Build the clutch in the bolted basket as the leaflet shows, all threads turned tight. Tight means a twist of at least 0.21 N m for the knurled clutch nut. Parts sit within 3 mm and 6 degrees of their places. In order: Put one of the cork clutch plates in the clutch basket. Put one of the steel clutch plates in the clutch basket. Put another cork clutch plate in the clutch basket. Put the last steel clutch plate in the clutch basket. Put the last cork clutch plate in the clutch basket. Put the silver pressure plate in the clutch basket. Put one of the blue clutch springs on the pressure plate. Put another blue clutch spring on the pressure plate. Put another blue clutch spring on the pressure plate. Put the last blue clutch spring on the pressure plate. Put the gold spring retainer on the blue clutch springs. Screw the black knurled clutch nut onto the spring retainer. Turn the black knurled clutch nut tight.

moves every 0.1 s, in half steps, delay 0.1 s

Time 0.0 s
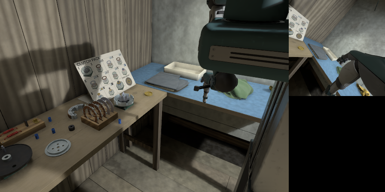C528 R570598444502588547513454588096t515488623i521606624m504606625e576502456

hold
B500500498
B500500491
B500500481
B500500472
B499500463
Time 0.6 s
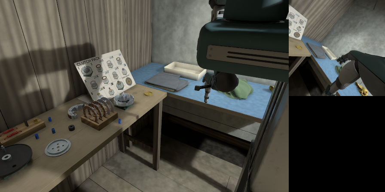C528 R574598444504588546518454587096t515488623i521606624m504606625e580502456

B499500455
R502500499 B499500447
B499500440
B499500434
B499500429
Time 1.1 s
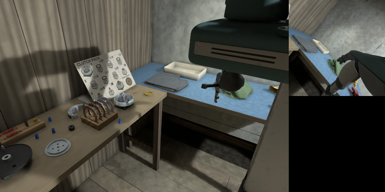C528 R590598443513588545534454582096t515488623i521606624m504606625e599502454

B499500424
B499500420
B499500417
B499500415
R502500499 B499500415
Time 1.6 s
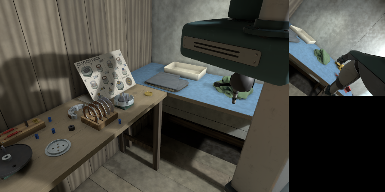C528 R613598437526588539557454568096t515488623i521606624m504606625e624502445

B499500416
B499500417
R500500500500500500500 B499500419
B499500422
B499500427
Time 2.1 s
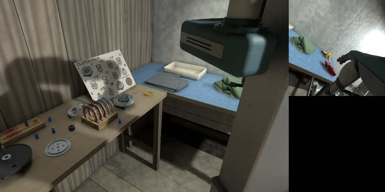C528 R633599423536588529574454548096t515488623i521606624m504606625e646502428

B499500433
B499500440
B499500447
B499500454
B499500462
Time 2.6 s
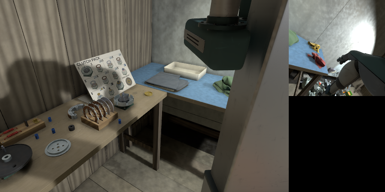C528 R645599409542588520583454530096t515488623i521606624m504606625e658502412

B499500471
B500500480
R498500501 B500500489
R499500503 B503500497
B510500503
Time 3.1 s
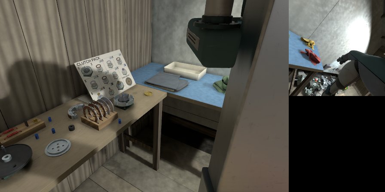C528 R647599406543588518585454526096t515488623i521606624m504606625e661503407

R501500502500500500500 B521500507
R500500504 B532500511
B543501514
B551501516
B558501516
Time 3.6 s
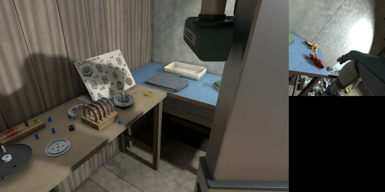C528 R647598427542588520584454529096t515488623i521606624m504606625e660502428

B564501517
B568501519
B569501520
B568501520
B566501519
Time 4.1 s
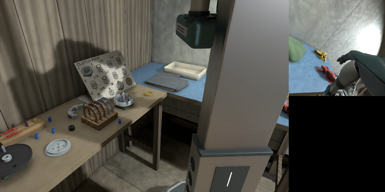C528 R643599467541589523581454535096t515488623i521606624m504606625e657502468

B561501517
B556501516
B548501514
B539501510
B528500507
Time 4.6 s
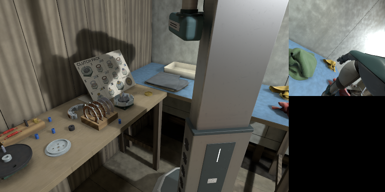C528 R638599498539589525579454539096t515488623i521606624m504606625e652502500

B516500504
hold
hold
hold
hold
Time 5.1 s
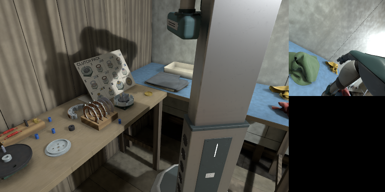C528 R637598501539588526579454540096t515488623i521606624m504606625e651502504

hold
hold
hold
R504504521496492502500t500508501i500493501m500492500
R507510548492482502500t500512501i500488501m500488500
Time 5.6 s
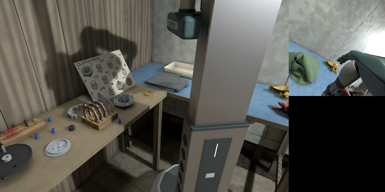C528 R638599503538589526579454542096t515490624i521604625m504604625e650501506

R503516580487470500500t500513501i500486501m500488500
R495518602484460499500t500512500i500489500m500488500
R475516617481452499500t500512500i500489500m500488500
R455516621480448497500t500512500i500489500m500488500
R431514613483446493500t500512500i500489500m500488500
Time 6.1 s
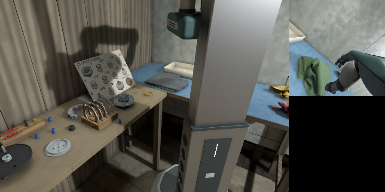C528 R633604529530592524556462573059t515510624i521583626m504584625e635489526

R411512601485446492500t500511500i500488500m500488500
R394510587486444491500t500510500i500488500m500488500
R384508576487444489500t500509500i500487500m500488500
R379506566489446488500t500510500i500489500m500488500
R375502559494446488500t500510500m500494500
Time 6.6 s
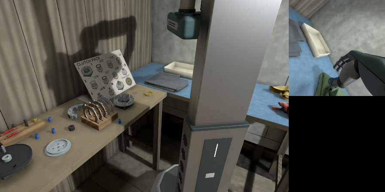C528 R604606553527592527505471595022t515527625i521563626m504564626e606484543

R370496550495446487500t500504500m500495500
R366492541495446487500t500504500
R365488535497448486500t500502499i500497499m500498499
R364486529501448484500t500507498i500495498m500497499
R363484520503448485500t500501500i500500499m500501500
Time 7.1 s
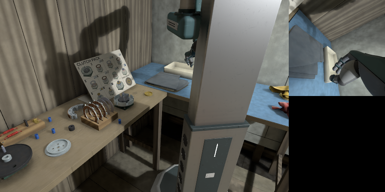C528 R574604562525590536461476589011t515533624i521559625m504560625e574479548

R364482512503450485500i500502501m500501501
R363482502506450486500t500498501i500503501m500501500
R363482493506450486500
R364484481509452486500
R365484471510452488500
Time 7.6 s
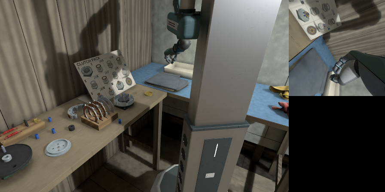C528 R539599563518584550424480561013t515532624i521561625m504561625e546473541

R369488458510452488500
R372490450512454489500
R376490441513454491500
R380490434514454493500
R386490424514456493500
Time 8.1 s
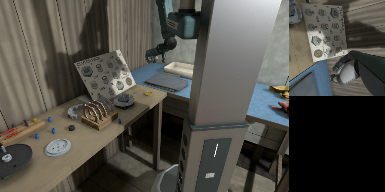C528 R503596549501576565403485518013t515532624i521561625m504561625e523471526

R393490416515456494500
R400488408516456496500
R405488401514458497500
R416488395515458499500
R422488390516458501500
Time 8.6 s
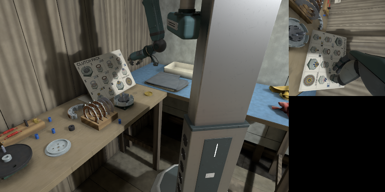C528 R480593528479567571402489482013t515532624i521561625m504561625e506470506

R432486384516458501500
R439484379514460502500
R447482377515460503500
R455482375515460503500
R464480372514460506500
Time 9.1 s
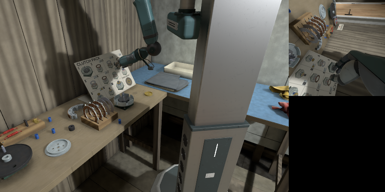C528 R463588497453557567416493447013t515532624i521561625m504561625e496470483

R474478369514460506500
R483476369514462506500
R490474370513462507500
R499476377511464508500
R504476387511468508500
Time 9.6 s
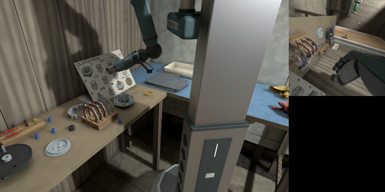C528 R458582464429545553439497421013t515532624i521561625m504561625e495468459

R505480411508474507500
R505486436505482504500
R505494466503490501500
R502498487
hold
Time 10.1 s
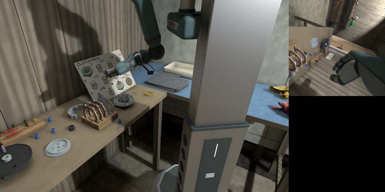C528 R459578449420541545451500413013t515532624i521561625m504561625e496466449

hold
R500500500
R500506500e500508500
R500516500e500518500
R500528500e500530500
R500538500e500540500
R501548502e498550501
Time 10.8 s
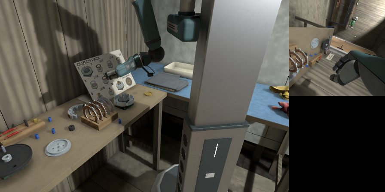C528 R459583449420541545451499413013t515532624i521561625m504561625e496472448

R501552502e497554499
R500546500e499548498
R500540500e500542500
R502536499e500538500
R502532499e500534500
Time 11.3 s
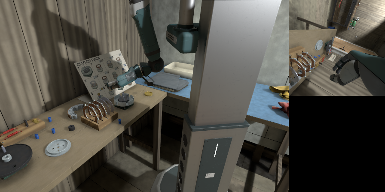C528 R459595449420541545451499413013t515532624i521561625m504561625e496484448

R500530500e502532499
R500536500e500538500
R500536500e500536500
R500534500e500536500
R500532500e500532500
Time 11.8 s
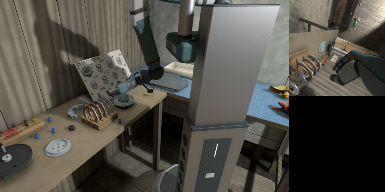C528 R459605449420541545451499413013t515532624i521561625m504561625e496493448

R500532500e500534500
R500530500e502532499
R500534500e502534499
R500540500e500542500
R502538499e500540500
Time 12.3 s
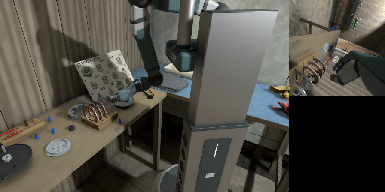C528 R459613449420541545451499413013t515532624i521561625m504561625e496502448

R502538499e500540500
R500536500e500538500
R501534502e500534500
R501530502e501530502
R500524500e504524500
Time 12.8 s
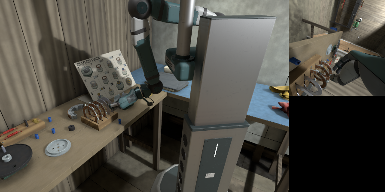C528 R459623449420541545451499413013t515532624i521561625m504561625e496512448

R500512500
hold
hold
hold
hold
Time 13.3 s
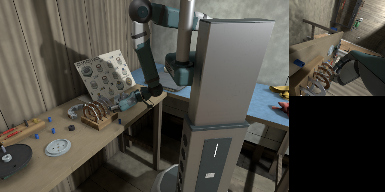C528 R459625449420541545451499413013t515532624i521561625m504561625e496513449

hold
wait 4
R484508508500502500500
R466516518500506500500
R457520525500508500500
R459520526500508500500
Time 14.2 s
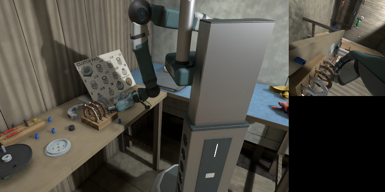C528 R453628452422541547448499415013t515532624i521561625m504561625e495515451

R467516519
R478512514500504500500
R483510511500504500500
R485508510
R490504507
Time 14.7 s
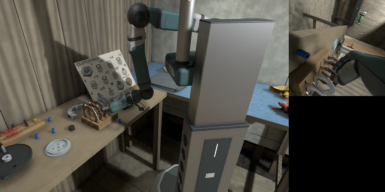C528 R447631457424541550445499417013t515532624i521561625m504561625e494518454

R496500502
hold
hold
Rt500506500i500496500m500496500
hold
Rt500506500i500495500m500496500
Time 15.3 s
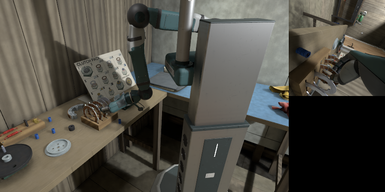C528 R446631457424541550445499417005t515537625i521558625m504557625e494518454

Rt500505500i500495500m500496500
Rt500505500i500495500m500496500
Rt500500499i500499500m500495500
Rt500505498i500497498m500499499
Rt501512496i499493497m500498498
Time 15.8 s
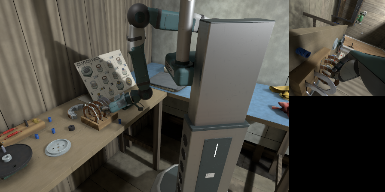C528 R446631457424541550445499417001t515539625i521555626m504554626e494518454

Rt502518493i499489495m500496497
Rt502518493
Ri499489496
Rm501495498
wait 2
R500480500
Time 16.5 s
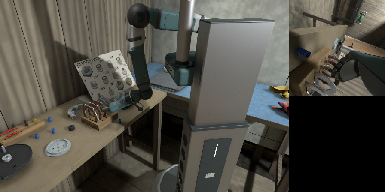C528 R446631457424541550445499417000t515541624i521555625m505555625e494518454

R500458500
R501442502
R501432502
R501414502
R499400503497502499500
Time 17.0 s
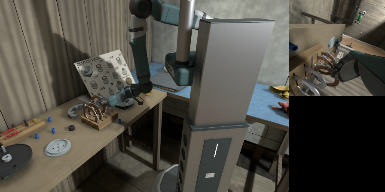C528 R446615457424541550445499417000t515541624i521555625m505555625e499502455

R500404509493506490500
R501418520487512480500
R502436533478520466500
R502452542471528457500t501516494i500488495m500494497
R502466546468534451500
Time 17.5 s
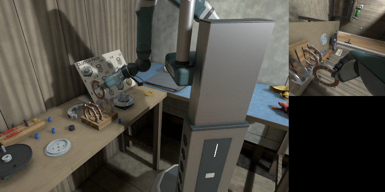C528 R447598461438560551436500423000t515541624i521555625m505555625e517475460

R502478546467538450500
R501490549468542451500
R502498551470544452500
R504506554473546453500
R505512556476546454500
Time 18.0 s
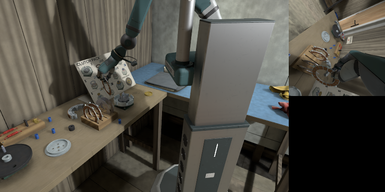C528 R449595473489590542415514449000t515541624i522554625m504555625e525468467

R503516557478548453500
R503520557479550455500
R504524559481550456500
R507524560484550456500
R507526560486552456500
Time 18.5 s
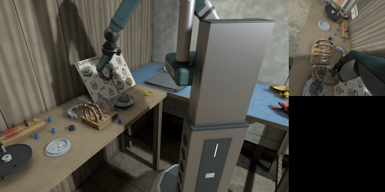C528 R452600487541589517412544484000t515541624i522554625m504555625e515479476

R508528559486552456500
R508532559488552455500
R508534559490552455500
R509536556492550455500
R510536553495548455500t503516494i498490496
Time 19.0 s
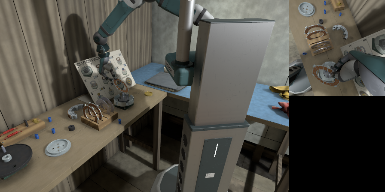C528 R455607501573565480437576515000t515541624i522554625m504555625e503502489

R507536544496540462500
R506534533499530471500
R504538516499516485500
R502540504
R501526497499500498500
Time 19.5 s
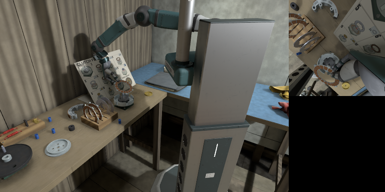C528 R457616510579544457464589527000t515541624i521554625m504555625e500525497

R499508498
hold
hold
R500500500
hold
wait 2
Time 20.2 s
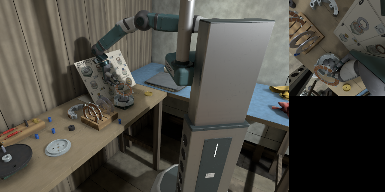C528 R457619510579544457465590527000t515541624i521554625m504555625e499526497

R497518499
R496534497500498500500
R496540497
R497532499
R500528500
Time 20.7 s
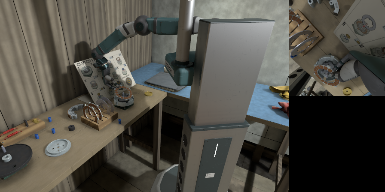C528 R456626509579544458465590526000t515541624i521554625m504555625e499534496

R500526500
R500526500
R500524500
R500516500
hold
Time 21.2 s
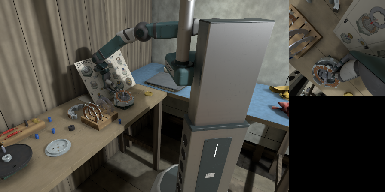C528 R456632509579544458465590526000t516541624i521554625m504555625e499540496

hold
hold
R503496501t501508497i500495498m500497498
R504492498t500501500i500499500m500499500
Rt500498500i500502500m500502500
R500496500t500496500i500504500m500504500
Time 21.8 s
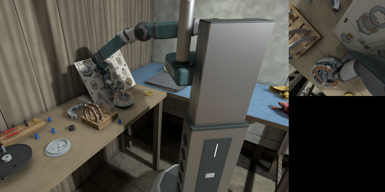C528 R457631509579544458465590526002t515539625i521556626m504556625e499538496

R496500502501500502500t500494500i500506500m500506500
R493502504502500504500t500494500i500505500
R493502504503500505500t500496500i500502500m500502500
R492502506503500505500
R490502507503500505500
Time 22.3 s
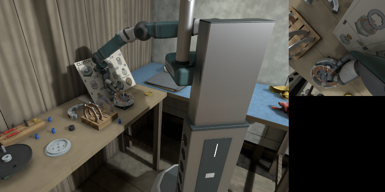C528 R455631510578547458462588528013t515533625i521561626m504561625e499538496

R489504506503500505500
R489504506504500507500
R488504506504500507500
R488502506503500505500
R491502505503500505500
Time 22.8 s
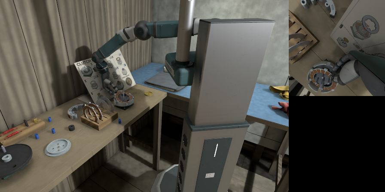C528 R452633511575552459457585530013t515532624i521561625m504561625e499539497

R495502503
hold
hold
hold
hold
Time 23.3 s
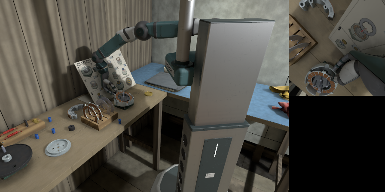C528 R451633512574554460456584530013t515532624i521561625m504561625e499538497

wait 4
R500488500501498506500t500497500i500503500m500503500
R502478499505496513500
R504478495511492530500i500503500
R510488493517488545500
R512492489521486552500
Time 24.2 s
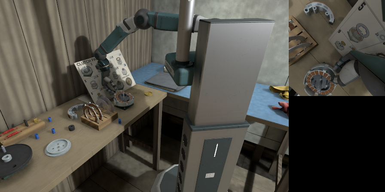C528 R451630511561574470434568533019t515530624i521564625m504564625e501517495

R514496488521486552500
R511502492518490543500
R509508495513492529500
R504508498507496514500
hold
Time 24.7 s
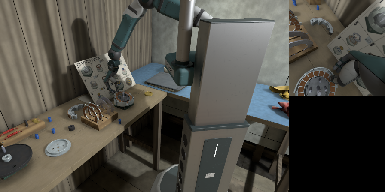C528 R453632510539590484416543534019t515530624i521564625m504564625e505500493

R500500500
R500500500500500500500
hold
R500504500
R500510500
R500512500
R502512499
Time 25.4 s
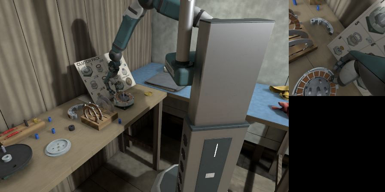C528 R452633510539591484416542534019t515530624i521564625m504564625e505502493

R502512499
R500512500
R501512502
R501512502
R500508500
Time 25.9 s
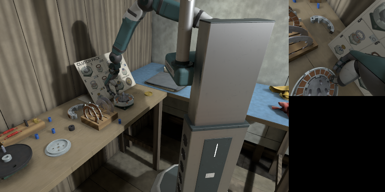C528 R453637510539591484416542534019t515530624i521564625m504564625e504504493

hold
hold
R500496500t500502500i500498500m500499500
R500478500t500504499
R502456499t501509498i500495499m500498500
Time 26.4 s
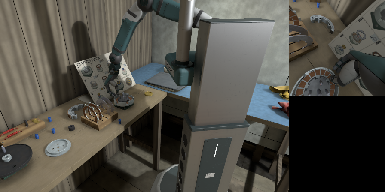C528 R452635510539591484416542534017t515531624i521563625m504563625e504503493

R502446499t500503499i500498499m500499500
R502448495501496502500t501507498i500495498m500498499
R504462482505484506500t500499500i500499500m500499500
R508476464511472512500t500504499i500496499m500498499
R512484446516460518500t500508498i500494499m500496499
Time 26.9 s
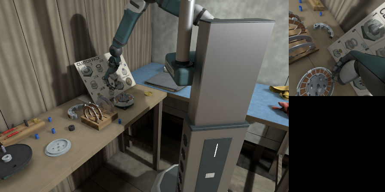C528 R453625507536593492411537527008t516537623i521558624m504561625e508492489

R517486433521450523500t501509497i500494498
R518490427525444525500t499493502i500505502m500502501
R517492425526444525500t499490503m500502501
R517494425527444526500m500502501
R517496425529446525500
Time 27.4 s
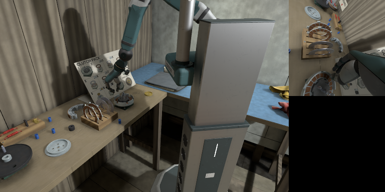C528 R457622490510596525402514485011t515534624i521560625m504561625e510484478

R519498424530446527500
R517500425531448529500
R517502425531450529500
R515506425534450530500
R513512426535450532500
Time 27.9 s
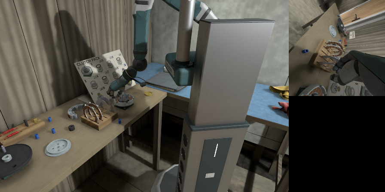C528 R460621472469583547418501443013t515533624i521561626m504561625e506488466

R511516426535454532500
R509518432532458531500
R506518443528466528500
R498518462521476523500
R490518481513486516500
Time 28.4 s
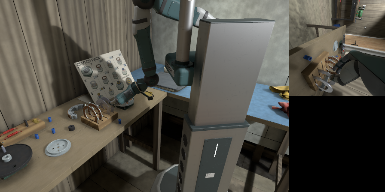C528 R460625457434557549441502419013t515533624i521561626m504561625e499504455

R480520501506496508500
R476520515501504502500
R484512513
R494504505
hold
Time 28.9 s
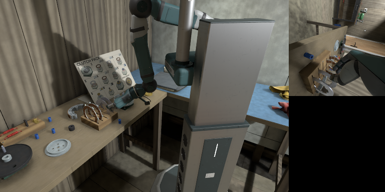C528 R456629459432553551441502419013t515533624i521561626m504561625e497509456

hold
hold
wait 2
R490506507
R481514512502502499500
R481514515502504499500
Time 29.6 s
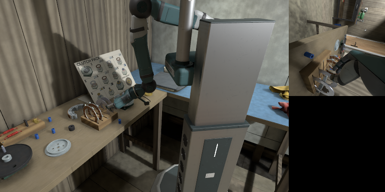C528 R454630460433553552441503420013t515533624i521561626m504561625e496510456

R484510513
R487508509
R489508508500502500500
R494506505
hold
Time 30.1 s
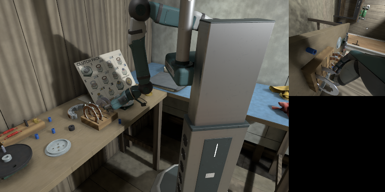C528 R450633462434553553439503421013t515533624i521561626m504561625e495512458

R500500500
hold
Rt500505500i500494500m500496500
hold
Rt500505500i500494499m500496500
Rt500504500i500494499m500495500
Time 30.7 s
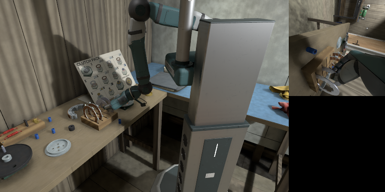C528 R450633462434553553439503421003t515537624i521555625m504557625e495512458

Rt500504500i500495500
Rt500504500i500500501m500495500
Rt500504499i500498499m500500499
Rt501511495i499493496m500498498
Rt502517492i499488494m500496497
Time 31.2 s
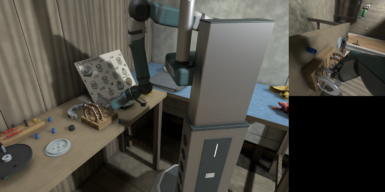C528 R450633462434553553439503421000t515540624i521553625m504554625e495512458

Rt502518492i499487494m500494497
Rt502517493
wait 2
R501480502m501495498
R501458502
R500442500
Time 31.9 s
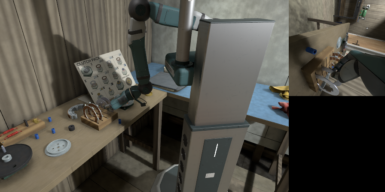C528 R450630462434553553439503421000t515541624i521552625m504553625e497508458

R500432500
R501414502
R500400504499502498500
R497400508496504493500
R496412513490510485500
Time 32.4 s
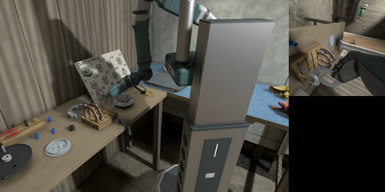C528 R450609462435554553439503421000t515541623i521552625m505553625e509485459

R493434522482518471500
R491454530476526458500
R490472537472534451500
R491486543471538450500
R495498546474542450500
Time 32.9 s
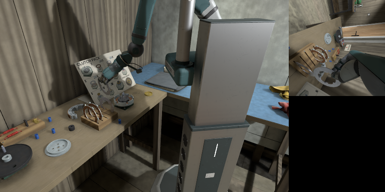C528 R450596469468580550425511434000t515541623i521552625m505553625e524469464

R496506547477544451500
R499512550477544451500
R500518552479546452500
R501522554482546453500
R502524555484546452500
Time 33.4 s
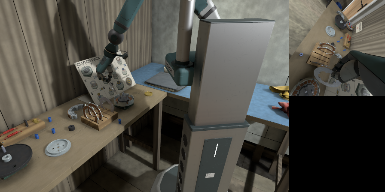C528 R451600482529591530415539466000t515541623i521552625m505553625e517475471

R503526557486548451500
R504528559488548452500
R506530558489548454500
R506530555491548453500
R505532554493546452500
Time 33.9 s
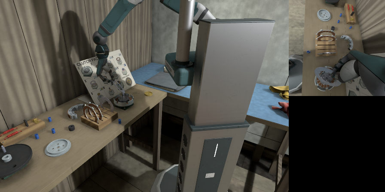C528 R453606495569573502428569493000t515541624i521552625m505553625e504496483

R506534551494544454500
R506534542497536461500
R505532531499526471500
R503534514499514485500
R502536504
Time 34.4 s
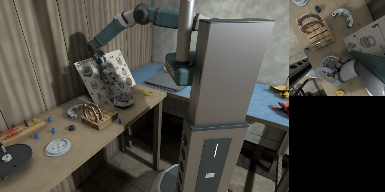C528 R455614505585545474456589509000t515541624i521552625m505553625e498524493

R501524497499500498500
R499508498500500500500
hold
hold
R502500499
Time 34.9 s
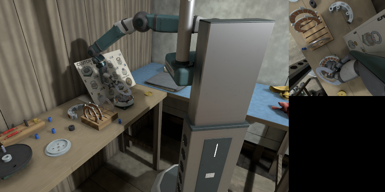C528 R455618505586544473457590510000t515541624i521552625m505553625e498527493

hold
hold
hold
hold
R502518499497496499500
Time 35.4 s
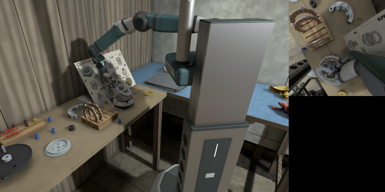C528 R455618505586544473457590510000t515541624i521552625m505553625e498527493

R504536498496492500500
R504540498
R503534501498496501500
R503528501
R502528499
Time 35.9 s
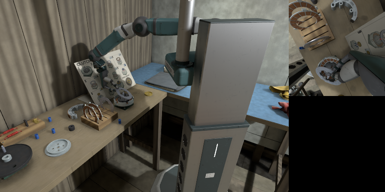C528 R456627505587544476456590505000t515541624i521552625m505553625e497535493

R496526500
R494524501
R496514500
R500504500
hold
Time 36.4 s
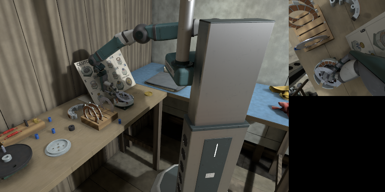C528 R455632505587544476456590506000t515541624i521552625m505553625e497542493

hold
R503496501t502512496i499491497m500495498
R504492500t501504499i500497499m500498499
Rt500499500i500501500m500501500
Rt500497500i500503500m500504500
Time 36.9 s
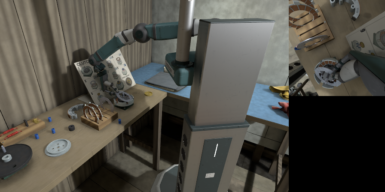C528 R456631505587544476456590506000t515540624i522552625m505553625e497540493

R496500500501500502500t500496500i500505500m500506500
R492502502502500504500t500494500i500507500m500506500
R492502502503500505500t500496500i499507500
R490502503501500506500i499505499
R488502504501500506500i499503499
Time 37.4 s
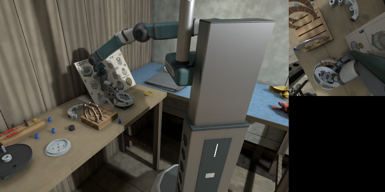C528 R454632506585547477453588507013t515534624i521562625m505561625e497539493

R488504504501500506500i500500501
R488504504502500508500i500498501m499500500
R488504502502500508500
R488502502503500505500
R490502503502500504500t500499500
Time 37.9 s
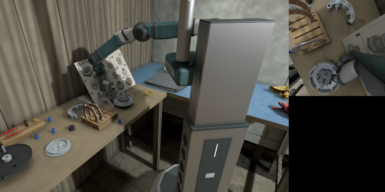C528 R450633507582552478448585508012t515533624i521561625m504561625e497540492

R495502503502500504500
hold
hold
R500478500
R499456498500498500500
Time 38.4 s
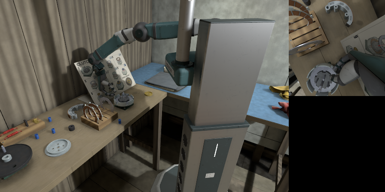C528 R450632507582554478447584509013t515533624i521561625m504561625e497538492

R501452493500494504500
R501460481501488511500
R503464462503478523500
R507466444504466534500
R512468433506456542500
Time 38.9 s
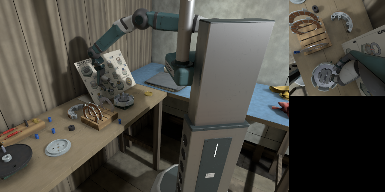C528 R450622502577563489436577503013t515533624i521561625m504561625e499513487

R514470427508452545500
R513476426510452545500
R510482425512452544500
R510488425512450545500
R510494425514450544500
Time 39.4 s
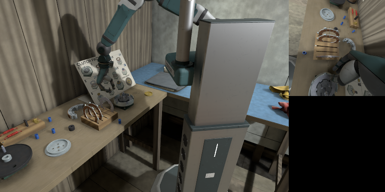C528 R451617484542588522416547475013t515533624i521561625m504561625e508487473

R510498425514452544500
R508502424515452546500
R506506425518452547500
R506508425518454547500
R506512425518456547500
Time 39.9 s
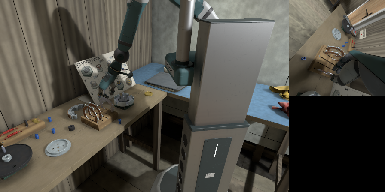C528 R451617466489589543421519442013t515533624i521561625m504561625e511482462

R504516426519456549500
R501522425521458552500
R499524426521462552500
R498526431520466551500
R498526440517472545500
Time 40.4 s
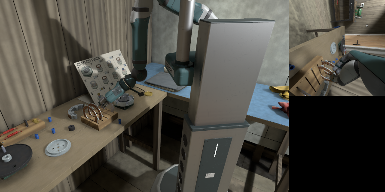C528 R450621447437564544444501417013t515533624i521561625m504561625e502498449

R494524458511482535500
R485520476508490523500
R476518497505498513500
R471518509
R478512509500504500500
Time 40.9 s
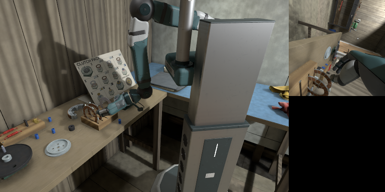C528 R445626440420543541453497412013t515533624i521561625m504561625e497513445

hold
hold
R503498501500500500500
hold
R500500500
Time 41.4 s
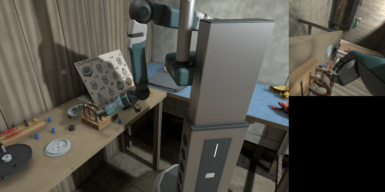C528 R443627441420544541453497412013t515533624i521561625m504561625e497513446

hold
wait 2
R489506506500502500500
R481510510
R480512513500504500500
R485510510
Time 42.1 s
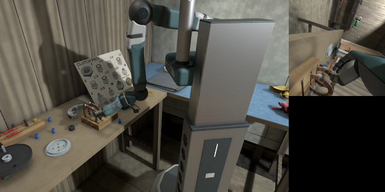C528 R440629443421544543451497413013t515533624i521561625m504561625e496515447

R486508507500502500500
R488506506
R491504505
hold
R501500502500500500500
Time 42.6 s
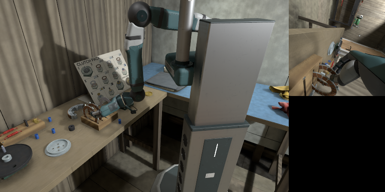C528 R437630445422544544450497413013t515533624i521561625m504561625e495516448

hold
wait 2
Rt500504500i500495500m500495500
hold
Ri500494500m500495500
Rt500503500i500494500m500495500
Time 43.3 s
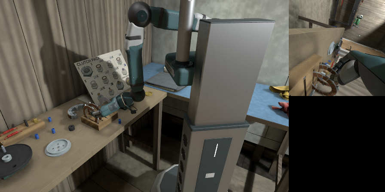C528 R437630445422544544450497414006t515536624i521557626m504557625e495516448

Rt500503500i500494499m500495500
Rt500503500i500499499m500495500
Rt500499500i500497499m501499500
Rt500506498i500493498m501498498
Rt501512495i499489496m501496497
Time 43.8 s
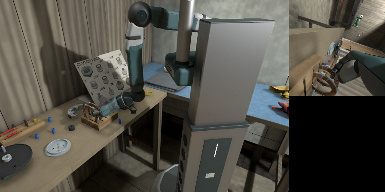C528 R437630445421544544450497413002t515537624i521554626m504554626e495516448

Rt501516494i499487495m500494497
hold
R502488499
R502468499
R501446502
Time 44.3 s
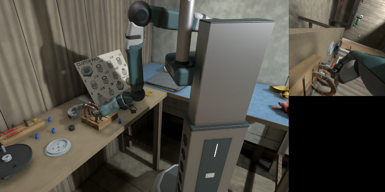C528 R437628444422544544450497413000t516539624i522552626m504553625e496514448

R501432502
R500416500
R498398501
R500394509496504493500
R503406523491510482500
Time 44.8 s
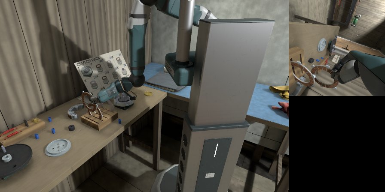C528 R438605445423546544449497414000t515539624i522552626m504553625e505491450

R506426537484518470500
R509444552476526458500
R510462562472534451500
R510476567471540450500
R510486567471542450500
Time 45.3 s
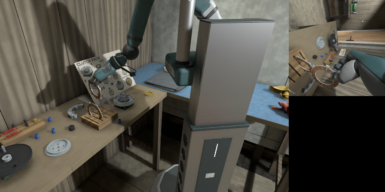C528 R441593458457578546429503430000t515539624i522552626m504553625e522470459

R510494567474544450500
R511504569477546451500
R511510569477550451500
R511514569478550453500t502515495m501494497
R513518568480552454500
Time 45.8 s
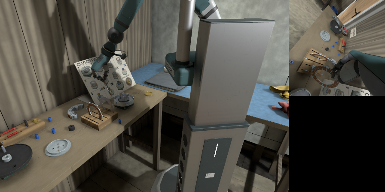C528 R446595476519593530411529466000t515539624i522552626m504553625e521471467

R514520570483552455500
R514522570484552456500
R516526569486554456500
R516528569488554455500
R516530569488554456500
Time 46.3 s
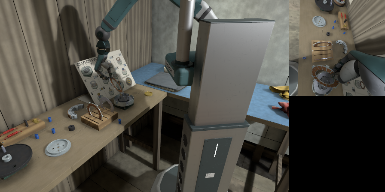C528 R451600491559581501419559499000t516539624i522552626m505553625e510485479

R517532568490554455500
R518534565492552455500
R519536562495550455500
R517538554496544462500
R513536543497536468500
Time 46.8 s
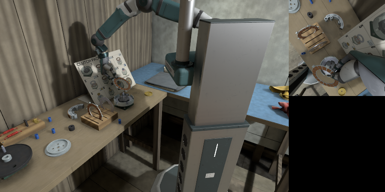C528 R457608507577552464454585525000t516539624i522552626m505553625e502510493

R509538525498522479500t503515494
R505544509499510489500
R502536499
R499518498
hold
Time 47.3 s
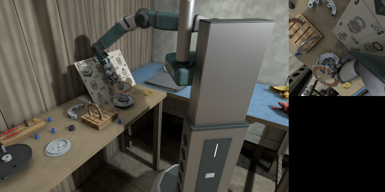C528 R458617510578544455466590529000t516539624i522552626m505553625e500524497

hold
hold
hold
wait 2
R498520501
R496540502
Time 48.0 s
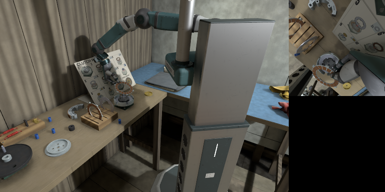C528 R457618510578544456466589529000t516539624i522552626m505553625e500525497

R496546500500500500500
R496538500
R498532501
R500528500
R501528502
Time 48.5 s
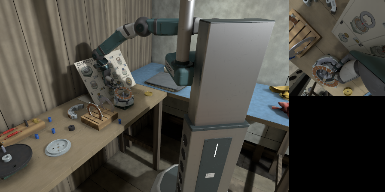C528 R457627510578544456466590529000t516539624i522552626m505553625e499536497

R500526500
R500516500
R500506500
hold
hold
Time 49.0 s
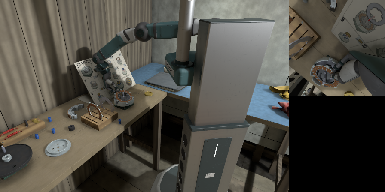C528 R456632510578544456466589529000t516539624i522552626m505553625e499540497

R502496499t502512496i499492497m500496498
R504492498t501504499i500497499m500499499
Rt500499500i500501500m500501500
Rt500497500i500503500m500503500
R496500502501500502500t500495500i500505500m500505500
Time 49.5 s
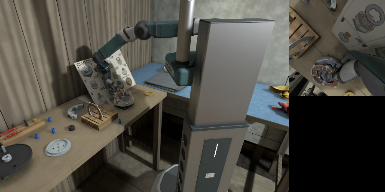C528 R457631510578544456466589529003t516536624i522554626m505554625e499538497

R493502504502500504500t500494500i500510500m500507500
R491502505502500504500t499498500i499506499
R492502506503500505500
R492502506503500505500
R489502506504500507500i500499500
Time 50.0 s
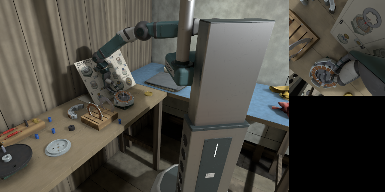C528 R454632511576548456462587530013t515533624i521561625m505561625e499538497

R489504506503500505500
R488504506503500505500
R490504507503500505500
R490502507504500507500
hold
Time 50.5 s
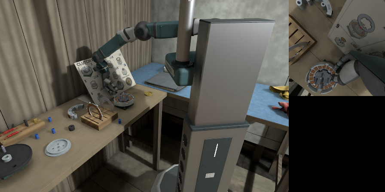C528 R452633513574552457458585532013t515533624i521561625m505561625e499538497

hold
hold
R500478500
R501458497
R501454493501494506500
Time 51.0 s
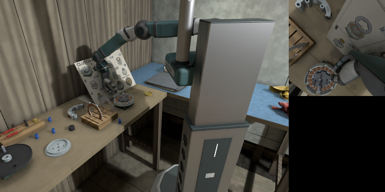C528 R451630513573554458457584533013t515533624i521561625m505561625e499533497

R503464485502486512500
R507472469503472523500
R510478454504460534500
R514480445507450539500
R515482442510446540500
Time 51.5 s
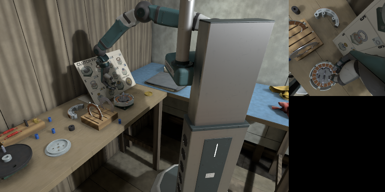C528 R452623506568569476435573522013t515533624i521560625m505561625e502507491

R517486442512446541500
R517490442514446540500
R519492441516446539500
R519494441518446538500
R519498441520446539500
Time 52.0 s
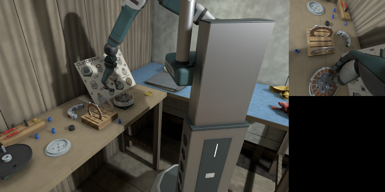C528 R456620491537591518409540485013t515533624i521560625m505561625e509487479

R519500441522446538500
R520502440525448539500
R520504440526448541500
R522510439528450540500
R523512441529452542500
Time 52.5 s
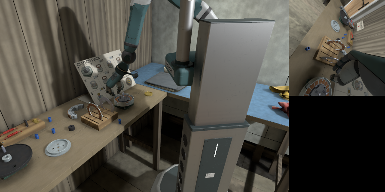C528 R460621477488588546416516448013t515533624i521560625m505561625e510483469

R524516442529454543500
R524520442530456545500
R521522446529462543500
R519522454527468542500
R511520469520478535500
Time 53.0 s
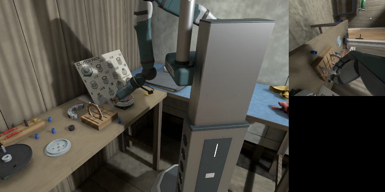C528 R463624465444564553435505424013t515533624i521560625m505561625e499501459

R501520484514486522500
R486522503508496511500
R476522515502502504500
R481514515500504500500
hold
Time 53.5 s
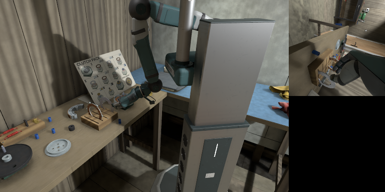C528 R460630464432550554440504420013t515533624i521560625m505561625e495512459

hold
hold
hold
hold
hold
R490506507500502500500
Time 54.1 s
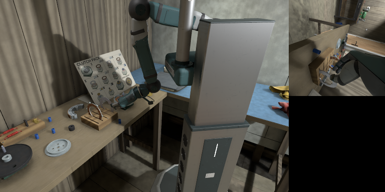C528 R460630464432550554439504421013t515533624i521560625m505561625e495512459

R479512516499504498500
R480512517497506499500
R484508513
R486508512500504500500
R487506509
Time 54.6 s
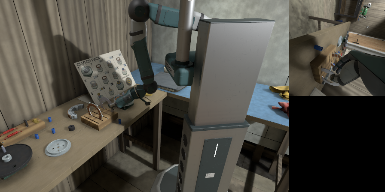C528 R456632468435551556437503423013t515533624i521560625m505561625e495513462

R492504506499502498500
hold
R500500500
hold
Rt500504500i500496500m500495500
hold
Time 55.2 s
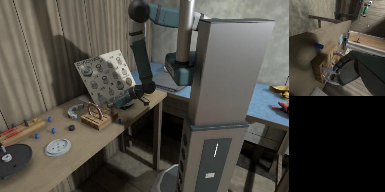C528 R455633469436552556436504423011t515534624i521560625m505560625e495513462

Rt500504500i500496500m499495500
Rt500504500i500496500m499495500
Rt500504500i500496500m500495500
Rt500504500i500495500m500495499
Rt500501500i500499500m500499499
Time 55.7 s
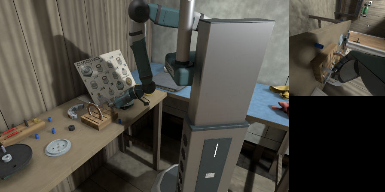C528 R455633468436552556436504423000t515538625i521553626m504553626e495513462

Rt501508497i500496498m500497498
Rt502515494i499492496m501495497
Rt502519492i499489495m501493497
hold
Rm500493497
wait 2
R500480500
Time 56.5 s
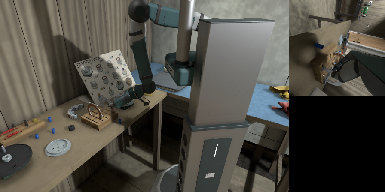C528 R455633468435552556436504423000t516541624i521553625m504553625e495513462

R500458500
R501444502
R501440502
R500448504497502495500
R499458507491506487500
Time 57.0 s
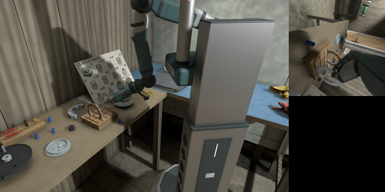C528 R455621468436552556436504423000t516541624i521553625m504553625e500500462

R497464515483514473500
R493464522475522461500
R493466526471528454500
R492468527470534450500
R492472529470538448500
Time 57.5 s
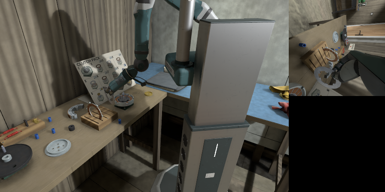C528 R454613473471581551424513437000t516541624i521553625m504553626e513479466

R493474533473540449500
R494478535476542449500
R494480537478544449500
R494484539480544449500
R495488541483546450500
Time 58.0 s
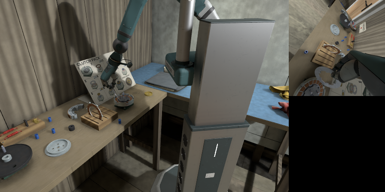C528 R454608481523591535416536461000t516541624i521553625m504553626e515478471

R495494546486548451500
R496500549487548450500
R497506554489548449500
R498512557492548450500
R498518562493548452500
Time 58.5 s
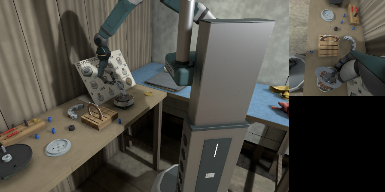C528 R455607492569572504429569490000t516541624i521553625m504553625e504496482

R500524561496546454500
R499526550497536463500
R499526537499526471500
R500532518499514485500
R502536504
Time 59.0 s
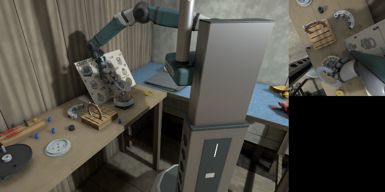C528 R455612505586545476455589507000t516541624i521553625m504553625e498523492

R501524497500500500500
R499508498500500500500
hold
hold
hold
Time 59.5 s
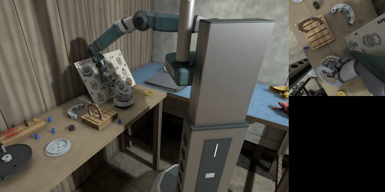C528 R455617505586544475456590507000t516541624i521553625m504553625e498526492

hold
hold
R502520499500498500500m501492496
R504540498497496499500
R502548499497496499500
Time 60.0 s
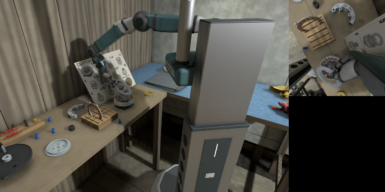C528 R456622505587544476456590506000t516541624i521553625m504552625e497529492

R500540500
R502534499
R502530499
R496528500
R494526501
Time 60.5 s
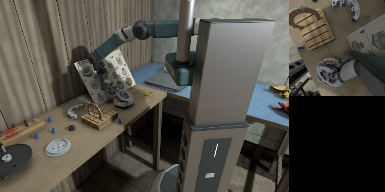C528 R455630505587544476456590505000t516541624i521553625m504552625e497539492

R496516500
hold
hold
hold
R503496501t500508497i499494498m500496498
R504492500t499500500i500499500m500499500
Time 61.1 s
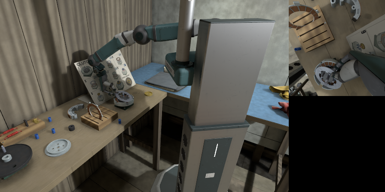C528 R455632505587544476456590505000t516541624i521553625m504552625e497542492

Rt500498500i500502500m500502500
Rt500496500i500504500m500504500
R498500501501500502500t500494500i500506500m500509500
R494502501500498504500i500506500
R490502503501498506500m500504500
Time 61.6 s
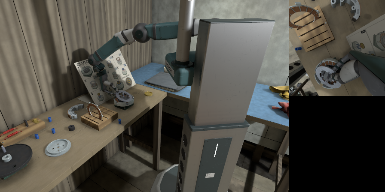C528 R455631505586545477455589505008t515535624i521559625m504559626e497540492

R490502503503500505500i500503500
R488502504503500505500i500501500
R488504504503500505500
R488504502504500507500i500499500
R488504502504500507500
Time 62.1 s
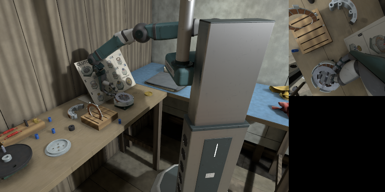C528 R452632506584549478451587507013t515533624i521562625m504561626e497540492

R488502504501500506500
R488502504501500506500
hold
hold
R500500500500500500500
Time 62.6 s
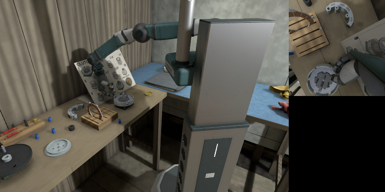C528 R449633506582554479447584508013t515533624i521561625m504561626e497540492

hold
hold
R502478499
R502460499
R501456493501494506500
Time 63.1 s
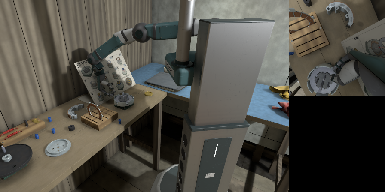C528 R449630506582554479447584508013t515533624i521561625m504561626e497536492

R502466483502488512500
R502476465503476523500
R505484450503466532500
R510486438505458540500
R512490433508454545500
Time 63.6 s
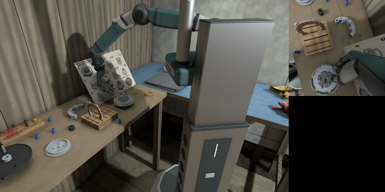C528 R449624497570572499428570495013t515533624i521561625m504561626e499509485

R513492430511450546500
R511496431512450545500
R511498431512452545500
R512500433514452544500
R512500433515452546500
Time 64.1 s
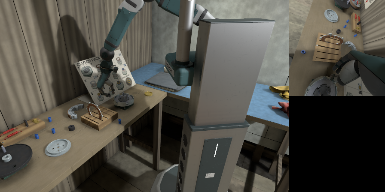C528 R451623482533590529415541468013t515533624i521561625m504561626e506489472

R509502432517452545500
R509502432518454547500
R511504431518456547500
R512504433521456548500
R512506433522458550500
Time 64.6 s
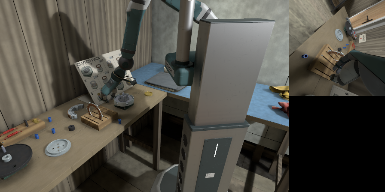C528 R452624465478586546424515437013t515533624i521561625m504561626e506488461

R512508433522460551500
R512508433522462551500
R510508436522466550500
R507510444519472544500
R501510463513482534500
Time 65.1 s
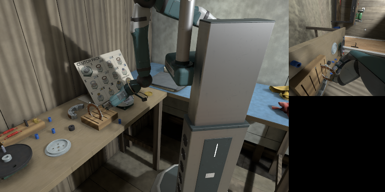C528 R453624449430555545446501416013t515533624i521561625m504561626e499505449

R492512481508490523500
R478514500504498512500
R470516511502502504500
R479510511
R491504505500502500500
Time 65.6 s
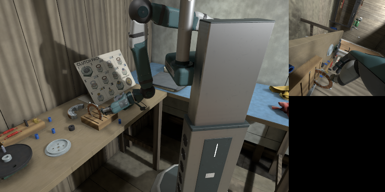C528 R448628447421542544450498413013t515533624i521561625m504561626e496514448

hold
hold
hold
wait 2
R489506506500502500500
R480512513500504500500
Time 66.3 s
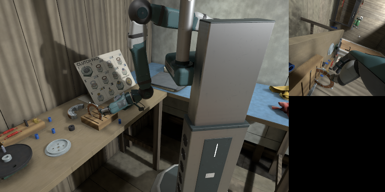C528 R447628447421542545450498413013t515533624i521561625m504561626e496514449

R478512514
R483510511500502500500
R484508508500502500500
R487506509500502500500
R492504506
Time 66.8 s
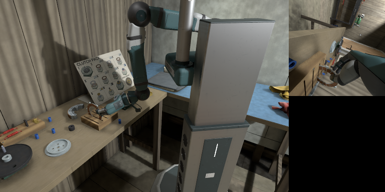C528 R442631450422542547448498415013t515533624i521561625m504561626e495517451

hold
hold
hold
Rt500504500i500495500m500494500
hold
Rt500504500i500495500m500494499
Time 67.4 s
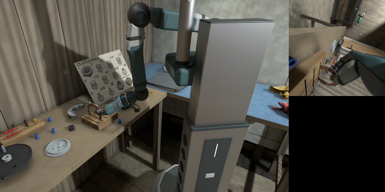C528 R442631451423542547447498415009t515535624i521559625m504558626e495517451

Rt500504500i500495500m500494499
Ri500495500m500495500
Ri500495500m499500500
Rt500505498i499496498m500499498
Rt501512495i499493496m500496497
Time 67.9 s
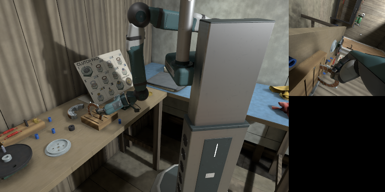C528 R442631451423542547447498415001t515537625i522554626m504554626e495517451

Rt501516494i499490495m501494497
hold
hold
hold
R500480500
R500458500
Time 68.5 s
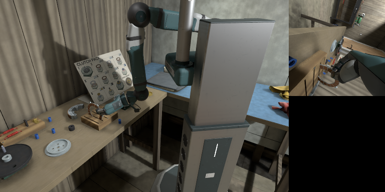C528 R442631451423542547447498415000t516540624i522554625m504553625e495516451

R500442500
R501438502
R502448508495504494500
R502462517490508485500
R503470532482516471500
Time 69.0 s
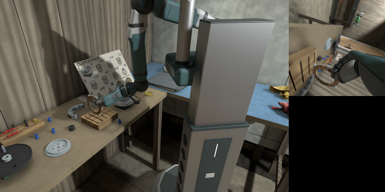C528 R442617452425546547446498416000t516540624i522553625m504554625e500500453

R505472545476524458500
R506472551472532451500
R508476554470538448500
R507478557470542448500
R506480558473544449500
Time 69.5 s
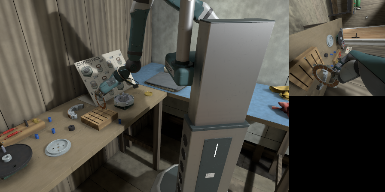C528 R445612463463580548426506433000t516540624i522553625m504554625e512481462

R507482560475546448500
R507484560476548449500
R507486562478550453500
R507490562480552454500
R510492562482552453500
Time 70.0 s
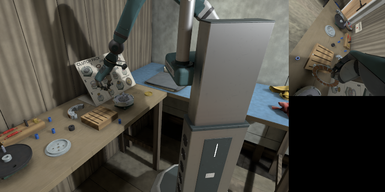C528 R449608478520593531411531465000t516540624i522553625m504554625e513479471

R510496562484552452500
R511498564485554454500
R512502566488556455500
R513506568490554455500
R515510567492554455500
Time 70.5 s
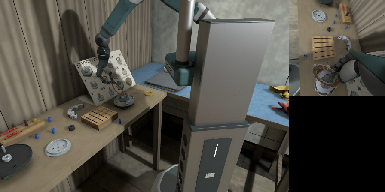C528 R453607493564577497423564502000t516540624i522553625m504554625e506493483

R516514564494554454500
R515516562495552455500
R514518552497542463500
R511520539499532471500
R506528520500518482500
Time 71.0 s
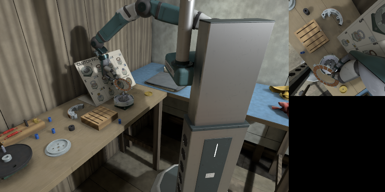C528 R457610508579548462458587525000t516540624i522553625m504554625e501516496

R501536506
R499526498
R501510497
hold
hold
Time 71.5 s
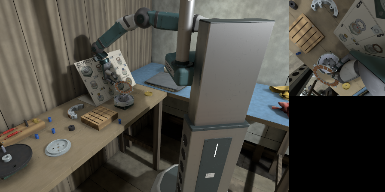C528 R457616510579544457464590527000t516540624i522553625m504554625e500523497

R500500500500500500500
hold
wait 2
R497516499
R496532500500498500500
R496542500498496501500
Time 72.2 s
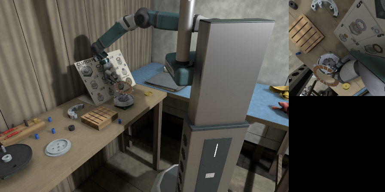C528 R457618510579544457464590527000t516540624i522553625m504554625e499526497

R497542499
R500536500
R500528500
R500522500
R500522500t502514495m500494497
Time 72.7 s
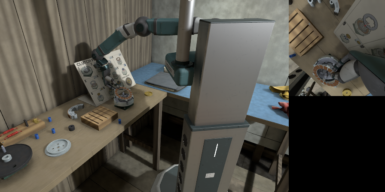C528 R456628510580544458464590526000t516540624i522553625m504554625e499535497

R498522501
R497522504
R497514504
hold
hold
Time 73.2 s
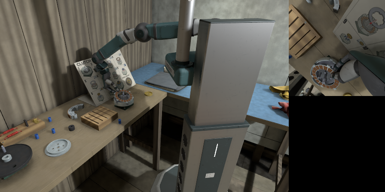C528 R456632510580544458464590525000t516540624i522554625m504553625e499541497

hold
R502496499t501507498i499495498m500497499
R504492498t500501500i500499500m500499500
Rt500498500i500502500m500502500
Rt500496500i500504500m500504500
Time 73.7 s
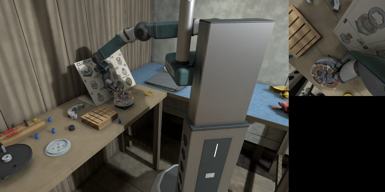C528 R456631510580544458464590526002t516537624i522555626m504555625e499539497

R496500502501500502500t500496500i500504500m500505500
R493502504t500497500
R491502505502500504500t500499500i500502500
R491502505503500505500
R489502506504500507500
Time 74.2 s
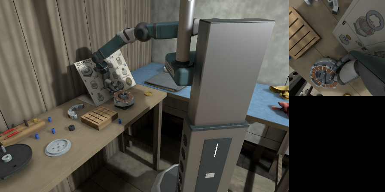C528 R454631511578547459461588527010t516534624i522559626m504559625e499539497

R489504506503500505500
R488504506503500505500i500501500m500501500
R488504506504500507500t500499500
R489502506504500507500
R491502505503500505500m500501500
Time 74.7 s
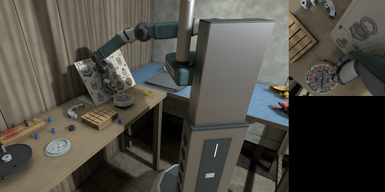C528 R451633512575553460456585529011t516534624i522560625m504560625e499539497

hold
Ri499500500
hold
hold
R500478500t499499500
R501460502
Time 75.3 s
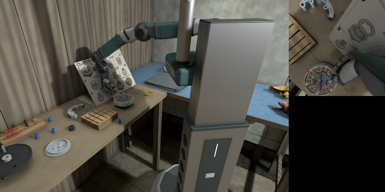C528 R451633513575553460455585529012t516534624i521560625m504561625e499538497

R499456503503500505500
R499466503504498512500
R499474507510498524500
R499480512515498537500
R500482513522496550500
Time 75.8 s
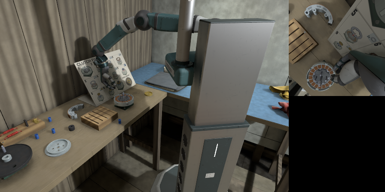C528 R450624514568564464445577533013t515533624i521560625m504561625e501516497

R500484513525494557500
R501484515527496560500
R501486515529496559500
R503488514528496558500
R502490512528496553500
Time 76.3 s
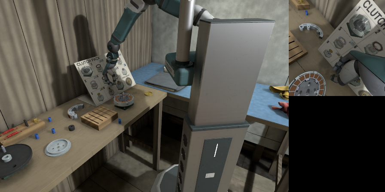C528 R448621519527595485415531543013t515533624i521560625m504561625e511492494

R501492511522496543500
R499496507516498530500
R500498504508500516500
hold
hold
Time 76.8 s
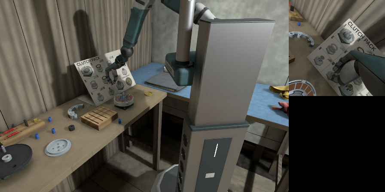C528 R447620521499600500410499543013t515533624i521560625m504561625e512489494

hold
Rt500499501i500503501m500501500
Rt500490502i501514502m500507501
Rt500474502i502529502m501522503
Rt500463500i502534500m502535502
Rt500466497i502531497m502536499
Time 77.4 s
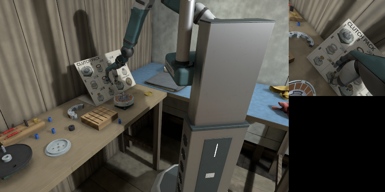C528 R447620521499600500410499544073t515503626i523593628m505589629e512490494

Rt501478496m502525497
Rm501512497
Rt500496499
hold
hold
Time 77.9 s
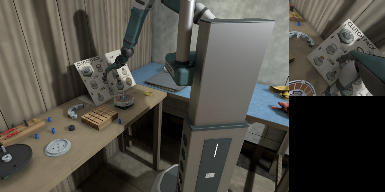C528 R447620521499600500410499544096t515487623i524604625m506606625e512490494

B494500508
B484500521
R500498496 B471499538
R500498491 B460498553
B452497563
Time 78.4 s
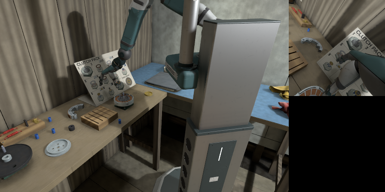C528 R442620497499600500406499534096t515488623i524604625m506606625e510490477

B447497569
R502498499 B445497571
B446497570
B451497565
B459498555
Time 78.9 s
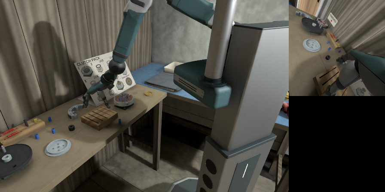C528 R441620433499600500400499510096t515488623i524604625m506606625e511490431

R500500504 B469498540
R498502505500500500500 B481499524
B494499511
R498502505 B508500512
R500500504 B521500526
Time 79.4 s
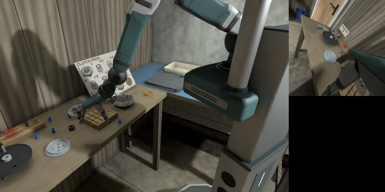C528 R443620414499600500400499501096t515488623i524604625m506606625e513490418

R500500500 B532501544
R498500496 B541502559
B547503569
B551503572
R500500500 B552503571
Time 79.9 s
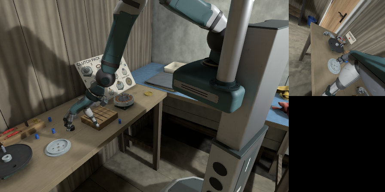C528 R432620400499600500402499480096t515488623i524604625m506606625e500490418

B549503567
B542502560
B533502547
R502500499 B522501532
R501500502 B511501515
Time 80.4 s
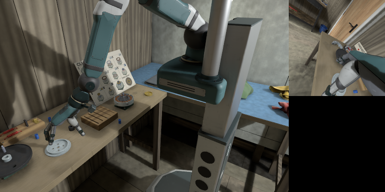C528 R423620384499600499408499461096t515488623i524604625m506606625e487490415

hold
R503498501
hold
hold
hold
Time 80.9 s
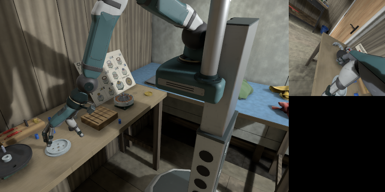C528 R423620384499600500408499461096t515488623i524604625m506606625e486490416

hold
hold
R485506515501502502500t500502500i500499500m500499500 B500500500
R469514532503504501500t500507502i500497501m500496501
R452522550505506502500t500504501i500499500m500496500
R439528564505508502500t500501501
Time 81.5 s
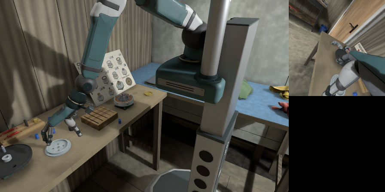C528 R419622389499600501407499463095t515491624i523600626m506604626e483493418

R433532574506508503500
R431532575506508503500
R441530565506506503500
R455528548504504503500
R475530529
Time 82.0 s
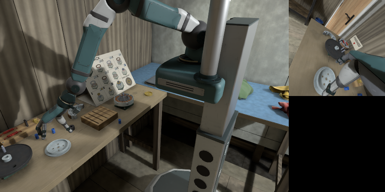C528 R402630406497600506405499469094t515491624i523598627m506602625e475504426

R489530513501502502500
R498520505
hold
hold
hold
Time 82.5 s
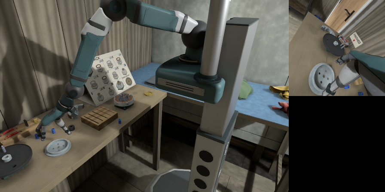C528 R400635408496600507405499470093t515491624i523598627m506602625e473508427

hold
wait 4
R497522499
R496546497500498500500
R496556497
R497552499501498502500
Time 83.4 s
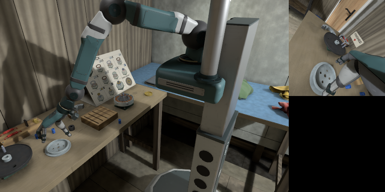C528 R400641408496600507405499469093t515491624i523598627m506602625e472514426

R500544500
R500532500
R500518500500500500500
Ri501505498
hold
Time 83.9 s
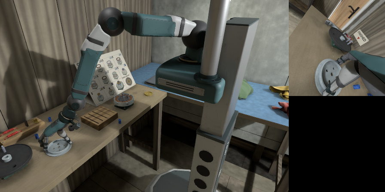C528 R399650408496600507405498468094t515491624i523599626m506602625e470521426

Ri501506498
Rt500505500m500495500
Rt500506500i500504499
Rt500502500m500495500
Rt500502500i500501499m500499500
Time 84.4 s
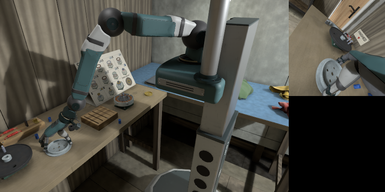C528 R400650408496600507405498468091t515495624i524603625m506599625e470521426

Rt500506502i500498501m500497501
Rt500508502i500497501m500497500
Rt500509501i500497501m500495500
hold
Rm500494500
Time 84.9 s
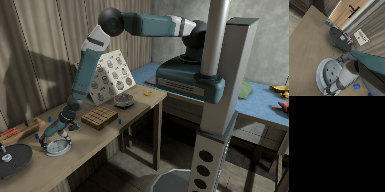C528 R399650408496600507405499468089t515496624i524601626m506599625e470521426

R500500500495506498500t500507501
R499500503491514496500
R499500503489516497500
R499500503489514497500
hold
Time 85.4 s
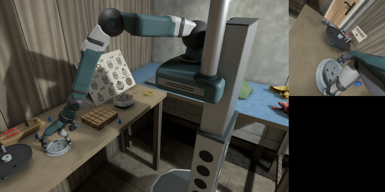C528 R399650408499600501402499478089t515496624i524601626m506599625e470521427

R501500502497504499500
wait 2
Rt499509501i500498500m500494500
R500496500t499514501i499495501m500491500
R500480500t499517502i499494502m500490501
R501464502t500518501m500489500
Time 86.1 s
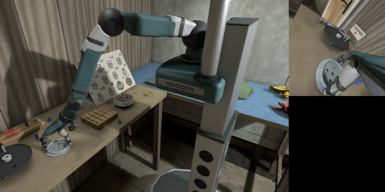C528 R400649408499600500402499480087t515497624i524600626m506599625e470520427

R511460512500502500500i500493501m500488500
R523464531500504500500
R540468556500508500500
R555470579500512500500
R567470594499516498500
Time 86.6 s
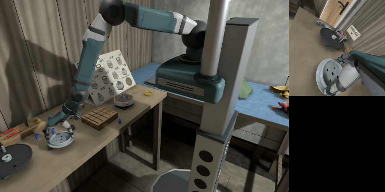C528 R406640416499600500401499484087t515497624i524599626m506599625e473507432

R571470601499518498500
R573472604500520500500
R574474606502522499500
R574474606501522497500
R571472605501524497500
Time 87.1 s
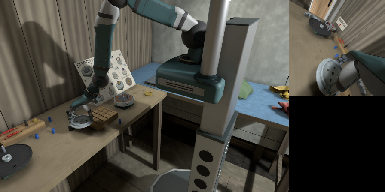C528 R424633442499600500400499502087t515497624i524599626m506599625e478494447

R571472605500526500500
R574472606500526500500
R575474608502528499500
R575474608501530497500
R575474608501530497500
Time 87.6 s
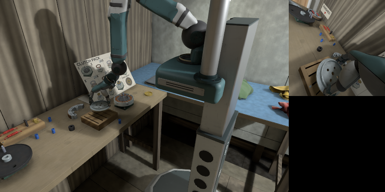C528 R443626468499600500403499526087t515497624i524599626m506599625e486485463

R573474609502532499500
R573474609500534500500
R573476604500532500500
R563482591502528499500
R551492575502522499500
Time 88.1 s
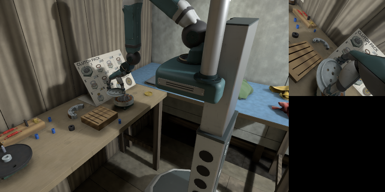C528 R462619494499600500415499552087t515497624i524599626m506599625e498479478

R532510549502514499500
R517522525500508500500
R507518510
R503506505
hold
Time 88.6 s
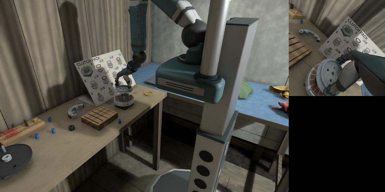C528 R467622502499600500420499560087t515497624i524599626m506599625e499482484

hold
Ri498494501m501488500
hold
hold
R497510499
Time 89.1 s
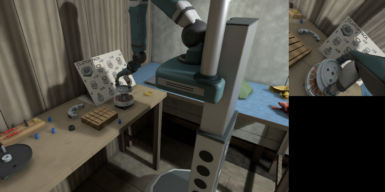C528 R468622503499600501420499560087t515497624i523600626m506599625e499482484

R496520500498502501500
R497516499
hold
hold
R500498500
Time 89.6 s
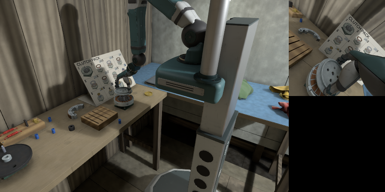C528 R467625503499600500421499561087t515497624i523600626m506599625e497484485

hold
R500502500
R500506500
R500510500
R500512500
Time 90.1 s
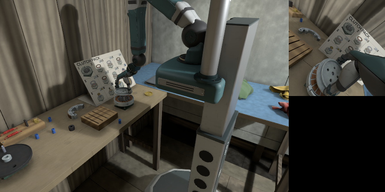C528 R467626503499600500421499561087t515497624i523600626m506599625e497486485

R500512500
R500510500
R500510500
R500510500
R500510500
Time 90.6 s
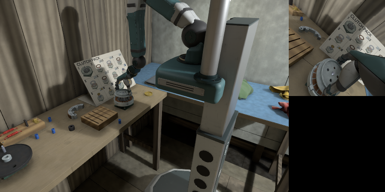C528 R467629503499600500421499561087t515497624i523600626m506599625e495489486

R502510499
R502512499
R500512500
R500498500i500494502m500490501
R500498500
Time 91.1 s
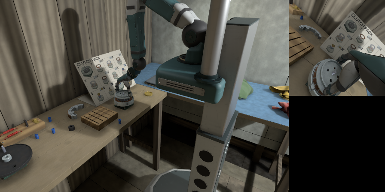C528 R467630503498600500421499561087t515497624i524600626m506599625e494490487

Rm500488500
hold
hold
hold
R500496500502498499500
R499492498504496498500
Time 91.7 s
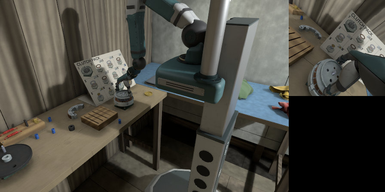C528 R467630503499600500420499560087t515497624i524600626m506599625e494490487

R501492497505490497500
R501496497506488495500
R501500497504490495500
hold
hold
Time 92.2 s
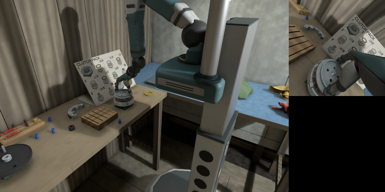C528 R467629502501600504416499554087t515497624i524600626m506599625e495489486

hold
R502504499
R502508499
R502512499
R503512501
R500498500
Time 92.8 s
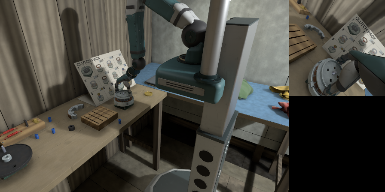C528 R467631502501600504416499554087t515497624i524600626m506599625e494490487

R500498500
hold
hold
hold
hold
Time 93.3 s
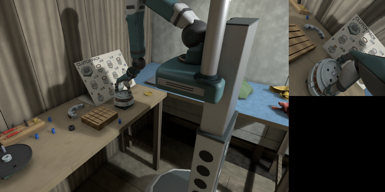C528 R467630502501600504416499554087t515497624i524600626m506599625e494490486

R503496501498502501500
R503492501498504501500
hold
hold
hold
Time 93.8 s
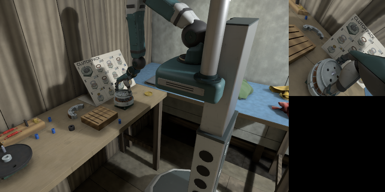C528 R467630502501600503417499556087t515497624i524600626m506599625e495489486

hold
R502502499
R502508499
R500512500i498494501m501488500
R500512500
R500498500
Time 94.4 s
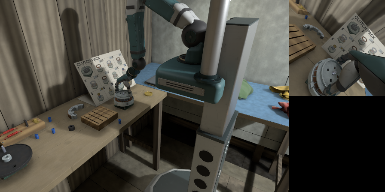C528 R467631502501600504417498556087t515497624i524600626m506599625e494490487

R500498500
hold
hold
hold
hold
R502496499498502501500
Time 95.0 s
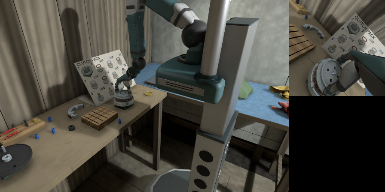C528 R467630502501600503417499556087t515497624i524600626m506599625e494490487

R502492499497506504500
R503492501496510505500
R503496501494512505500
R501498502495510503500
hold
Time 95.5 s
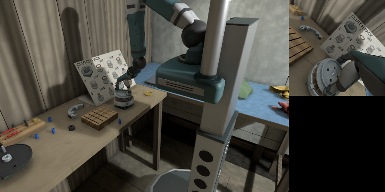C528 R467629502498600500421498561087t515498624i524600626m506599625e495489487

hold
hold
R500502500
R500506500
R499510498
R499512498
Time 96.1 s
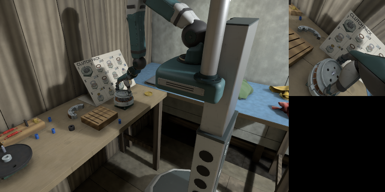C528 R467630503498600499422499562087t515497624i524600626m506599625e494490487

R500500500500500500500
hold
R500500500
hold
hold
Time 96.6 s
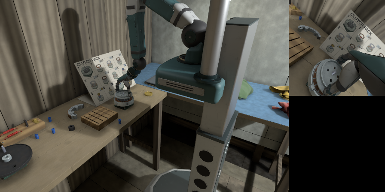C528 R467630503498600499422499562087t515497624i524600626m506599625e494490487

hold
Rt499516502
R499500498t500507501i500498501m500494501
Rt500499500i500501500m500501500
R499500498500498500500t500498500i500502500m500502500
R498502496t500496500i500503499m500504500
R495502496500498500500t500492499i500504499m500507500
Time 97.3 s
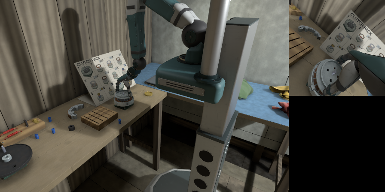C528 R467630502498600499421499562092t515494624i524602625m506601625e494490487

R493500495502496499500t500491498
R489500492502494499500t500493497
R486500491502494499500t500498499m500501500
R487502493502494499500t500501500m500499500
R489502492501494497500
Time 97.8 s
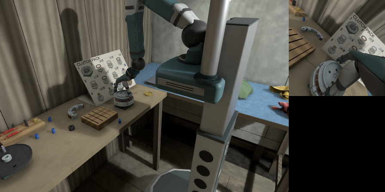C528 R464631501498600500419498558096t515486622i524604625m506607625e493490485

Rt500501501
Ri500502499
hold
hold
Ri500503499
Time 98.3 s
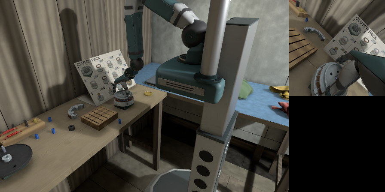C528 R463631500499600500417499556096t515487623i524602625m506606625e492490485

hold
R498500501
R496502505
R496502505
R497500506
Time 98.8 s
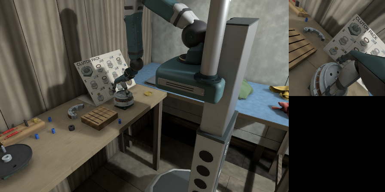C528 R463631500499600500417499556096t515487623i524604625m506606625e492491485

R499500507501502502500
R505500509
R509500509500504500500
R510500511500504500500t500502501
R508502511500504500500
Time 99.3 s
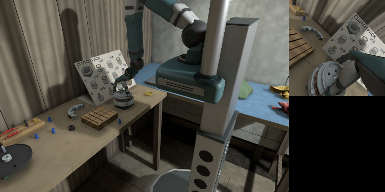C528 R464631503499600500419499559096t515487623i524604625m506606625e493491486

R509502513500504500500
R509500513500504500500t500503501
R509500513500504500500
R507500514
R505502513501504502500
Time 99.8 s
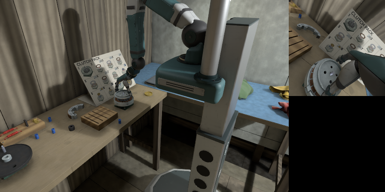C528 R467631506500600500421499561096t516487623i524604625m506606625e495491488

R506502511
R507500505
R506500499t500504501
R504500491
R501500484
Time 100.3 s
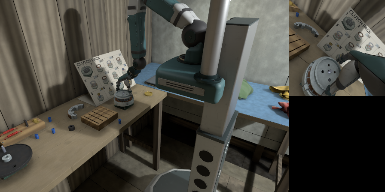C528 R468631506499600501422499562096t515490623i524604625m506606625e495491489

R495498478496500502500
R492498481t500499500
R494500489
R498500496t500498500
hold
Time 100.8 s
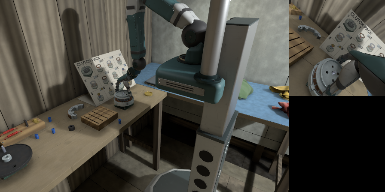C528 R467631503498600499422499562096t515489623i524604625m506606625e494490487

hold
R495500496502498499500
R490502489504490498500
R485502490504490498500
R486500494502494499500
R490500498
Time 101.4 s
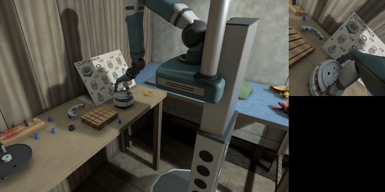C528 R465631501499600501419499558096t515488623i524604625m506606625e493491486

R493500504
R499500507t501500500
R505500509500502500500
R507500510500504500500
R507500510
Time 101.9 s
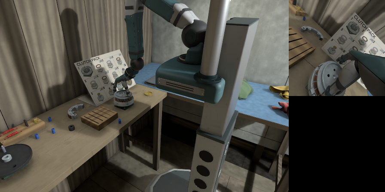C528 R464631503499600500419499559096t516487623i524604625m506606625e493491486

R507500510500504500500
R508500511
R508500511500504500500
R508500511t499501500
R506500508500502500500
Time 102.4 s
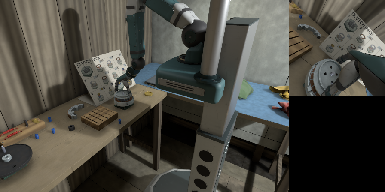C528 R466631505499600500421499561096t516487623i524604625m506606625e495490488

R506500503
R506500499
R505500493
R502500486499500503500
R496500484497502504500
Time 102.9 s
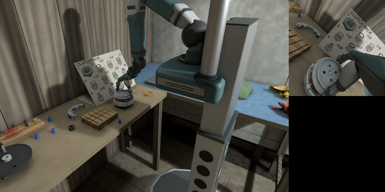C528 R468631505499600500421499562096t515488623i524604625m506606625e495490488

R494500488496502502500
R496500493498502501500
R499498498
hold
R500500500500500500500
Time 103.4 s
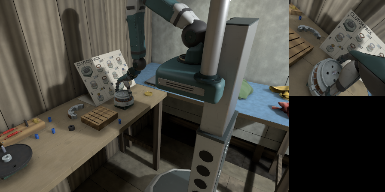C528 R467631503497600499422499563096t515488623i524604625m506606625e494490487

hold
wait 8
R501500502497506504500t500502501i500499500m500497500
R501500502492514506500
R501500502491516509500
R503500501493514508500
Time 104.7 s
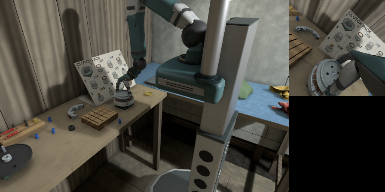C528 R467631503494600496426499567096t515489623i523601626m506604625e494491488

R503500501496508505500m500498500
Rt500504501i500501500m500496501
Rt500506502i501500500m500495501
Rt500504501i500501500m500497501
Rt500505501i500498500m500496500
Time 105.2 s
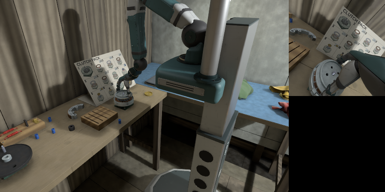C528 R467630503491599494430498571094t515492624i524601626m506601625e494491488

Rt500507501i500497500m500495500
hold
Rt500506502m500495500
hold
R501502497501496497500
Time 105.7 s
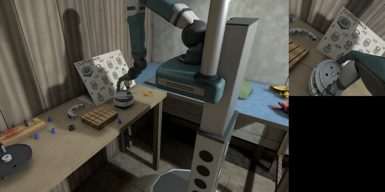C528 R467630503491599494430498571091t515493625i524598627m506600625e494491488

R501502497504492495500t500505501i500501499
R501502497507486492500
R498502496509482491500t500506502i500499500
R498504496511480490500
R498502496511480490500
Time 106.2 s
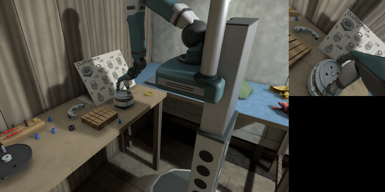C528 R467630503496600499422498563090t515494625i524599626m506598625e494490487

R501502497509482491500
R501504497506488495500
R501502497504494498500
R502502499
hold
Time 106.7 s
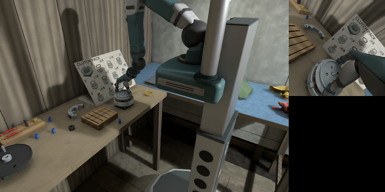C528 R467631502501600505416498554089t515494625i524599626m506598625e494490487

hold
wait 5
R503502501
R502508499
R502512499502498499500
R503514501
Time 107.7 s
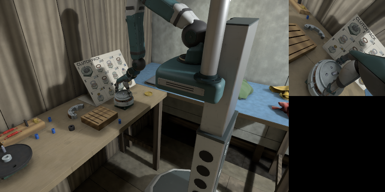C528 R466632502501600506415498553089t515495625i524599626m506599625e493491487

R501516502501498497500t502505501i499498500m500496501
R501512502t500503500m500498500
R500510500
R500508500t499498499i501506498m500496500
Rt500499499i501506498m500495500
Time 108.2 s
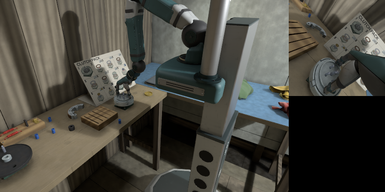C528 R467634502502600506415498552079t515499626i523593628m506594625e492494488

Rt500500499i501506498m500495500
R500500500t500501499m500501500
Rt500503500
Rt500504500i500508498
Rt500504500i500509498
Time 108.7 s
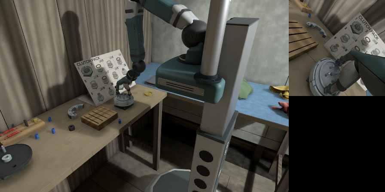C528 R467634502502600506415498552079t515501625i523596627m506594625e492494488

Rt500504500
Rt500489499i500501499m500509500
R500498500t500486499m500510500
R500496500t500485498m500507500
R500494500t500496500m500501500
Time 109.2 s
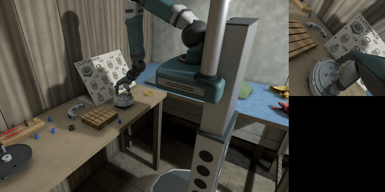C528 R467634502502600506415499552095t515490624i523597627m506603626e492493488

R500486500t500502501
R500474500
R500464500t500503501m500499500
R500462500
R500472500
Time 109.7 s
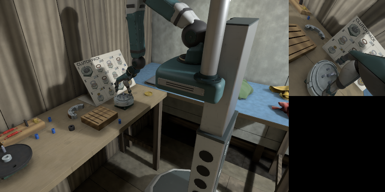C528 R467626502502600506415499552092t515492624i523597627m506602626e496487485

R500486500
hold
hold
hold
R497486499t500511500i501496499m500489500
R491474496500498500500
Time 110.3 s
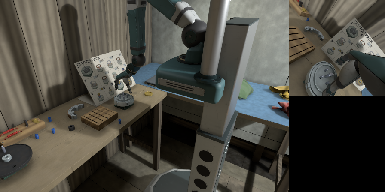C528 R467625502502600506415499552091t515493625i523597627m506601626e497484484

R469478489498496501500t500510499i501495498m500489499
R447490480496494505500t500509500i500494499m500488500
R417502471494492505500t500511500i500491499m500488500
R397508463491492505500t500512500i500489500m500488500
R388512459491492505500t500509500i500488500m500488500
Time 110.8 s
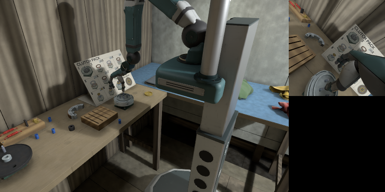C528 R453622498499600503412498548057t515511625i524585625m506581625e493484477

R387512457492492506500t500509500i500488500m500488500
R385514457492494506500t500509500i500488500m500489500
R385514457489496506500t500510500i500488500m500495500
R385514457489498506500t500506500i500495500m500496500
R386512458491498505500t500504500i500496500
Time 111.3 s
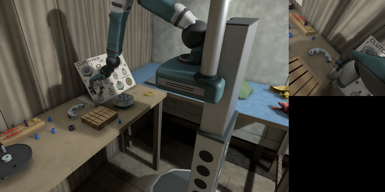C528 R423626487496600494410499544026t515525625i524567626m506566625e482493469

R386512458491498505500t500502499
R386514458491500505500t501506498i499495499m500496499
R386514458489502506500t500502500i500499500m501500500
R386514458489502506500m500501500
R388514459491502505500
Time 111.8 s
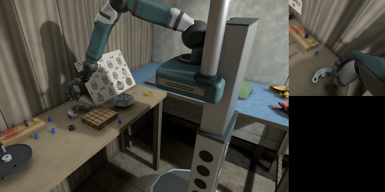C528 R390630475492598484410500544019t515530624i524564625m507564625e473508462

R394516461491502505500
R408516467491502505500
R429518476493504504500
R459524486
R482530496
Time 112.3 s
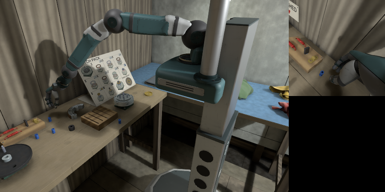C528 R369634467490597478411501546020t515529625i524564626m506565625e468528457

R496520500
hold
hold
R501500502
hold
hold
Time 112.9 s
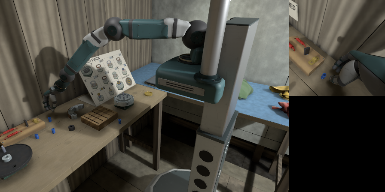C528 R368637467489597478411500546020t515529625i524564626m506565625e468531457

R500500500
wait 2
R497514486500498500500
R494528471500496500500
R493538470500496500500
R493538479501496502500
R496536488
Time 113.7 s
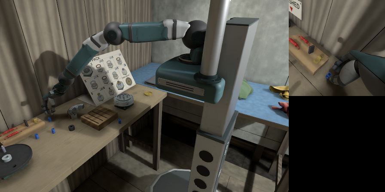C528 R367644462490597478410500543020t515529625i524564626m506565625e468539455

R500530496
R502518499
hold
hold
Rt500506500i500494500m500495500
hold
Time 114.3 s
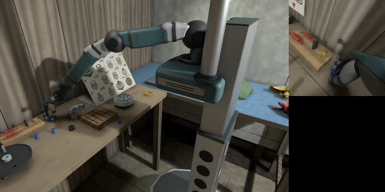C528 R367648461489597478410500543019t515529625i524564626m506564625e468543455

Ri500494500m500495500
Rt500502499i500498499m500499499
Rt500505498i499497499m500498499
Rm500499499
Rt500503500
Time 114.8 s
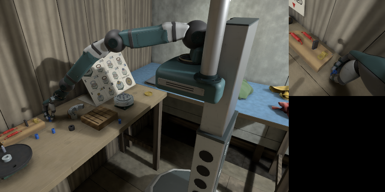C528 R367648461489597478410500543008t515536624i524558625m506559625e468543455

Rt501502500
Rt501503499m500498499
hold
Rt501505498i500497499m500497499
R500496500t501505499
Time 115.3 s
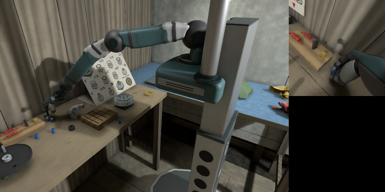C528 R367648461489597478410500543007t515536624i524558625m506559624e468543455

R500480500
R501464502
R515460508500502500500
R535466515
R563470526499506498500i499497499
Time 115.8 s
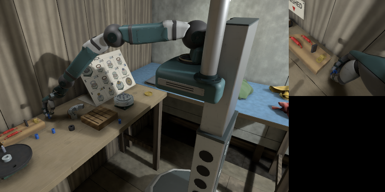C528 R370641463489597478410499544007t515536624i524557625m506558624e468532456

R588470535499508498500
R607470541500510500500t501505498
R614472546500512500500t501506498i499496499
R617472547499512498500m500497499
R616474550501512497500
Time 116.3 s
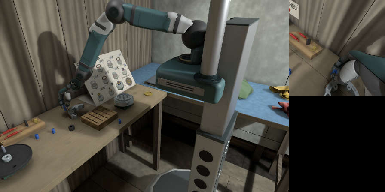C528 R394634472487597479414499551006t515536624i524557625m506558624e474507462

R616474550501514497500
R617474547499516498500
R617474547499516498500
R618476549499518498500
R617478551499520498500
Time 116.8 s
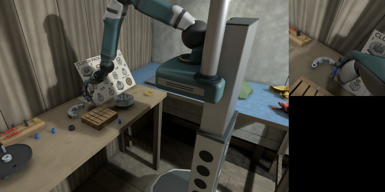C528 R424627484484597481422500562006t515536624i524557625m506558625e484492471

R617478551499520498500
R617480551502522499500
R619482551500524500500
R616486550499526498500
R611490548499526498500
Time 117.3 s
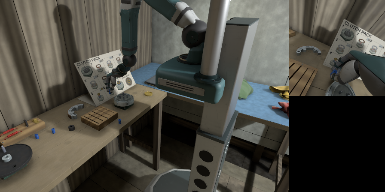C528 R457621498480597484438500578006t515536624i524557625m506558624e496483481

R594498541502522499500
R571508533502518499500
R540526520
R516536510499504498500
R505526504
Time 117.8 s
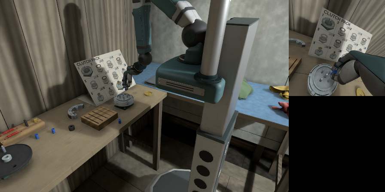C528 R472624504479597487448500586006t515536624i524557625m506558624e499486490

hold
hold
hold
R500500500500500500500
hold
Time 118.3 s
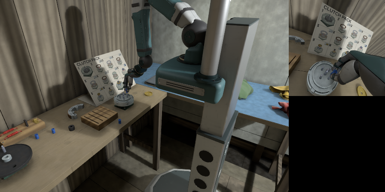C528 R473626504479597487449500586006t515536624i524557625m506558624e499487490

R500500500
hold
hold
R499512498503496501500
R498522496504494500500
R498524496
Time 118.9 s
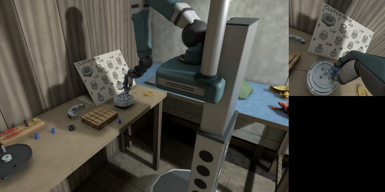C528 R472628504479597489447499585006t515536624i524557625m506558624e497490491

R499522498502498499500
R501520497
R500518500
R500512500
R500504500
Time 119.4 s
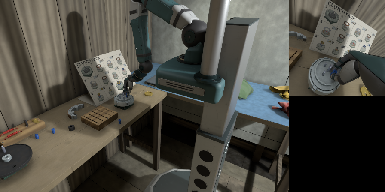C528 R472633504480597489446498584006t515536624i524557625m506558624e495495493

hold
hold
R500498500500500500500t501504499i499497499
R500496500t500501500i500499500m500499500
R500494500t500499500i500501500m500501500
R500494500t500497500i500503500m500504500
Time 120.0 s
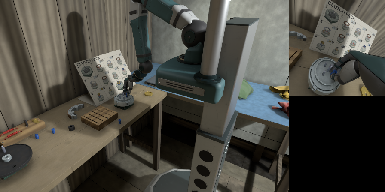C528 R472632504480597489446498584007t515535624i524558626m506558625e495495493

Rt500496500i500505500m500505500
hold
Rt500497500i500504500
hold
R500496500t500498500
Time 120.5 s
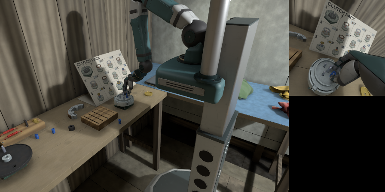C528 R472632504480597489446498584018t515531624i524564626m506564625e496494492

R500476500m500501500
R499456498
R489452492502494499500
R475464482504486498500
R449480463504474495500
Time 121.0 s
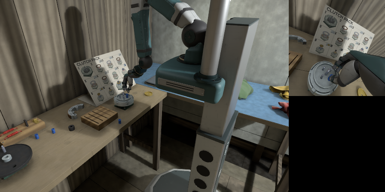C528 R471624503480597489443498582019t515530624i524564626m506564625e499485487

R424492445508464494500
R405498430510454493500
R396502421512450494500
R394504418513450495500
R393506416513452495500
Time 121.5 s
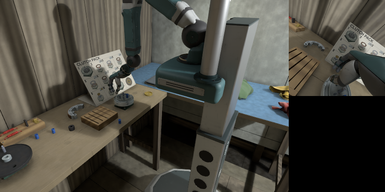C528 R447623485491599493415495552019t515530624i524564626m506564625e489485472

R393508416513454495500
R393510416512456496500
R393510416512458498500
R395512415512460498500
R396512414512462498500
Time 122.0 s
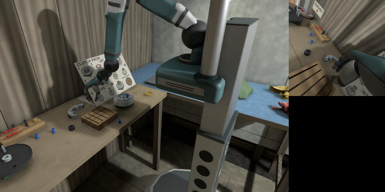C528 R422625467495600502402495518019t515530624i524564626m506564625e480491457

R395512415513462500500
R396512417513464500500
R397514416513464500500
R397514416514466502500
R397514416514468502500
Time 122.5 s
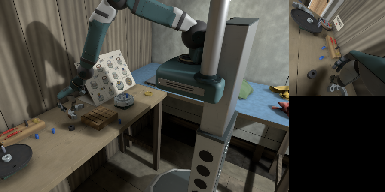C528 R395628446495599514401497485020t515530624i524564626m506564625e473504445

R398516418514468502500
R400518421514470502500
R415518432511476503500
R431520446508480503500
R456526464505488502500
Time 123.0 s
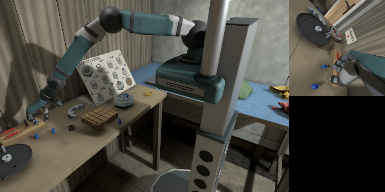C528 R370632427490597523408500460020t515530624i524564626m506564625e468527436

R480530483504494503500
R493522495
hold
hold
hold
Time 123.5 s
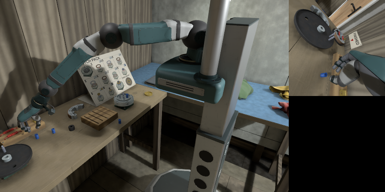C528 R366637424488596525410500455020t515530624i524564626m506564625e468534435

hold
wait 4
R505516502
R508532503
R508540503
R505538502
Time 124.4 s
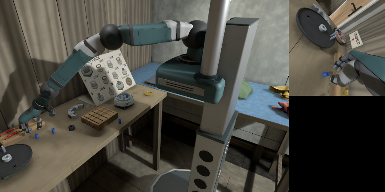C528 R367642424488596525410500456020t515530624i524564626m506564625e468538435

R504532503
R501526502
R500514500
hold
hold
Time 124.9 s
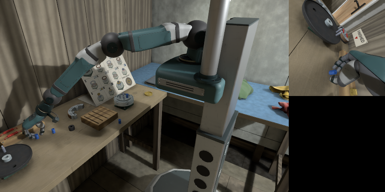C528 R367648425488596525410500456020t515530624i524564626m506564625e468543435

hold
Rt500504501i500494500m500496501
hold
Rt500505500i500494500m500495500
Ri500498499m500498499
Rt501506498i499497499m500497499
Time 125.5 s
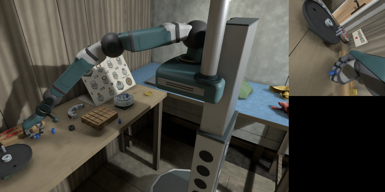C528 R367648425488596525410500456010t515534625i524558626m506560625e468543435

Rt501509497i499496498m500496498
hold
Ri499495499
Rt501506499
hold
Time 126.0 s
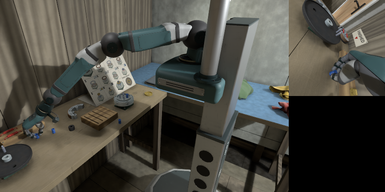C528 R367648425488596525410500456006t515536624i524557625m506559625e468543435

hold
R500482500
R501466502
R512462510500502500500
R528468519499504498500
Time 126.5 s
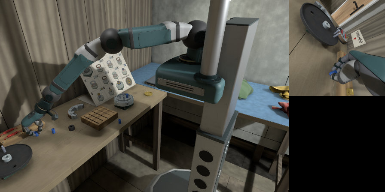C528 R369642426488596525410500456006t515536624i523557625m506559625e467536435

R551472537499506498500
R571476553500508500500
R588478565500510500500
R594480568500510500500
R596480572501512497500
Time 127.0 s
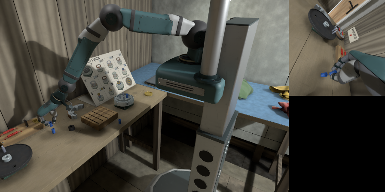C528 R387636438489596525407499463006t515536624i523557625m506559625e470514441

R597480573501512497500
R598480575501514497500
R598482575500514500500
R595482574500516500500
R595482574501516497500
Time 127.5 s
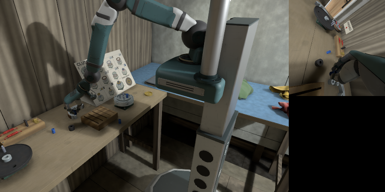C528 R415631458493596526403499476006t515536624i523557625m506559625e476498451

R598482575501518497500
R598482575500518500500
R596482576500520500500
R596484576501522497500
R598482575501524497500
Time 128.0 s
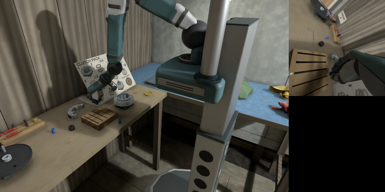C528 R441626477498596527400500494006t515536624i523557625m506558625e484488462

R598482575502524499500
R596484576502526499500
R593486573500526500500t500506498
R581490564499524498500
R565498552501520497500
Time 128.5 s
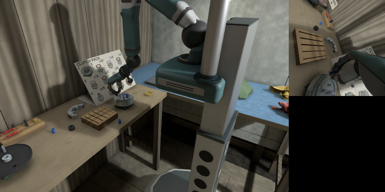C528 R462622492504596527401500514006t514536624i523557625m506559625e493483475

R540514533502512499500
R518524518500506500500
R506520508
hold
R501500502
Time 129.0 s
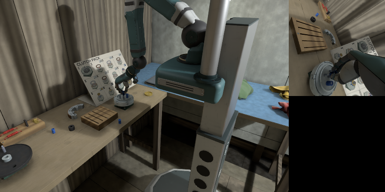C528 R468626496506596527402500520006t514536624i523557625m506559625e493486480

hold
R498500501500500500500
hold
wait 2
R499508498
R498518496500498500500
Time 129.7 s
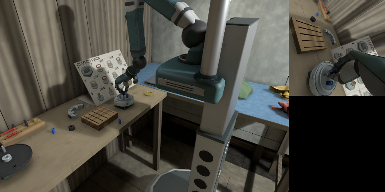C528 R467626496506596527402500520006t514536624i523557625m506559625e493486481

R498520496
R501518497
R500516500
R501516502
R501516502
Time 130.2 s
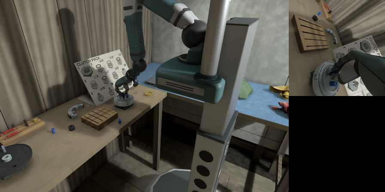C528 R467631496506596527402500519006t514536624i523557625m506559625e490491482

R501516502
hold
Rt502505499i500498499m500498500
Rt502504499m500499500
hold
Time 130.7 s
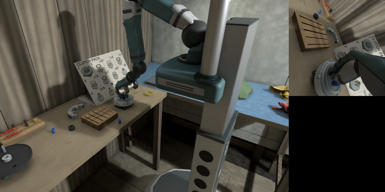C528 R467633496506596527402500520007t514536624i524557625m507559625e489493483

Rt501503499i500499500
R500498500t500501500m500499500
R500496500t500499500i500501500m500501500
R500496500t500497500i500503500m500503500
R500496500t500495500i500505500m500506500
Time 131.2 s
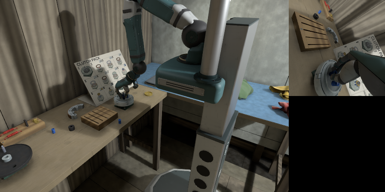C528 R467633496506596527402500520009t514534625i524557625m507559625e489493483

R500496500t501495500i500506500m500506500
Rm500503500
hold
Rm500499500
R502496499
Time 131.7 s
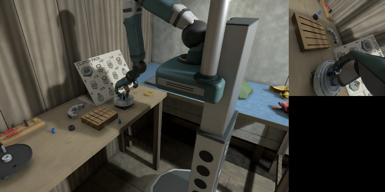C528 R467632496506596527402500520020t515529624i524564625m507565625e489492482

R502478499
R499458498
R491458496498500501500
R480470488496500502500
R457486473493498504500
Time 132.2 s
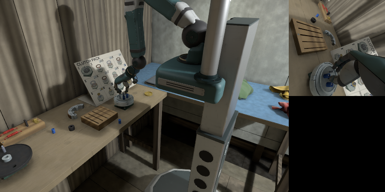C528 R465624494504597525402499519020t515529624i524564625m507564625e493485479

R432496457488498506500
R414504443483498507500
R400508435480500506500
R396510430480500506500
R395510429480502506500
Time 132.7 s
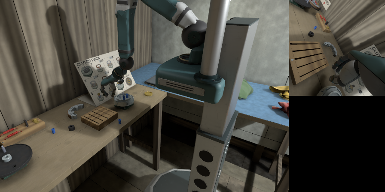C528 R443625480500599512402498519020t515529624i524564625m507564625e486487467

R395510429480504506500
R395512429479506504500
R395512429479508504500
R395512429479508504500
R395512429479510504500
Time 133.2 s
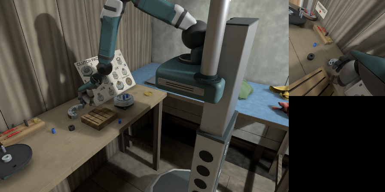C528 R415629462497600494403499525020t515529624i524564625m507564625e478495456

R396512430480510501500
R397512432480510501500
R403514436481512503500
R418516446485510501500
R437518458488508502500
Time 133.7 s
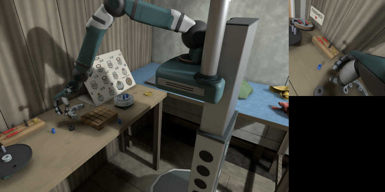C528 R390632444496597478406503534020t515529624i524564625m507564625e471509447

R462524475492506502500
R484528490
R496520497
hold
hold
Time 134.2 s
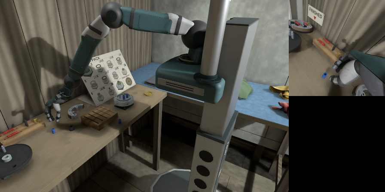C528 R384637441494596474407504536020t515529624i524564625m507564625e469516446

hold
hold
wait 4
R495514487500498500500
R492528472500496500500
R492538472500496500500
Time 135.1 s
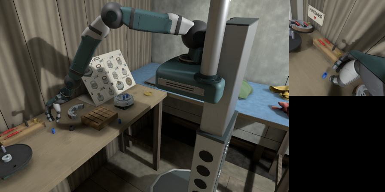C528 R384639439495596474407504535020t515529624i524564625m507564625e469519444

R495538482500496500500
R498536492
R498528496
R500518500
hold
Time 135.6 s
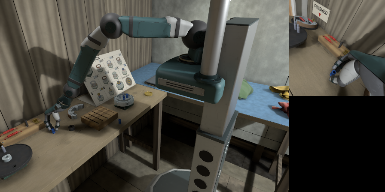C528 R383648436495597474406504533020t515529624i524564625m507564625e467527443

R503500501
hold
Rt500505500i500495500m500495500
hold
R500500500t500505500i500495500m500495500
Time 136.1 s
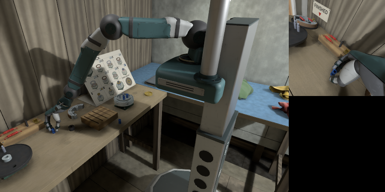C528 R383648436495597474406504533015t515531625i524562626m507562625e467527443

Rt500501500i500499500m500499500
Rt501505498i499497499m500498499
Rt501507498m500497499
Rt500504499m500499499
hold
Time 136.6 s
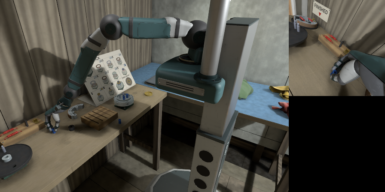C528 R383648436495597474406504533007t515536624i524559625m507558625e467527443

Rt500503499i500497499m500499499
hold
hold
R500482500
R501464502
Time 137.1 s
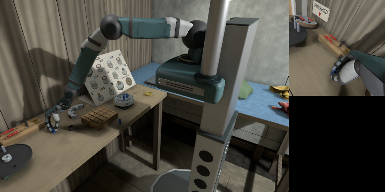C528 R383648436495597474406504533007t515536624i524558625m507558624e468526443

R513458511500502500500
R528466524500504500500
R550470544500508500500
R573474561500512500500
R589474575499514498500
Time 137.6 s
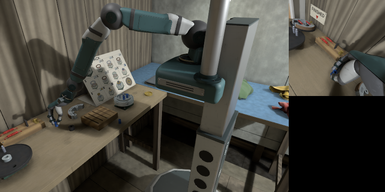C528 R391639442494596474407504537007t515536624i524558625m507558624e470512448

R595476581499516498500t500504499m500498500
R596476583500518500500t500505498i499497499
R597478582500518500500m499497499
R597478582501520497500
R596478585501520497500t501505499
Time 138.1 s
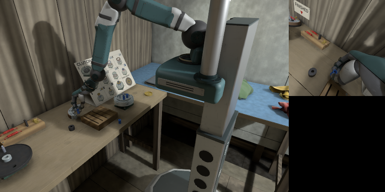C528 R415632463489596476414503551007t515536623i524558625m506558625e477498460

R596478585499522498500
R596478585500524500500
R598478584500526500500
R599478586501526497500
R596478585501528497500
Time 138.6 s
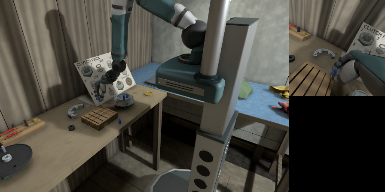C528 R440626484484596478427504569006t515536624i524558625m506558624e488488473

R593478582500528500500
R582486570500526500500
R565496559502520499500
R540512538501512497500t499504499i499496499
R519524519t499502500i500498500m501499500
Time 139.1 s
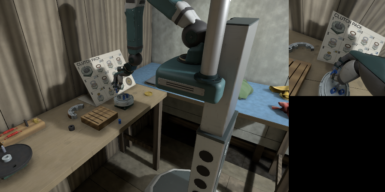C528 R460623501480596482444504583006t515536624i524558625m506558624e497485484

R506520508500502500500
Rt500503499
Rt500504499i499497499m500497499
hold
hold
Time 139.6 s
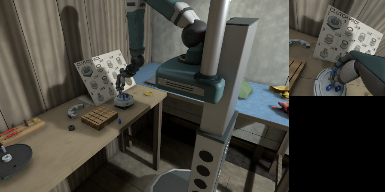C528 R462626503480596482445504583007t514535624i524558625m507558625e496487486

hold
R500500500500500500500
hold
hold
R501508497504496498500
R500514496505490497500
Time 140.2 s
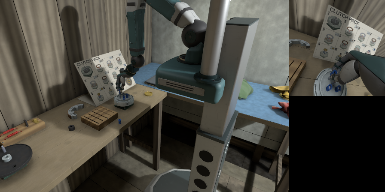C528 R462627502481597483444504583007t514535624i524557625m507558625e495488486

R501518497
R500516500
R500516500
R500514500
R500508500
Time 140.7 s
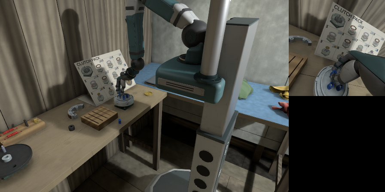C528 R462631502482597484442503581007t514535624i524557625m507558625e493492487

hold
hold
R500498500i500498499
R500496500t500501500i500499500m500499500
R500494500t500499500i500501500m500501500
Rt500497500i500504500m500503500
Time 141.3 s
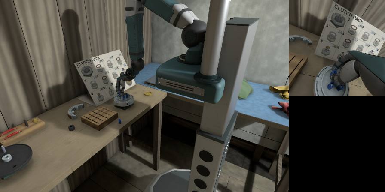C528 R462630502482597484442503581009t514534624i524558625m507558625e493491487

R500496500t500495500i500505500m500506500
R500498500
Ri500503500
Rt501499500i500502500
R500496500
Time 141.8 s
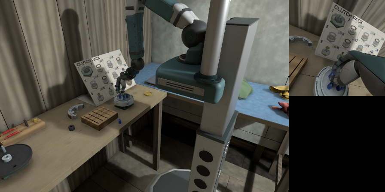C528 R462630502482597484442503581018t514530624i524563625m507564625e494491487

R500482500
R502466499502498499500
R502466490504494498500
R501478479505486497500
R500494462510474493500
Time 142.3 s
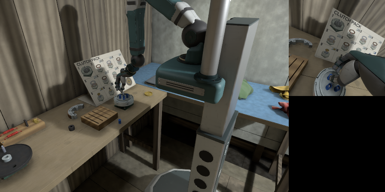C528 R462624500484598486438501578019t515530624i524564625m507564625e496485484

R502506443515462490500
R502512427519452488500
R501516416523444488500
R502518413523442488500
R504518412523442488500
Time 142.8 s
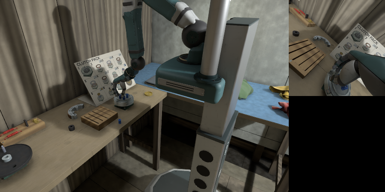C528 R463627483498600500410498544019t515530624i524564625m507564625e489487474

R504516412524440490500
R505516414523440492500
R503516415524442494500
R505516419522444495500
R504516430518452495500
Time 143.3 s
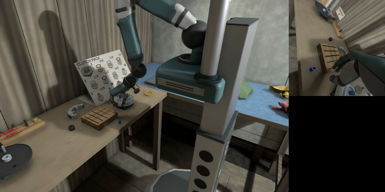C528 R465632461499597524401502488019t515530624i524564625m507564625e481491459

R503520446514462497500
R503526467508478498500
R501530484504490498500
R500520496500498500500
hold
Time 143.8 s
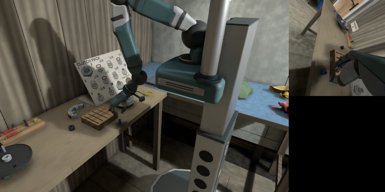C528 R465637455496596529404504474019t515530624i524564625m507564625e476498453

hold
hold
hold
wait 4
R502518499
R504536498
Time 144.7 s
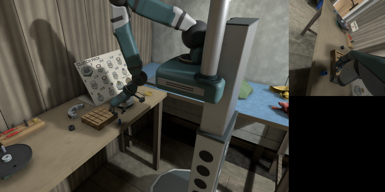C528 R465637455496596529404504474019t515530624i524564625m507564625e475500453

R504542498
R501536497500498500500
R504530498
R502526499
R500516500
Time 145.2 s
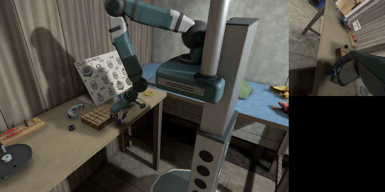C528 R466647454496596529404504473019t515530624i524564625m507564625e471510453

hold
hold
hold
Rt500505500i500495500m500495500
hold
Rt500505500i500495500m500495500
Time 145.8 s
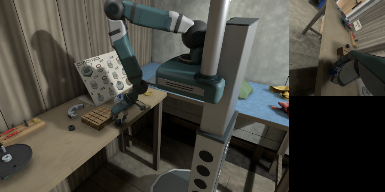C528 R466648454496596529404504473014t515532624i524562625m507562625e471511453

Rt500502500i500499500m500499500
Rt500505498i499497499m500498499
Rt501508497m499497498
Ri499497499
Rt500506499i500496499m500496499
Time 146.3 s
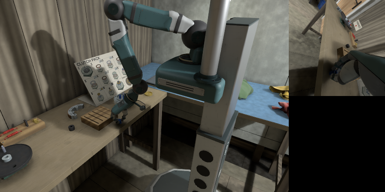C528 R466648454496596529404504473007t516537623i523559625m506559625e471511453

Rt500505499
hold
hold
R500482500
R499466503
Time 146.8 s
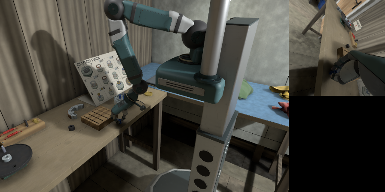C528 R466648454496596529404504473006t516536624i524558625m507558625e472509453

R500458513500504500500
R501458527500510500500
R499454555500518500500
R497450581500524500500
R497446598500530500500
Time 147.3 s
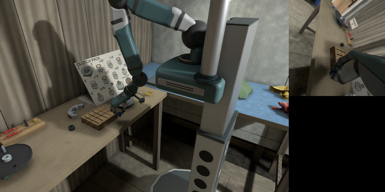C528 R466637462499596529402504482006t516536624i524558625m507558625e479496461

R498446607500532500500
R499448614500532500500
R500452615502530499500
R501460614502528499500
R501472610502526499500
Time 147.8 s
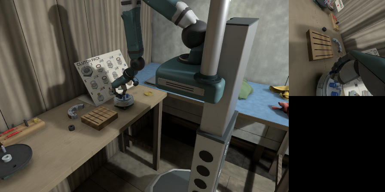C528 R465622493507596528401504512006t516536624i524558625m507558625e494482476

R503490591500520500500
R503506566500514500500
R503522537500508500500
R503532514
R502524504
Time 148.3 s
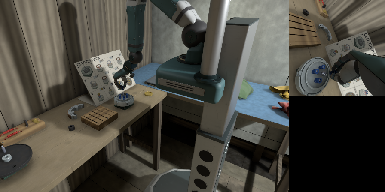C528 R465624507511596527403504524006t516536624i524558625m507558625e497485484

hold
hold
hold
hold
hold
hold
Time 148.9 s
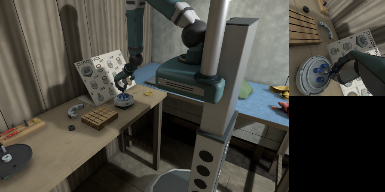C528 R465626507511596527403504524006t516536624i524558625m507558625e496486484

R498508501
R498518501
R498520501
R500516500
R500512500
R500512500
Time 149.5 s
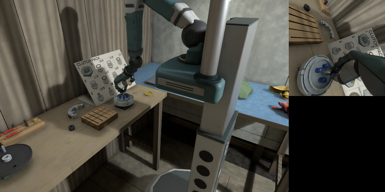C528 R465630507511596527403504524006t516536624i524558625m507558625e494490486

hold
hold
R500500500
hold
Rt499504499i499499500
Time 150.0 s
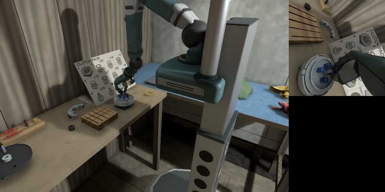C528 R465631507511596527403504524006t516536624i524557625m507558625e493491486

R500498500t500501500i500499500m500499500
R500496500t500499500i500501500m500501500
R500494500t500497500i500503500m500503500
R501492502t500495500i500505500m500505500
R501484502
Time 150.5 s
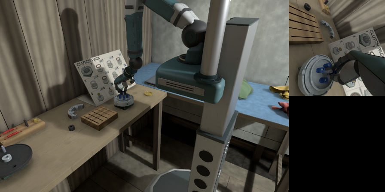C528 R465630507511596527403504524011t515534624i524560625m507560625e494490486

R502474499i500503500m500503500
R502470499
R500472500t500499500i500501500
R500482500i500501500
R500494500
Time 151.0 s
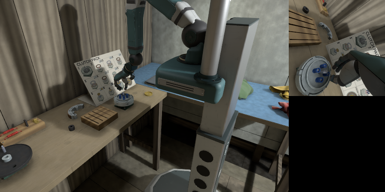C528 R465624507511596527403504524019t515530624i524564625m507564625e497484484

hold
hold
Rt500498501i500502501
Rt500490502i499512503m499493494
Rt500476502i498527502m498481476
Rt500467500i495533499m499482462
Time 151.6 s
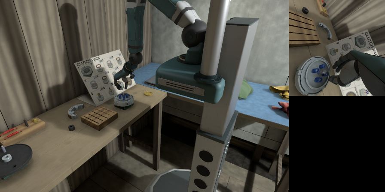C528 R465624507511596527403504524026t515524626i524572628m506559621e497484484

Rt500469497i492528496m500490461
Rt500480496i494516496m501498474
hold
Rt500496499i499503499m501499495
hold
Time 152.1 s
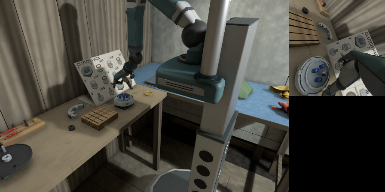C528 R465624507511596527403504524070t515489623i516605624m506544576e497484484

Rm500500499
R501492502t500516502i499488502
R504478503500502500500t500512502
R515476510497510504500t500513501i500487501
R533490524494522505500t500509500i500490500
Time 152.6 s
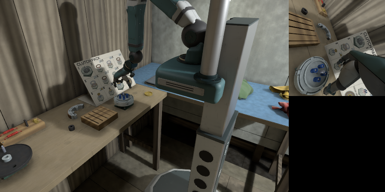C528 R467620509511596525404503528050t515502625i515591626m506544574e500481483

R556510543490536507500t500501500i500498500m500500499
R578524558485550510500t500500499i500498499m500499500
R594532568484560513500t500502499i500498499m500499500
R603534575484566517500t500502500i500497500m500500501
R605534576487568518500t500501500i500497500
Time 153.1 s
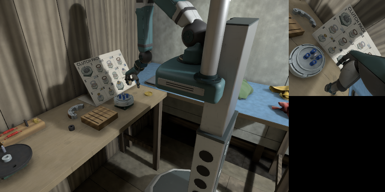C528 R486626522508599509425500566044t515506624i515587625m506543574e508486498

R607534575487568518500t500502500i500499500
R599532568489562517500
R582528557491550514500i500501500
R559530539496534509500m500500499
R533534521
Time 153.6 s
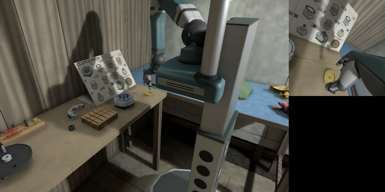C528 R507635536496600498465500594042t515508624i515586625m506544575e522494512

R514530509500506500500
hold
hold
hold
hold
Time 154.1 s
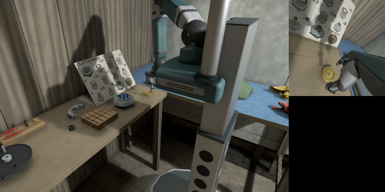C528 R508638537495600498468500595042t515508624i515586625m506544574e523498515

hold
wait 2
R497518506503494496500
R492536515503490494500
R490544516503490494500
R491542514502492495500
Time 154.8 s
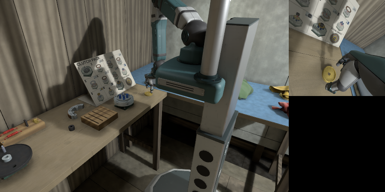C528 R507645540499600500462500593042t515508624i515586625m506544574e521504517

R497536506
R499530503
R500518500
R500506500500498500500
hold
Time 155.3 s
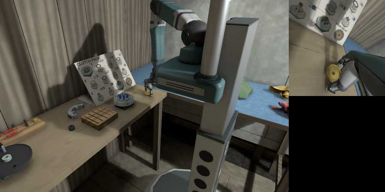C528 R507651541500600500460500592042t515508624i515586625m506544574e520510519

R500500500500500500500
Rt500504500i500494500
hold
Rt500504500i500494500
Rt500504500i500500501
Ri500501500
Rt500501500i500497500
Rt500504500i500492499m500500499
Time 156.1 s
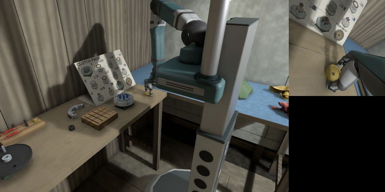C528 R507651541500600500461500592035t515512624i515582625m506544574e520510519

Rt500508499i501488499m500500497
Rt500509499i501489499
Rt500511499i501489499m500500497
Ri501488499m500500497
Rt501511499m500500497
Rm500500497
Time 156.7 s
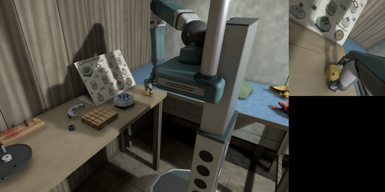C528 R507651541500600500461500592034t515512624i515579625m506544569e520510519

R500498500
R500482500m500500497
R499466498
R491458491500496500500m500500497
R478458480500492500500
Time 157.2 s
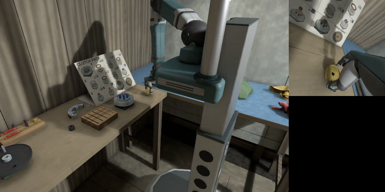C528 R506645540500600500460500592034t515512624i515579625m506544565e520504517

R456458460500484500500
R436456443500478500500m500501499
R423454430500472500500
R416452422500470500500
R415452420498468501500
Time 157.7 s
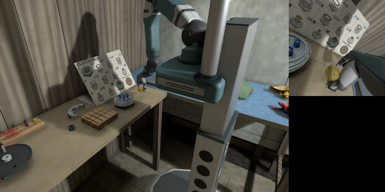C528 R490633526500600501442500581034t515512624i515579625m506545563e510493504

R413452419498468501500
R414452421498468501500
R420456425498470501500
R433466436498476501500
R450480452498482501500
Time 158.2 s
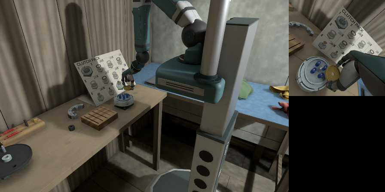C528 R469621506501600500422500562034t515512624i515579625m506545563e501482486

R469504471498490501500
R485520485
R495518494500498500500
R497506499
R500500500501500502500
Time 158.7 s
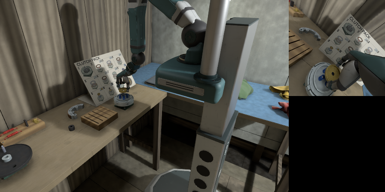C528 R467624503501600500419500559034t515512624i515579625m506545563e498484484

R500500500
hold
hold
hold
R498504501497502499500
R497508499
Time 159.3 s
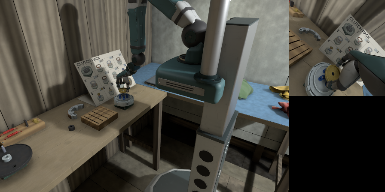C528 R467624503500600500420500560034t515512624i515579625m506545563e498484485

R497506499497502499500
hold
hold
hold
R501504502
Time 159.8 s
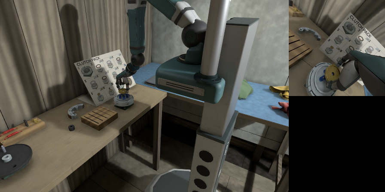C528 R466625503500600498420501561034t515512624i515579625m506545563e497485485

R500508500
R500512500
R500512500
R500512500
R502510499
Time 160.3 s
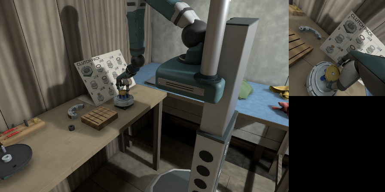C528 R466628503500600498421501561034t515512624i515579625m506545563e496487486

R502510499
R500510500
hold
R500502500
hold
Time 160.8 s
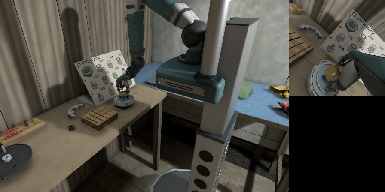C528 R466630503500600498421501561034t515512624i515579625m506545563e495489487

hold
R500498500t500506500i500494500
R500496500t500501500i500499500
R500494500t500498500i500502500
R500492500t500496500i500504500
R500482500
R500476500t500499500m500499502
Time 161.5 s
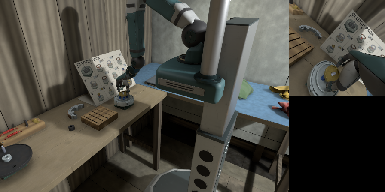C528 R466628503500600498421501561040t515509624i515583626m506545563e496487486

R500482500m500499506
hold
Rm500500506
Rm500500506
R500496500t500506500i501495500m500500505
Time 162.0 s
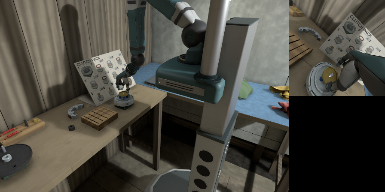C528 R466626503500600498420501561039t515509624i515584626m506543571e497485485

R499484498t500501500i501499500
R492474493500496500500t500506500i500495500m500500499
R474480475500490500500i500495500m500500501
R452494455500482500500m500500501
R428506436500476500500t500503500i500495500m500500501
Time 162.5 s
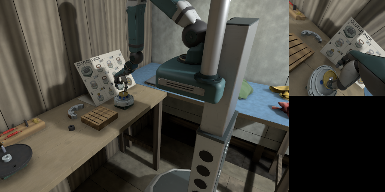C528 R461622498501600499417501555030t515515624i515577626m506543574e496482480

R415514420500470500500t500504500
R408518410500468500500t500504500
R404518408500470500500t500502500i500497500
R402518407501472502500t500505499i500493499m500500498
R403518406501472502500t500501500i500499500m500501500
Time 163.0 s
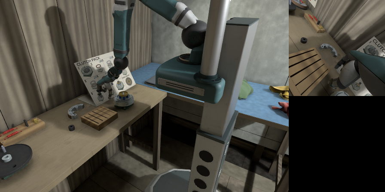C528 R438627477501600499405501531022t515520624i515572626m506543574e485488466

R405518405501474502500i500502500m500500501
R404518408499476503500m500500501
R404518408499478503500
R408518410500480500500
R421520422500482500500
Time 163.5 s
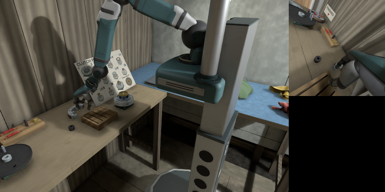C528 R413631454501600500400501510023t515520624i515573626m506543574e476498451

R438522438499486503500
R463526460499492503500
R484530482
R495520494
R499508498
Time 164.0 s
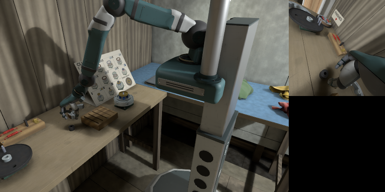C528 R404638445500600500400500503023t515520624i515573626m506543574e472506446

hold
hold
hold
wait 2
R500516491500498500500
R498532483500496500500
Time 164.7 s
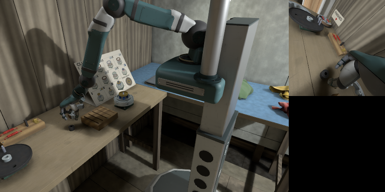C528 R404638445500600500400500503023t515520624i515573626m506543574e472508446

R498538483
R499536489500498500500
R499532494
R499528498
R500516500
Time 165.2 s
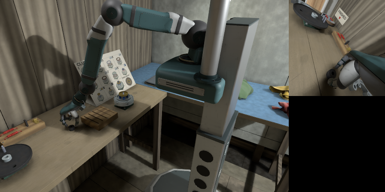C528 R403648442500600500400500501023t515520624i515573626m506543574e469516445

hold
hold
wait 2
Rt500506500i500495500
hold
Ri500495500
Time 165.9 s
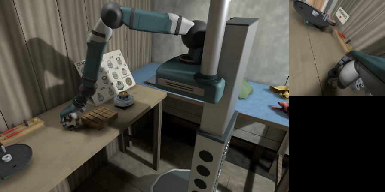C528 R403649442500600500400500501019t515523624i516571626m506543574e469516445

Rt500504500i500494500
Rt500504500
Rt500504500i500499500
Rt500502499i500496499
Rt500506498i500492498m500500498
Rt500509498i501488497m500500497
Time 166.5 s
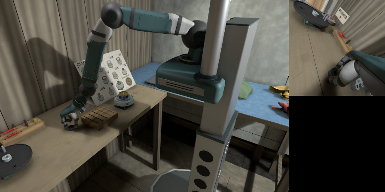C528 R403649442500600500400500501013t515527624i515566626m506543574e469516445

Rt501510498m500500497
Rt501511497i502489497m500500497
Rm500500497
Rm500500497
Rm500500497
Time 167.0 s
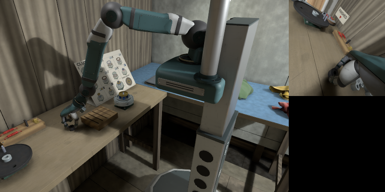C528 R403649442500600500400500501012t515527624i516565625m506544569e469516445

hold
R500490500m500500497
R500472500
R505458506m500500497
R515454515500502500500
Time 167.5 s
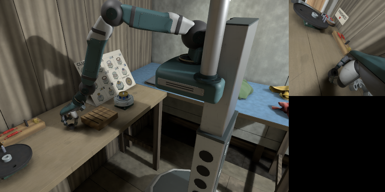C528 R404644442500600500400500501012t515528624i516565625m506544565e470512445

R533458532500508500500
R556460554500512500500m500501499
R574460572500516500500
R584460583500518500500
R588464587500520500500
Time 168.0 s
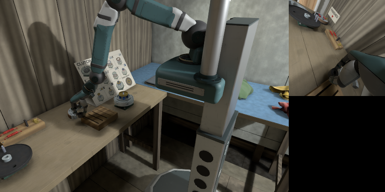C528 R419633457499600500401499512012t515528624i516565625m506545563e476498453

R589468589499522498500
R589470589501524497500
R590470590501524497500
R591470592502526499500
R589472593500528500500
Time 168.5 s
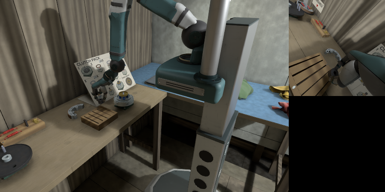C528 R442625479500600500406500533012t515528624i516565625m506545563e487486467

R589474593500530500500
R591474592501530497500
R582478583501528497500
R568486570502524499500
R549502551502518499500
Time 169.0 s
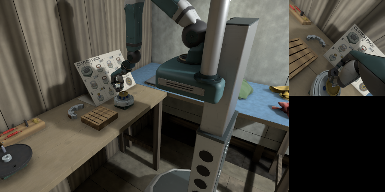C528 R463619499500600500417500556012t515528624i516565625m506545563e499479480

R526518529
R512522514500504500500
R505512506500502500500
hold
hold
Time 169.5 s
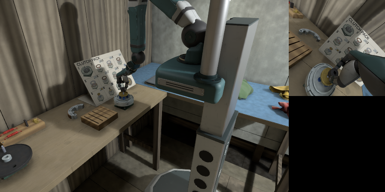C528 R467622503500600500420500560012t515528624i516565625m506545563e499482484

hold
hold
R500500500
R500500500
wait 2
R500504500
R500508500498502501500
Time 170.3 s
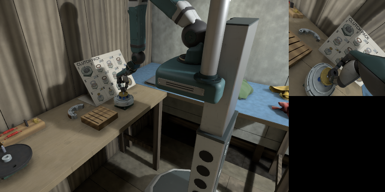C528 R467623503500600500420500560012t515528624i516565625m506545563e499483484

hold
R500502500
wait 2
R500502500
R500508500
R500510500
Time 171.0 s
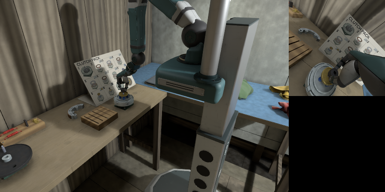C528 R466624503500600499420500560012t515528624i516565625m506545563e498484485

R500510500
R500510500
R500508500
R500504500
hold
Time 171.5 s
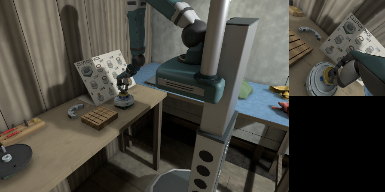C528 R466627503500600499420500560012t515527624i516565625m506545563e496486485

hold
R500500500t501507499i501493499
R502498499t500502500i500498500
R508502494500498500500t500498500i500501500
R515504490502498499500t500496500i500503500
R513504491t500493500i500506499m500500501
Rt500489500i500510499m500499505
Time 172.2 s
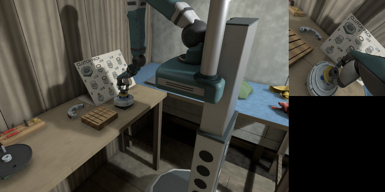C528 R468627502500600500420499560019t515525624i515572626m506545563e496486485

Ri500509499m500500506
Rt500494500i500507499m500500506
Ri500501500m500500506
R504500498i500498500m500499505
R510500493
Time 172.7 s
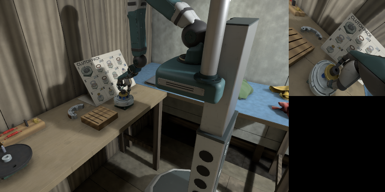C528 R468627501500600500420500560033t515515624i515582625m506544572e496486486

R516500492
R522500502500504500500
R529502508500506500500i500496500
R535502502499506498500i500493500
R536500490i500492500
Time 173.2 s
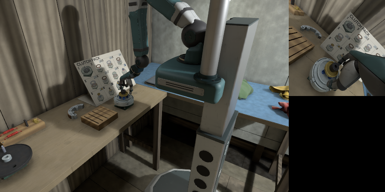C528 R474627501500600500422500562034t515514624i514585625m506543574e498486487

R525500478500500500500i501491500
R512500471500496500500i502491500
R498500470500492500500i502493500
R488500472500490500500
R477502478500490500500
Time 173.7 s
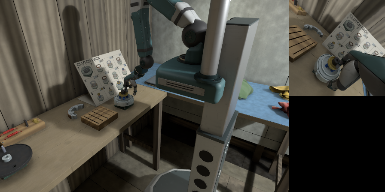C528 R477627496500600500420500560029t515514624i515574625m506543574e496487486

R472502485500492500500i501503501
R467502493500494500500i501505501
R469500501500496500500i500506501
R471500513i500507500
R481500524499502498500i499504500
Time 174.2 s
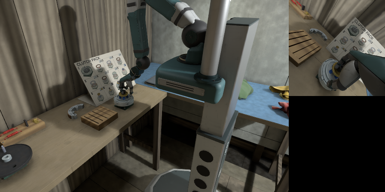C528 R470627494500600500417500555030t515515624i516577626m506543574e494487483

R498500530500506500500
R514498531500510500500
R526500527500510500500i499499499
R534500518500510500500i498496499
R539500505500508500500i498494499
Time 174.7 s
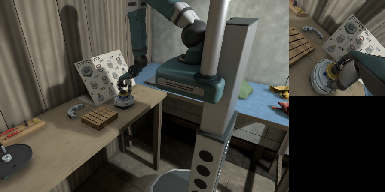C528 R472627501500600500421500561034t515515624i515585625m506543574e497486487

R536500490i499492500
R525500478500500500500i501491500
R514500470500496500500i502492500
R500500470500492500500i502493500
R490502472499490498500i502496500
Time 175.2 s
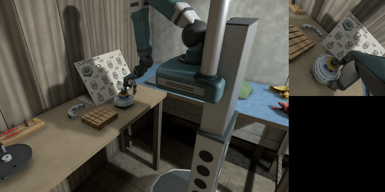C528 R478627498500600500421500562030t515514624i514577625m506543574e497487487

R479502477499490498500i502500500
R472500485500492500500i502503500
R469500492500492500500i501505501
R468500499i500507501
R471500513i500508501
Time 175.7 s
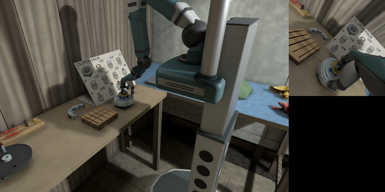C528 R471627494500600500417500555030t515515624i516576625m506543574e494486483

R481500524500502500500i499504500
R498500530500506500500
R514500531500510500500
R526500527500512500500
R534500518500510500500i498496500
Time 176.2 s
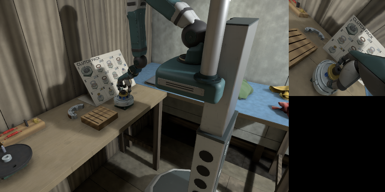C528 R471627501500600500420500560034t515515624i516584625m506543574e496486486

R538500503500506500500i499494500
R535500489500504500500i499492500
R526500477500500500500i501491500
R515500472500496500500i501491499
R500500470500492500500i502493499
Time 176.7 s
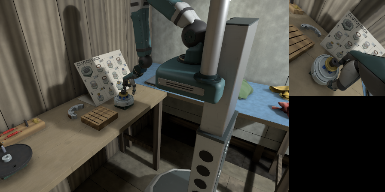C528 R477627499500600500422500562032t515514624i513580625m506543574e497487487

R488502472499490498500i502496500
R479502477499490498500
R473502483500492500500i502502501
R470500491500492500500i501505501
R468500499i501507501
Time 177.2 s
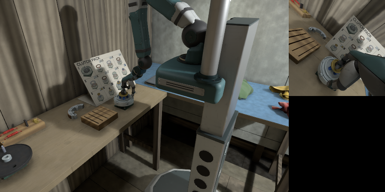C528 R474627494500600500418500557028t515515624i516572625m506543574e495486483

R471500513i500508500
R482500521500502500500i499504500
R498500530500508500500
R515500533500510500500i498502500
R526500527500510500500
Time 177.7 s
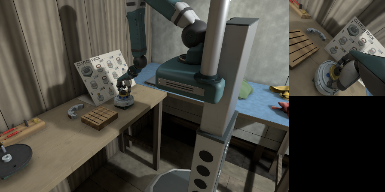C528 R469627499500600500419500558033t515515624i516582626m506543574e496486485

R533500516500510500500
R538500503i499494500
R536500490500504500500i500493500
R526500480500500500500i501491500
R515500472500496500500i502491500
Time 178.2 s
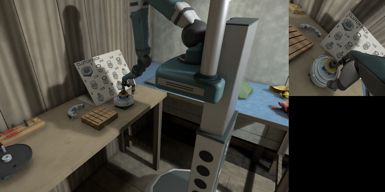C528 R477627500500600500422500563033t515514624i513583625m506543574e498486488

R500500470500492500500i502492500
R489502470499490498500
R478502475499490498500i502499500
R473502483500490500500i502502500
R470500491500492500500i501504500
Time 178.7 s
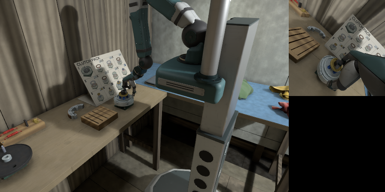C528 R475627494500600500418500558028t515514624i515572625m506543574e495487484

R469500501i500506501
R472500512i500505500
R483500523500502500500i499505500
R498500530500506500500
R514500531500510500500
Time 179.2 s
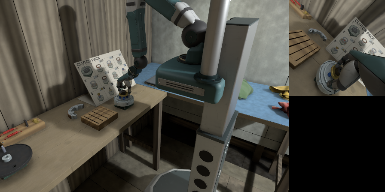C528 R469627497501600500417500556031t515515624i516579625m506543574e495486484

R526500527500512500500
R529500521500510500500i498497500
R521500509i498494500
Ri499493500
Ri500493500
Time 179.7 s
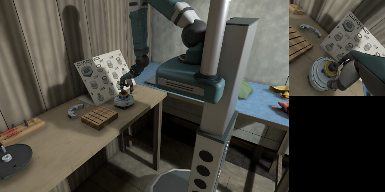C528 R473627502500600500421500562033t515514624i514583625m506543574e497486487

Ri501494500
Ri502494500
Ri502494500
hold
Ri502494500
R507500496500500500500
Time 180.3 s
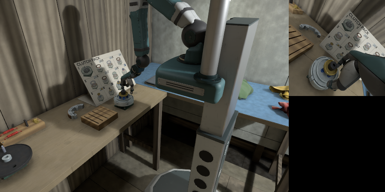C528 R473627502500600500422500562032t515514624i514580625m506543574e498486487

R517498493500502500500
R525498487
R520500478500498500500
R511500469500494500500
R499500469500492500500
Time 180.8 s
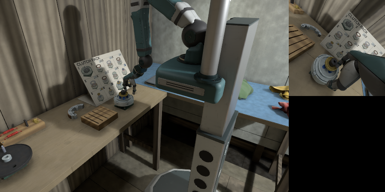C528 R477627499500600500421500562030t515514624i515576625m506543574e498486487

R488500472500492500500
R479502477500492500500i502501500
R471502484500492500500i501504500
R469500492500492500500i501506501
R466500500i500508501
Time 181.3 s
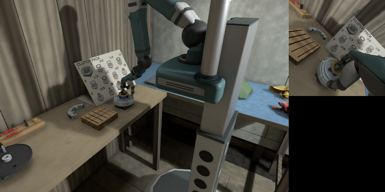C528 R473627494500600500417500556027t515515624i517571625m506543574e495486483

R468500512i499510501
R481500524500502500500i499510500
R498500530500506500500i499504500
R514500531500510500500i499499500
R525500525500510500500
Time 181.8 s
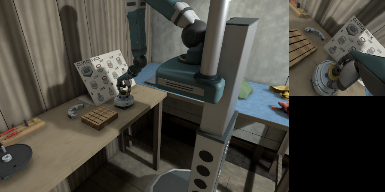C528 R469627500500600500419500559033t515515624i516583626m506543574e496486485

R525500518500508500500i499496500
R518500509
Ri500494499
hold
Ri500495499
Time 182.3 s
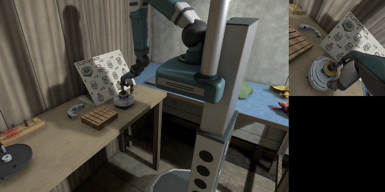C528 R473627502500600500421500562032t515514624i515581625m506543574e498486487

hold
Ri501496500
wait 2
R483500498500496500500t500505500i501499500
R469500492500494500500i501500500
R468500478500490500500
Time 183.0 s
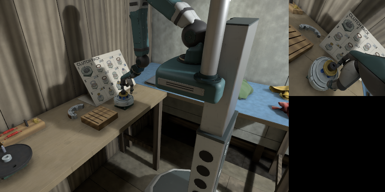C528 R471627502500600500420500561030t515517624i515579625m506543574e497486486

R480500470500490500500t500500501
R499500489500498500500t500503500i500496500
R515500515500506500500
R522500529500510500500i500499501
R522500534500512500500t500503499i499496500
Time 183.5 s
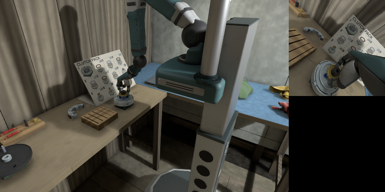C528 R469627501500600500419500559025t515521624i516579625m506543574e497486486

R497500538t500506499i500491499m500500498
R467500536500502500500t501510498i501489498m500500497
R459500512500496500500t501509499i501491499m500500497
R469500484500492500500t500497501i500501501m500500502
R474498471500490500500t504495501i499504501
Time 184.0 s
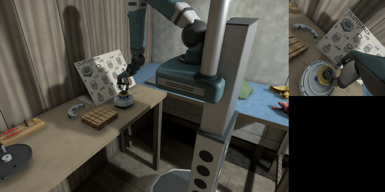C528 R466627507500600500421500561016t510525624i516568624m506543571e497487487

R475500466500490500500t507497501i499504501
R501500463501494502500t509502500
R532500467t508505500
R542500489500504500500t503503500
R532500515500508500500t499502500
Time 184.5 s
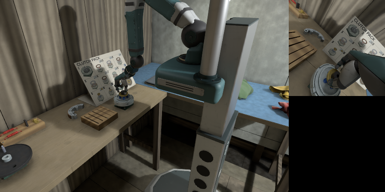C528 R467627499500600500418500557023t517520624i515573626m506543574e495486484

R526502529499512498500
R523502535499512498500i499494499
R500500538i499492499
R468500535i500494499
R459500512500496500500i501499500
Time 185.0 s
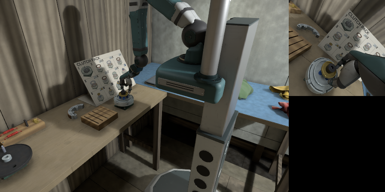C528 R468627507500600500422500563020t515521624i515571625m506543574e498487488

R468500485500492500500
R475498470501490502500i500502500
R480498465501490502500t506504500
R504500464t507507500
R530500466500498500500t506508499
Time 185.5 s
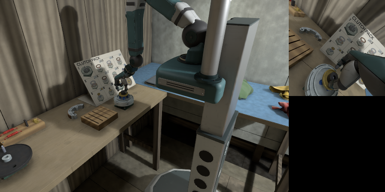C528 R462627502500600500418500557024t514518625i515572625m506543574e495487484

R539500489500504500500t501503499
R532500515500508500500t499500500
R527500531499512498500t498498500
R526500536499512498500i499495500
R501500540i499492500
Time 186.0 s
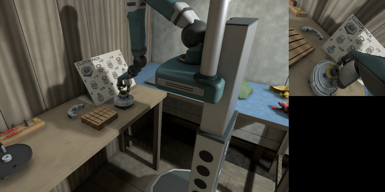C528 R471627503500600500421500562023t515522624i515576625m506543574e497486487

R469500536
R459500512500496500500i500499500
R468500485500492500500
R475498470501490502500i500501500
R480500470501490502500t506504501
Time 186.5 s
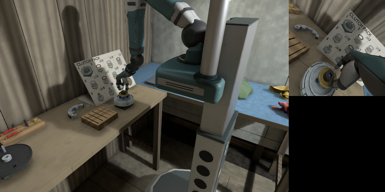C528 R464627505501600500420501560025t509517624i515572626m506543574e496487485

R502500486500498500500t509507501
R528500501500506500500t506508500
R528500506t503507499
R513500502t500502500
Rt498499500
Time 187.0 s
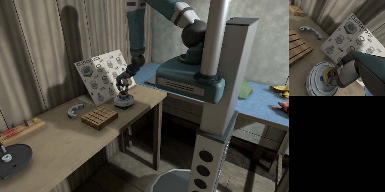C528 R467627503500600500420500559019t518524624i515572626m506543574e496487486

Rt498498500
hold
Rt499499500
R500500500
R501500502
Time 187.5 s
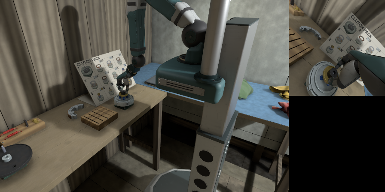C528 R467627503500600500420500559021t515522624i515572626m506543574e496487486

hold
hold
hold
R499500498509486495500
R500500496518470491500
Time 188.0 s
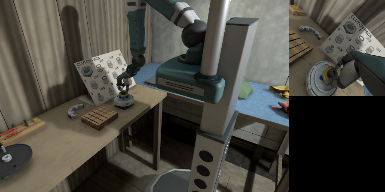C528 R467627503501600501419500559021t515522625i515572626m506543574e496487486

R499502494528458488500
R498502492534450487500
R500504491538448487500
R500506491539450489500
R501506493537458492500
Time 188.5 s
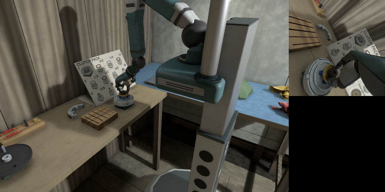C528 R467628503505595531402499521021t515522625i515572626m506543574e493489484

R502504495529468494500
R501502497516482496500
R500502500506494499500
hold
R500500500500500500500
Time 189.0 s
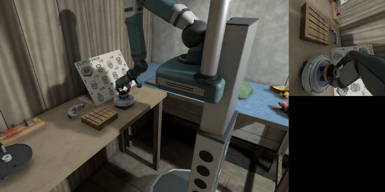C528 R467628503501588547400500501021t515522625i515572626m506543574e491492484

Rt500506500i500494500
hold
Ri500494500
Rt500504499i500496499
Rt501514496i502486496m500500498
Rt502526492i504475491m500500497
Rt504535487i506468486m500500497
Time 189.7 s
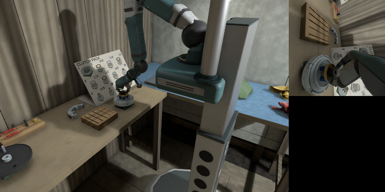C528 R467628503501588547400500501015t515525625i515567625m507543572e491492484

Rm500500497
Rt504535486i506468486m500500497
Rm500500497
Rm500500497
Rm500500497
Rm500500497
Rm500500497
hold
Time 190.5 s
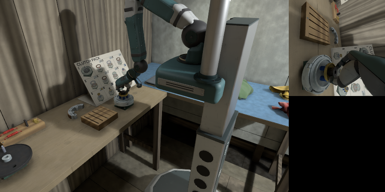C528 R467628503501588547400501501014t516526625i515566625m507544564e491492484

Rm500501498
hold
Rm500501499
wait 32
R499500498496502502500
R498498501484518504500
R497498504469534505500
R498496505465542507500t505535486i505468487
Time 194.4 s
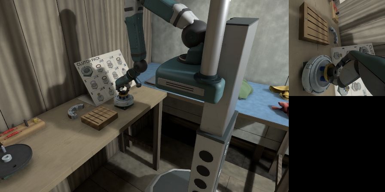C528 R467628503504592540400500509015t513525625i515566625m507545563e492490484

R500496504466542509500i505469487
R503496505469544510500
R503498505470544511500t509531488
R505498504472544512500t511530488
R505498506473544514500
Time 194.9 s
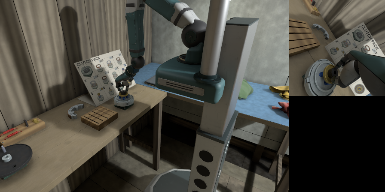C528 R466628503505599510411500546010t508530623i517564625m507545563e495488485

R507498505477544517500t515531487
R507498505478544518500
R509500504479544520500
R509500504480542522500
R508500503482542525500t517530487
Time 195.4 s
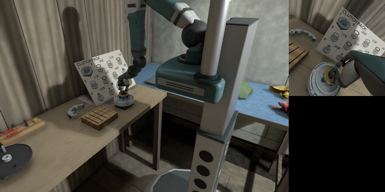C528 R467628503488599490435500576009t508530623i518565625m507545563e496489488

R508500503482544530500
R510502502482544534500
R510502502484540533500t519530488
R506502503491526523500
R501500502497510511500
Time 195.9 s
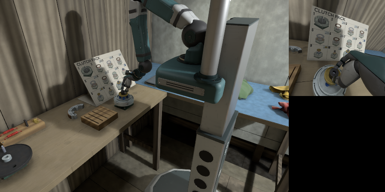C528 R468628503458589485466500594008t509532622i517565625m507545563e494496492

hold
Rt518528488i504469486
Rt513521493i503476491
Rt505507498i500492498
R494496501t500499500i500501500
R496494500t500497500i499503500
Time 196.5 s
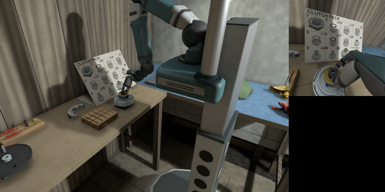C528 R468628503456588485468500595011t508530623i516567626m507545563e494496492

R496490502t502496500i501505500
R500472500501498497500t505486501i500512500m500499505
R504452498499496494500t507485501i499510500m500498507
R512436489499488480500t506489501i499505500m500499509
R524432481498476465500t503497501i499500500
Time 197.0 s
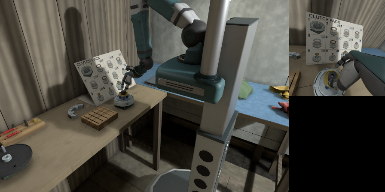C528 R469619502462591483465503594030t514515624i516578626m507543570e500484487

R533436472495466455500t500502501m499501504
R537442467492460450500
R539448466490456451500t500502500
R536454470488456455500m500500501
R528464476489464465500
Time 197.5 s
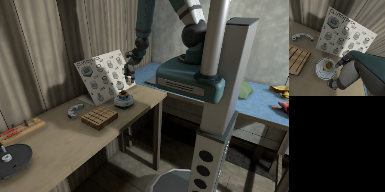C528 R481604494513595471439530574028t515517625i515577626m506544574e517463473

R518474484490474476500
R509486491495486487500
hold
hold
hold
hold
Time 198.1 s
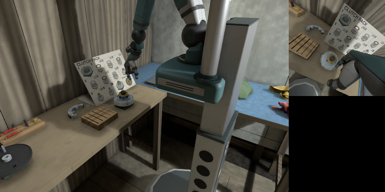C528 R483601492523593470436538567028t515517624i515577626m506544574e520461470

hold
R497502499
hold
hold
R500500500500500500500
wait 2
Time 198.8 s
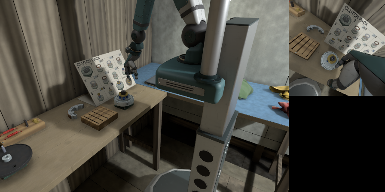C528 R483601492523593470436538567028t515517624i515577626m506544574e519461470

hold
hold
hold
hold
hold
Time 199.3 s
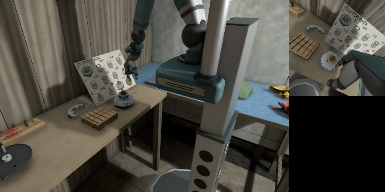C528 R483601492523593470436538567028t515517624i515577626m506544574e519461470

done
